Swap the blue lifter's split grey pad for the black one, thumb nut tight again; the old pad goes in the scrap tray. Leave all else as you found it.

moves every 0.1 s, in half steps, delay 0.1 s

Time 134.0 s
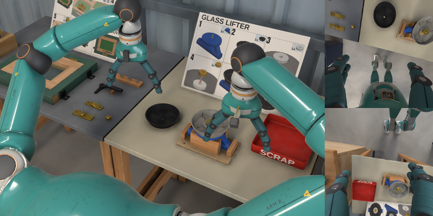C540 R545667422500600500405500532126t500425646i512574647m488574647e580626357 L479663476501600500595499468126t500575645i512426647m488426647e412640473

hold
B505501500
B518505500
B532509499
B539511499
B536510499
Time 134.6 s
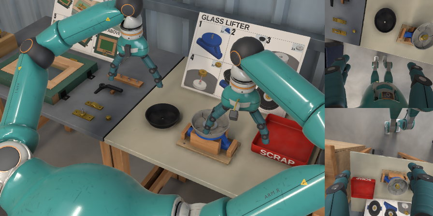C540 R545667431500600501405499532126t500425646i512574647m488574647e580626364 L480663485501600500595500467126t500575645i512426647m488426647e413640481

B523507500
hold
hold
hold
hold
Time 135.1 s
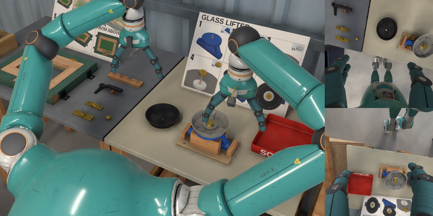C540 R546667440500600501405500532126t500425646i512574647m488574647e581626375 L480663493501600500595499467126t500575645i512426647m488426647e413640492

hold
hold
hold
hold
hold
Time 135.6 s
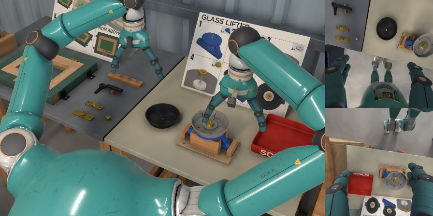C540 R546667440500600500405500532126t500425646i512574647m488574647e581626375 L480663494501600500595500467126t500575645i512426647m488426647e413640491

R503500499500502500500
R507498499502506501500
R510498498504508502500
R514498498504510502500e505504487
R517500498503514504500e504504484
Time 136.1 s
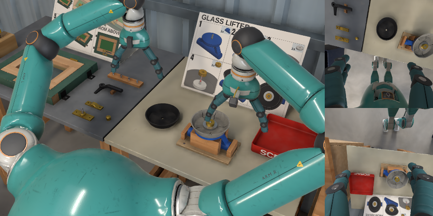C540 R547667440499600502407498537126t500425646i512574647m488574647e582627374 L480663494501600500595500467126t500575645i512426647m488426647e413640491

R518498496503516504500e507510483
R522500496504518505500e509514482
R524500497504520505500e512516481
R524500497503522506500e514518482
R527502496504522509500e514522482
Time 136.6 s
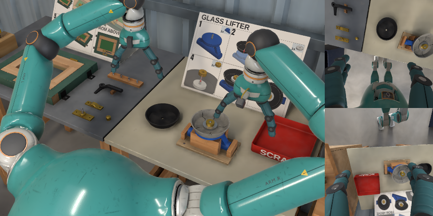C540 R553667439495600506415493552126t500425646i512574647m488574647e584630369 L480663494501600500595499467126t500575645i512426647m488426647e413640491

R526504498504524509500e516526481
R525506499504524509500e516526486
R524510501503524511500e517528489
R521512502502524513500e518532491
R519514503500524513500e518534496
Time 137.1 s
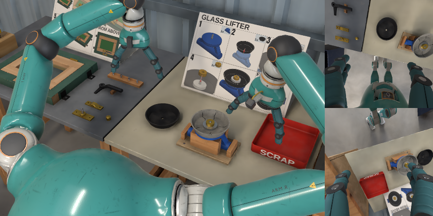C540 R560668439487598512430482569126t500425646i512574647m488574647e589637365 L480663494501600500595499467126t500575645i512426647m488426647e413640491

R517516507500524513500e518534500
R512516511500522513500e520534506
R506518514498520512500e519534512
R501520516495520513500e518532518
R496520521495520513500e515532523
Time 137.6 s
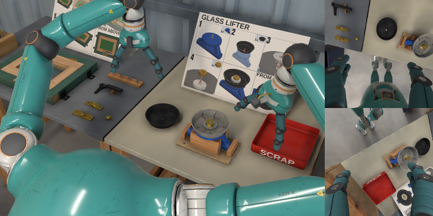C540 R564673441477596515450475583126t500425646i512574647m488574647e594647366 L480663494501600500595499467126t500575645i512426647m488426647e413640491

R490518524494516512500e514528530
R485518524493514510500e513524536
R479516527491514509500e511522540
R476518528490512506500e507514542
R472512528491510504500e504508545
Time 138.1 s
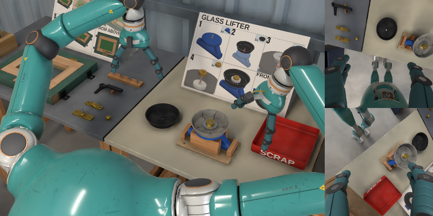C540 R559678448469594512467477591126t500425646i512574647m488574647e598655377 L480663494500600500595500467126t500575645i512426647m488426647e413640491

R470510527490510502500e501500541
R470510527491510500500e497494546
R469506525490510497500e495490545
R468504522489510494500e492486546
R469502520491508491500e490480542
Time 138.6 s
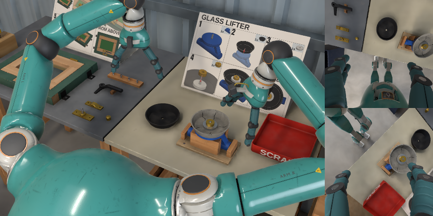C540 R552681455470595506475486596126t500425646i512574647m488574647e598654387 L480663494500600500595500467126t500575645i512426647m488426647e413640491

R470502518494508490500e487476538
R473500517494510490500e485472533
R477498515495510488500e483470532
R478496511496510487500e483470529
R482496509496510487500e482468522
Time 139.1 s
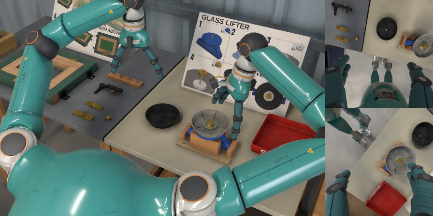C540 R545681460479598502482494598126t500425646i512574647m488574647e594647398 L480663494500600500595500467126t500575645i512426647m488426647e413640491

R485496508496508487500e481468519
R487494507498508487500e482470518
R490494506499508488500e484472514
R493494505499508488500e486476511
R495494504499508488500e484476510
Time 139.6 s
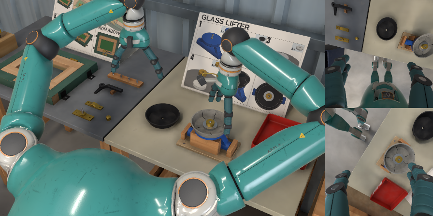C540 R541680461491600500490499599126t500425646i512574647m488574647e589639403 L480663494501600500595500467126t500575645i512426647m488426647e413640491

R496496503501508489500
R496496503500506491500e489482503
R499496502498504495500
R499496502500504496500
hold
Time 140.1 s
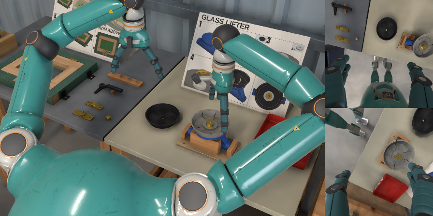C540 R541678462499600499496501600126t500425646i512574647m488574647e586634405 L480663494501600500595500467126t500575645i512426647m488426647e413640491

hold
R499498506500522500500t500501500i500499500m500499500 L480500503e477490497
R498498512500546500500t500510500i500490500m500490500 L456500506e449484494
R494502520503566499500t500512500i500488500m500488500 L435500509e431480489
R492510525503580499500t500511499i500489499m500489499e486486513 L425500510e419478483
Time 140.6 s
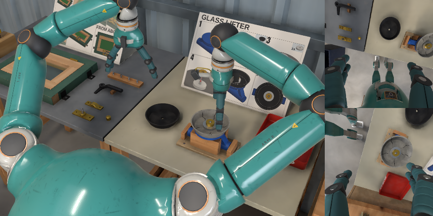C540 R540678464500600500520500598119t500431646i512567647m488567647e585633406 L474663495501600500595500467126t500575645i512426647m488426647e408638491

R492516532503586499500t500508499i500490499m500490499e484492523 L419500512e415478476
R491518538503588499500t500506500i500489500m500489500e486504531 L419500512e419482474
R490522540502586501500t500506500i500488500m500488500 L420500510499500502500e427494476
R490524542502586501500t500506500i500488500m500488500 L419498512
R490524540503586499500t500507500i500488500m500488500 L419500512
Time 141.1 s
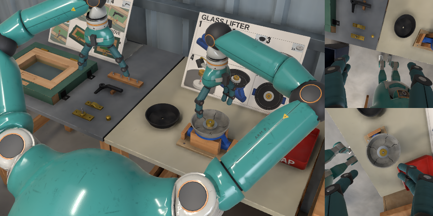C540 R538684475500600500589501546086t500445646i512548647m488548647e580631415 L450663498501600500595499467126t500575645i512426647m488426647e382635484

R490522537503588499500t500508500i500488500m500488500 L419500512
R491520534503586499500t500509500i500488500m500488500e479490523 L420498510
R495516527501584498500t500509500i500488500m500488500e480488517 L422500511
R494512520503572499500t500509500i500488500m500488500e485492512 L434500511
R495510513502556501500t500509500i500495500m500495500e489494508 L449500507
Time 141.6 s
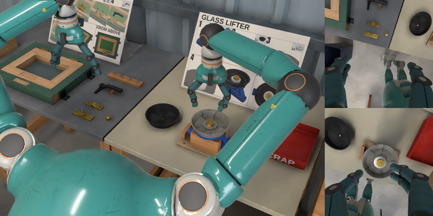C540 R536688483500600500597500476059t500456646i512532647m488532647e575630420 L430663501501600500595499467126t500575645i512426647m488426647e369638479

R498504508502532501500t500512500i500495500m500495500e495498504 L473498504501500503500
Rt500512500i500496500m500496500
Rt500508500i500499500m500499500
Rt500509498i500491498m500491498
R501502498500502500500t500504500i500499500m500499500
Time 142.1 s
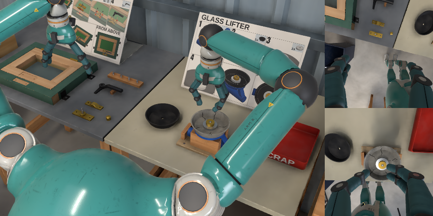C540 R535689485500600500590500457037t500471646i512525647m488525647e574629421 L425663502500600500594500467126t500575645i512426647m488426647e364640476

R506514489500514500500t500509498i500493499m500493499
R512528481500528500500t500500501i500503501m500503501
R511540483500536500500
R505546491500534500500
R502548496500522500500
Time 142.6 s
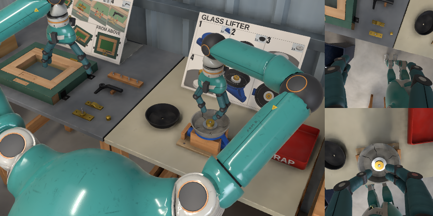C540 R537698481500600500577500437031t500475646i512523647m488523647e577631419 L425663502500600500595500467126t500575645i512426647m488426647e364640476

R501542498
R500526500
R500510500
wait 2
Rt500506500i500495500m500495500
hold
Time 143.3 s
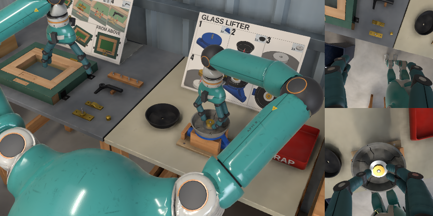C540 R537704481500600500575500434032t500475646i512524647m488524647e578633420 L425663502500600500595500467126t500575645i512426647m488426647e364640476

Rt500506500i500495500m500495500
Rt500501500i500495500m500495500
Ri500495500m500495500
Rt500500499i500495500m500495500
Ri500499500m500495500
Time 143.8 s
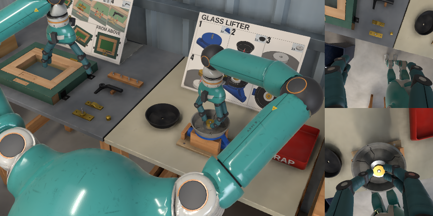C540 R537704481500600500575500434021t500479646i512517647m488516647e578633420 L425663502500600500594500467126t500575645i512426647m488426647e364640476

Rt500504499i500498499m500498499
Rt500509498i500495498m500496498
Rt500510497i500493498m500495498
R500500500500484500500m500495498e498496499
R500500500500456500500
R500500500498424499500
R500500500497400501500t500505499i500494498m500498500e505512503
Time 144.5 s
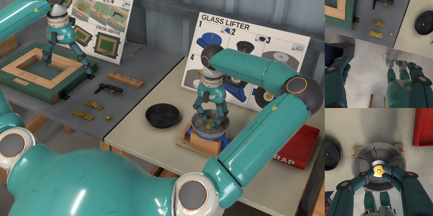C540 R537703481500600500588500453017t500481645i512516647m488514646e578633420 L425663502500600500594500467126t500575645i512426647m488426647e364640476

R500502500497386501500
R500502500499382502500
R500502500499382502500i500493498m500497499e508516502 L500500500
R499502502497382501500m500496499
R497502501497382501500
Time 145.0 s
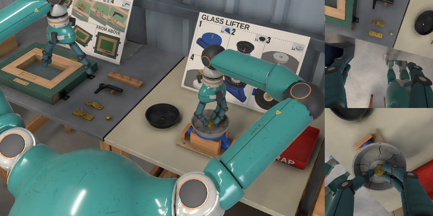C540 R538703481500600500584500555017t500482646i512516647m488514646e580637421 L425663502500600500594500467126t500575645i512426647m488426647e364640476

R497502501497380501500e505512503
R498502499497380501500t500505499
R498502499497382501500
R498502499497382501500e505514503
R498504499497382501500
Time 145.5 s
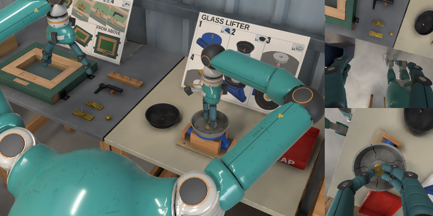C540 R538703481500600500476500597015t500482646i512515647m488514647e581642422 L425663502500600500595500467126t500575645i512426647m488426647e364640476

R498504499497382501500e504510502
R498504499497382501500
R498504499497382501500
R498504499497380501500e503512504
R499504497497380501500
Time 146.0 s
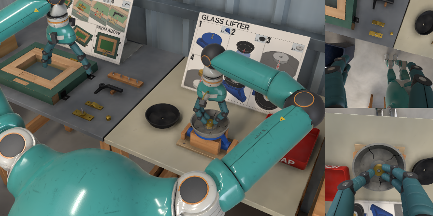C540 R537703481500600500405500532015t500482646i512514647m488513646e582645423 L425663502500600500595500467126t500575645i512426647m488426647e364640476

R499504497497380501500
R499504497497382501500t500506498i500495498m500496499e503512504
R501504498498382499500
R501504498498380499500
R500504500497382501500e504512502
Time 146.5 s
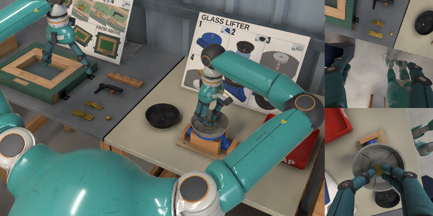C540 R537703481500600501430500429013t500483645i512513646m488513647e583648423 L425663502500600500595500467126t500575645i512426647m488426647e364640476

R500504500497382501500
R500504500498382499500
R502504501498392499500t500506498i500495499m500495498e501508503
R502504501498410499500t500507497i500494498
R502504501498440499500t500508497i500493498m500493497
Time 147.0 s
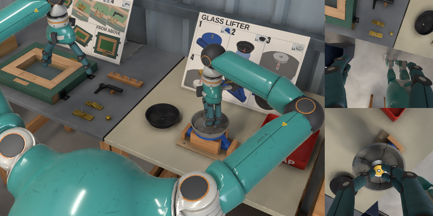C540 R537703481500600500527500404012t500485645i512513646m488513647e584651424 L425663502500600500594500467126t500575645i512426647m488426647e364640476

R502504501500474500500
R502504501500494500500
Rt500506498i500492497m500492497
hold
R502502501500504500500t500505498i500494497m500494497
R500500500500512500500t500498500i500500499m500500499
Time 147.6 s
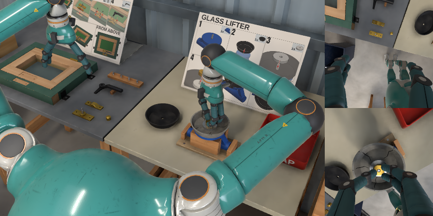C540 R537703481500600500546500411009t500487644i512513646m488513646e584652424 L425663502500600500595500467126t500575645i512426647m488426647e364640476

R500498500500528500500t500491502i500507500m500508500
R500498500500550500500t500489502i500510501m500510501
R500500500500574500500t500489502i500509501m500509501e496486498
R499500502500596500500t500495500
R499498502503610499500
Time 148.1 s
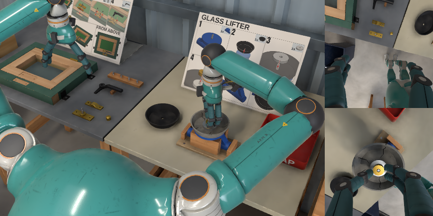C540 R537703481500600500510500401027t500477645i512521647m488521647e584651424 L425663502500600500595500467126t500575645i512426647m488426647e364640476

R500500500503614499500e497488496
R500500500500614500500
R500498500500614500500
R500500500503614499500e497486496
R500500500503614499500
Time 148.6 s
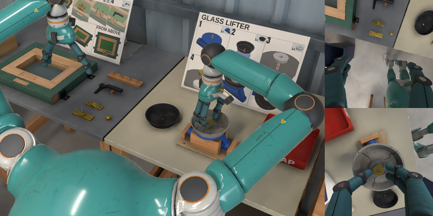C540 R537702481500600500418500442031t500476645i512523647m488523647e583648423 L425663502500600500595500467126t500575645i512426647m488426647e364640476

R500500500502614501500
R500500500500616500500e495484497
R500498500501614498500
R500498500503614499500
R500502500503614499500e497490496
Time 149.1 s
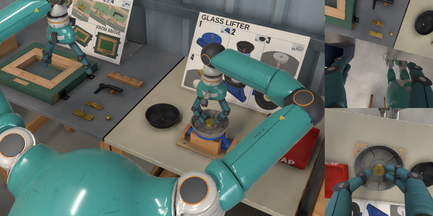C540 R537702481500600500411500545031t500476645i512523647m488523647e582644423 L425663502500600500595500467126t500575645i512426647m488426647e364640476

R500500500503614499500
R500498500502614501500e496484495
R500500500502614501500
R500500500503614499500
R500502500501616498500e492484498
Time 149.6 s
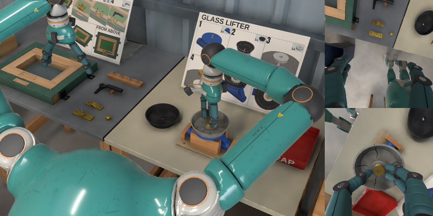C540 R537702481500600500497500600031t500476645i512523647m488523647e581641422 L425663502500600500594500467126t500575645i512426647m488426647e364640476

R500500500503614499500
R500498500503614499500
R501498498502616501500e497486494
R500500500502616501500
R500500500503614499500e493484496
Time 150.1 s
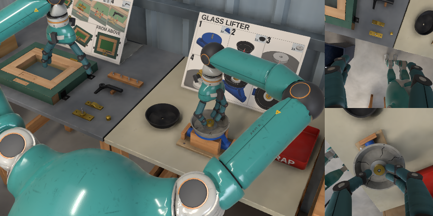C540 R537702481500600500587500549031t500476645i512523647m488523647e579637421 L425663502500600500595500467126t500575645i512426647m488426647e364640476

R500500500501614498500
R500500500501604498500e490482497
R502500501503584499500
R500500500502556501500
R501500498500526500500
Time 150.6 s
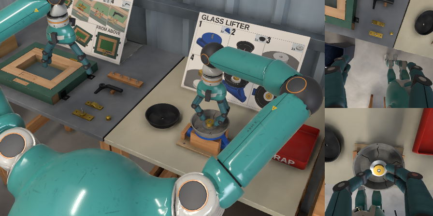C540 R537702481500600500589500455031t500476645i512523647m488523647e577633420 L425663502500600500595500467126t500575645i512426647m488426647e364640476

hold
hold
hold
Rt500504501i500494500m500494500
R497502501
R497504501t500504500i500494500m500494500
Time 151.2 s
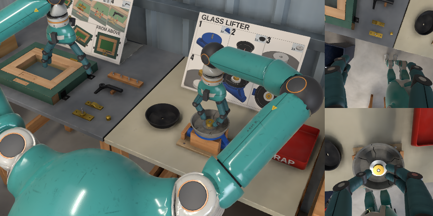C540 R537702481500600500584500445029t500476645i512522647m488522647e577633420 L425663502500600500594500467126t500575645i512426647m488426647e364640476

R500502500t500506500i500494500m500494500
Rt500506500i500494500m500494500
Rt500505500i500494500m500494500
Rt500501500i500494500m500494500
R500502500i500499499m500494499
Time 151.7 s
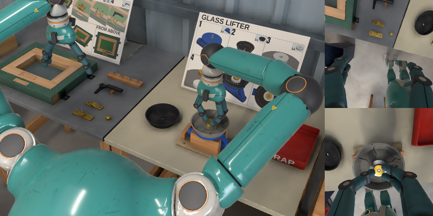C540 R537702481500600500584500445013t500483646i512514647m488512647e577633420 L425663502500600500594500467126t500575645i512426647m488426647e364640476

R500504500t500508497i500493497m500494497
Rt500523489i500482491m500483491
R499504502t500534479i500472485m500473485
Rt500535476i500468482m500470482
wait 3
R497506501
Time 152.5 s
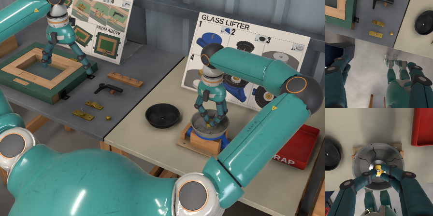C540 R537702481500600500584500445007t500487644i512512647m488511647e577633420 L425663502500600500595500467126t500575645i512426647m488426647e364640476

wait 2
R499506502499486502500
R499506502499460502500
R497506501499436502500
R497508501499422502500
R497508501499414502500
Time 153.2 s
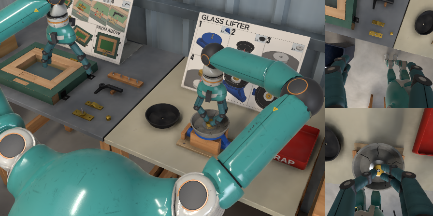C540 R537702481500600500597500477007t500488644i512513647m488511647e579635420 L425663502500600500594500467126t500575645i512426647m488426647e364640476

R497508501497412501500
R497506501497412501500
R497508501497412501500
R496508500499412502500
R496508500496410503500
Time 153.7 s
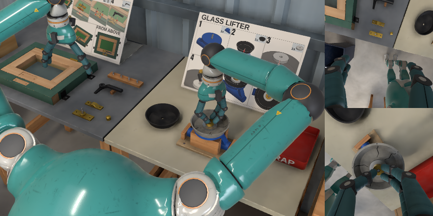C540 R538702481501600500588499547007t500488644i512513647m488511647e580639421 L425663502500600500595500467126t500575645i512426647m488426647e364640476

R496508500497410501500
R497508501497412501500
R497508501497412501500
R496508500497412501500
R496508500497412501500
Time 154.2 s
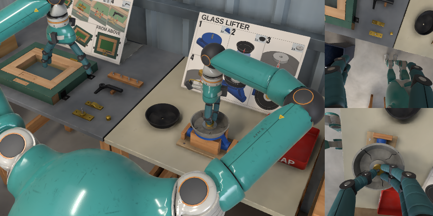C540 R537702481501600501525499597007t500487644i512512647m488510647e582643422 L425663502500600500595500467126t500575645i512426647m488426647e364640476

R498508499497412501500
R498508499496412500500
R498508499496412500500
R498508499496412500500
R498508499497412501500
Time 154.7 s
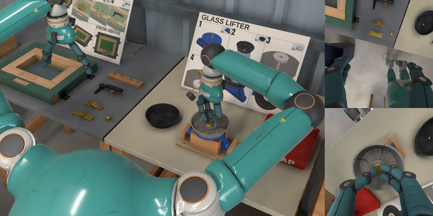C540 R537702481500600501446499584007t500487645i512512647m488510647e583647423 L425663502500600500595500467126t500575645i512426647m488426647e364640476

R498508499497412501500
R500508500496412498500
R500508500496412498500
R500508500498412499500
R502510501498412499500
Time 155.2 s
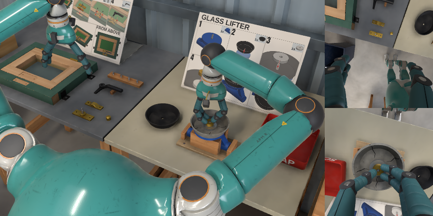C540 R537702481500600500402500518007t500487645i512512647m488510647e583651424 L425663502500600500595500467126t500575645i512426647m488426647e364640476

R502510501498412499500
R502508501498412499500
R501508503498412499500
R501508503498412499500
R501508503498412499500
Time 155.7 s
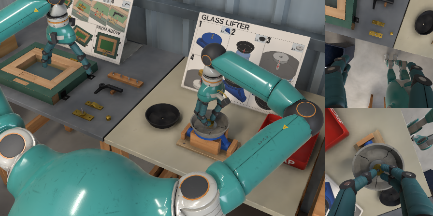C540 R537702481499600500420499441007t500487645i512512647m488510647e584655425 L425663502500600500594500467126t500575645i512426647m488426647e364640476

R501510503499412497500
R500508504501412498500
R500508504500412500500
R500508504500412500500
R500510504498414499500
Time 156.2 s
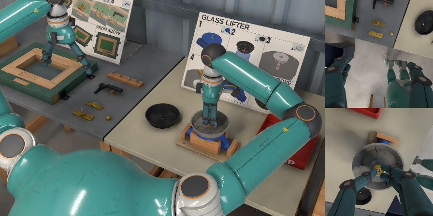C540 R537702481500600500488500401007t500487645i512512647m488510647e584658426 L425663502500600500594500467126t500575645i512426647m488426647e364640476

R498508504500420500500
R498508504500434500500
R498508504500460500500
hold
hold
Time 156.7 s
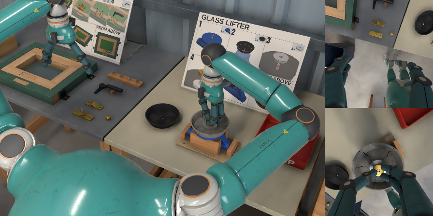C540 R537702481500600499549499413007t500488644i512512647m488511647e584660427 L425663502500600500595500467126t500575645i512426647m488426647e364640476

hold
R499500502500500500500t500531480i500472485m500473485
Rt500516491i500487493m500488493
Rt500495499i500505498m500507498
Rt500487501i500511499m500513500
R500500500t500485502i500513500m500515501
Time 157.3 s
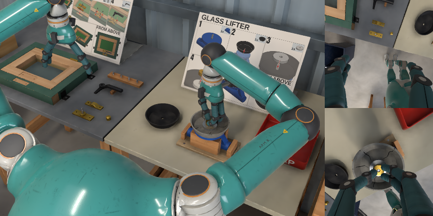C540 R537702481500600499550499413008t500488643i512513646m488512646e584661427 L425663502500600500595500467126t500575645i512426647m488426647e364640476

Ri500509501m500510501
Rt500497501i500503501m500503501
hold
R500500500500504500500m500499500
R499500502502510501500
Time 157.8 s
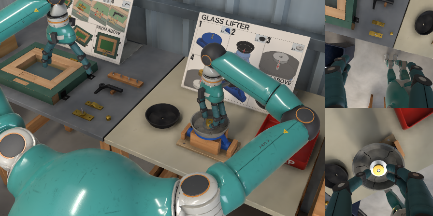C540 R537702481500600499550499413033t500474646i512524647m488525647e584661427 L425663502500600500595500467126t500575645i512426647m488426647e364640476

R499500502502526501500
R499502502500548500500
R500502500500574500500
R500500500502598501500e500488496
R500500500503612499500
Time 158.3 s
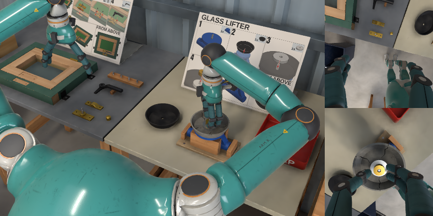C540 R537703481500600500506500400032t500475646i512524647m488524647e584659426 L425663502500600500595500467126t500575645i512426647m488426647e364640476

R500502500501616498500
R500502500500614500500
R500502500502614501500e499488497
R500500500502616501500
R500500500502618501500
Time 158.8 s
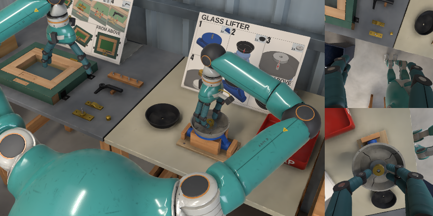C540 R537703481500600500421500439032t500475646i512524647m488524647e584658426 L425663502500600500594500467126t500575645i512426647m488426647e364640476

R499502502502616501500e499490497
R499502502501616498500
R500500500500616500500
R500502500502616501500e500490496
R502502501502616501500
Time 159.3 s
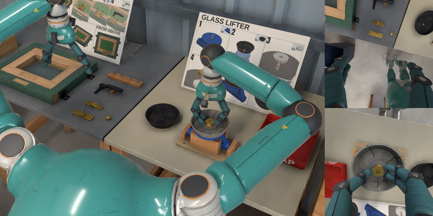C540 R537703481500600500410500543032t500475646i512524647m488524647e584655426 L425663502500600500594500467126t500575645i512426647m488426647e364640476

R500500500502616501500e498484495
R500500500501616498500
R500500500501616498500
R500500500502616501500
R500500500502616501500e502488492
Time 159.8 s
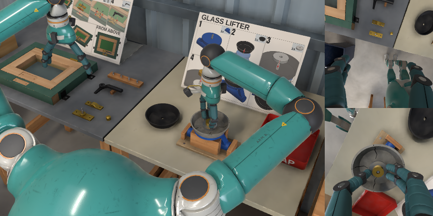C540 R537703482500600500497500600032t500475646i512524647m488524647e583652425 L425663502500600500595500467126t500575645i512426647m488426647e364640476

R501500498502616501500
R500500500503616499500
R500502500501616498500e497486496
R500502500502616501500
R500498500502616501500
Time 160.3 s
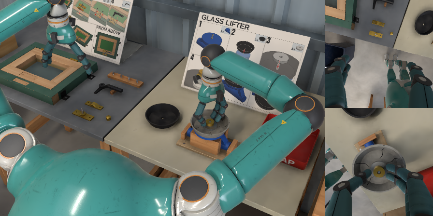C540 R537704481500600500592500538032t500475646i512524647m488524647e583648423 L425663502500600500594500467126t500575645i512426647m488426647e364640476

R500500500502616501500
R500500500500606500500e496488498
R500500500500586500500
R500500500501558498500
R500500500500526500500
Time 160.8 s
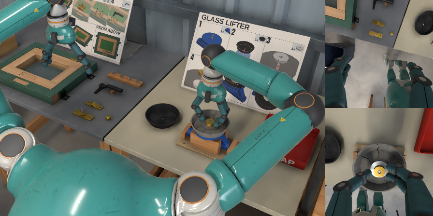C540 R537703481499600500588501453032t500475646i512524647m488524647e582646423 L425663502500600500594500467126t500575645i512426647m488426647e364640476

hold
hold
hold
R501502498t500506500i500494500m500495500
R502502496
Rt500506500i500494500m500495500
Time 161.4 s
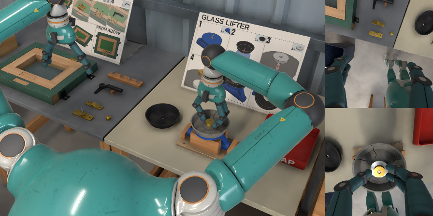C540 R537704481499600500582501443025t500478646i512520647m488521647e583646423 L425663502500600500595500467126t500575645i512426647m488426647e364640476

Rt500501500i500494500m500495500
Ri500494500m500495500
Ri500499499m500495500
Rt500503499i500498499m500499500
Rt500508498i500495498m500498499
Rt500511496i500492497m500495497
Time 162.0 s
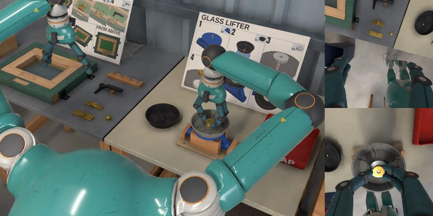C540 R537704481499600500582501443021t500479646i512517647m488516647e583646423 L425663502500600500595500467126t500575645i512426647m488426647e364640476

R500502500500496500500t500511496i500491497m500493497
R500500500500470500500
R500500500500440500500e500500500
R500500500500412500500t500508498i500492498m500495499
R500500500500392500500
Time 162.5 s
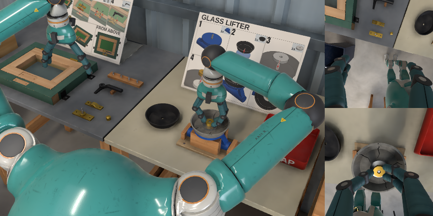C540 R537704481499600500596501471019t500480646i512517647m488516646e583646423 L425663502500600500594500467126t500575645i512426647m488426647e364640476

R500500500500384500500t500508497
R500500500498382499500t500510497i500491497m500494498e501508503
R499500502498380499500t500511496i500490496m500493497
R499500502498380499500i500489496m500492497
R499500502497382501500t500511496e500508504
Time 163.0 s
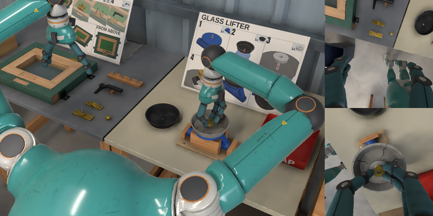C540 R537704481500600501569500572019t500480646i512517647m488515646e584650423 L425663502500600500595500467126t500575645i512426647m488426647e364640476

R497500501497382501500
R497500501500380500500
R497500501500382500500
R497500501497382501500e501508503
R497500501497382501500
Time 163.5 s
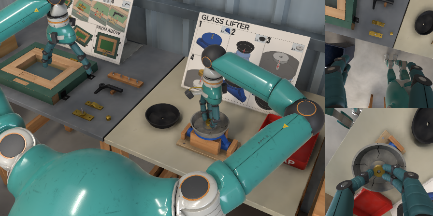C540 R537704481500600500466500594019t500480646i512516647m488515646e584653424 L425663502500600500594500467126t500575645i512426647m488426647e364640476

R498500499500380500500
R498500499500382500500e502508501
R500500500498382499500
R500500500498382499500
R500500500498382499500
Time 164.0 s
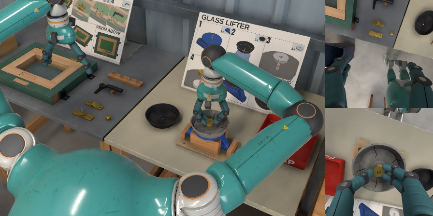C540 R537703481500600500400500499019t500480646i512516647m488515646e584656425 L425663502500600500595500467126t500575645i512426647m488426647e364640476

R500500500498380499500e502508501
R500500500500382500500
R500500500500382500500
R500500500498382499500e502510501
R500500500498382499500
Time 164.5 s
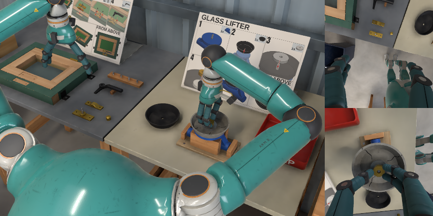C540 R537703481500600501448500415018t500480646i512516647m488515646e585659426 L425663502500600500595500467126t500575645i512426647m488426647e364640476

R502500501498382499500e498504504
R502500501498384499500
R500500500500400500500
R500500500500424500500
R500500500500458500500t500510496i500491497m500495498
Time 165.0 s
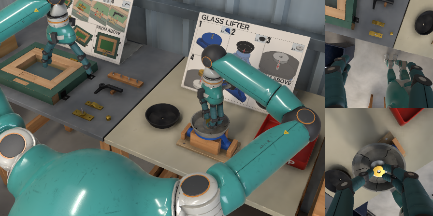C540 R537703481500600501544501410018t500480646i512516647m488515646e585661426 L425663502500600500594500467126t500575645i512426647m488426647e364640476

R499500502500486500500t500508497i500492498m500496499
hold
R500500500500500500500
R500500500t500506498i500493498m500496499
R500500500500506500500t500502499i500498499m500499499
R500500500500518500500t500499500i500501500m500501500
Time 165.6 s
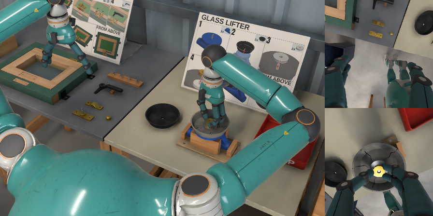C540 R537703481500600501555501416019t500480645i512517647m488515647e585662427 L425663502500600500595500467126t500575645i512426647m488426647e364640476

R500500500500538500500t500498500i500502500m500502500
R500500500500562500500t500497500i500504500m500503500e499488497
R500500500500588500500t500496500i500505500m500504500
R500500500502606501500t500495500i500506500m500506500
R500502500502614501500t500499500i500504499
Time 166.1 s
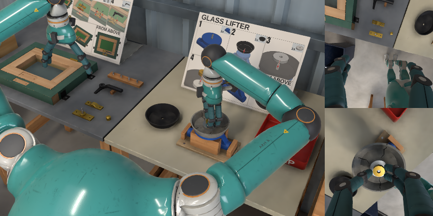C540 R537703481500600500511500401027t500476646i512521647m488519647e585660426 L425663502500600500594500467126t500575645i512426647m488426647e364640476

R500500500500618500500i500502499e499488497
R500500500500618500500t500501500
R500500500500618500500
R500500500502616501500e500488496
R500500500503616499500
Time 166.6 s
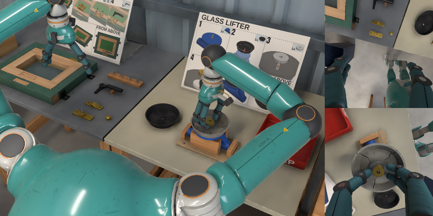C540 R537703481500600500417500445032t500475646i512524646m488524647e584658426 L425663502500600500595500467126t500575645i512426647m488426647e364640476

R500500500500618500500
R500502500500618500500e499490497
R500500500502616501500
R500500500503616499500
R500500500500616500500e496484498
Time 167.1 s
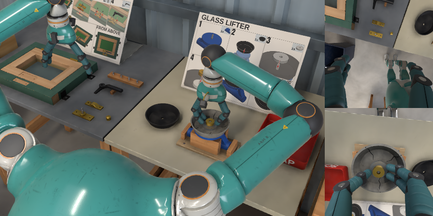C540 R537704481500600500413500549032t500475646i512524646m488524647e584655425 L425663502500600500595500467126t500575645i512426647m488426647e364640476

R500500500500616500500
R500498500503618499500
R501500498503618499500
R501500498502616501500e498486495
R500500500502616501500
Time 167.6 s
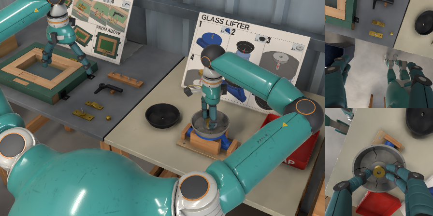C540 R537704481500600500505500600032t500475646i512524646m488524647e584652424 L425663502500600500594500467126t500575645i512426647m488426647e364640476

R500500500500616500500
R500500500500618500500
R500502500501618498500e496486498
R500500500501616498500
R500500500503616499500
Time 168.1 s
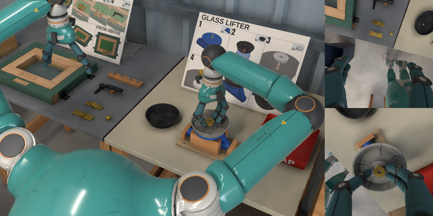C540 R537704481500600500591500540032t500475646i512524646m488524647e583649423 L425663502500600500594500467126t500575645i512426647m488426647e364640476

R500500500503614499500e497488496
R500500500501596498500
R500500500500574500500
R500500500500542500500
R500498500500514500500
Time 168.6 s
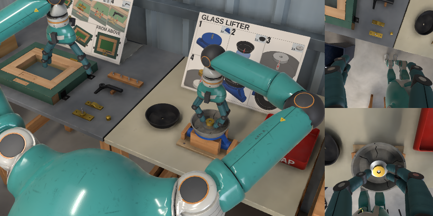C540 R537704481500600499585500447032t500475646i512524646m488524647e582646423 L425663502500600500595500467126t500575645i512426647m488426647e364640476

hold
hold
Rt500505500i500496500m500496500
Ri500495500m500495500
Rt500505500m500495500
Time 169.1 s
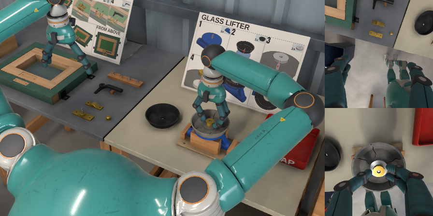C540 R537703481500600499583500445028t500477646i512523646m488522647e582646423 L425663502500600500595500467126t500575645i512426647m488426647e364640476

Ri500495500m500495500
Rt500500499i500495500m500495500
Ri500495500m500495500
R500502500500496500500i500501500m500494500
R500500500500470500500t500503499i500499499m500498499
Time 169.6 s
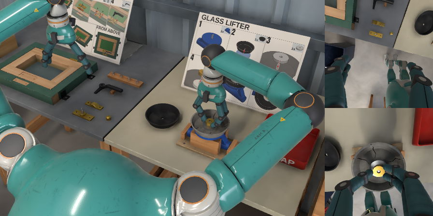C540 R537703481500600499584500445021t500478645i512517647m488516647e582646423 L425663502500600500594500467126t500575645i512426647m488426647e364640476

R499500502500440500500t500508498i500496498m500497498e500500500
R499500502500412500500t500509498i500494498m500496498
R500500500499392502500m500495498
R500500500499384502500i500494498
R499500502497382501500t500507498i500493498m500493498e500508504
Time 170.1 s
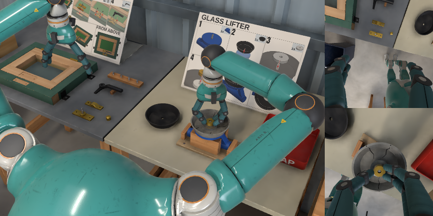C540 R537704481500600500599500515019t500481645i512518646m488515647e583648423 L425663502500600500594500467126t500575645i512426647m488426647e364640476

R499500502497382501500t500508497i500492498m500492497
R499500502499382502500t500509497i500491498
R497500501499382502500m500491497e501508503
R497500501497382501500i500492497
R496500500497380501500m500492497
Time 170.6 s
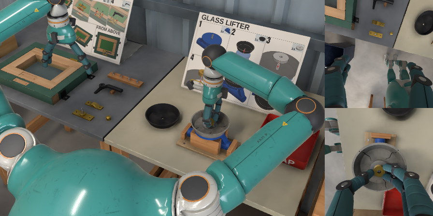C540 R538703481500600500531500595018t500481645i512517647m488515646e584651424 L425663502500600500594501467126t500575645i512426647m488426647e364640476

R497500501499380502500
R497500501499382502500e501508503
R497500501500382500500
R497500501500382500500
R498500499497382501500e500510504
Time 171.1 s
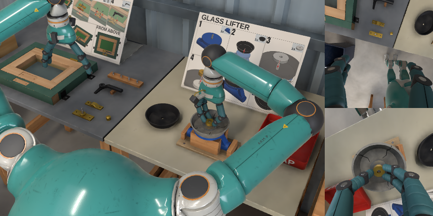C540 R538704481500600500428500569018t500480645i512516646m488514646e584654425 L425663502500600500594500467126t500575645i512426647m488426647e364640476

R498500499497382501500
R498498499497382501500
R498498499498382499500e502508501
R498500499500382500500
R500500500499380502500
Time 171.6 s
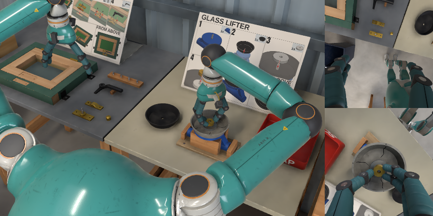C540 R537703481500600500406500466018t500480645i512516646m488514646e584657426 L425663502500600500595500467126t500575645i512426647m488426647e364640476

R500500500497380501500e501510503
R501500498498382499500
R501498498500384500500
R502498501499382502500e499504502
R502500501498386499500
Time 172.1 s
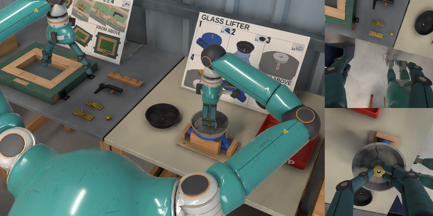C540 R537703481500600500490500401018t500480645i512516646m488514646e584660426 L425663502500600500594500467126t500575645i512426647m488426647e364640476

R500498500498402499500
R500498500500424500500
R500500500500456500500
hold
hold
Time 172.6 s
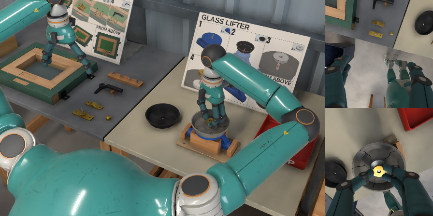C540 R537703481500600500555500417018t500480645i512516646m488514646e584662427 L425663502500600500595500467126t500575645i512426647m488426647e364640476

hold
R500500500500508500500t500505498i500496499m500497499
R500500500500518500500t500501500i500499500m500499500
R500500500500538500500t500498500i500502500m500501500e498490499
R500500500500562500500t500497500i500503500m500503500
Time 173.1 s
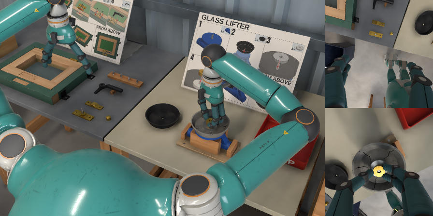C540 R537703481500600500542500409020t500479646i512517646m488516647e584661427 L425663502500600500594500467126t500575645i512426647m488426647e364640476

R499500502502588501500t500496500i500504500m500504500
R500502500502606501500t500496500i500505500m500507500
R500500500501614498500t500498500m500506500e498490499
R500500500501618498500
R498500499502618501500m500502500e500486496
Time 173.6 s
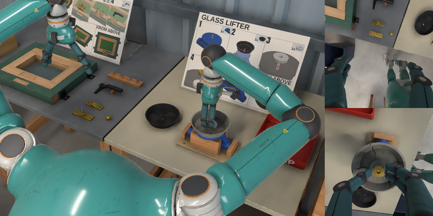C540 R537703481500600500458500409031t500475646i512523647m488522647e584660426 L425663502500600500594500467126t500575645i512426647m488426647e364640476

R500500500502618501500
R500500500501616498500
R500502500500616500500e498492499
R500500500502618501500
R500500500503616499500e501488494
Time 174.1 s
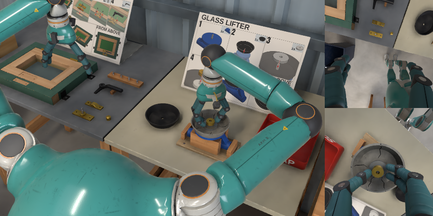C540 R537704481500600500400500508032t500475645i512524647m488524647e584656425 L425663502500600500595500467126t500575645i512426647m488426647e364640476

R500500500501616498500
R500500500500618500500
R500500500502618501500e497484496
R500500500503616499500
R500498500501616498500
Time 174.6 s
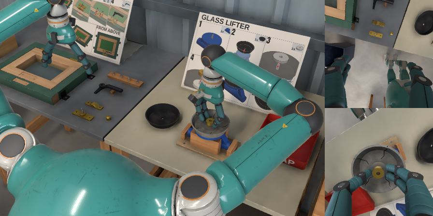C540 R537704481500600500452500588032t500475645i512524647m488524647e584654425 L425663502500600500595500467126t500575645i512426647m488426647e364640476

R500500500500616500500
R500500500503616499500e500490496
R500500500503618499500
R500500500503618499500e498484495
R500502500502618501500
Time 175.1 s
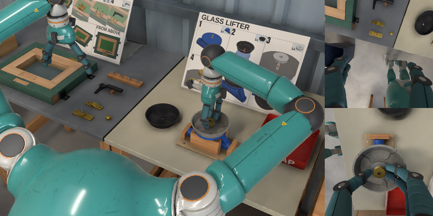C540 R537704481500600500556500583032t500475645i512524647m488524647e583651424 L425663502500600500594500467126t500575645i512426647m488426647e364640476

R500500500502616501500
R500500500501616498500e496488498
R500500500501616498500
R500500500501614498500
R500500500503598499500e497488496
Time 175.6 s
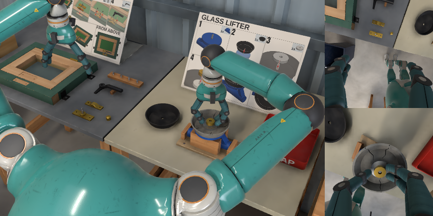C540 R537704481500600500599500487032t500475645i512524647m488524647e583648423 L425663502500600500595500467126t500575645i512426647m488426647e364640476

R500500500502574501500
R500500500500542500500
hold
R500500500
R500500500500500500500
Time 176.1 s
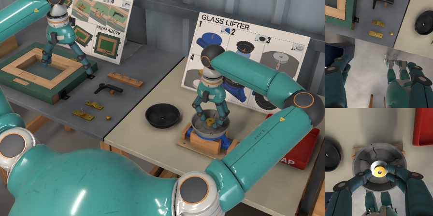C540 R537704481500600500583500444032t500475645i512524647m488524647e582646423 L425663502500600500595500467126t500575645i512426647m488426647e364640476

hold
Rt500504500i500496500m500496500
R501500498t500505500i500495500m500495500
R504500497t500505500i500495500m500495500
Rt500505500i500495500m500495500
Rt500501500i500495500m500495500
Ri500499500m500495500
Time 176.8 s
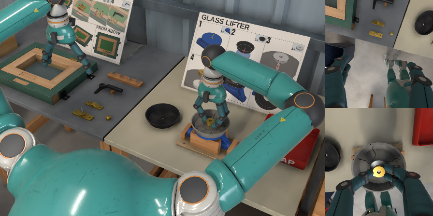C540 R537704481500600500583500445021t500480646i512518647m488517647e583646423 L425663502500600500595500467126t500575645i512426647m488426647e364640476

Rm500495500
Ri500498500m500499500
Rt500506498i500495499m500497499
Rt500510497i500493498m500495498
R500500500500494500500
R500500500500470500500i500493498m500494498
R500500500500442500500
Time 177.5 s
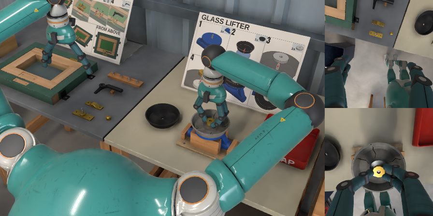C540 R538704481500600500588500453019t500480646i512517647m488514647e583647423 L425663502500600500595500467126t500575645i512426647m488426647e364640476

R500500500499412502500e502506501
R500500500497392501500t500509497i500492497
R500500500497384501500
R500500500499382502500t500510496i500491497m500493497e504512502
R500500500499382502500t500511496m500492497
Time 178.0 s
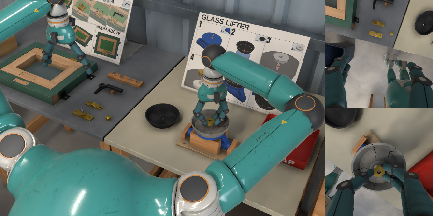C540 R538704481500600499593500536018t500481646i512517647m488514647e583649423 L425663502500600500595500467126t500575645i512426647m488426647e364640476

R498500499499380502500i500490497
R497500501497382501500e500508504
R497498501498382499500
R498498499500382500500
R498500499497380501500e501508503
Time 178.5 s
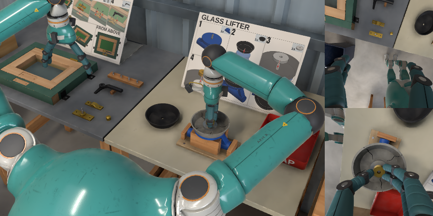C540 R538704481500600500508500600018t500481645i512517647m488514647e584652424 L425663502500600500594500467126t500575645i512426647m488426647e364640476

R500500500497382501500
R498500499497382501500
R498500499497382501500
R500498500499382502500e502508501
R500500500499382502500
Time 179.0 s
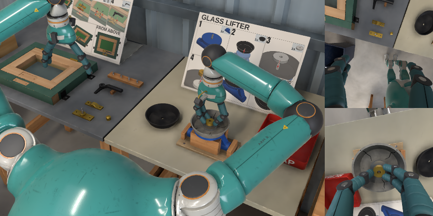C540 R538704481500600499414500551018t500481645i512517647m488514647e584655425 L425663502500600500595500467126t500575645i512426647m488426647e364640476

R500500500500382500500
R500500500498382499500e501510503
R500498500498382499500
R500500500498382499500e498504504
R500500500499382502500
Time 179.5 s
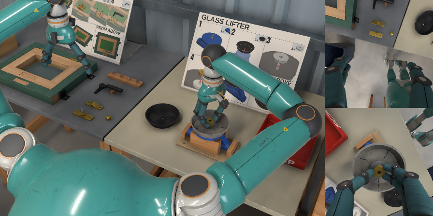C540 R537703481500600500416500446018t500481645i512517647m488514647e584658426 L425663502500600500595500467126t500575645i512426647m488426647e364640476

R503500499499382502500
R502500501498382499500
R500500500498382499500e498504504
R500500500499386502500
R500498500500402500500
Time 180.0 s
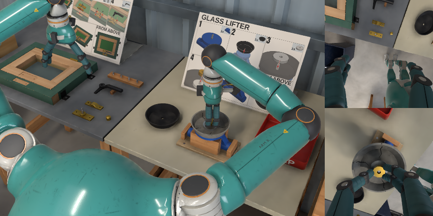C540 R538703481500600499511499401018t500481645i512517647m488514647e584660426 L425663502500600500595500467126t500575645i512426647m488426647e364640476

R500500500500424500500
R500500500500456500500
hold
hold
R500500500500508500500t500508497i500493497m500494497
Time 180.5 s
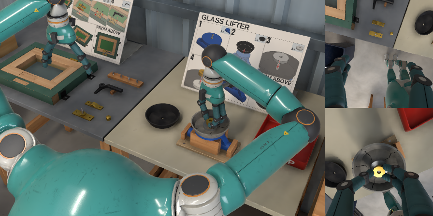C540 R538703481500600500555500416018t500481645i512517647m488514647e585662427 L425663502500600500594500467126t500575645i512426647m488426647e364640476

R500500500500518500500t500503499i500497499m500498499
R500498500500538500500t500499500i500501500m500501500e499488497
R500498500500562500500t500498500i500502500m500502500
R500500500500588500500t500497500i500503500m500503500
R500502500501606498500t500496500i500504500m500504500
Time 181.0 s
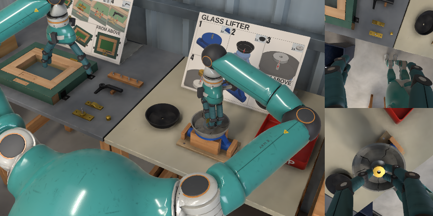C540 R538703481500600500521500402022t500478646i512519647m488516647e585660426 L425663502500600500595500467126t500575645i512426647m488426647e364640476

R500500500503614499500t500495500i500505500m500508500
R500500500503616499500t500498500e500486496
R500500500502618501500
R500500500502618501500
R500502500500616500500e499490497
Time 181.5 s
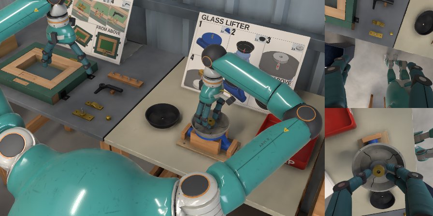C540 R538703481500600500423500436033t500475646i512524647m488524647e585658426 L425663502500600500594500467126t500575645i512426647m488426647e364640476

R500500500500616500500
R500498500501616498500
R500500500501618498500e500488496
R500500500503618499500
R500500500503616499500
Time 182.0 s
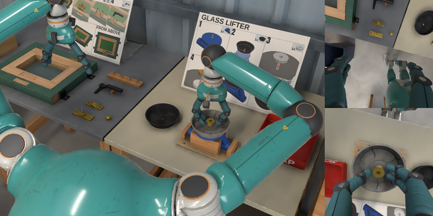C540 R538704481500600500408500540033t500475646i512524647m488524647e584655425 L425663502500600500595500467126t500575645i512426647m488426647e364640476

R500500500502616501500e500490496
R502500501502618501500
R502500501501616498500
R500502500500616500500e496486498
R498500499502616501500
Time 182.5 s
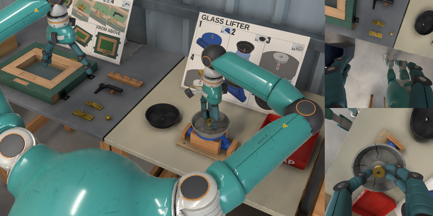C540 R538704481500600499494501600033t500475646i512524647m488524647e584653424 L425663502500600500594500467126t500575645i512426647m488426647e364640476

R500498500503616499500
R500500500501616498500
R500500500501616498500e498484495
R500500500503616499500
R500500500503618499500
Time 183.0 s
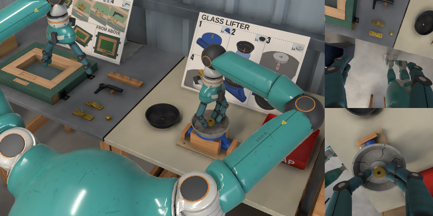C540 R538703481500600500586500551033t500475646i512524647m488524647e583649424 L425663502500600500594500467126t500575645i512426647m488426647e364640476

R500502500503618499500
R500500500503612499500e497488496
R500500500500596500500
R500498500500574500500
R500500500500542500500
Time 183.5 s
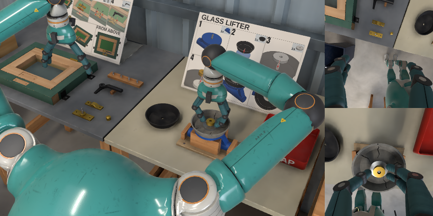C540 R538704481500600499590500456033t500475646i512524647m488524647e583647423 L425663502500600500595500467126t500575645i512426647m488426647e364640476

R500500500500514500500
hold
hold
R500500500500500500500t500506500i500494500m500495500
hold
Rt500506500i500494500m500495500
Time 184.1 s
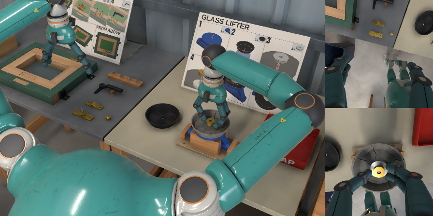C540 R538703481500600499583500445027t500478646i512522647m488522647e583647423 L425663502500600500595500467126t500575645i512426647m488426647e364640476

Rt500506500i500494500m500495500
Rt500500499i500494499m500495500
Rt500500499i500498499m500495500
R500500500500484500500t500505498i500497498m500499499
R500500500500456500500t500511497i500495498m500498498e501498498
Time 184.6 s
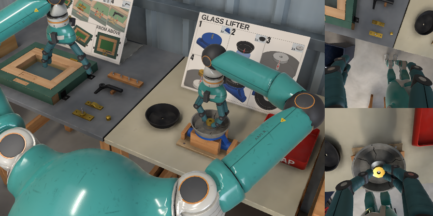C540 R538703481500600499584500446021t500479646i512517647m488516647e583647423 L425663502500600500594500467126t500575645i512426647m488426647e364640476

R500500500500426500500t500514496i500492498m500495498
R500500500499400502500t500510497i500493498
R500500500497388501500t500510496i500491497m500493498e504512502
R502500501498382499500t500511496i500490497m500492497
R500500500500382500500
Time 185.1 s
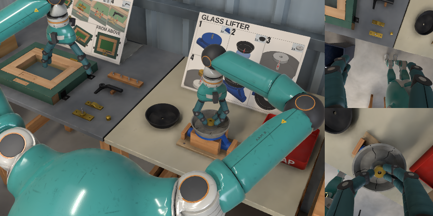C540 R538703481500600500596500526018t500482645i512517647m488517646e583648423 L425663502500600500595500467126t500575645i512426647m488426647e364640476

R500500500499382502500t500512496e502508501
R500498500497382501500
R500498500497384501500
R500500500497382501500e504512502
R500500500499382502500
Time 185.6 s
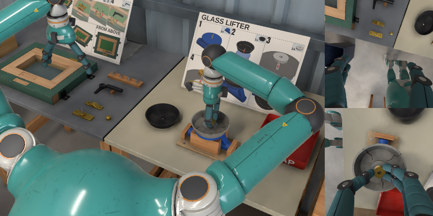C540 R538703481500600500519501598018t500482646i512516647m488517646e584652424 L425663502500600500594500467126t500575645i512426647m488426647e364640476

R499500502499382502500
R499500502498382499500e501508503
R499500502498384499500
R500498500499384502500
R500500500499382502500e502508501
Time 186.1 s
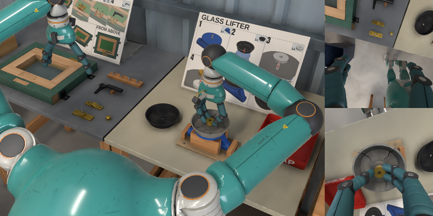C540 R538703481500600500421500561018t500482646i512516647m488517646e584654425 L425663502500600500595500467126t500575645i512426647m488426647e364640476

R500500500498380499500
R498500499498382499500
R498500499497384501500e501510503
R498500499497384501500
R500498500499382502500
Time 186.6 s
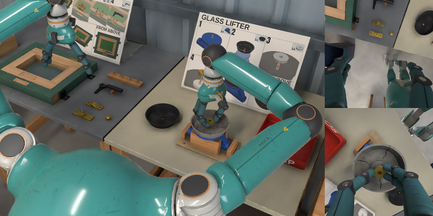C540 R538703481500600499410500456017t500482646i512516647m488517646e584657425 L425663502500600500595500467126t500575645i512426647m488426647e364640476

R500500500499382502500e503508499
R500500500500382500500
R500500500498382499500
R501500498498382499500e498506504
R501498498500392500500
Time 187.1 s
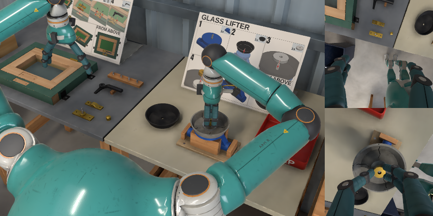C540 R538703481500600500511500401017t500482646i512516647m488517646e584660426 L425663502500600500595500467126t500575645i512426647m488426647e364640476

R501498498500412500500
R500496500500442500500
R500492500500474500500
R500490500
hold
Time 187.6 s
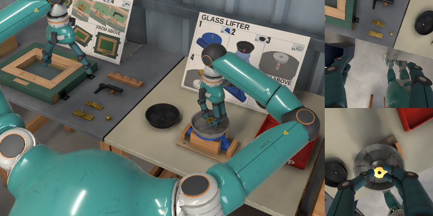C540 R538702481500600500554500416017t500482646i512516647m488517646e584661427 L425663502500600500595500467126t500575645i512426647m488426647e364640476

R500498500500500500500
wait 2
R500486500
R503472499
R512460490500504500500
R525456477500510500500
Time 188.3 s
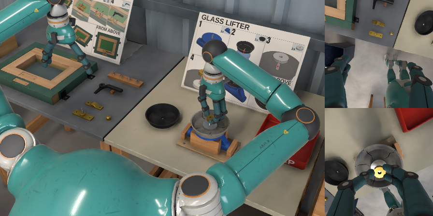C540 R538699481500600500554500416017t500482646i512516647m488517646e584660427 L425663502500600500594500467126t500575645i512426647m488426647e364640476

R547464457500516500500e526476450
R564478441498520499500e540480424
R573498434498522499500
R572520436499520502500
R564540441499520502500
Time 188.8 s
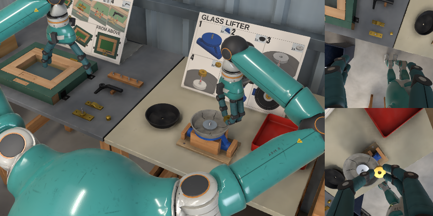C540 R551691468500600500541500409017t500482646i512516647m488517646e592655411 L425663502500600500594500467126t500575645i512426647m488426647e364640476

R559556447500520500500
R548572455500520500500
R538584466500520500500
R526592475500520500500
R517592484499520502500
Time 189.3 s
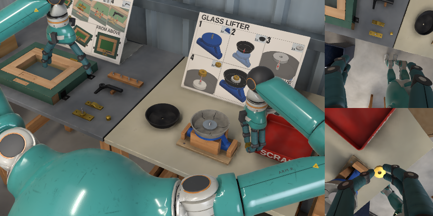C540 R566708455500600500523500403017t500482646i512516647m488517646e598658389 L425663502500600500595500467126t500575645i512426647m488426647e364640476

R509576491499516502500
R502556496500512500500
R501538498501508498500
R500524500
R499510502500500500500
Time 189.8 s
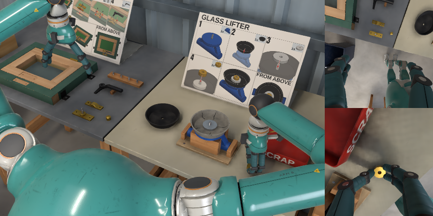C540 R569727452500600500509500400017t500482646i512516647m488517646e599662386 L425663502500600500595500467126t500575645i512426647m488426647e364640476

R500504500
R500502500
hold
Rt500508497i500492497m500494498
Rt500503499i500497499m500498499
R500500500t500499500i500501500m500501500
R500498500t500498500i500502500m500502500
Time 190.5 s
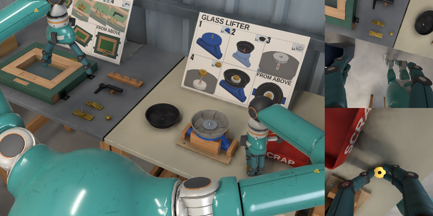C540 R569728452500600500509500400018t500482646i512517647m488518646e599662386 L425663502500600500594500467126t500575645i512426647m488426647e364640476

R500496500t500497500i500503500m500503500
R500486500t500496500i500504500m500504500
R500474500t500493500i500508500m500508500e497484496
R499454502i500506499m500505500
R495434504
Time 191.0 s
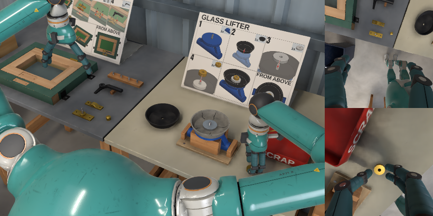C540 R568724452500600500510500400032t500475646i512523647m488524646e599661385 L425663502500600500595501467126t500575645i512426647m488426647e364640476

R488416510t500499500
R478404520
R464406535
R448418548
R436442559499500497500
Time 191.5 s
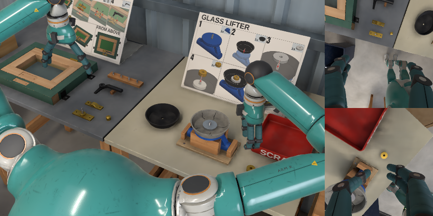C540 R562700459499600500509500400036t500473646i512526646m488525646e598657393 L425663502500600500594501467126t500575645i512426647m488426647e364640476

R425464567e463490605
R420484571
R421498569
R437510557
R455512540
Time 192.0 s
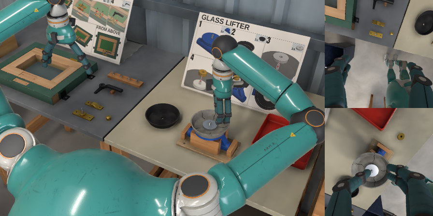C540 R540694478500600499509499400036t500473646i512526646m488525646e585657424 L425663502499600500595501467126t500575645i512426647m488426647e364640476

R476508519
hold
R500500500
hold
R500504500
R500516500
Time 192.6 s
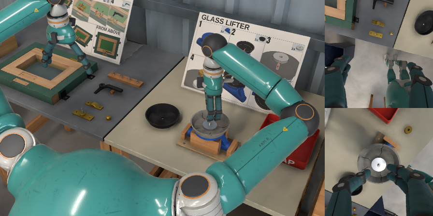C540 R537695481500600499509499400036t500473646i512526646m488525646e583657427 L425663502500600500594500467126t500575645i512426647m488426647e364640476

R500528500502500501500
R500536500
R500538500
R498532499
R500522500
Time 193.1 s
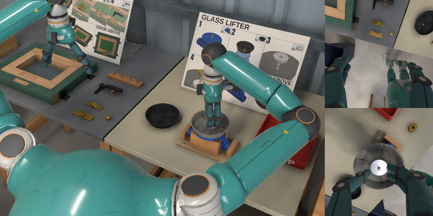C540 R537703481500600500509500400036t500473646i512526646m488525646e585661426 L425663502500600500595500467126t500575645i512426647m488426647e364640476

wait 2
R500500500
hold
R500502500t500501499i500497500m500496500
Ri500496500
R500502500t500501500i500501500m500496500
R500504500t500507498i500497499m500497499
Rt500507499m500498499
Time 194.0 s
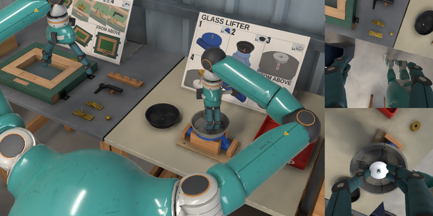C540 R537706481500600500509500400034t500473645i512525646m488523647e585662426 L425663502500600500594500467126t500575645i512426647m488426647e364640476

Rm500497499
R500504500
Ri500496500
Rt500504499m500496499
Rt500504499i500495499m500495499
Rt500505499i500494499m500495499
Rt500506498m500494499
Rt500507498i500494499
hold
Rt500509497i500492498m500492498
hold
Rt500510497i500491498m500491498
Rt500511496
Rt500512496i500490497m500490497
R500504500
R500498500t500514495i500489497m500489497
R500492500t500515494i500488496m500488496
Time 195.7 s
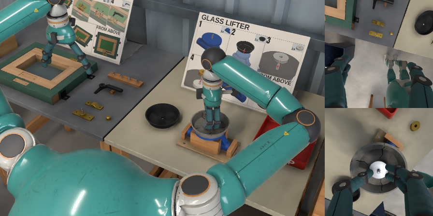C540 R537705480500600500509500400026t500479645i512522646m488521646e585662426 L425663502500600500595500467126t500575645i512426647m488426647e364640476

R500482500
R500474500t500516494i500487496m500487496
R500466500
R496462500
R473464491e489466503
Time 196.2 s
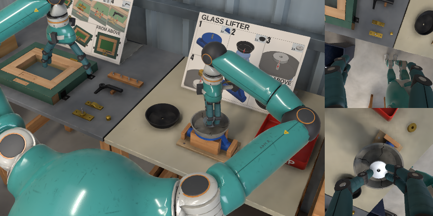C540 R537700480500600500509500400026t500479645i512522646m488521646e584660427 L425663502500600500595500467126t500575645i512426647m488426647e364640476

R448472482e482458509
R425480479
R410492483
R405504491500500500500
R408516499
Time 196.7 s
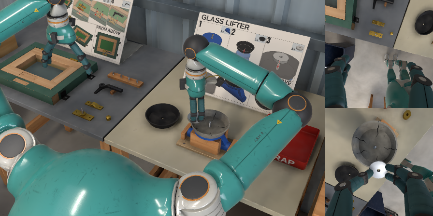C540 R522693477500600500510500400026t500479645i512522646m488521646e578653432 L425663502499600500595501467126t500575645i512426647m488426647e364640476

R413532507e447504549
R420548515e447510547
R434564518502500501500
R448578518
R463584515
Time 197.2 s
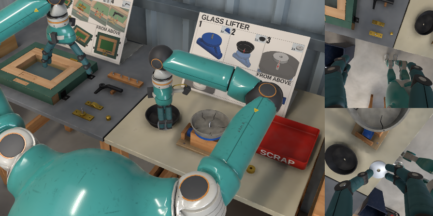C540 R499704479500600500509500400026t500479645i512522646m488521646e564656445 L425663502500600500595501467126t500575645i512426647m488426647e364640476

R477584510
R488572505
R495556502
R497538501
R500524500e503506499
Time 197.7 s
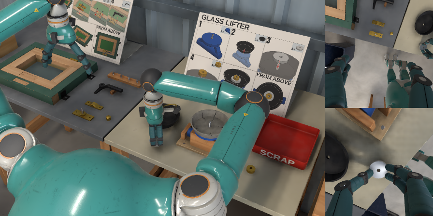C540 R493725482500600500509500400026t500479645i512522646m488521646e559669450 L425663502500600500594500467126t500575645i512426647m488426647e364640476

hold
hold
R500504500
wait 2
R500502500t500502502i500501502m500502502
R500500500t500470506i500530505m500528505
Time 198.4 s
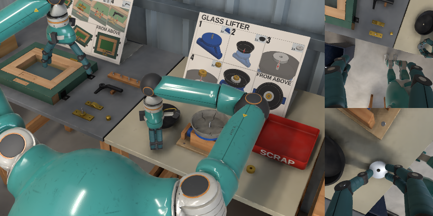C540 R493727482500600500509500400026t500479645i512522646m488521646e560668450 L425663502500600500595500467126t500575645i512426647m488426647e364640476

R500498500t500449501i500550501m500549501
R502498501t500448498i500545498
R502490501t500468494i500526495m500528495
R500470500t500487496i500510497
R500446500t500496499
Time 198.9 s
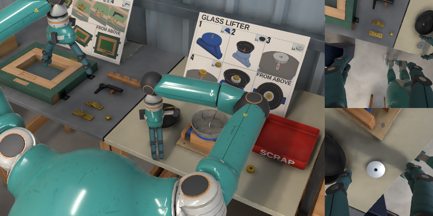C540 R493725482500600501509501400126t500426646i512571647m488570648e560667450 L425663502500600500595500467126t500575645i512426647m488426647e364640476

R502426501498502499500t500498499
R504410500500510500500t500501500
R512402499500518500500m500501500e503442486
R528402499500528500500
R546408499500536500500
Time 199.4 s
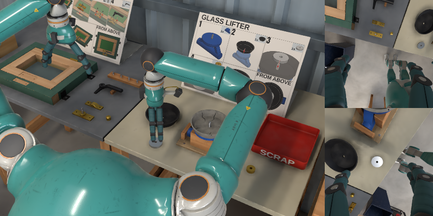C540 R495702482500600500500500400126t500425645i512574647m488574647e559656448 L425663502500600500595500467126t500575645i512426647m488426647e364640476

R568428499498538499500
R586448500498538499500e548464451
R598476499500536500500e555466441
R602496499500536500500e557486442
R602512499500538500500
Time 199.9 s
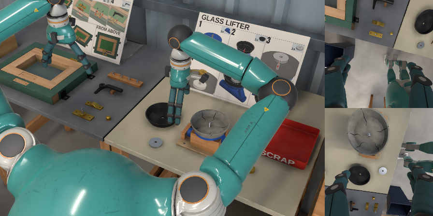C540 R516688481499600500465500406126t500425645i512574647m488574647e570646437 L425663502500600500594500467126t500575645i512426647m488426647e364640476

R595522500500536500500
R575524498499530497500
R553520498499524497500
R525512499500514500500
hold
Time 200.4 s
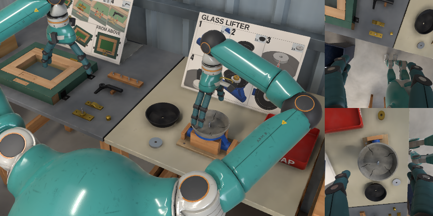C540 R537693481500600500440500420126t500425645i512574647m488574647e582649425 L425663502500600500595500467126t500575645i512426647m488426647e364640476

R500500500
R500500500
R500502500
R500516500
R499532502
R499542502e505512498
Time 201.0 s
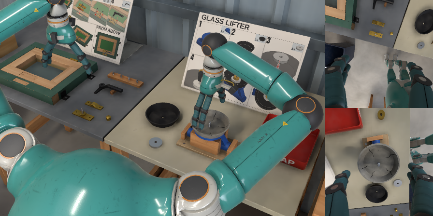C540 R537695481500600500439500420126t500425645i512574647m488574647e583650425 L425663502500600500595500467126t500575645i512426647m488426647e364640476

R499544502501500498500e505512498
R500536500e505512498
R500528500e502508501
R500516500
hold
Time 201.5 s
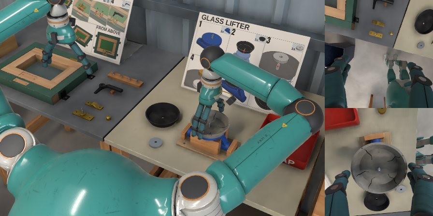C540 R537705481501600500439500421126t500425645i512574647m488574647e584653425 L425663502500600500595500467126t500575645i512426647m488426647e364640476

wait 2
Rt500505500i500495500m500495500
hold
Rt500505500i500496500m500496500
Rt500502500i500496500m500496500
Rt500499500i500501500m500496500
Ri500501500m500496500
Rt500504501i500498500m500500501
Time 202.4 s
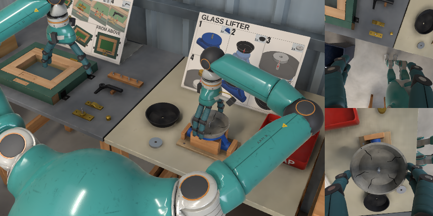C540 R537705481501600500439500421122t500429645i512569647m488567647e584653425 L425663502500600500594500467126t500575645i512426647m488426647e364640476

Rt500510502i500493501m500498501
R500498500t500513503i500491502m500494502
R500494500m500492502
R500486500i500490503m500491502
R500476500
R500464500
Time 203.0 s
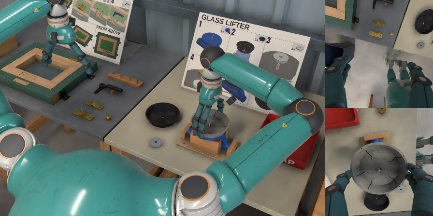C540 R537704481501600500439500420119t500431646i512568647m488567647e584653424 L425663502500600500594500467126t500575645i512426647m488426647e364640476

R500454500
R520454501500502500500
R552466504500508500500
R579480505499516502500
R595490504499520502500
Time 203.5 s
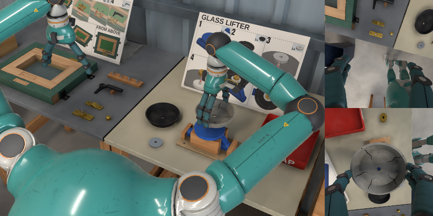C540 R542693481500600500437501422119t500431646i512567647m488566647e584650422 L425663502500600500595500467126t500575645i512426647m488426647e364640476

R601498505500522500500e522502462
R601506505501524498500e518500465
R598512506501524498500
R599518504500524500500
R597526505500524500500
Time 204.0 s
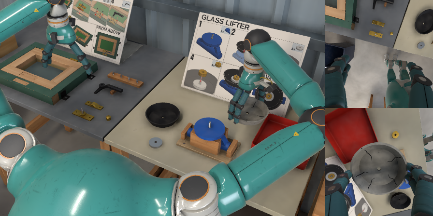C540 R570694482500600500422500437119t500431646i512567647m488566647e590651413 L425663502500600500595500467126t500575645i512426647m488426647e364640476

R594534506500524500500
R589544506500522500500
R580554506500522500500
R565554505501522498500e504514500
R544546502501518498500
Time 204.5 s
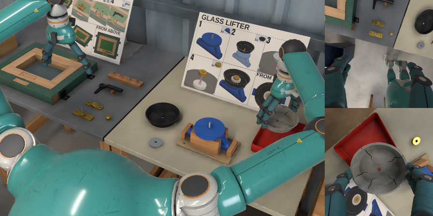C540 R595704483499600500410499456119t500431646i512567647m488566647e593657410 L425663502500600500595500467126t500575645i512426647m488426647e364640476

R524528501501512498500
R509514500
hold
hold
R500498500
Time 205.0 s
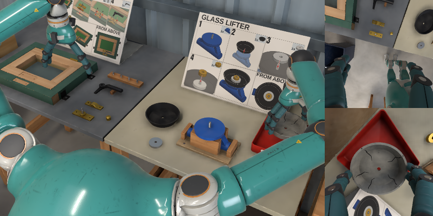C540 R601712483500600500407500464119t500431646i512567647m488566647e593659410 L425663502500600500595500467126t500575645i512426647m488426647e364640476

hold
R501502498
R503518490500504500500
R503534481500508500500
R503544486
R501544494
R500542500
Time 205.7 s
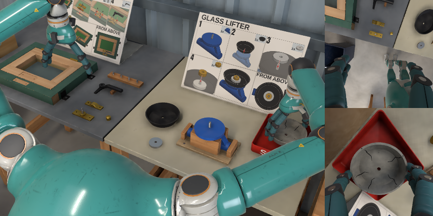C540 R602718481500600500405500468119t500431646i512567647m488566647e595661407 L425663502500600500594500467126t500575645i512426647m488426647e364640476

R500534500
R500520500
hold
hold
R500502500499500502500
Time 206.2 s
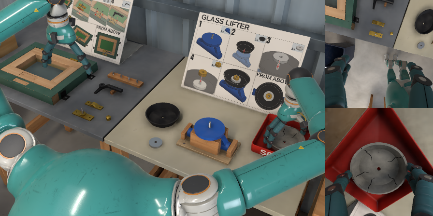C540 R602725481501600500405501468119t500431646i512567647m488566647e595663407 L425663502500600500595500467126t500575645i512426647m488426647e364640476

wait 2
Rt500508502i500494501m500494501
R500500500t500503501i500498501m500498501
R500498500t500499500i500501500m500501500
R500496500t500498500i500502500m500502500
R500488500t500497500i500503500m500503500
R500476500t500496500i500504500m500504500
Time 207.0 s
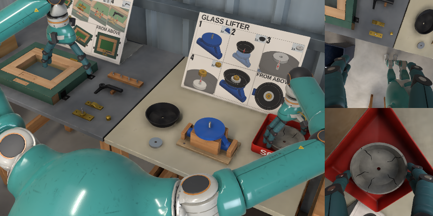C540 R602724481500600499405500468124t500428645i512569647m488568647e595663407 L425663502500600500595500467126t500575645i512426647m488426647e364640476

R500458500m500504500
R497442501i500502500m500503500e496478500
R481428506m500502500e492472507
R460424513e487470516
R433432521
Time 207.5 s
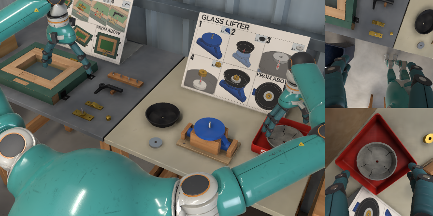C540 R599710482499600500405500468126t500425645i512574647m488574647e594658408 L425663502500600500594501467126t500575645i512426647m488426647e364640476

R416446526501500498500
R407460528
R404470529
R400476532e471486548
R400482532e466482548
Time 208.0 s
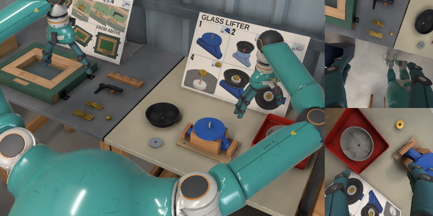C540 R572697490500600500405500468126t500425645i512574647m488574647e587653419 L425663502500600500595501467126t500575645i512426647m488426647e364640476

R400486532
R400490532
R398494532500500500500
R398498532
R398502531e446492553
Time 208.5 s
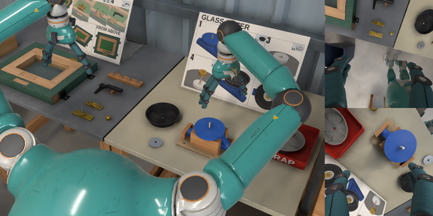C540 R544694499500600500405500468126t500425645i512574647m488574647e575651434 L425663502499600500595501467126t500575645i512426647m488426647e364640476

R398506531e439490552
R398510532
R400516532
R400520532
R403528531e429508542
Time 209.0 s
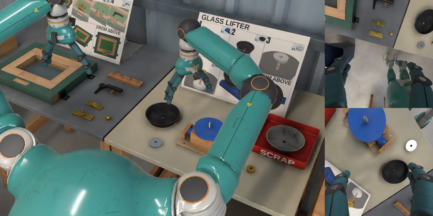C540 R519697508500600499405500468126t500425645i512574647m488574647e561650446 L425663502499600500595501467126t500575645i512426647m488426647e364640476

R409540527
R420550524
R446556517
R472548510
R491528504
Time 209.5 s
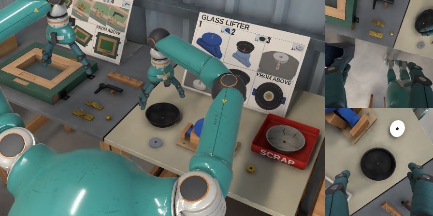C540 R499709514500600499405500468126t500425645i512574647m488574647e544656455 L425663502500600500595501467126t500575645i512426647m488426647e364640476

hold
hold
hold
R503512508
R506526514
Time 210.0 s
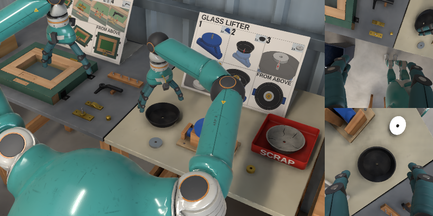C540 R498712515500600500405500468126t500425645i512574647m488574647e543658456 L425663502500600500594500467126t500575645i512426647m488426647e364640476

R504538513
R503542508e498516504
R501540503
R500534500
R500528500
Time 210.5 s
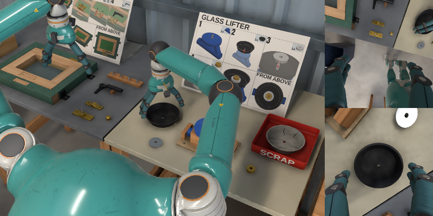C540 R499722517500600500405500468126t500425645i512574647m488574647e542662457 L425663502500600500595500467126t500575645i512426647m488426647e364640476

R500522500
R500514500
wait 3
Rt500506500i500495500m500495500
hold
Rt500505500i500496500
Rt500499500i500496499m500496499
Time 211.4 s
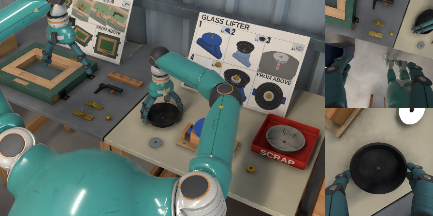C540 R499726517500600500405500468123t500429645i512569647m488570647e543665457 L425663502500600500595500467126t500575645i512426647m488426647e364640476

Ri500496500
Ri500501500m500495500
Rm500495500
Rt500505502i500496501m500498501
Rt500510502i500492501m500496501
Rt500514503i500489502m500493502
R500498500t500512503m500491502
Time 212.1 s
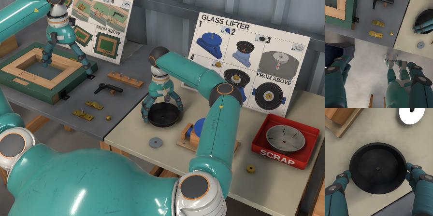C540 R499726517500600500405500468119t500429646i512565647m488565646e543665457 L425663502500600500594500467126t500575645i512426647m488426647e364640476

R500496500i500491502m500490502
R500486500
R500476500
R501460498
R502444496
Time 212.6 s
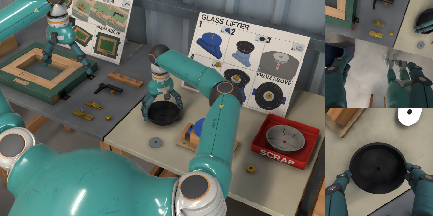C540 R499722517500600500405500468118t500430646i512565647m488564647e543663457 L425663502500600500595500467126t500575645i512426647m488426647e364640476

R509424491e506456489
R519410481e517450484
R533408467e535452475
R547420457e551454468
R560434445
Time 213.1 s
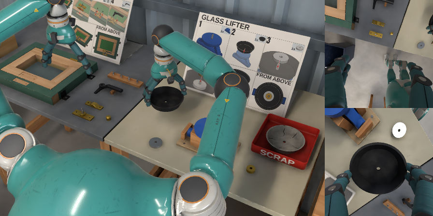C540 R504700511499600500405499468118t500430646i512565647m488564647e550650451 L425663502500600500594500467126t500575645i512426647m488426647e364640476

R567454436
R574470430
R577486430
R577500430e578496432
R575512429
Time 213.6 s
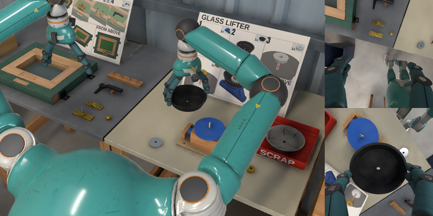C540 R522691495499600500405500468118t500430646i512565647m488564647e568647439 L425663502500600500594500467126t500575645i512426647m488426647e364640476

R564518437
R549522453
R530522473
R512520490
R503514499
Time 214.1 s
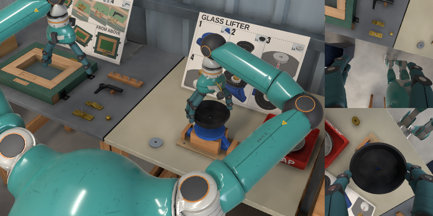C540 R537695480499600500405499468118t500430646i512565647m488564647e583649424 L425663502500600500595500467126t500575645i512426647m488426647e364640476

R500506500
hold
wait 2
R499500502
R497502505
R497506505
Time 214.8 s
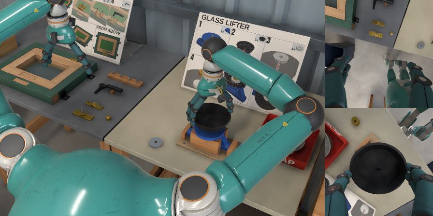C540 R537697480499600500405499468118t500430646i512565647m488564647e583650424 L425663502500600500595500467126t500575645i512426647m488426647e364640476

R498508504
R500510500
R500510500
R500510500
R500512500
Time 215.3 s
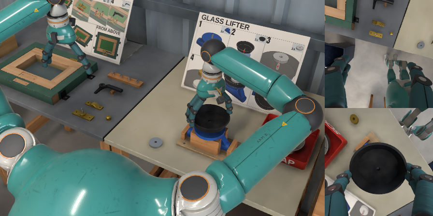C540 R537699481500600500405500468118t500430646i512565647m488564647e583651425 L425663502500600500594500467126t500575645i512426647m488426647e364640476

R500510500
R500510500
R500510500
R500510500
R500510500
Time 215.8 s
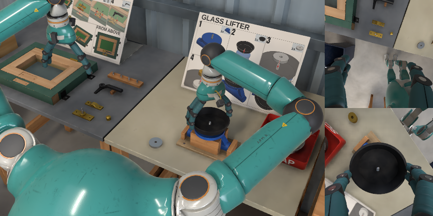C540 R537703481500600500405500468118t500429646i512564647m488564647e584653425 L425663502500600500594500467126t500575645i512426647m488426647e364640476

R500510500
R500510500
R500510500
R500500500
hold
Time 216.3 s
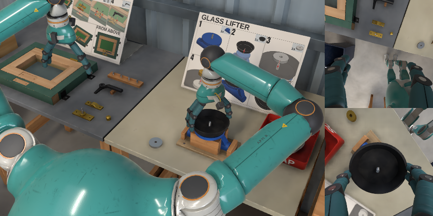C540 R537705481500600500405500468118t500429646i512564647m488564647e584654425 L425663502500600500594500467126t500575645i512426647m488426647e364640476

hold
hold
hold
hold
R500502500
R499504502
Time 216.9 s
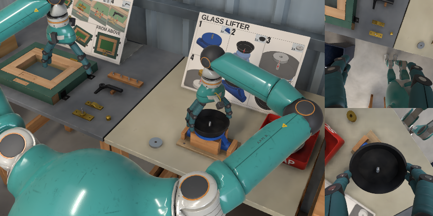C540 R537704481500600500405500468118t500429646i512564647m488564647e584654425 L425663502500600500595500467126t500575645i512426647m488426647e364640476

R500504500
R498506499
R499506497
R501506498500500500500
hold
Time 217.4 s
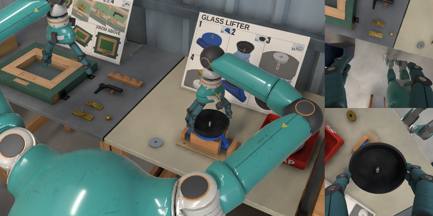C540 R537705481500600500405500468118t500429646i512564647m488564647e584654425 L425663502500600500594500467126t500575645i512426647m488426647e364640476

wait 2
R500504500t500506502i500496501m500496501
R500502500t500499500i500500501m500500501
R500500500t500499500i500502500m500502500
R500498500t500498500i500503500m500503500
R500486500t500497500i500503500m500503500
R500472500t500496500i500507500m500508500
R500460500t500498500
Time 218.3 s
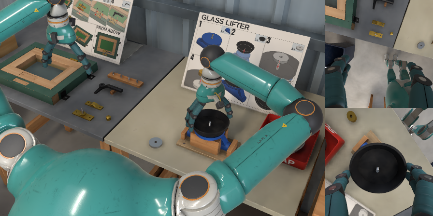C540 R537702481500600500405500468126t500425645i512568647m488568647e583653425 L425663502500600500595500467126t500575645i512426647m488426647e364640476

R501456498t500501500i500504500
R500470500
hold
hold
hold
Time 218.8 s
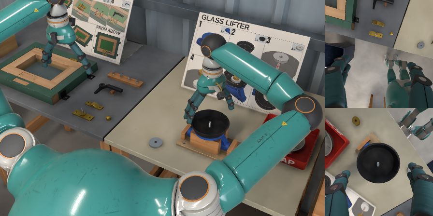C540 R537695481500600500405500468126t500425645i512574647m488574647e583650425 L425663502500600500594500467126t500575645i512426647m488426647e364640476

R491484500t500509500i500492500m500491500
R475470501t500513501i500488500m500488500
R448468500t500512500i500490499m500489499
R423478501t500508500i500491499m500490499e458474537
R407492501t500506500i500490500m500489500
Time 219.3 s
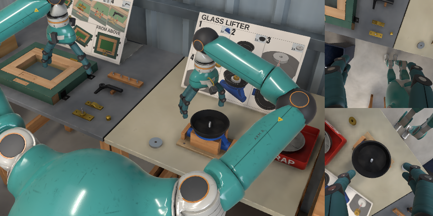C540 R528690481499600500405499468106t500438646i512562647m488561647e579648428 L425663502499600500595501467126t500575645i512426647m488426647e364640476

R402510501t500505500i500489500m500488500
R407528501500500500500t500506500i500489500m500488500
R414542500t500507500i500489500m500488500
R423558501t500507500i500489500m500488500
R434568502502500501500t500508500i500488500m500488500e464524535
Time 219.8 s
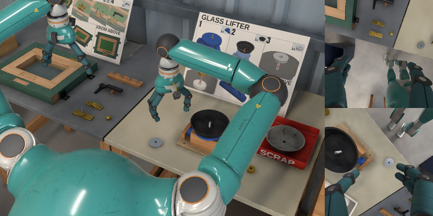C540 R503696482500600500405500468080t500448646i512545647m488543647e566647441 L425663502499600500595501467126t500575645i512426647m488426647e364640476

R450580501t500508500i500488500m500488500e472526528
R467584499t500509500i500488500m500488500
R482572500t500509500i500489500m500495500
R493550501t500510500i500495500m500495500
R498524499t500512500i500496500m500497500
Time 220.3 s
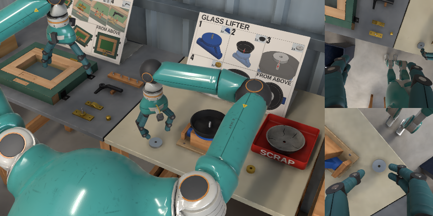C540 R493716482500600500405500468051t500460646i512528647m488529647e559655448 L425663502500600500594501467126t500575645i512426647m488426647e364640476

Rt500505500m500499500
R500500500t500503499i500495499m500495499
R500500500t500505499i500499500m500499500
R499504502i500498500m500498500
R498516508t500508498i500496499m500497499
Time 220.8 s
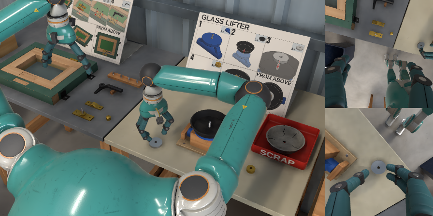C540 R493718482500600500405500468037t500471645i512525647m488525646e559657449 L425663502500600500595500467126t500575645i512426647m488426647e364640476

R497532514t500501500i500500499m500499500
R497540510t500500501i500502500m500502500
R498540504
R500526500
hold
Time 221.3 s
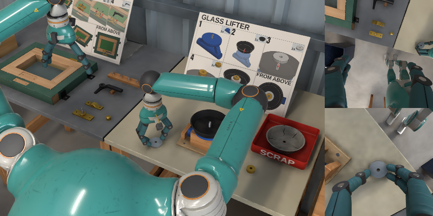C540 R492727484500600500405500468035t500473646i512525646m488525646e558662450 L425663502500600500595500467126t500575645i512426647m488426647e364640476

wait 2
Rt500505500i500495500m500496500
hold
Rt500506500i500499500m500496500
Rt500506500i500501500m500501501
R500504500t500506500
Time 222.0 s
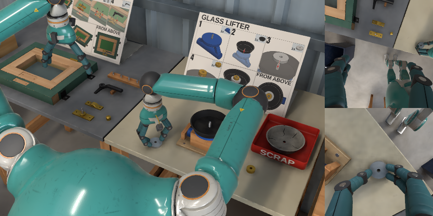C540 R492727484500600500405500468028t500478646i512524647m488523646e558662450 L425663502500600500595500467126t500575645i512426647m488426647e364640476

Rt500506500m500501500
R498506499499500502500t500501500i500499500m500499500
Rt500507497i500493498m500493498
R500504500t500514493i500487496m500487496
Rt500520491i500484495m500483495
Rm500484495
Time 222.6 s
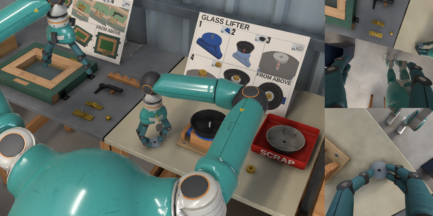C540 R492727484500600500405500468026t500481645i512524646m488524647e558662450 L425663502500600500595500467126t500575645i512426647m488426647e364640476

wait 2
R500496500
R500492500
R500480500
R500470500
R503454499500494500500
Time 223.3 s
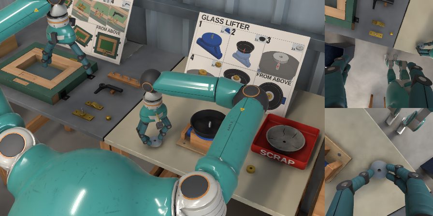C540 R492724484500600500405500468026t500481645i512524646m488524647e558661450 L425663502500600500595500467126t500575645i512426647m488426647e364640476

R507442499500488500500
R519428499500484500500
R532418499498480499500
R548418498498478499500e525462473
R562428498500478500500e535462464
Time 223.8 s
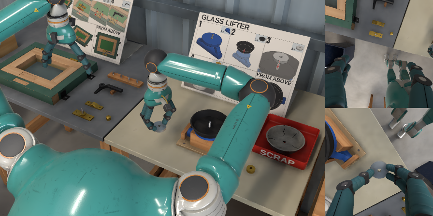C540 R498705483499600500411499455026t500481645i512524646m488524647e561654447 L425663502500600500594500467126t500575645i512426647m488426647e364640476

R574440496500478500500
R583452496498478499500
R589466494498478499500
R592480496500478500500
R593496494500478500500
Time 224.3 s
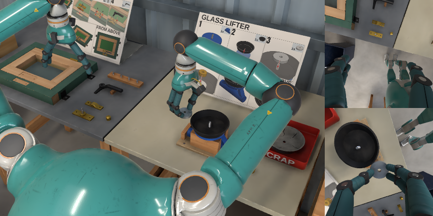C540 R520692482499600500422499437026t500481645i512524646m488524647e573649436 L425663502500600500595500467126t500575645i512426647m488426647e364640476

R588510496499478497500e541508456
R563524496499482497500
R535532498500486500500
R514530498500492500500
R504520500
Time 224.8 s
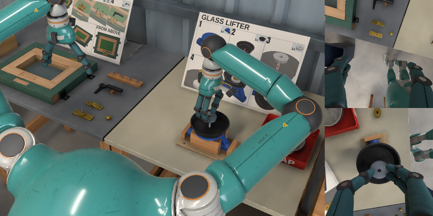C540 R537697481499600500434500425026t500481645i512524646m488524647e583652425 L425663502500600500595500467126t500575645i512426647m488426647e364639476

R500510500
hold
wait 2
R499502502
R499504502
R499506502
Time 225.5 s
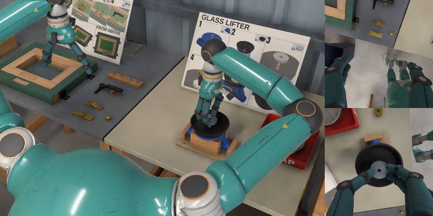C540 R537699481500600500434500425026t500481645i512524646m488524647e584654425 L425663502500600500595500467126t500575645i512426647m488426647e364639476

R500508500
R500510500
R500512500
R500514500
R500500500
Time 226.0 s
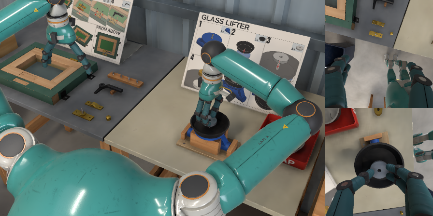C540 R537700481500600501434500425026t500481645i512524646m488524647e584654425 L425663502500600500594500467126t500575645i512426647m488426647e364639476

hold
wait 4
Rt500517493i500487496m500486496
hold
R503500499
R503504499
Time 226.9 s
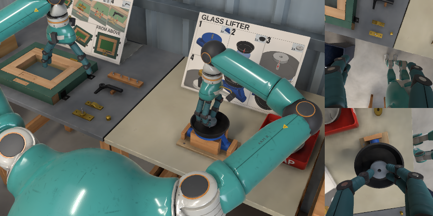C540 R537700481500600500434500425026t500481645i512524646m488524647e584654425 L425663502500600500595500467126t500575645i512426647m488426647e364639476

R500508500
R500510500
R500512500
R500512500
R500510500
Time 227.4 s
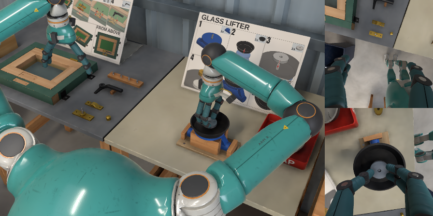C540 R537703481500600500434500425026t500481645i512524646m488524647e584655425 L425663502500600500595500467126t500575645i512426647m488426647e364639476

R500510500
R500510500
R500510500
R500508500
R500508500
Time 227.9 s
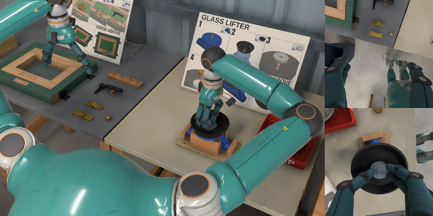C540 R537705481500600500434500425026t500481645i512524646m488524647e585657425 L425663502500600500595500467126t500575645i512426647m488426647e364639476

R500500500t500520492i500485496m500484495
hold
Ri500485495
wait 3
Rt500519492
Rt500511495i500491497m500490497
Rt500498499i500499499m500499499
Rt500492500i500503500m500503500
Rt500491500i500504500m500504500
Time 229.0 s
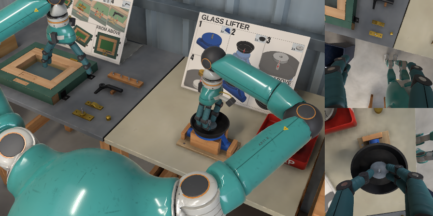C540 R537705481500600500434500425027t500479645i512523646m488523646e585657425 L425663502500600500595500467126t500575645i512426647m488426647e364639476

Rt500492501
hold
Rt500499500
hold
R500498500t500501500
R500494500
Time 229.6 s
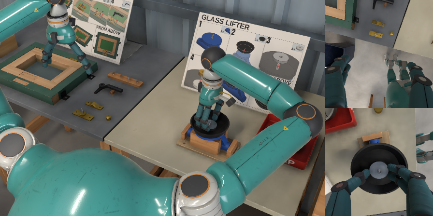C540 R537705481500600500434500425039t500471645i512527646m488527646e585657425 L425663502500600500595500467126t500575645i512426647m488426647e364639476

R500486500
R500476500
R500464500
R505458494500496500500
R527462474500488500500
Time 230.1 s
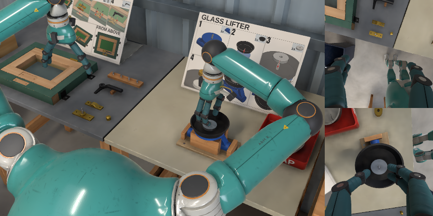C540 R538697481500600500435500424038t500472646i512527646m488527646e584654425 L425663502500600500595500467126t500575645i512426647m488426647e364639476

R551472454500480500500
R567486440498470499500
R573496437497464501500e540498415
R572510436497462501500e537500407
R569526437500464500500e530504407
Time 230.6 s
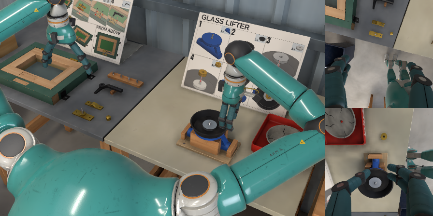C540 R553694467499600500455500411038t500472646i512527646m488527646e592653410 L425663502500600500594500467126t500575645i512426647m488426647e364640476

R564544441500464500500
R554562452497462501500
R538576466497462501500
R524580476500464500500
R513566489500470500500
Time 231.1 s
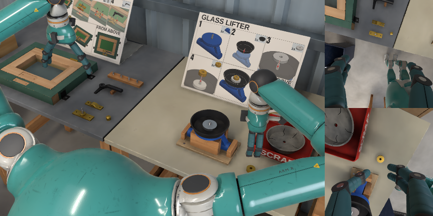C540 R567709453500600500489500401038t500472646i512527646m488527646e598656388 L425663502500600500595500467126t500575645i512426647m488426647e364639476

R505546496500478500500
R500522500500488500500
hold
hold
R500514500
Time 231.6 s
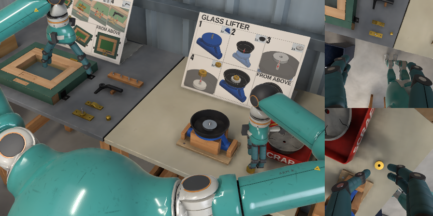C540 R568718452500600500503500400038t500472646i512527646m488527646e599658385 L425663502500600500595500467126t500575645i512426647m488426647e364639476

R498530499
R498538499
R498538499
R498532499
R500522500
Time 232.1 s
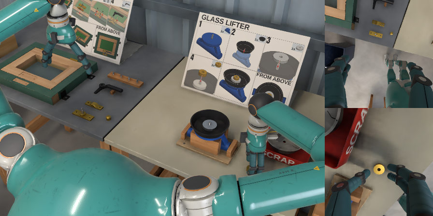C540 R568726452500600500503500400038t500472646i512527646m488527646e599660386 L425663502500600500595500467126t500575645i512426647m488426647e364639476

R500512500
hold
hold
Rt500505500i500496500m500495500
hold
Rt500505500i500496500m500495500
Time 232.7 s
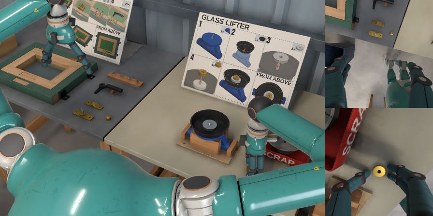C540 R568728452500600500503500400034t500474646i512525646m488525646e599660386 L425663502500600500595500467126t500575645i512426647m488426647e364639476

Rt500505500i500496500m500495500
Rt500505500i500496500m500495500
Rt500505500i500496500m500495500
Rt500505500i500496500m500495500
Rt500505500i500496500m500495500
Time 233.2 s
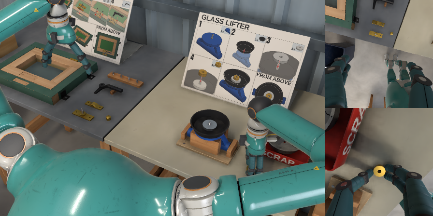C540 R568728452500600500503500400023t500480646i512520646m488518646e599660386 L425663502500600500595500467126t500575645i512426647m488426647e364639476

R501502498t500501500i500501500m500495500
Rt500503499i500498500m500499500
Rt500508497i500495498m500497498
Rt500512495i500492497m500494497
Rt500512495i500492497m500492497
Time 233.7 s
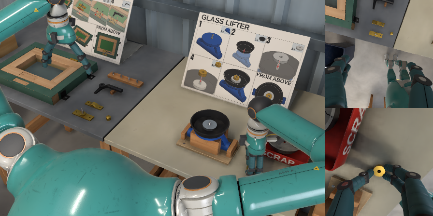C540 R568728452500600500503500400020t500481646i512519647m488515647e599660386 L425663502500600500595500467126t500575645i512426647m488426647e364639476

hold
hold
R500498500
R500492500
R500482500
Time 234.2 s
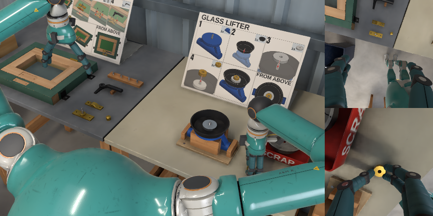C540 R568728452500600500503500400018t500482645i512519646m488515646e599660386 L425663502500600500595500467126t500575645i512426647m488426647e364639476

R500468500
R499448502500494500500
R497430505500488500500
R489414512500484500500
R477404522500480500500
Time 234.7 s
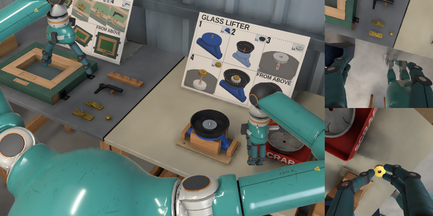C540 R567714453500600500508500400018t500482645i512519646m488515646e599658385 L425663502500600500595500467126t500575645i512426647m488426647e364639476

R462408534500476500500
R448422548498476499500e482486583
R435444561498478499500
R426468570500478500500
R421492574500476500500
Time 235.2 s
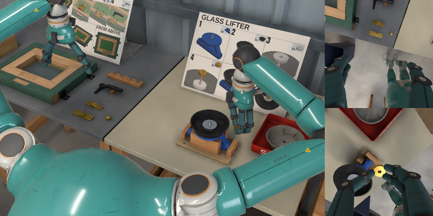C540 R554694466500600500530500404018t500482645i512519646m488515646e595655404 L425663502499600500595501467126t500575645i512426647m488426647e364639476

R423508570500478500500
R437520555500482500500
R457524539503486499500
R478524520503492499500
R495520506
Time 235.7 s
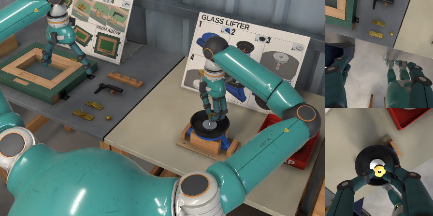C540 R538698481500600500546500411018t500482645i512519646m488515646e584658426 L425663502499600500595501467126t500575645i512426647m488426647e364639476

hold
R501504498
hold
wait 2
R498500499
R494502499e502496496
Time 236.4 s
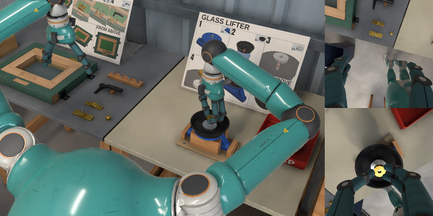C540 R538700481500600500546500411018t500482645i512519646m488515646e584659427 L425663502500600500595500467126t500575645i512426647m488426647e364639476

R496506500e502496496
R498508499
R500508500
R500508500
R500508500
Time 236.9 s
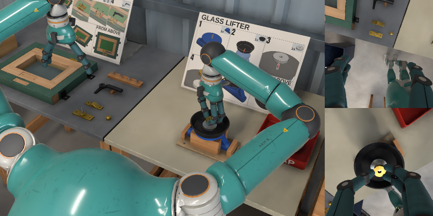C540 R537701481500600500546500411018t500482645i512519646m488515646e584659427 L425663502500600500595500467126t500575645i512426647m488426647e364640476

R500508500
R500508500
R500508500t500510497i500491498m500492497
hold
hold
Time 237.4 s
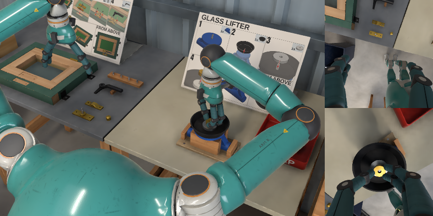C540 R537703481500600500546500411018t500482645i512519646m488515646e584660427 L425663502500600500595500467126t500575645i512426647m488426647e364640476

hold
R500502500500528500500
R500500500502560501500
R502500501502588501500
R502500501502608501500e499488497
R502500501500616500500
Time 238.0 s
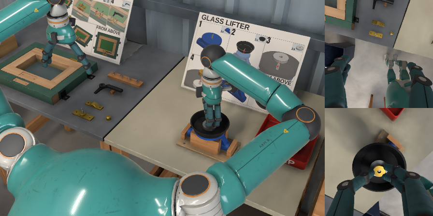C540 R537703481500600500508500400018t500482646i512518647m488515646e584660426 L425663502500600500595500467126t500575645i512426647m488426647e364640476

R503502499500616500500
R503502499502616501500e501488494
R504500497502616501500
R502500496500616500500
R502502496500616500500e500488496
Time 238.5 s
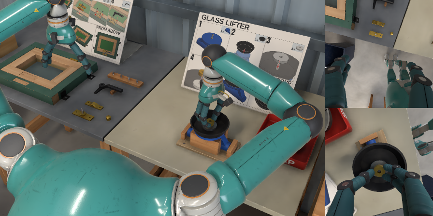C540 R537703481499600500415500447018t500482646i512518647m488514646e585657425 L425663502500600500595500467126t500575645i512426647m488426647e364640476

R502502496501616498500
R501502494501616498500
R501502494500616500500
R499502493502616501500e499484493
R498502495500616500500
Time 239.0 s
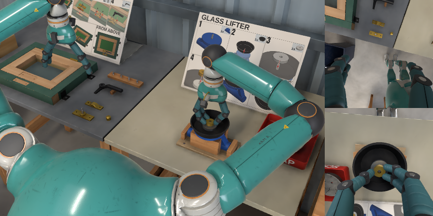C540 R538703481500600500414500551018t500482646i512518647m488515646e585654424 L425663502500600500595500467126t500575645i512426647m488426647e364639476

R498502495500614500500
R497502494500614500500
R496502495500616500500e496486498
R496502495500616500500
R495502497503616499500
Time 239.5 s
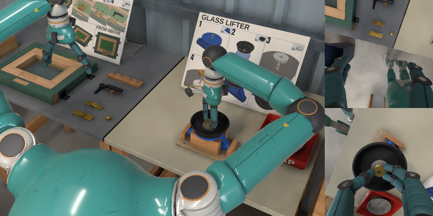C540 R538703480500600500505500600018t500483646i512519647m488515646e584651423 L425663502500600500595500467126t500575645i512426647m488426647e364640476

R495502497501614498500
R496502498500616500500e496486498
R496502500502616501500
R496502500502616501500
R497502501500616500500
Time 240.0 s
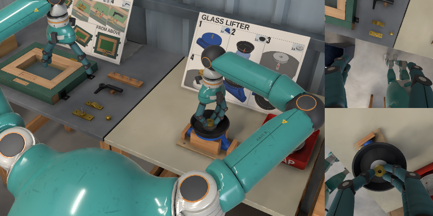C540 R537704480500600500591500541018t500483645i512519647m488515646e583648422 L425663502500600500594500467126t500575645i512426647m488426647e364639476

R497502501500612500500e492486503
R497502501501596498500
R498502499501574498500
R500502500500542500500
hold
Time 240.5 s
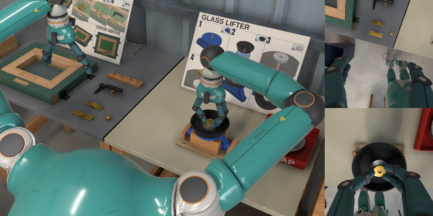C540 R537704481500600500587500451018t500483645i512519647m488515646e582645422 L425663502500600500595500467126t500575645i512426647m488426647e364639476

hold
R500502500500494500500t500507497i500493497m500494498
R500500500500482500500t500502499i500497499m500498499
R500500500500460500500t500499500i500501500m500501500
R500500500499438502500t500498500i500502500m500502500e500500500
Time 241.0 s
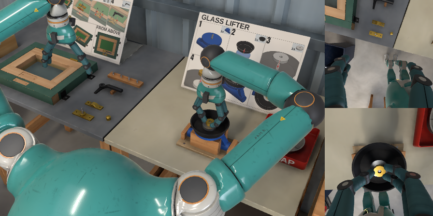C540 R537704481500600500589500454019t500482645i512520647m488515646e583646423 L425663502500600500594500467126t500575645i512426647m488426647e364639476

R500500500499414502500t500497500i500503500m500504500
R500500500500394500500t500496500i500504500m500505500
R502500501498384499500t500495500i500504500m500507500
R501500503498382499500i500502500m500506500e503512504
R500500500499382502500m500503500
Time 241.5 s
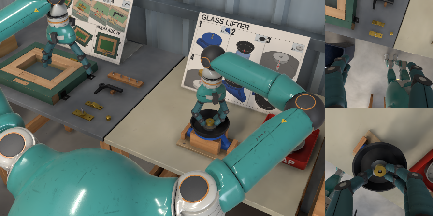C540 R537704480500600500595500532029t500477646i512524647m488521646e583648423 L425663502500600500594500467126t500575645i512426647m488426647e364639476

R498500499499384502500i500499500
R500500500498384499500e501508503
R500500500498382499500
R500500500497384501500
R500500500497384501500e502506501
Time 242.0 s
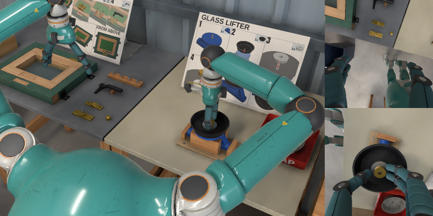C540 R537704480500600500514500599032t500475646i512524647m488524646e584651424 L425663502500600500595500467126t500575645i512426647m488426647e364640476

R502500501500384500500
R500500500500384500500
R501502498497384501500
R500500500497382501500e501508503
R502500501500384500500
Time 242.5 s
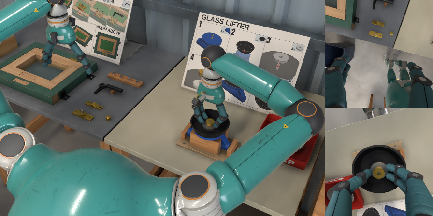C540 R537704480500600500418500557032t500475646i512524647m488524646e584654424 L425663502500600500594500467126t500575645i512426647m488426647e364639476

R500500500500384500500
R500500500498382499500e501510503
R500500500498382499500
R500500500498384499500
R500500500498384499500e502508501
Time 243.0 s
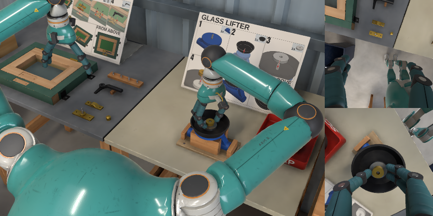C540 R537704480500600500412500453032t500475646i512524647m488524646e585657425 L425663502500600500595500467126t500575645i512426647m488426647e364640476

R500500500499382502500
R500500500499382502500
R500500500498384499500e501510503
R500500500498388499500
R499500502500404500500
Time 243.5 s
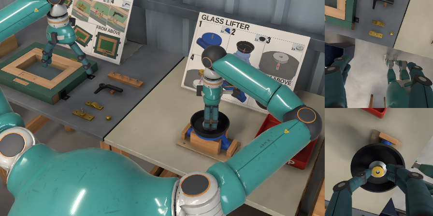C540 R537704480500600500502500400032t500475646i512524647m488524646e585660426 L425663502500600500594500467126t500575645i512426647m488426647e364639476

R500502500500426500500e500504500
R500500500500456500500
hold
hold
hold
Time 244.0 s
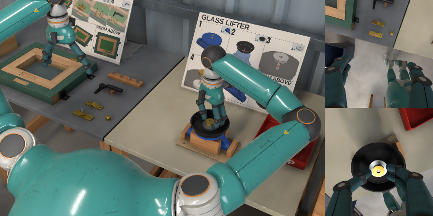C540 R537704480500600500556500417032t500475646i512524647m488524646e585661426 L425663502500600500595500467126t500575645i512426647m488426647e364640476

Rt500505500i500495500m500497500
Rm500496500
Rt500505500i500494500m500496500
Rt500501500i500494500m500496501
Ri500494500m500496501
Ri500499500m500495500
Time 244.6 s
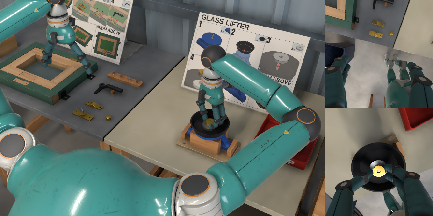C540 R537704481500600500556500417024t500478646i512518647m488520647e585661426 L425663502500600500595500467126t500575645i512426647m488426647e364640476

R500500500500504500500m500494499
R500500500500530500500m500494499
R500500500500560500500m500495500
R500500500500588500500t500503499i500497499m500499500e499488497
R500500500502608501500t500507498i500493498m500498499
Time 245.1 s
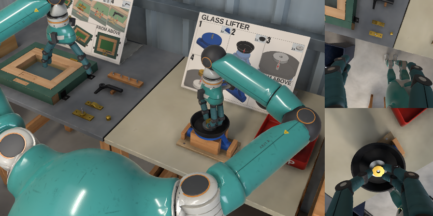C540 R537704480500600500527500404021t500478646i512518647m488513647e585660426 L425663502500600500594500467126t500575645i512426647m488426647e364640476

R500500500503616499500t500511496i500491497m500495497
R501502498500618500500i500493497m500494497
R501500498500618500500t500511496e499488497
R501500498500618500500t500512496i500492498m500494498
R501500498500618500500
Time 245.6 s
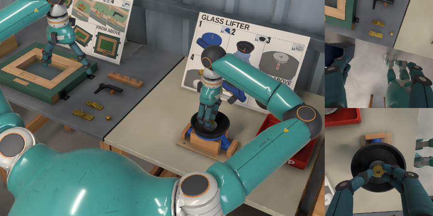C540 R537704481500600500427500431018t500479645i512516646m488513646e585657425 L425663502500600500595500467126t500575645i512426647m488426647e364639476

R501500498500620500500e500488496
R499500497501620498500i500492497
R500500496501618498500
R500502496502616501500e502488492
R499502497502618501500
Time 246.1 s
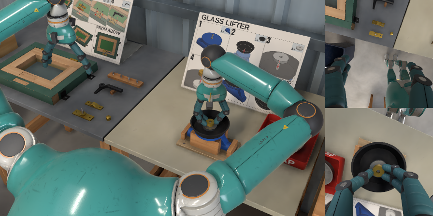C540 R537704481500600500403500525018t500479645i512516647m488513646e584655425 L425663502500600500595500467126t500575645i512426647m488426647e364639476

R497500496500618500500
R497502496500618500500e496486498
R496502498502618501500
R496502498502618501500
R495502497500618500500
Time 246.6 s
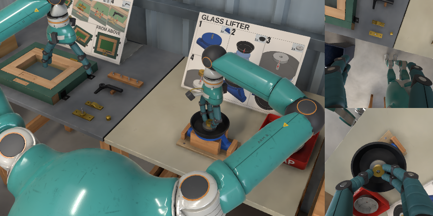C540 R538704481500600500480500598018t500479645i512516647m488513646e584652423 L425663502500600500594500467126t500575645i512426647m488426647e364640476

R495502497500618500500e496486498
R496502500502618501500
R496500500502618501500t500510497m500492497
R496500500500618500500e496488500
R496500500501618498500
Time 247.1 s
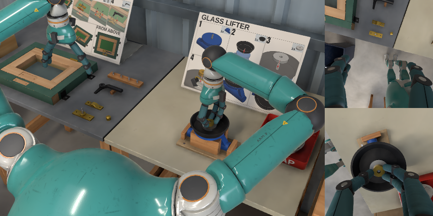C540 R538704480500600500585500552018t500480645i512517647m488514646e583648423 L425663502500600500594501467126t500575645i512426647m488426647e364639476

R497500501503618499500
R500500500503614499500e498486495
R500500500502598501500
R500500500500576500500
R500500500500542500500t500507498i500493498m500495498
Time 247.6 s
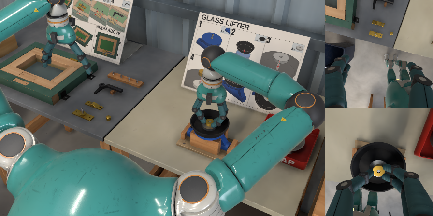C540 R537704480500600500592500462018t500480646i512517647m488514646e583646422 L425663502500600500595500467126t500575645i512426647m488426647e364639476

R502500501500514500500
hold
Rt500507497
Rt500506498i500495499m500496499
R500500500500494500500t500502500i500498500m500499500
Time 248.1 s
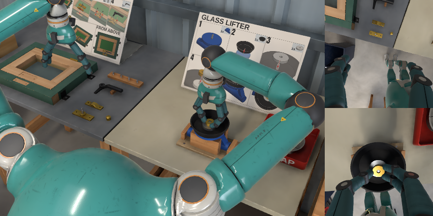C540 R537704480499600500584500445019t500479646i512516647m488514646e583646422 L425663502500600500595500467126t500575645i512426647m488426647e364639476

R500502500500484500500t500499500i500501500m500501500
R500502500500462500500t500498500i500502500m500502500
R500500500498438499500t500497500i500503500m500504500e499502502
R499500502498412499500t500496500i500504500m500505500
R499500502500394500500i500505499m500508500
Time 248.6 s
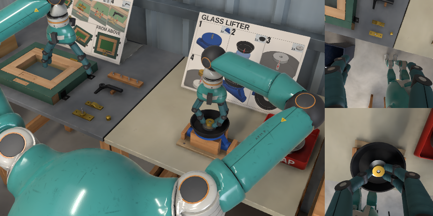C540 R537704480500600500598500479025t500477646i512520647m488516647e583646422 L425663502500600500595500467126t500575645i512426647m488426647e364640476

R500500500499384502500t500499499e504510502
R500500500497384501500
R500500500498384499500
R500500500498382499500m500501500e500510504
R500500500497382501500
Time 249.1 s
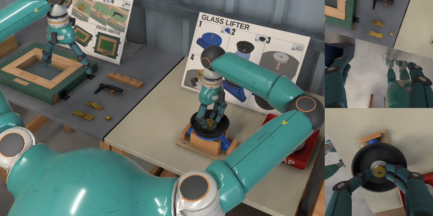C540 R537704480500600500564500576032t500475645i512524646m488523647e584649423 L425663502500600500595500467126t500575645i512426647m488426647e364639476

R500500500497384501500
R500500500499384502500e501508503
R500500500499384502500
R500498500498384499500
R500500500498384499500e501508503
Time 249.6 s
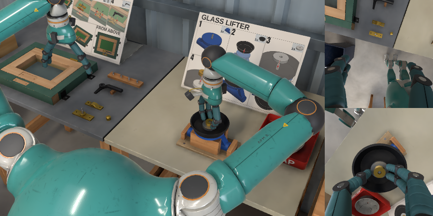C540 R537704480500600500461500592032t500475645i512524646m488524647e584652424 L425663502500600500594500467126t500575645i512426647m488426647e364639476

R499500502497384501500
R500500500497382501500
R500500500498382499500e500510504
R500500500500384500500
R499500502499384502500
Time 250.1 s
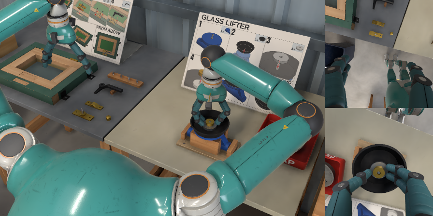C540 R537704481500600500400500507032t500475645i512524646m488524647e584655425 L425663502500600500594500467126t500575645i512426647m488426647e364639476

R500502500497384501500e501510503
R500500500498384499500
R500500500498384499500
R500500500498384499500e498504504
R500500500497384501500
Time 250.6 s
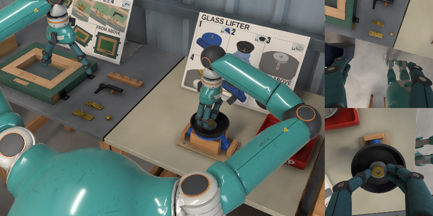C540 R537704481500600500449500414032t500475645i512524646m488524647e585658426 L425663502500600500595500467126t500575645i512426647m488426647e364639476

R500498500497382501500
R500500500499386502500
R500500500500404500500e499504502
R500500500500424500500
R500500500500458500500
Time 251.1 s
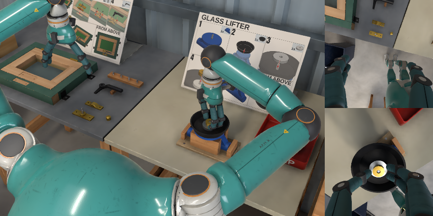C540 R537704481500600500544500410032t500475645i512524646m488524647e585660426 L425663502500600500594500467126t500575645i512426647m488426647e364640476

hold
hold
Rt500503500i500496500m500496500
Rt500504500m500495500
Ri500496500m500495500
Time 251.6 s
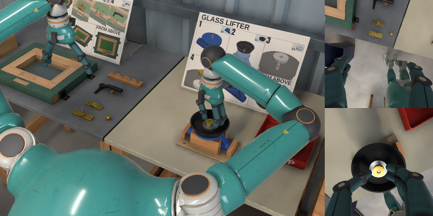C540 R537704481500600500554500416029t500476645i512522646m488522647e585661426 L425663502500600500595500467126t500575645i512426647m488426647e364640476

Rt500504500i500495500m500495500
Rt500504500m500495500
Rt500499500i500496500m500495500
Ri500500501m500495500
Rt500502500i500499500m500499500
Rt500507498i500496498m500496498
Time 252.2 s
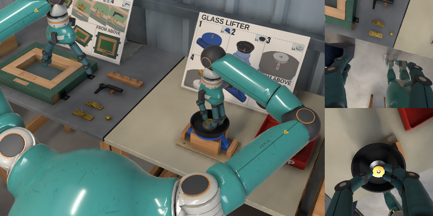C540 R537704481500600500554500416021t500479646i512518647m488515647e585661426 L425663502500600500594500467126t500575645i512426647m488426647e364640476

Rt500509497i500494497m500495497
R500500500500504500500t500507498i500495498m500495498
R500500500500528500500t500507498m500495498
R500500500500558500500
R500500500500588500500e499488497
R501500498501608498500t500508498i500495499
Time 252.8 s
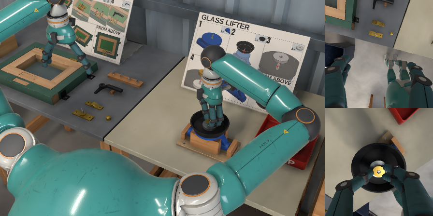C540 R537704481500600500527500404019t500480645i512517646m488514646e585661426 L425663502500600500595500467126t500575645i512426647m488426647e364640476

R501500498503616499500
R501500498503618499500t500509497m500495498
R501500498502618501500t500510496i500494498m500494498e499488497
R501500498500618500500t500511496m500493498
R499500497500618500500
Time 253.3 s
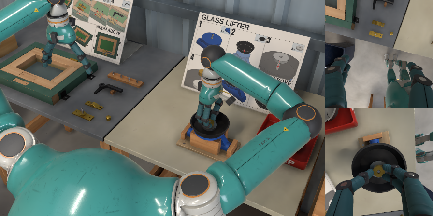C540 R537704481500600500426500432018t500480645i512516646m488514646e584658426 L425663502500600500594500467126t500575645i512426647m488426647e364639476

R499500497503618499500e500490496
R499500497503618499500
R499500497502618501500e497484496
R499500497502618501500
R497500496502618501500
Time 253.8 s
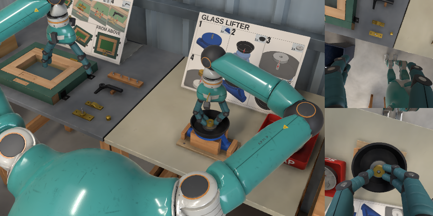C540 R538704481500600500407500536018t500480645i512516646m488514646e584655425 L425663502500600500594500467126t500575645i512426647m488426647e364640476

R496500498500618500500
R496500498500618500500e496484498
R496500498503618499500
R496502498503618499500
R496502498502616501500
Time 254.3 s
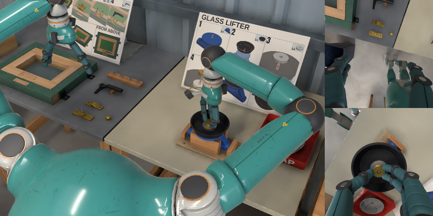C540 R538704481501600500502500600018t500481645i512516646m488514646e584651424 L425663502500600500594501467126t500575645i512426647m488426647e364640476

R496500500502618501500e496486498
R496500500503618499500
R497500501503618499500
R498500499503618499500
R500500500503618499500e498486495
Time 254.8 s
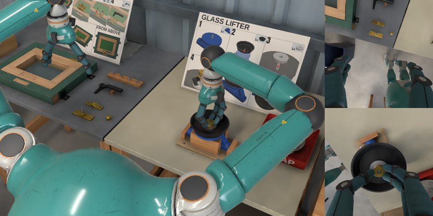C540 R537704481500600500585500552018t500481645i512517646m488514646e583649423 L425663502500600500595500467126t500575645i512426647m488426647e364639476

R500500500503618499500
R500500500502616501500
R500500500502598501500e496488498
R500500500501576498500
R500500500501542498500
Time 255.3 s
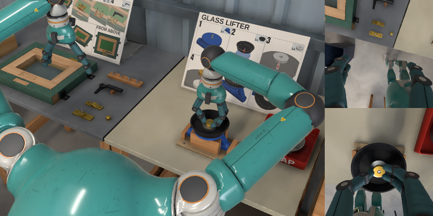C540 R537704481500600500590500456018t500481645i512517646m488514646e583646423 L425663502500600500595500467126t500575645i512426647m488426647e364639476

R501500498500514500500
hold
hold
R500500500500492500500t500505499i500496499m500496499
R500500500500482500500t500499500i500499500m500500501
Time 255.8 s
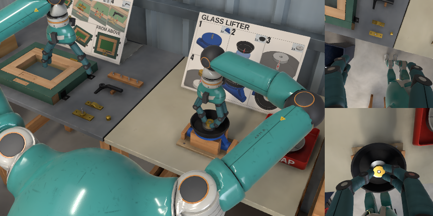C540 R537704481500600500584500445018t500481645i512517646m488514646e582645423 L425663502500600500595500467126t500575645i512426647m488426647e364639476

R500500500500462500500t500499500i500501500m500502500
R500500500498438499500t500498500i500503500m500503500
R500500500497412501500t500497500i500504500m500504500e502506501
R500500500497392501500t500495500i500505500m500508500
R502500501499384502500t500496500m500508499
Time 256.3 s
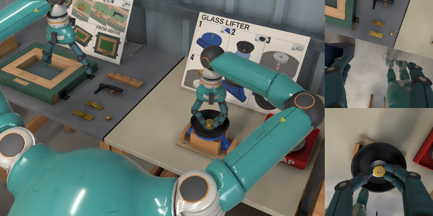C540 R537704481500600500600500499025t500477645i512520647m488518647e583647423 L425663502500600500595500467126t500575645i512426647m488426647e364639476

R500500500497384501500t500499500m500505500e504512502
R500500500497384501500m500502500
R499500502497384501500e501508503
R500500500497384501500
R500500500499382502500
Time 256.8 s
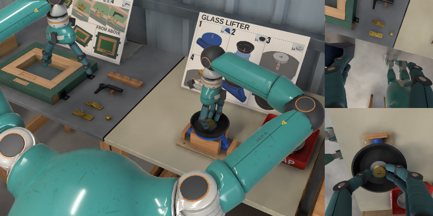C540 R537704481500600499546500589032t500475645i512523647m488524647e583650424 L425663502500600500595500467126t500575645i512426647m488426647e364640476

R500500500499382502500e502506501
R500500500498382499500
R500498500498384499500
R500500500497384501500
R502500501497384501500e502508501
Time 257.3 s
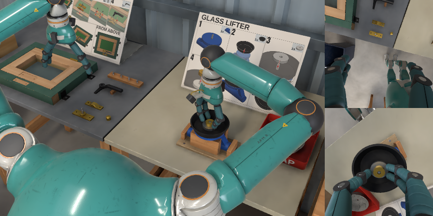C540 R537704481501600500441500581032t500475645i512523647m488524647e584653424 L425663502500600500594500467126t500575645i512426647m488426647e364639476

R502500501497384501500
R500500500497382501500
R500500500497382501500e500510504
R500500500499384502500
R500500500500384500500
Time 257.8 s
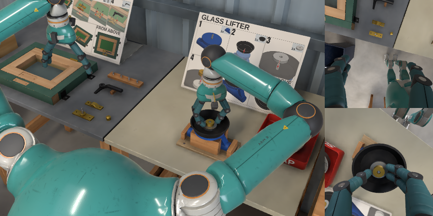C540 R537704481500600499401500484032t500475645i512523647m488524647e584656425 L425663502500600500594500467126t500575645i512426647m488426647e364639476

R500500500498382499500e501510503
R500500500498384499500
R500500500497384501500e498504504
R500502500497384501500
R500500500499382502500
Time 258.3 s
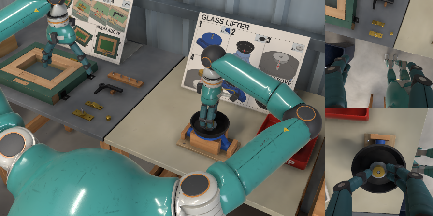C540 R538704481500600499469500405032t500475645i512523647m488524647e585658426 L425663502500600500595500467126t500575645i512426647m488426647e364639476

R500500500500386500500
R500500500498402499500e498504504
R500500500498424499500
R500500500500458500500
R500500500500486500500
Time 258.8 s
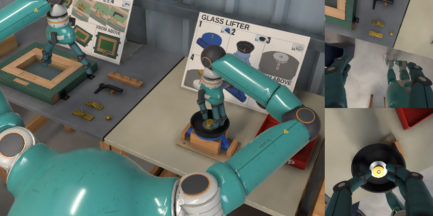C540 R537704481500600500554500416032t500475645i512523647m488524647e585661426 L425663502500600500595500467126t500575645i512426647m488426647e364639476

hold
hold
Rt500504500i500495500m500496500
Rt500505500m500495500
Rt500505500i500495500m500495500
Rt500501500i500494500m500495500
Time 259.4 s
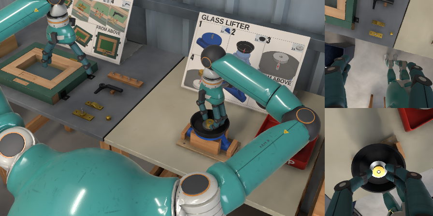C540 R537704481500600500556500417026t500478646i512520647m488522647e585661426 L425663502500600500595500467126t500575645i512426647m488426647e364639476

Rt500499500i500495500m500495500
Ri500494500m500495500
R500502500500506500500i500500499m500494500
R500502500500530500500t500505499i500497499m500498499
R499502502500558500500t500509497i500495498m500496498
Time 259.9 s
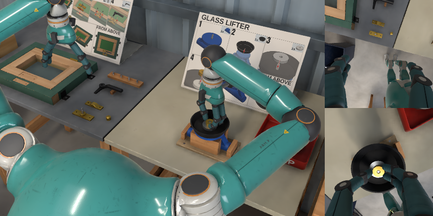C540 R538704481501600500554500416022t500477646i512516647m488516647e585661426 L425663502500600500594500467126t500575645i512426647m488426647e364639476

R499500502502588501500t500511496i500493498m500494497e498490499
R500500500503608499500t500508497i500495498
R500500500503616499500i500494498
R500500500503618499500t500508498i500493498m500493498e500488496
R500500500502618501500t500509497m500493497
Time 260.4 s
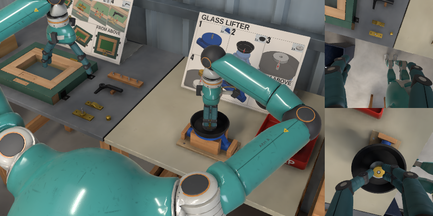C540 R537704481501600500475500403018t500480645i512515646m488516646e585659426 L425663502500600500595500467126t500575645i512426647m488426647e364639476

R500500500502618501500t500510497i500492497m500492497
R500500500503618499500e500486496
R500500500501620498500
R500500500500618500500
R500500500502618501500e500490496
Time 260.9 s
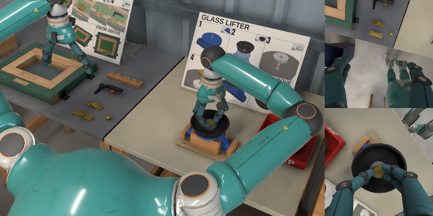C540 R537704481501600500402501480018t500480645i512514646m488515646e584656425 L425663502500600500594500467126t500575645i512426647m488426647e364639476

R501500498503618499500
R501500498503618499500
R501500498503618499500e500490496
R501500498502618501500
R501500498502620501500e496486498
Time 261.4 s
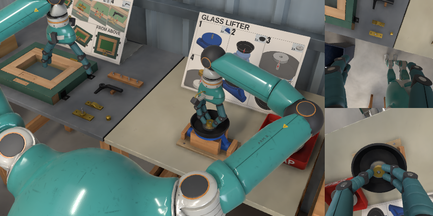C540 R537704481501600500439500579018t500480645i512514646m488515646e584654424 L425663502500600500595500467126t500575645i512426647m488426647e364639476

R500500500501618498500
R499500497501618498500
R499500497503618499500e497486496
R501500498503618499500
R500500500503618499500
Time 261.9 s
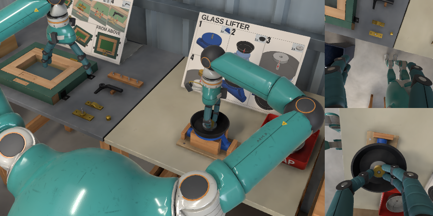C540 R537704481501600500554500584018t500481645i512515646m488516646e583650424 L425663502500600500594500467126t500575645i512426647m488426647e364639476

R500500500503618499500e497486496
R501500498503618499500
R501500498503618499500
R501500498503616499500
R501500498502598501500e497488496
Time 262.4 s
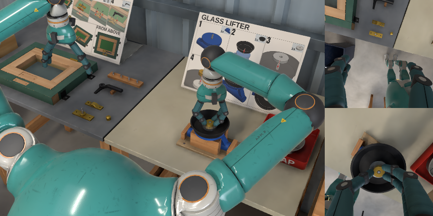C540 R537704481500600500600500499018t500481645i512515646m488515646e583647423 L425663502500600500594500467126t500575645i512426647m488426647e364639476

R500500500500576500500
R500500500500542500500
hold
R501500498500502500500
hold
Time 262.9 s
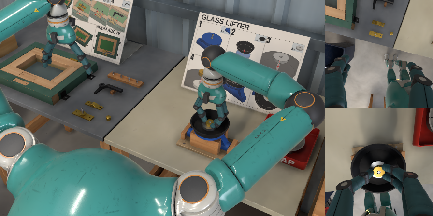C540 R537704481500600500584500445018t500481645i512515646m488515646e583646422 L425663502500600500594500467126t500575645i512426647m488426647e364639476

hold
R498500499500492500500t500507497i500494498m500494498
R498498499500482500500t500502499i500498499m500498499
R498498499500462500500t500499500i500501500m500501500
R498498499498438499500t500498500i500502500m500502500
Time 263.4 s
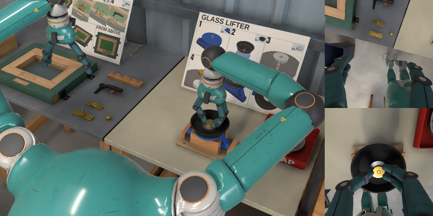C540 R537704481500600500589500454019t500480645i512515646m488516646e583646422 L425663502500600500595500467126t500575645i512426647m488426647e364639476

R500498500498412499500t500497500i500503500m500503500e498502504
R500498500497394501500t500496500i500503500m500504500
R500498500499386502500t500497500
R500500500499384502500t500501500
R500498500497382501500t500501500i500503500m500503500e501508503
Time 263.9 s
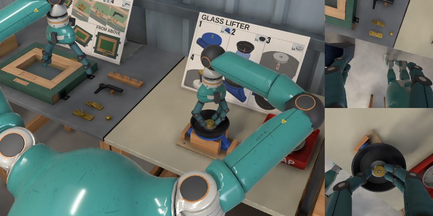C540 R537704481500600500591500542028t500475645i512520647m488520647e583648423 L425663502500600500595500467126t500575645i512426647m488426647e364639476

R500498500497382501500
R500498500498384499500
R500500500498384499500e501508503
R499498502497384501500i500501500
R500498500497384501500
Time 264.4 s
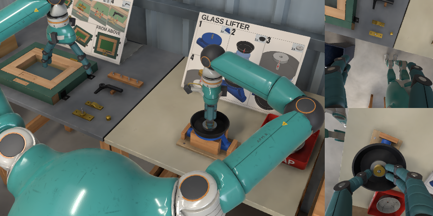C540 R537703481501600500504500600029t500476645i512522647m488523647e584651424 L425663502500600500595500467126t500575645i512426647m488426647e364640476

R500498500497384501500e501508503
R500498500497384501500
R500498500497384501500
R500500500497384501500e502508501
R500498500499382502500
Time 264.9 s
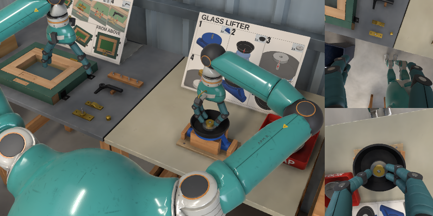C540 R537703481500600499408500539030t500476645i512523647m488523647e584654425 L425663502500600500595500467126t500575645i512426647m488426647e364640476

R500498500499382502500
R500500500498384499500
R500500500498384499500e501508503
R498500499497384501500
R500500500497384501500
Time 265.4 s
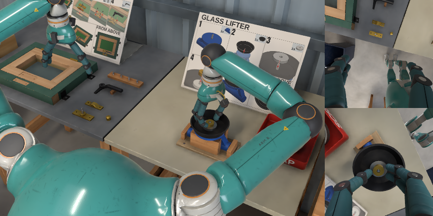C540 R537702480500600500417500444030t500476645i512523647m488523647e584657425 L425663502500600500594500467126t500575645i512426647m488426647e364639476

R500502500498384499500e502510501
R499500502500384500500
R500500500497384501500
R500500500497388501500e498504504
R500500500500404500500
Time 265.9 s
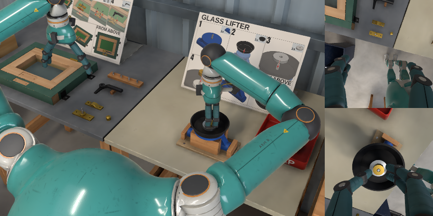C540 R537703480500600499511499401030t500476645i512523647m488523647e584660427 L425663502500600500595500467126t500575645i512426647m488426647e364640476

R500498500500424500500
R501500498498458499500
R500500500500486500500
hold
hold
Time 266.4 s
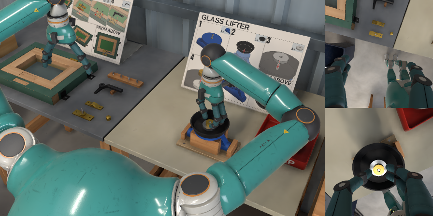C540 R537702480500600500555500416030t500476645i512523647m488523647e584661427 L425663502500600500594500467126t500575645i512426647m488426647e364639476

Rt500504500i500495500m500496500
Rt500505500m500495500
Rt500505500i500494500m500495500
Rt500505500i500494500m500495500
Rt500505500i500494500m500495500
Rt500505500i500494500m500495500
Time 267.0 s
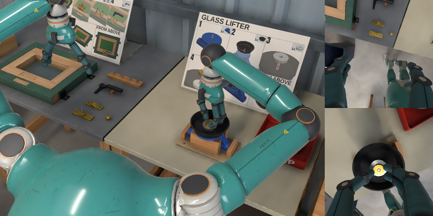C540 R537702480500600500554500416018t500482645i512517647m488517647e584661427 L425663502500600500595500467126t500575645i512426647m488426647e364639476

Rt500505500i500494500m500495500
Rt500505500i500497500m500495500
R500502500t500505500i500499499m500495500
R500504500t500501500i500497499m500499500
R500506500t500515493i500486494m500488495
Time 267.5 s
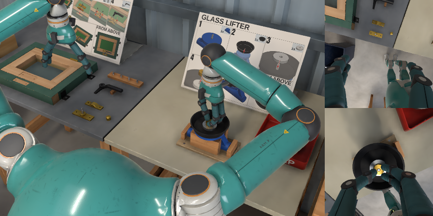C540 R537702480500600500554500416008t500488646i512513647m488512647e584661427 L425663502500600500595500467126t500575645i512426647m488426647e364639476

Rt500528483i500475488m500477488
Rt500537473i500467481m500469482
R500504500
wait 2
R500506500500520500500
R500508500500554500500
R500508500500580500500
R500508500500588500500
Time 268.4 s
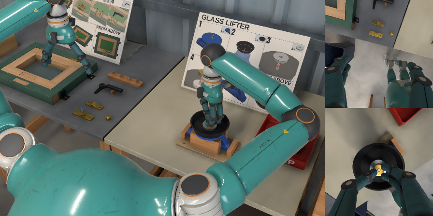C540 R537702481501600500530500405008t500488646i512513647m488512647e584660427 L425663502500600500595500467126t500575645i512426647m488426647e364639476

R500508500502588501500
R501510498502588501500
R501508498500588500500
R501508498501588498500
R501508498501590498500
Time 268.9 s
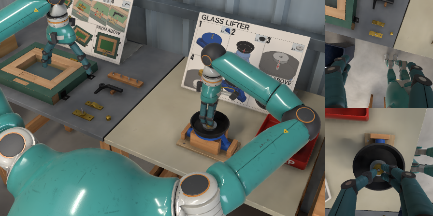C540 R537702481500600500451500413008t500488646i512512647m488512647e584660426 L425663502500600500595500467126t500575645i512426647m488426647e364639476

R501508498500590500500
R501510498500588500500
R501508498501588498500
R500508496501588498500
R500510496500588500500
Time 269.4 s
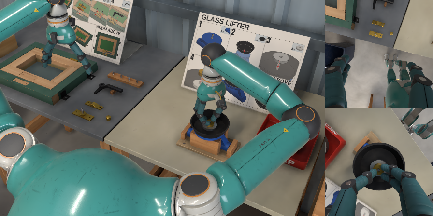C540 R537702481500600500403500477008t500487646i512512647m488511647e584659426 L425663502500600500595500467126t500575645i512426647m488426647e364639476

R500510496500590500500
R500510496500590500500
R500508496500582500500
R498508495500572500500
R497510496498566499500
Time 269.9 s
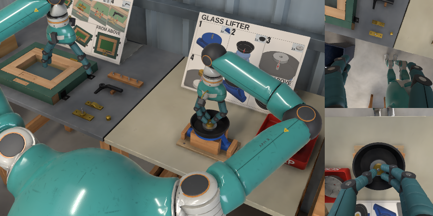C540 R537702481500600501416500553008t500487646i512512647m488511647e585659426 L425663502500600500595500467126t500575645i512426647m488426647e364639476

R497508496498562499500
R497508496500560500500
R497508496500560500500
R497508496500562500500
R496508495500562500500
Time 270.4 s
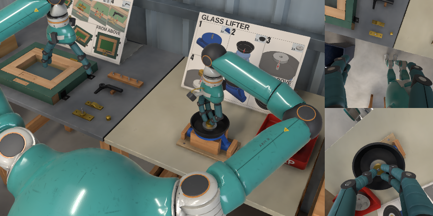C540 R538702481500600501459500591008t500487646i512512647m488511647e584658426 L425663502500600500594500467126t500575645i512426647m488426647e364639476

R496508495500562500500
R495508497499562502500
R496508498497560501500
R496508498498560499500
R495510497500562500500
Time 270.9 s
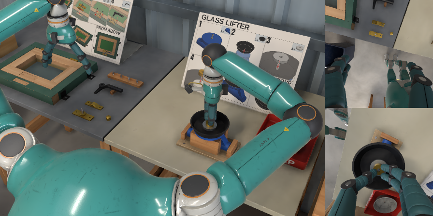C540 R538702481500600500514500599008t500488646i512512647m488512647e585657425 L425663502500600500595501467126t500575645i512426647m488426647e364639476

R496508498500562500500
R496508498500554500500
R496510500500540500500
R496508500499528502500
R500500500500490500500
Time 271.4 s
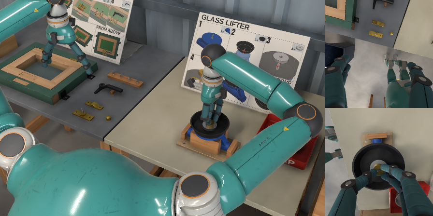C540 R538702481501600501556499583008t500488645i512512647m488512648e584657425 L425663502500600500595500467126t500575645i512426647m488426647e364639476

hold
hold
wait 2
Rt500533477i500470483m500471483
Rt500516490i500487492m500488492
Rt500490499i500510499m500510498
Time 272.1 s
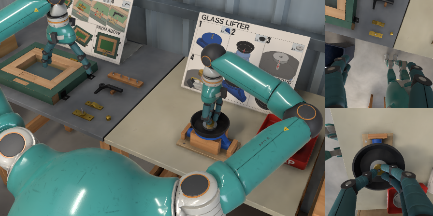C540 R538702481501600501550499586008t500488645i512512647m488513648e585657425 L425663502500600500595500467126t500575645i512426647m488426647e364639476

Rt500479500i500519499m500519499
Rt500475501i500521500m500521500
Rt500485502i500514501m500513501
Rt500495500i500505500
Rm500500501
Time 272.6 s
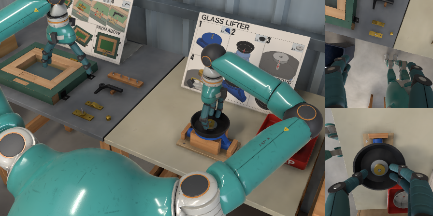C540 R538702481501600501550499587050t500466645i512532647m488532646e585657425 L425663502500600500594500467126t500575645i512426647m488426647e364639476

R500492500t500501500m500499500
R500478500m500499500
R499458497
R500434491
R499420481497500501500e491454491
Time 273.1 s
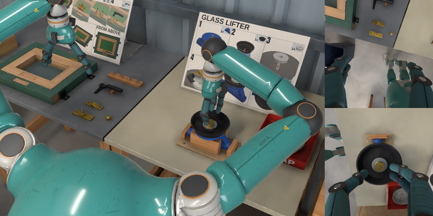C540 R538696480501600501550499587049t500467645i512532646m488532647e584655425 L425663502500600500595500467126t500575645i512426647m488426647e364639476

R495416470e491442482
R493420458e494436468
R494430447e499446463
R493446444
R493466453
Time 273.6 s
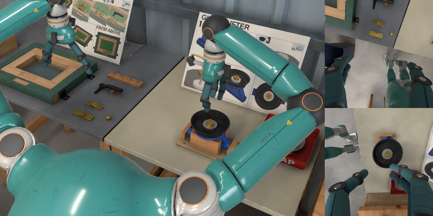C540 R536674469500600500550500587048t500467645i512532646m488532647e583641419 L425663502500600500595500467126t500575645i512426647m488426647e364640476

R496484469498502499500
R498494486
hold
hold
hold
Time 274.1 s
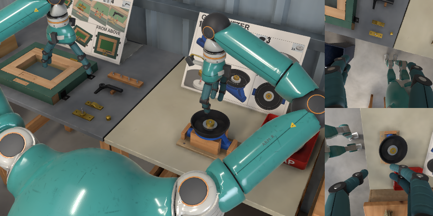C540 R535671464500600500550500586048t500467645i512532646m488532647e584639415 L425663502500600500595500467126t500575645i512426647m488426647e364639476

hold
hold
hold
hold
hold
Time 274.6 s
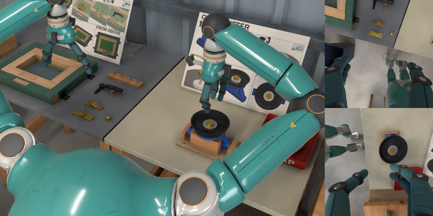C540 R535671464500600499550500586048t500467645i512532646m488532647e584639415 L425663502500600500595500467126t500575645i512426647m488426647e364639476

done
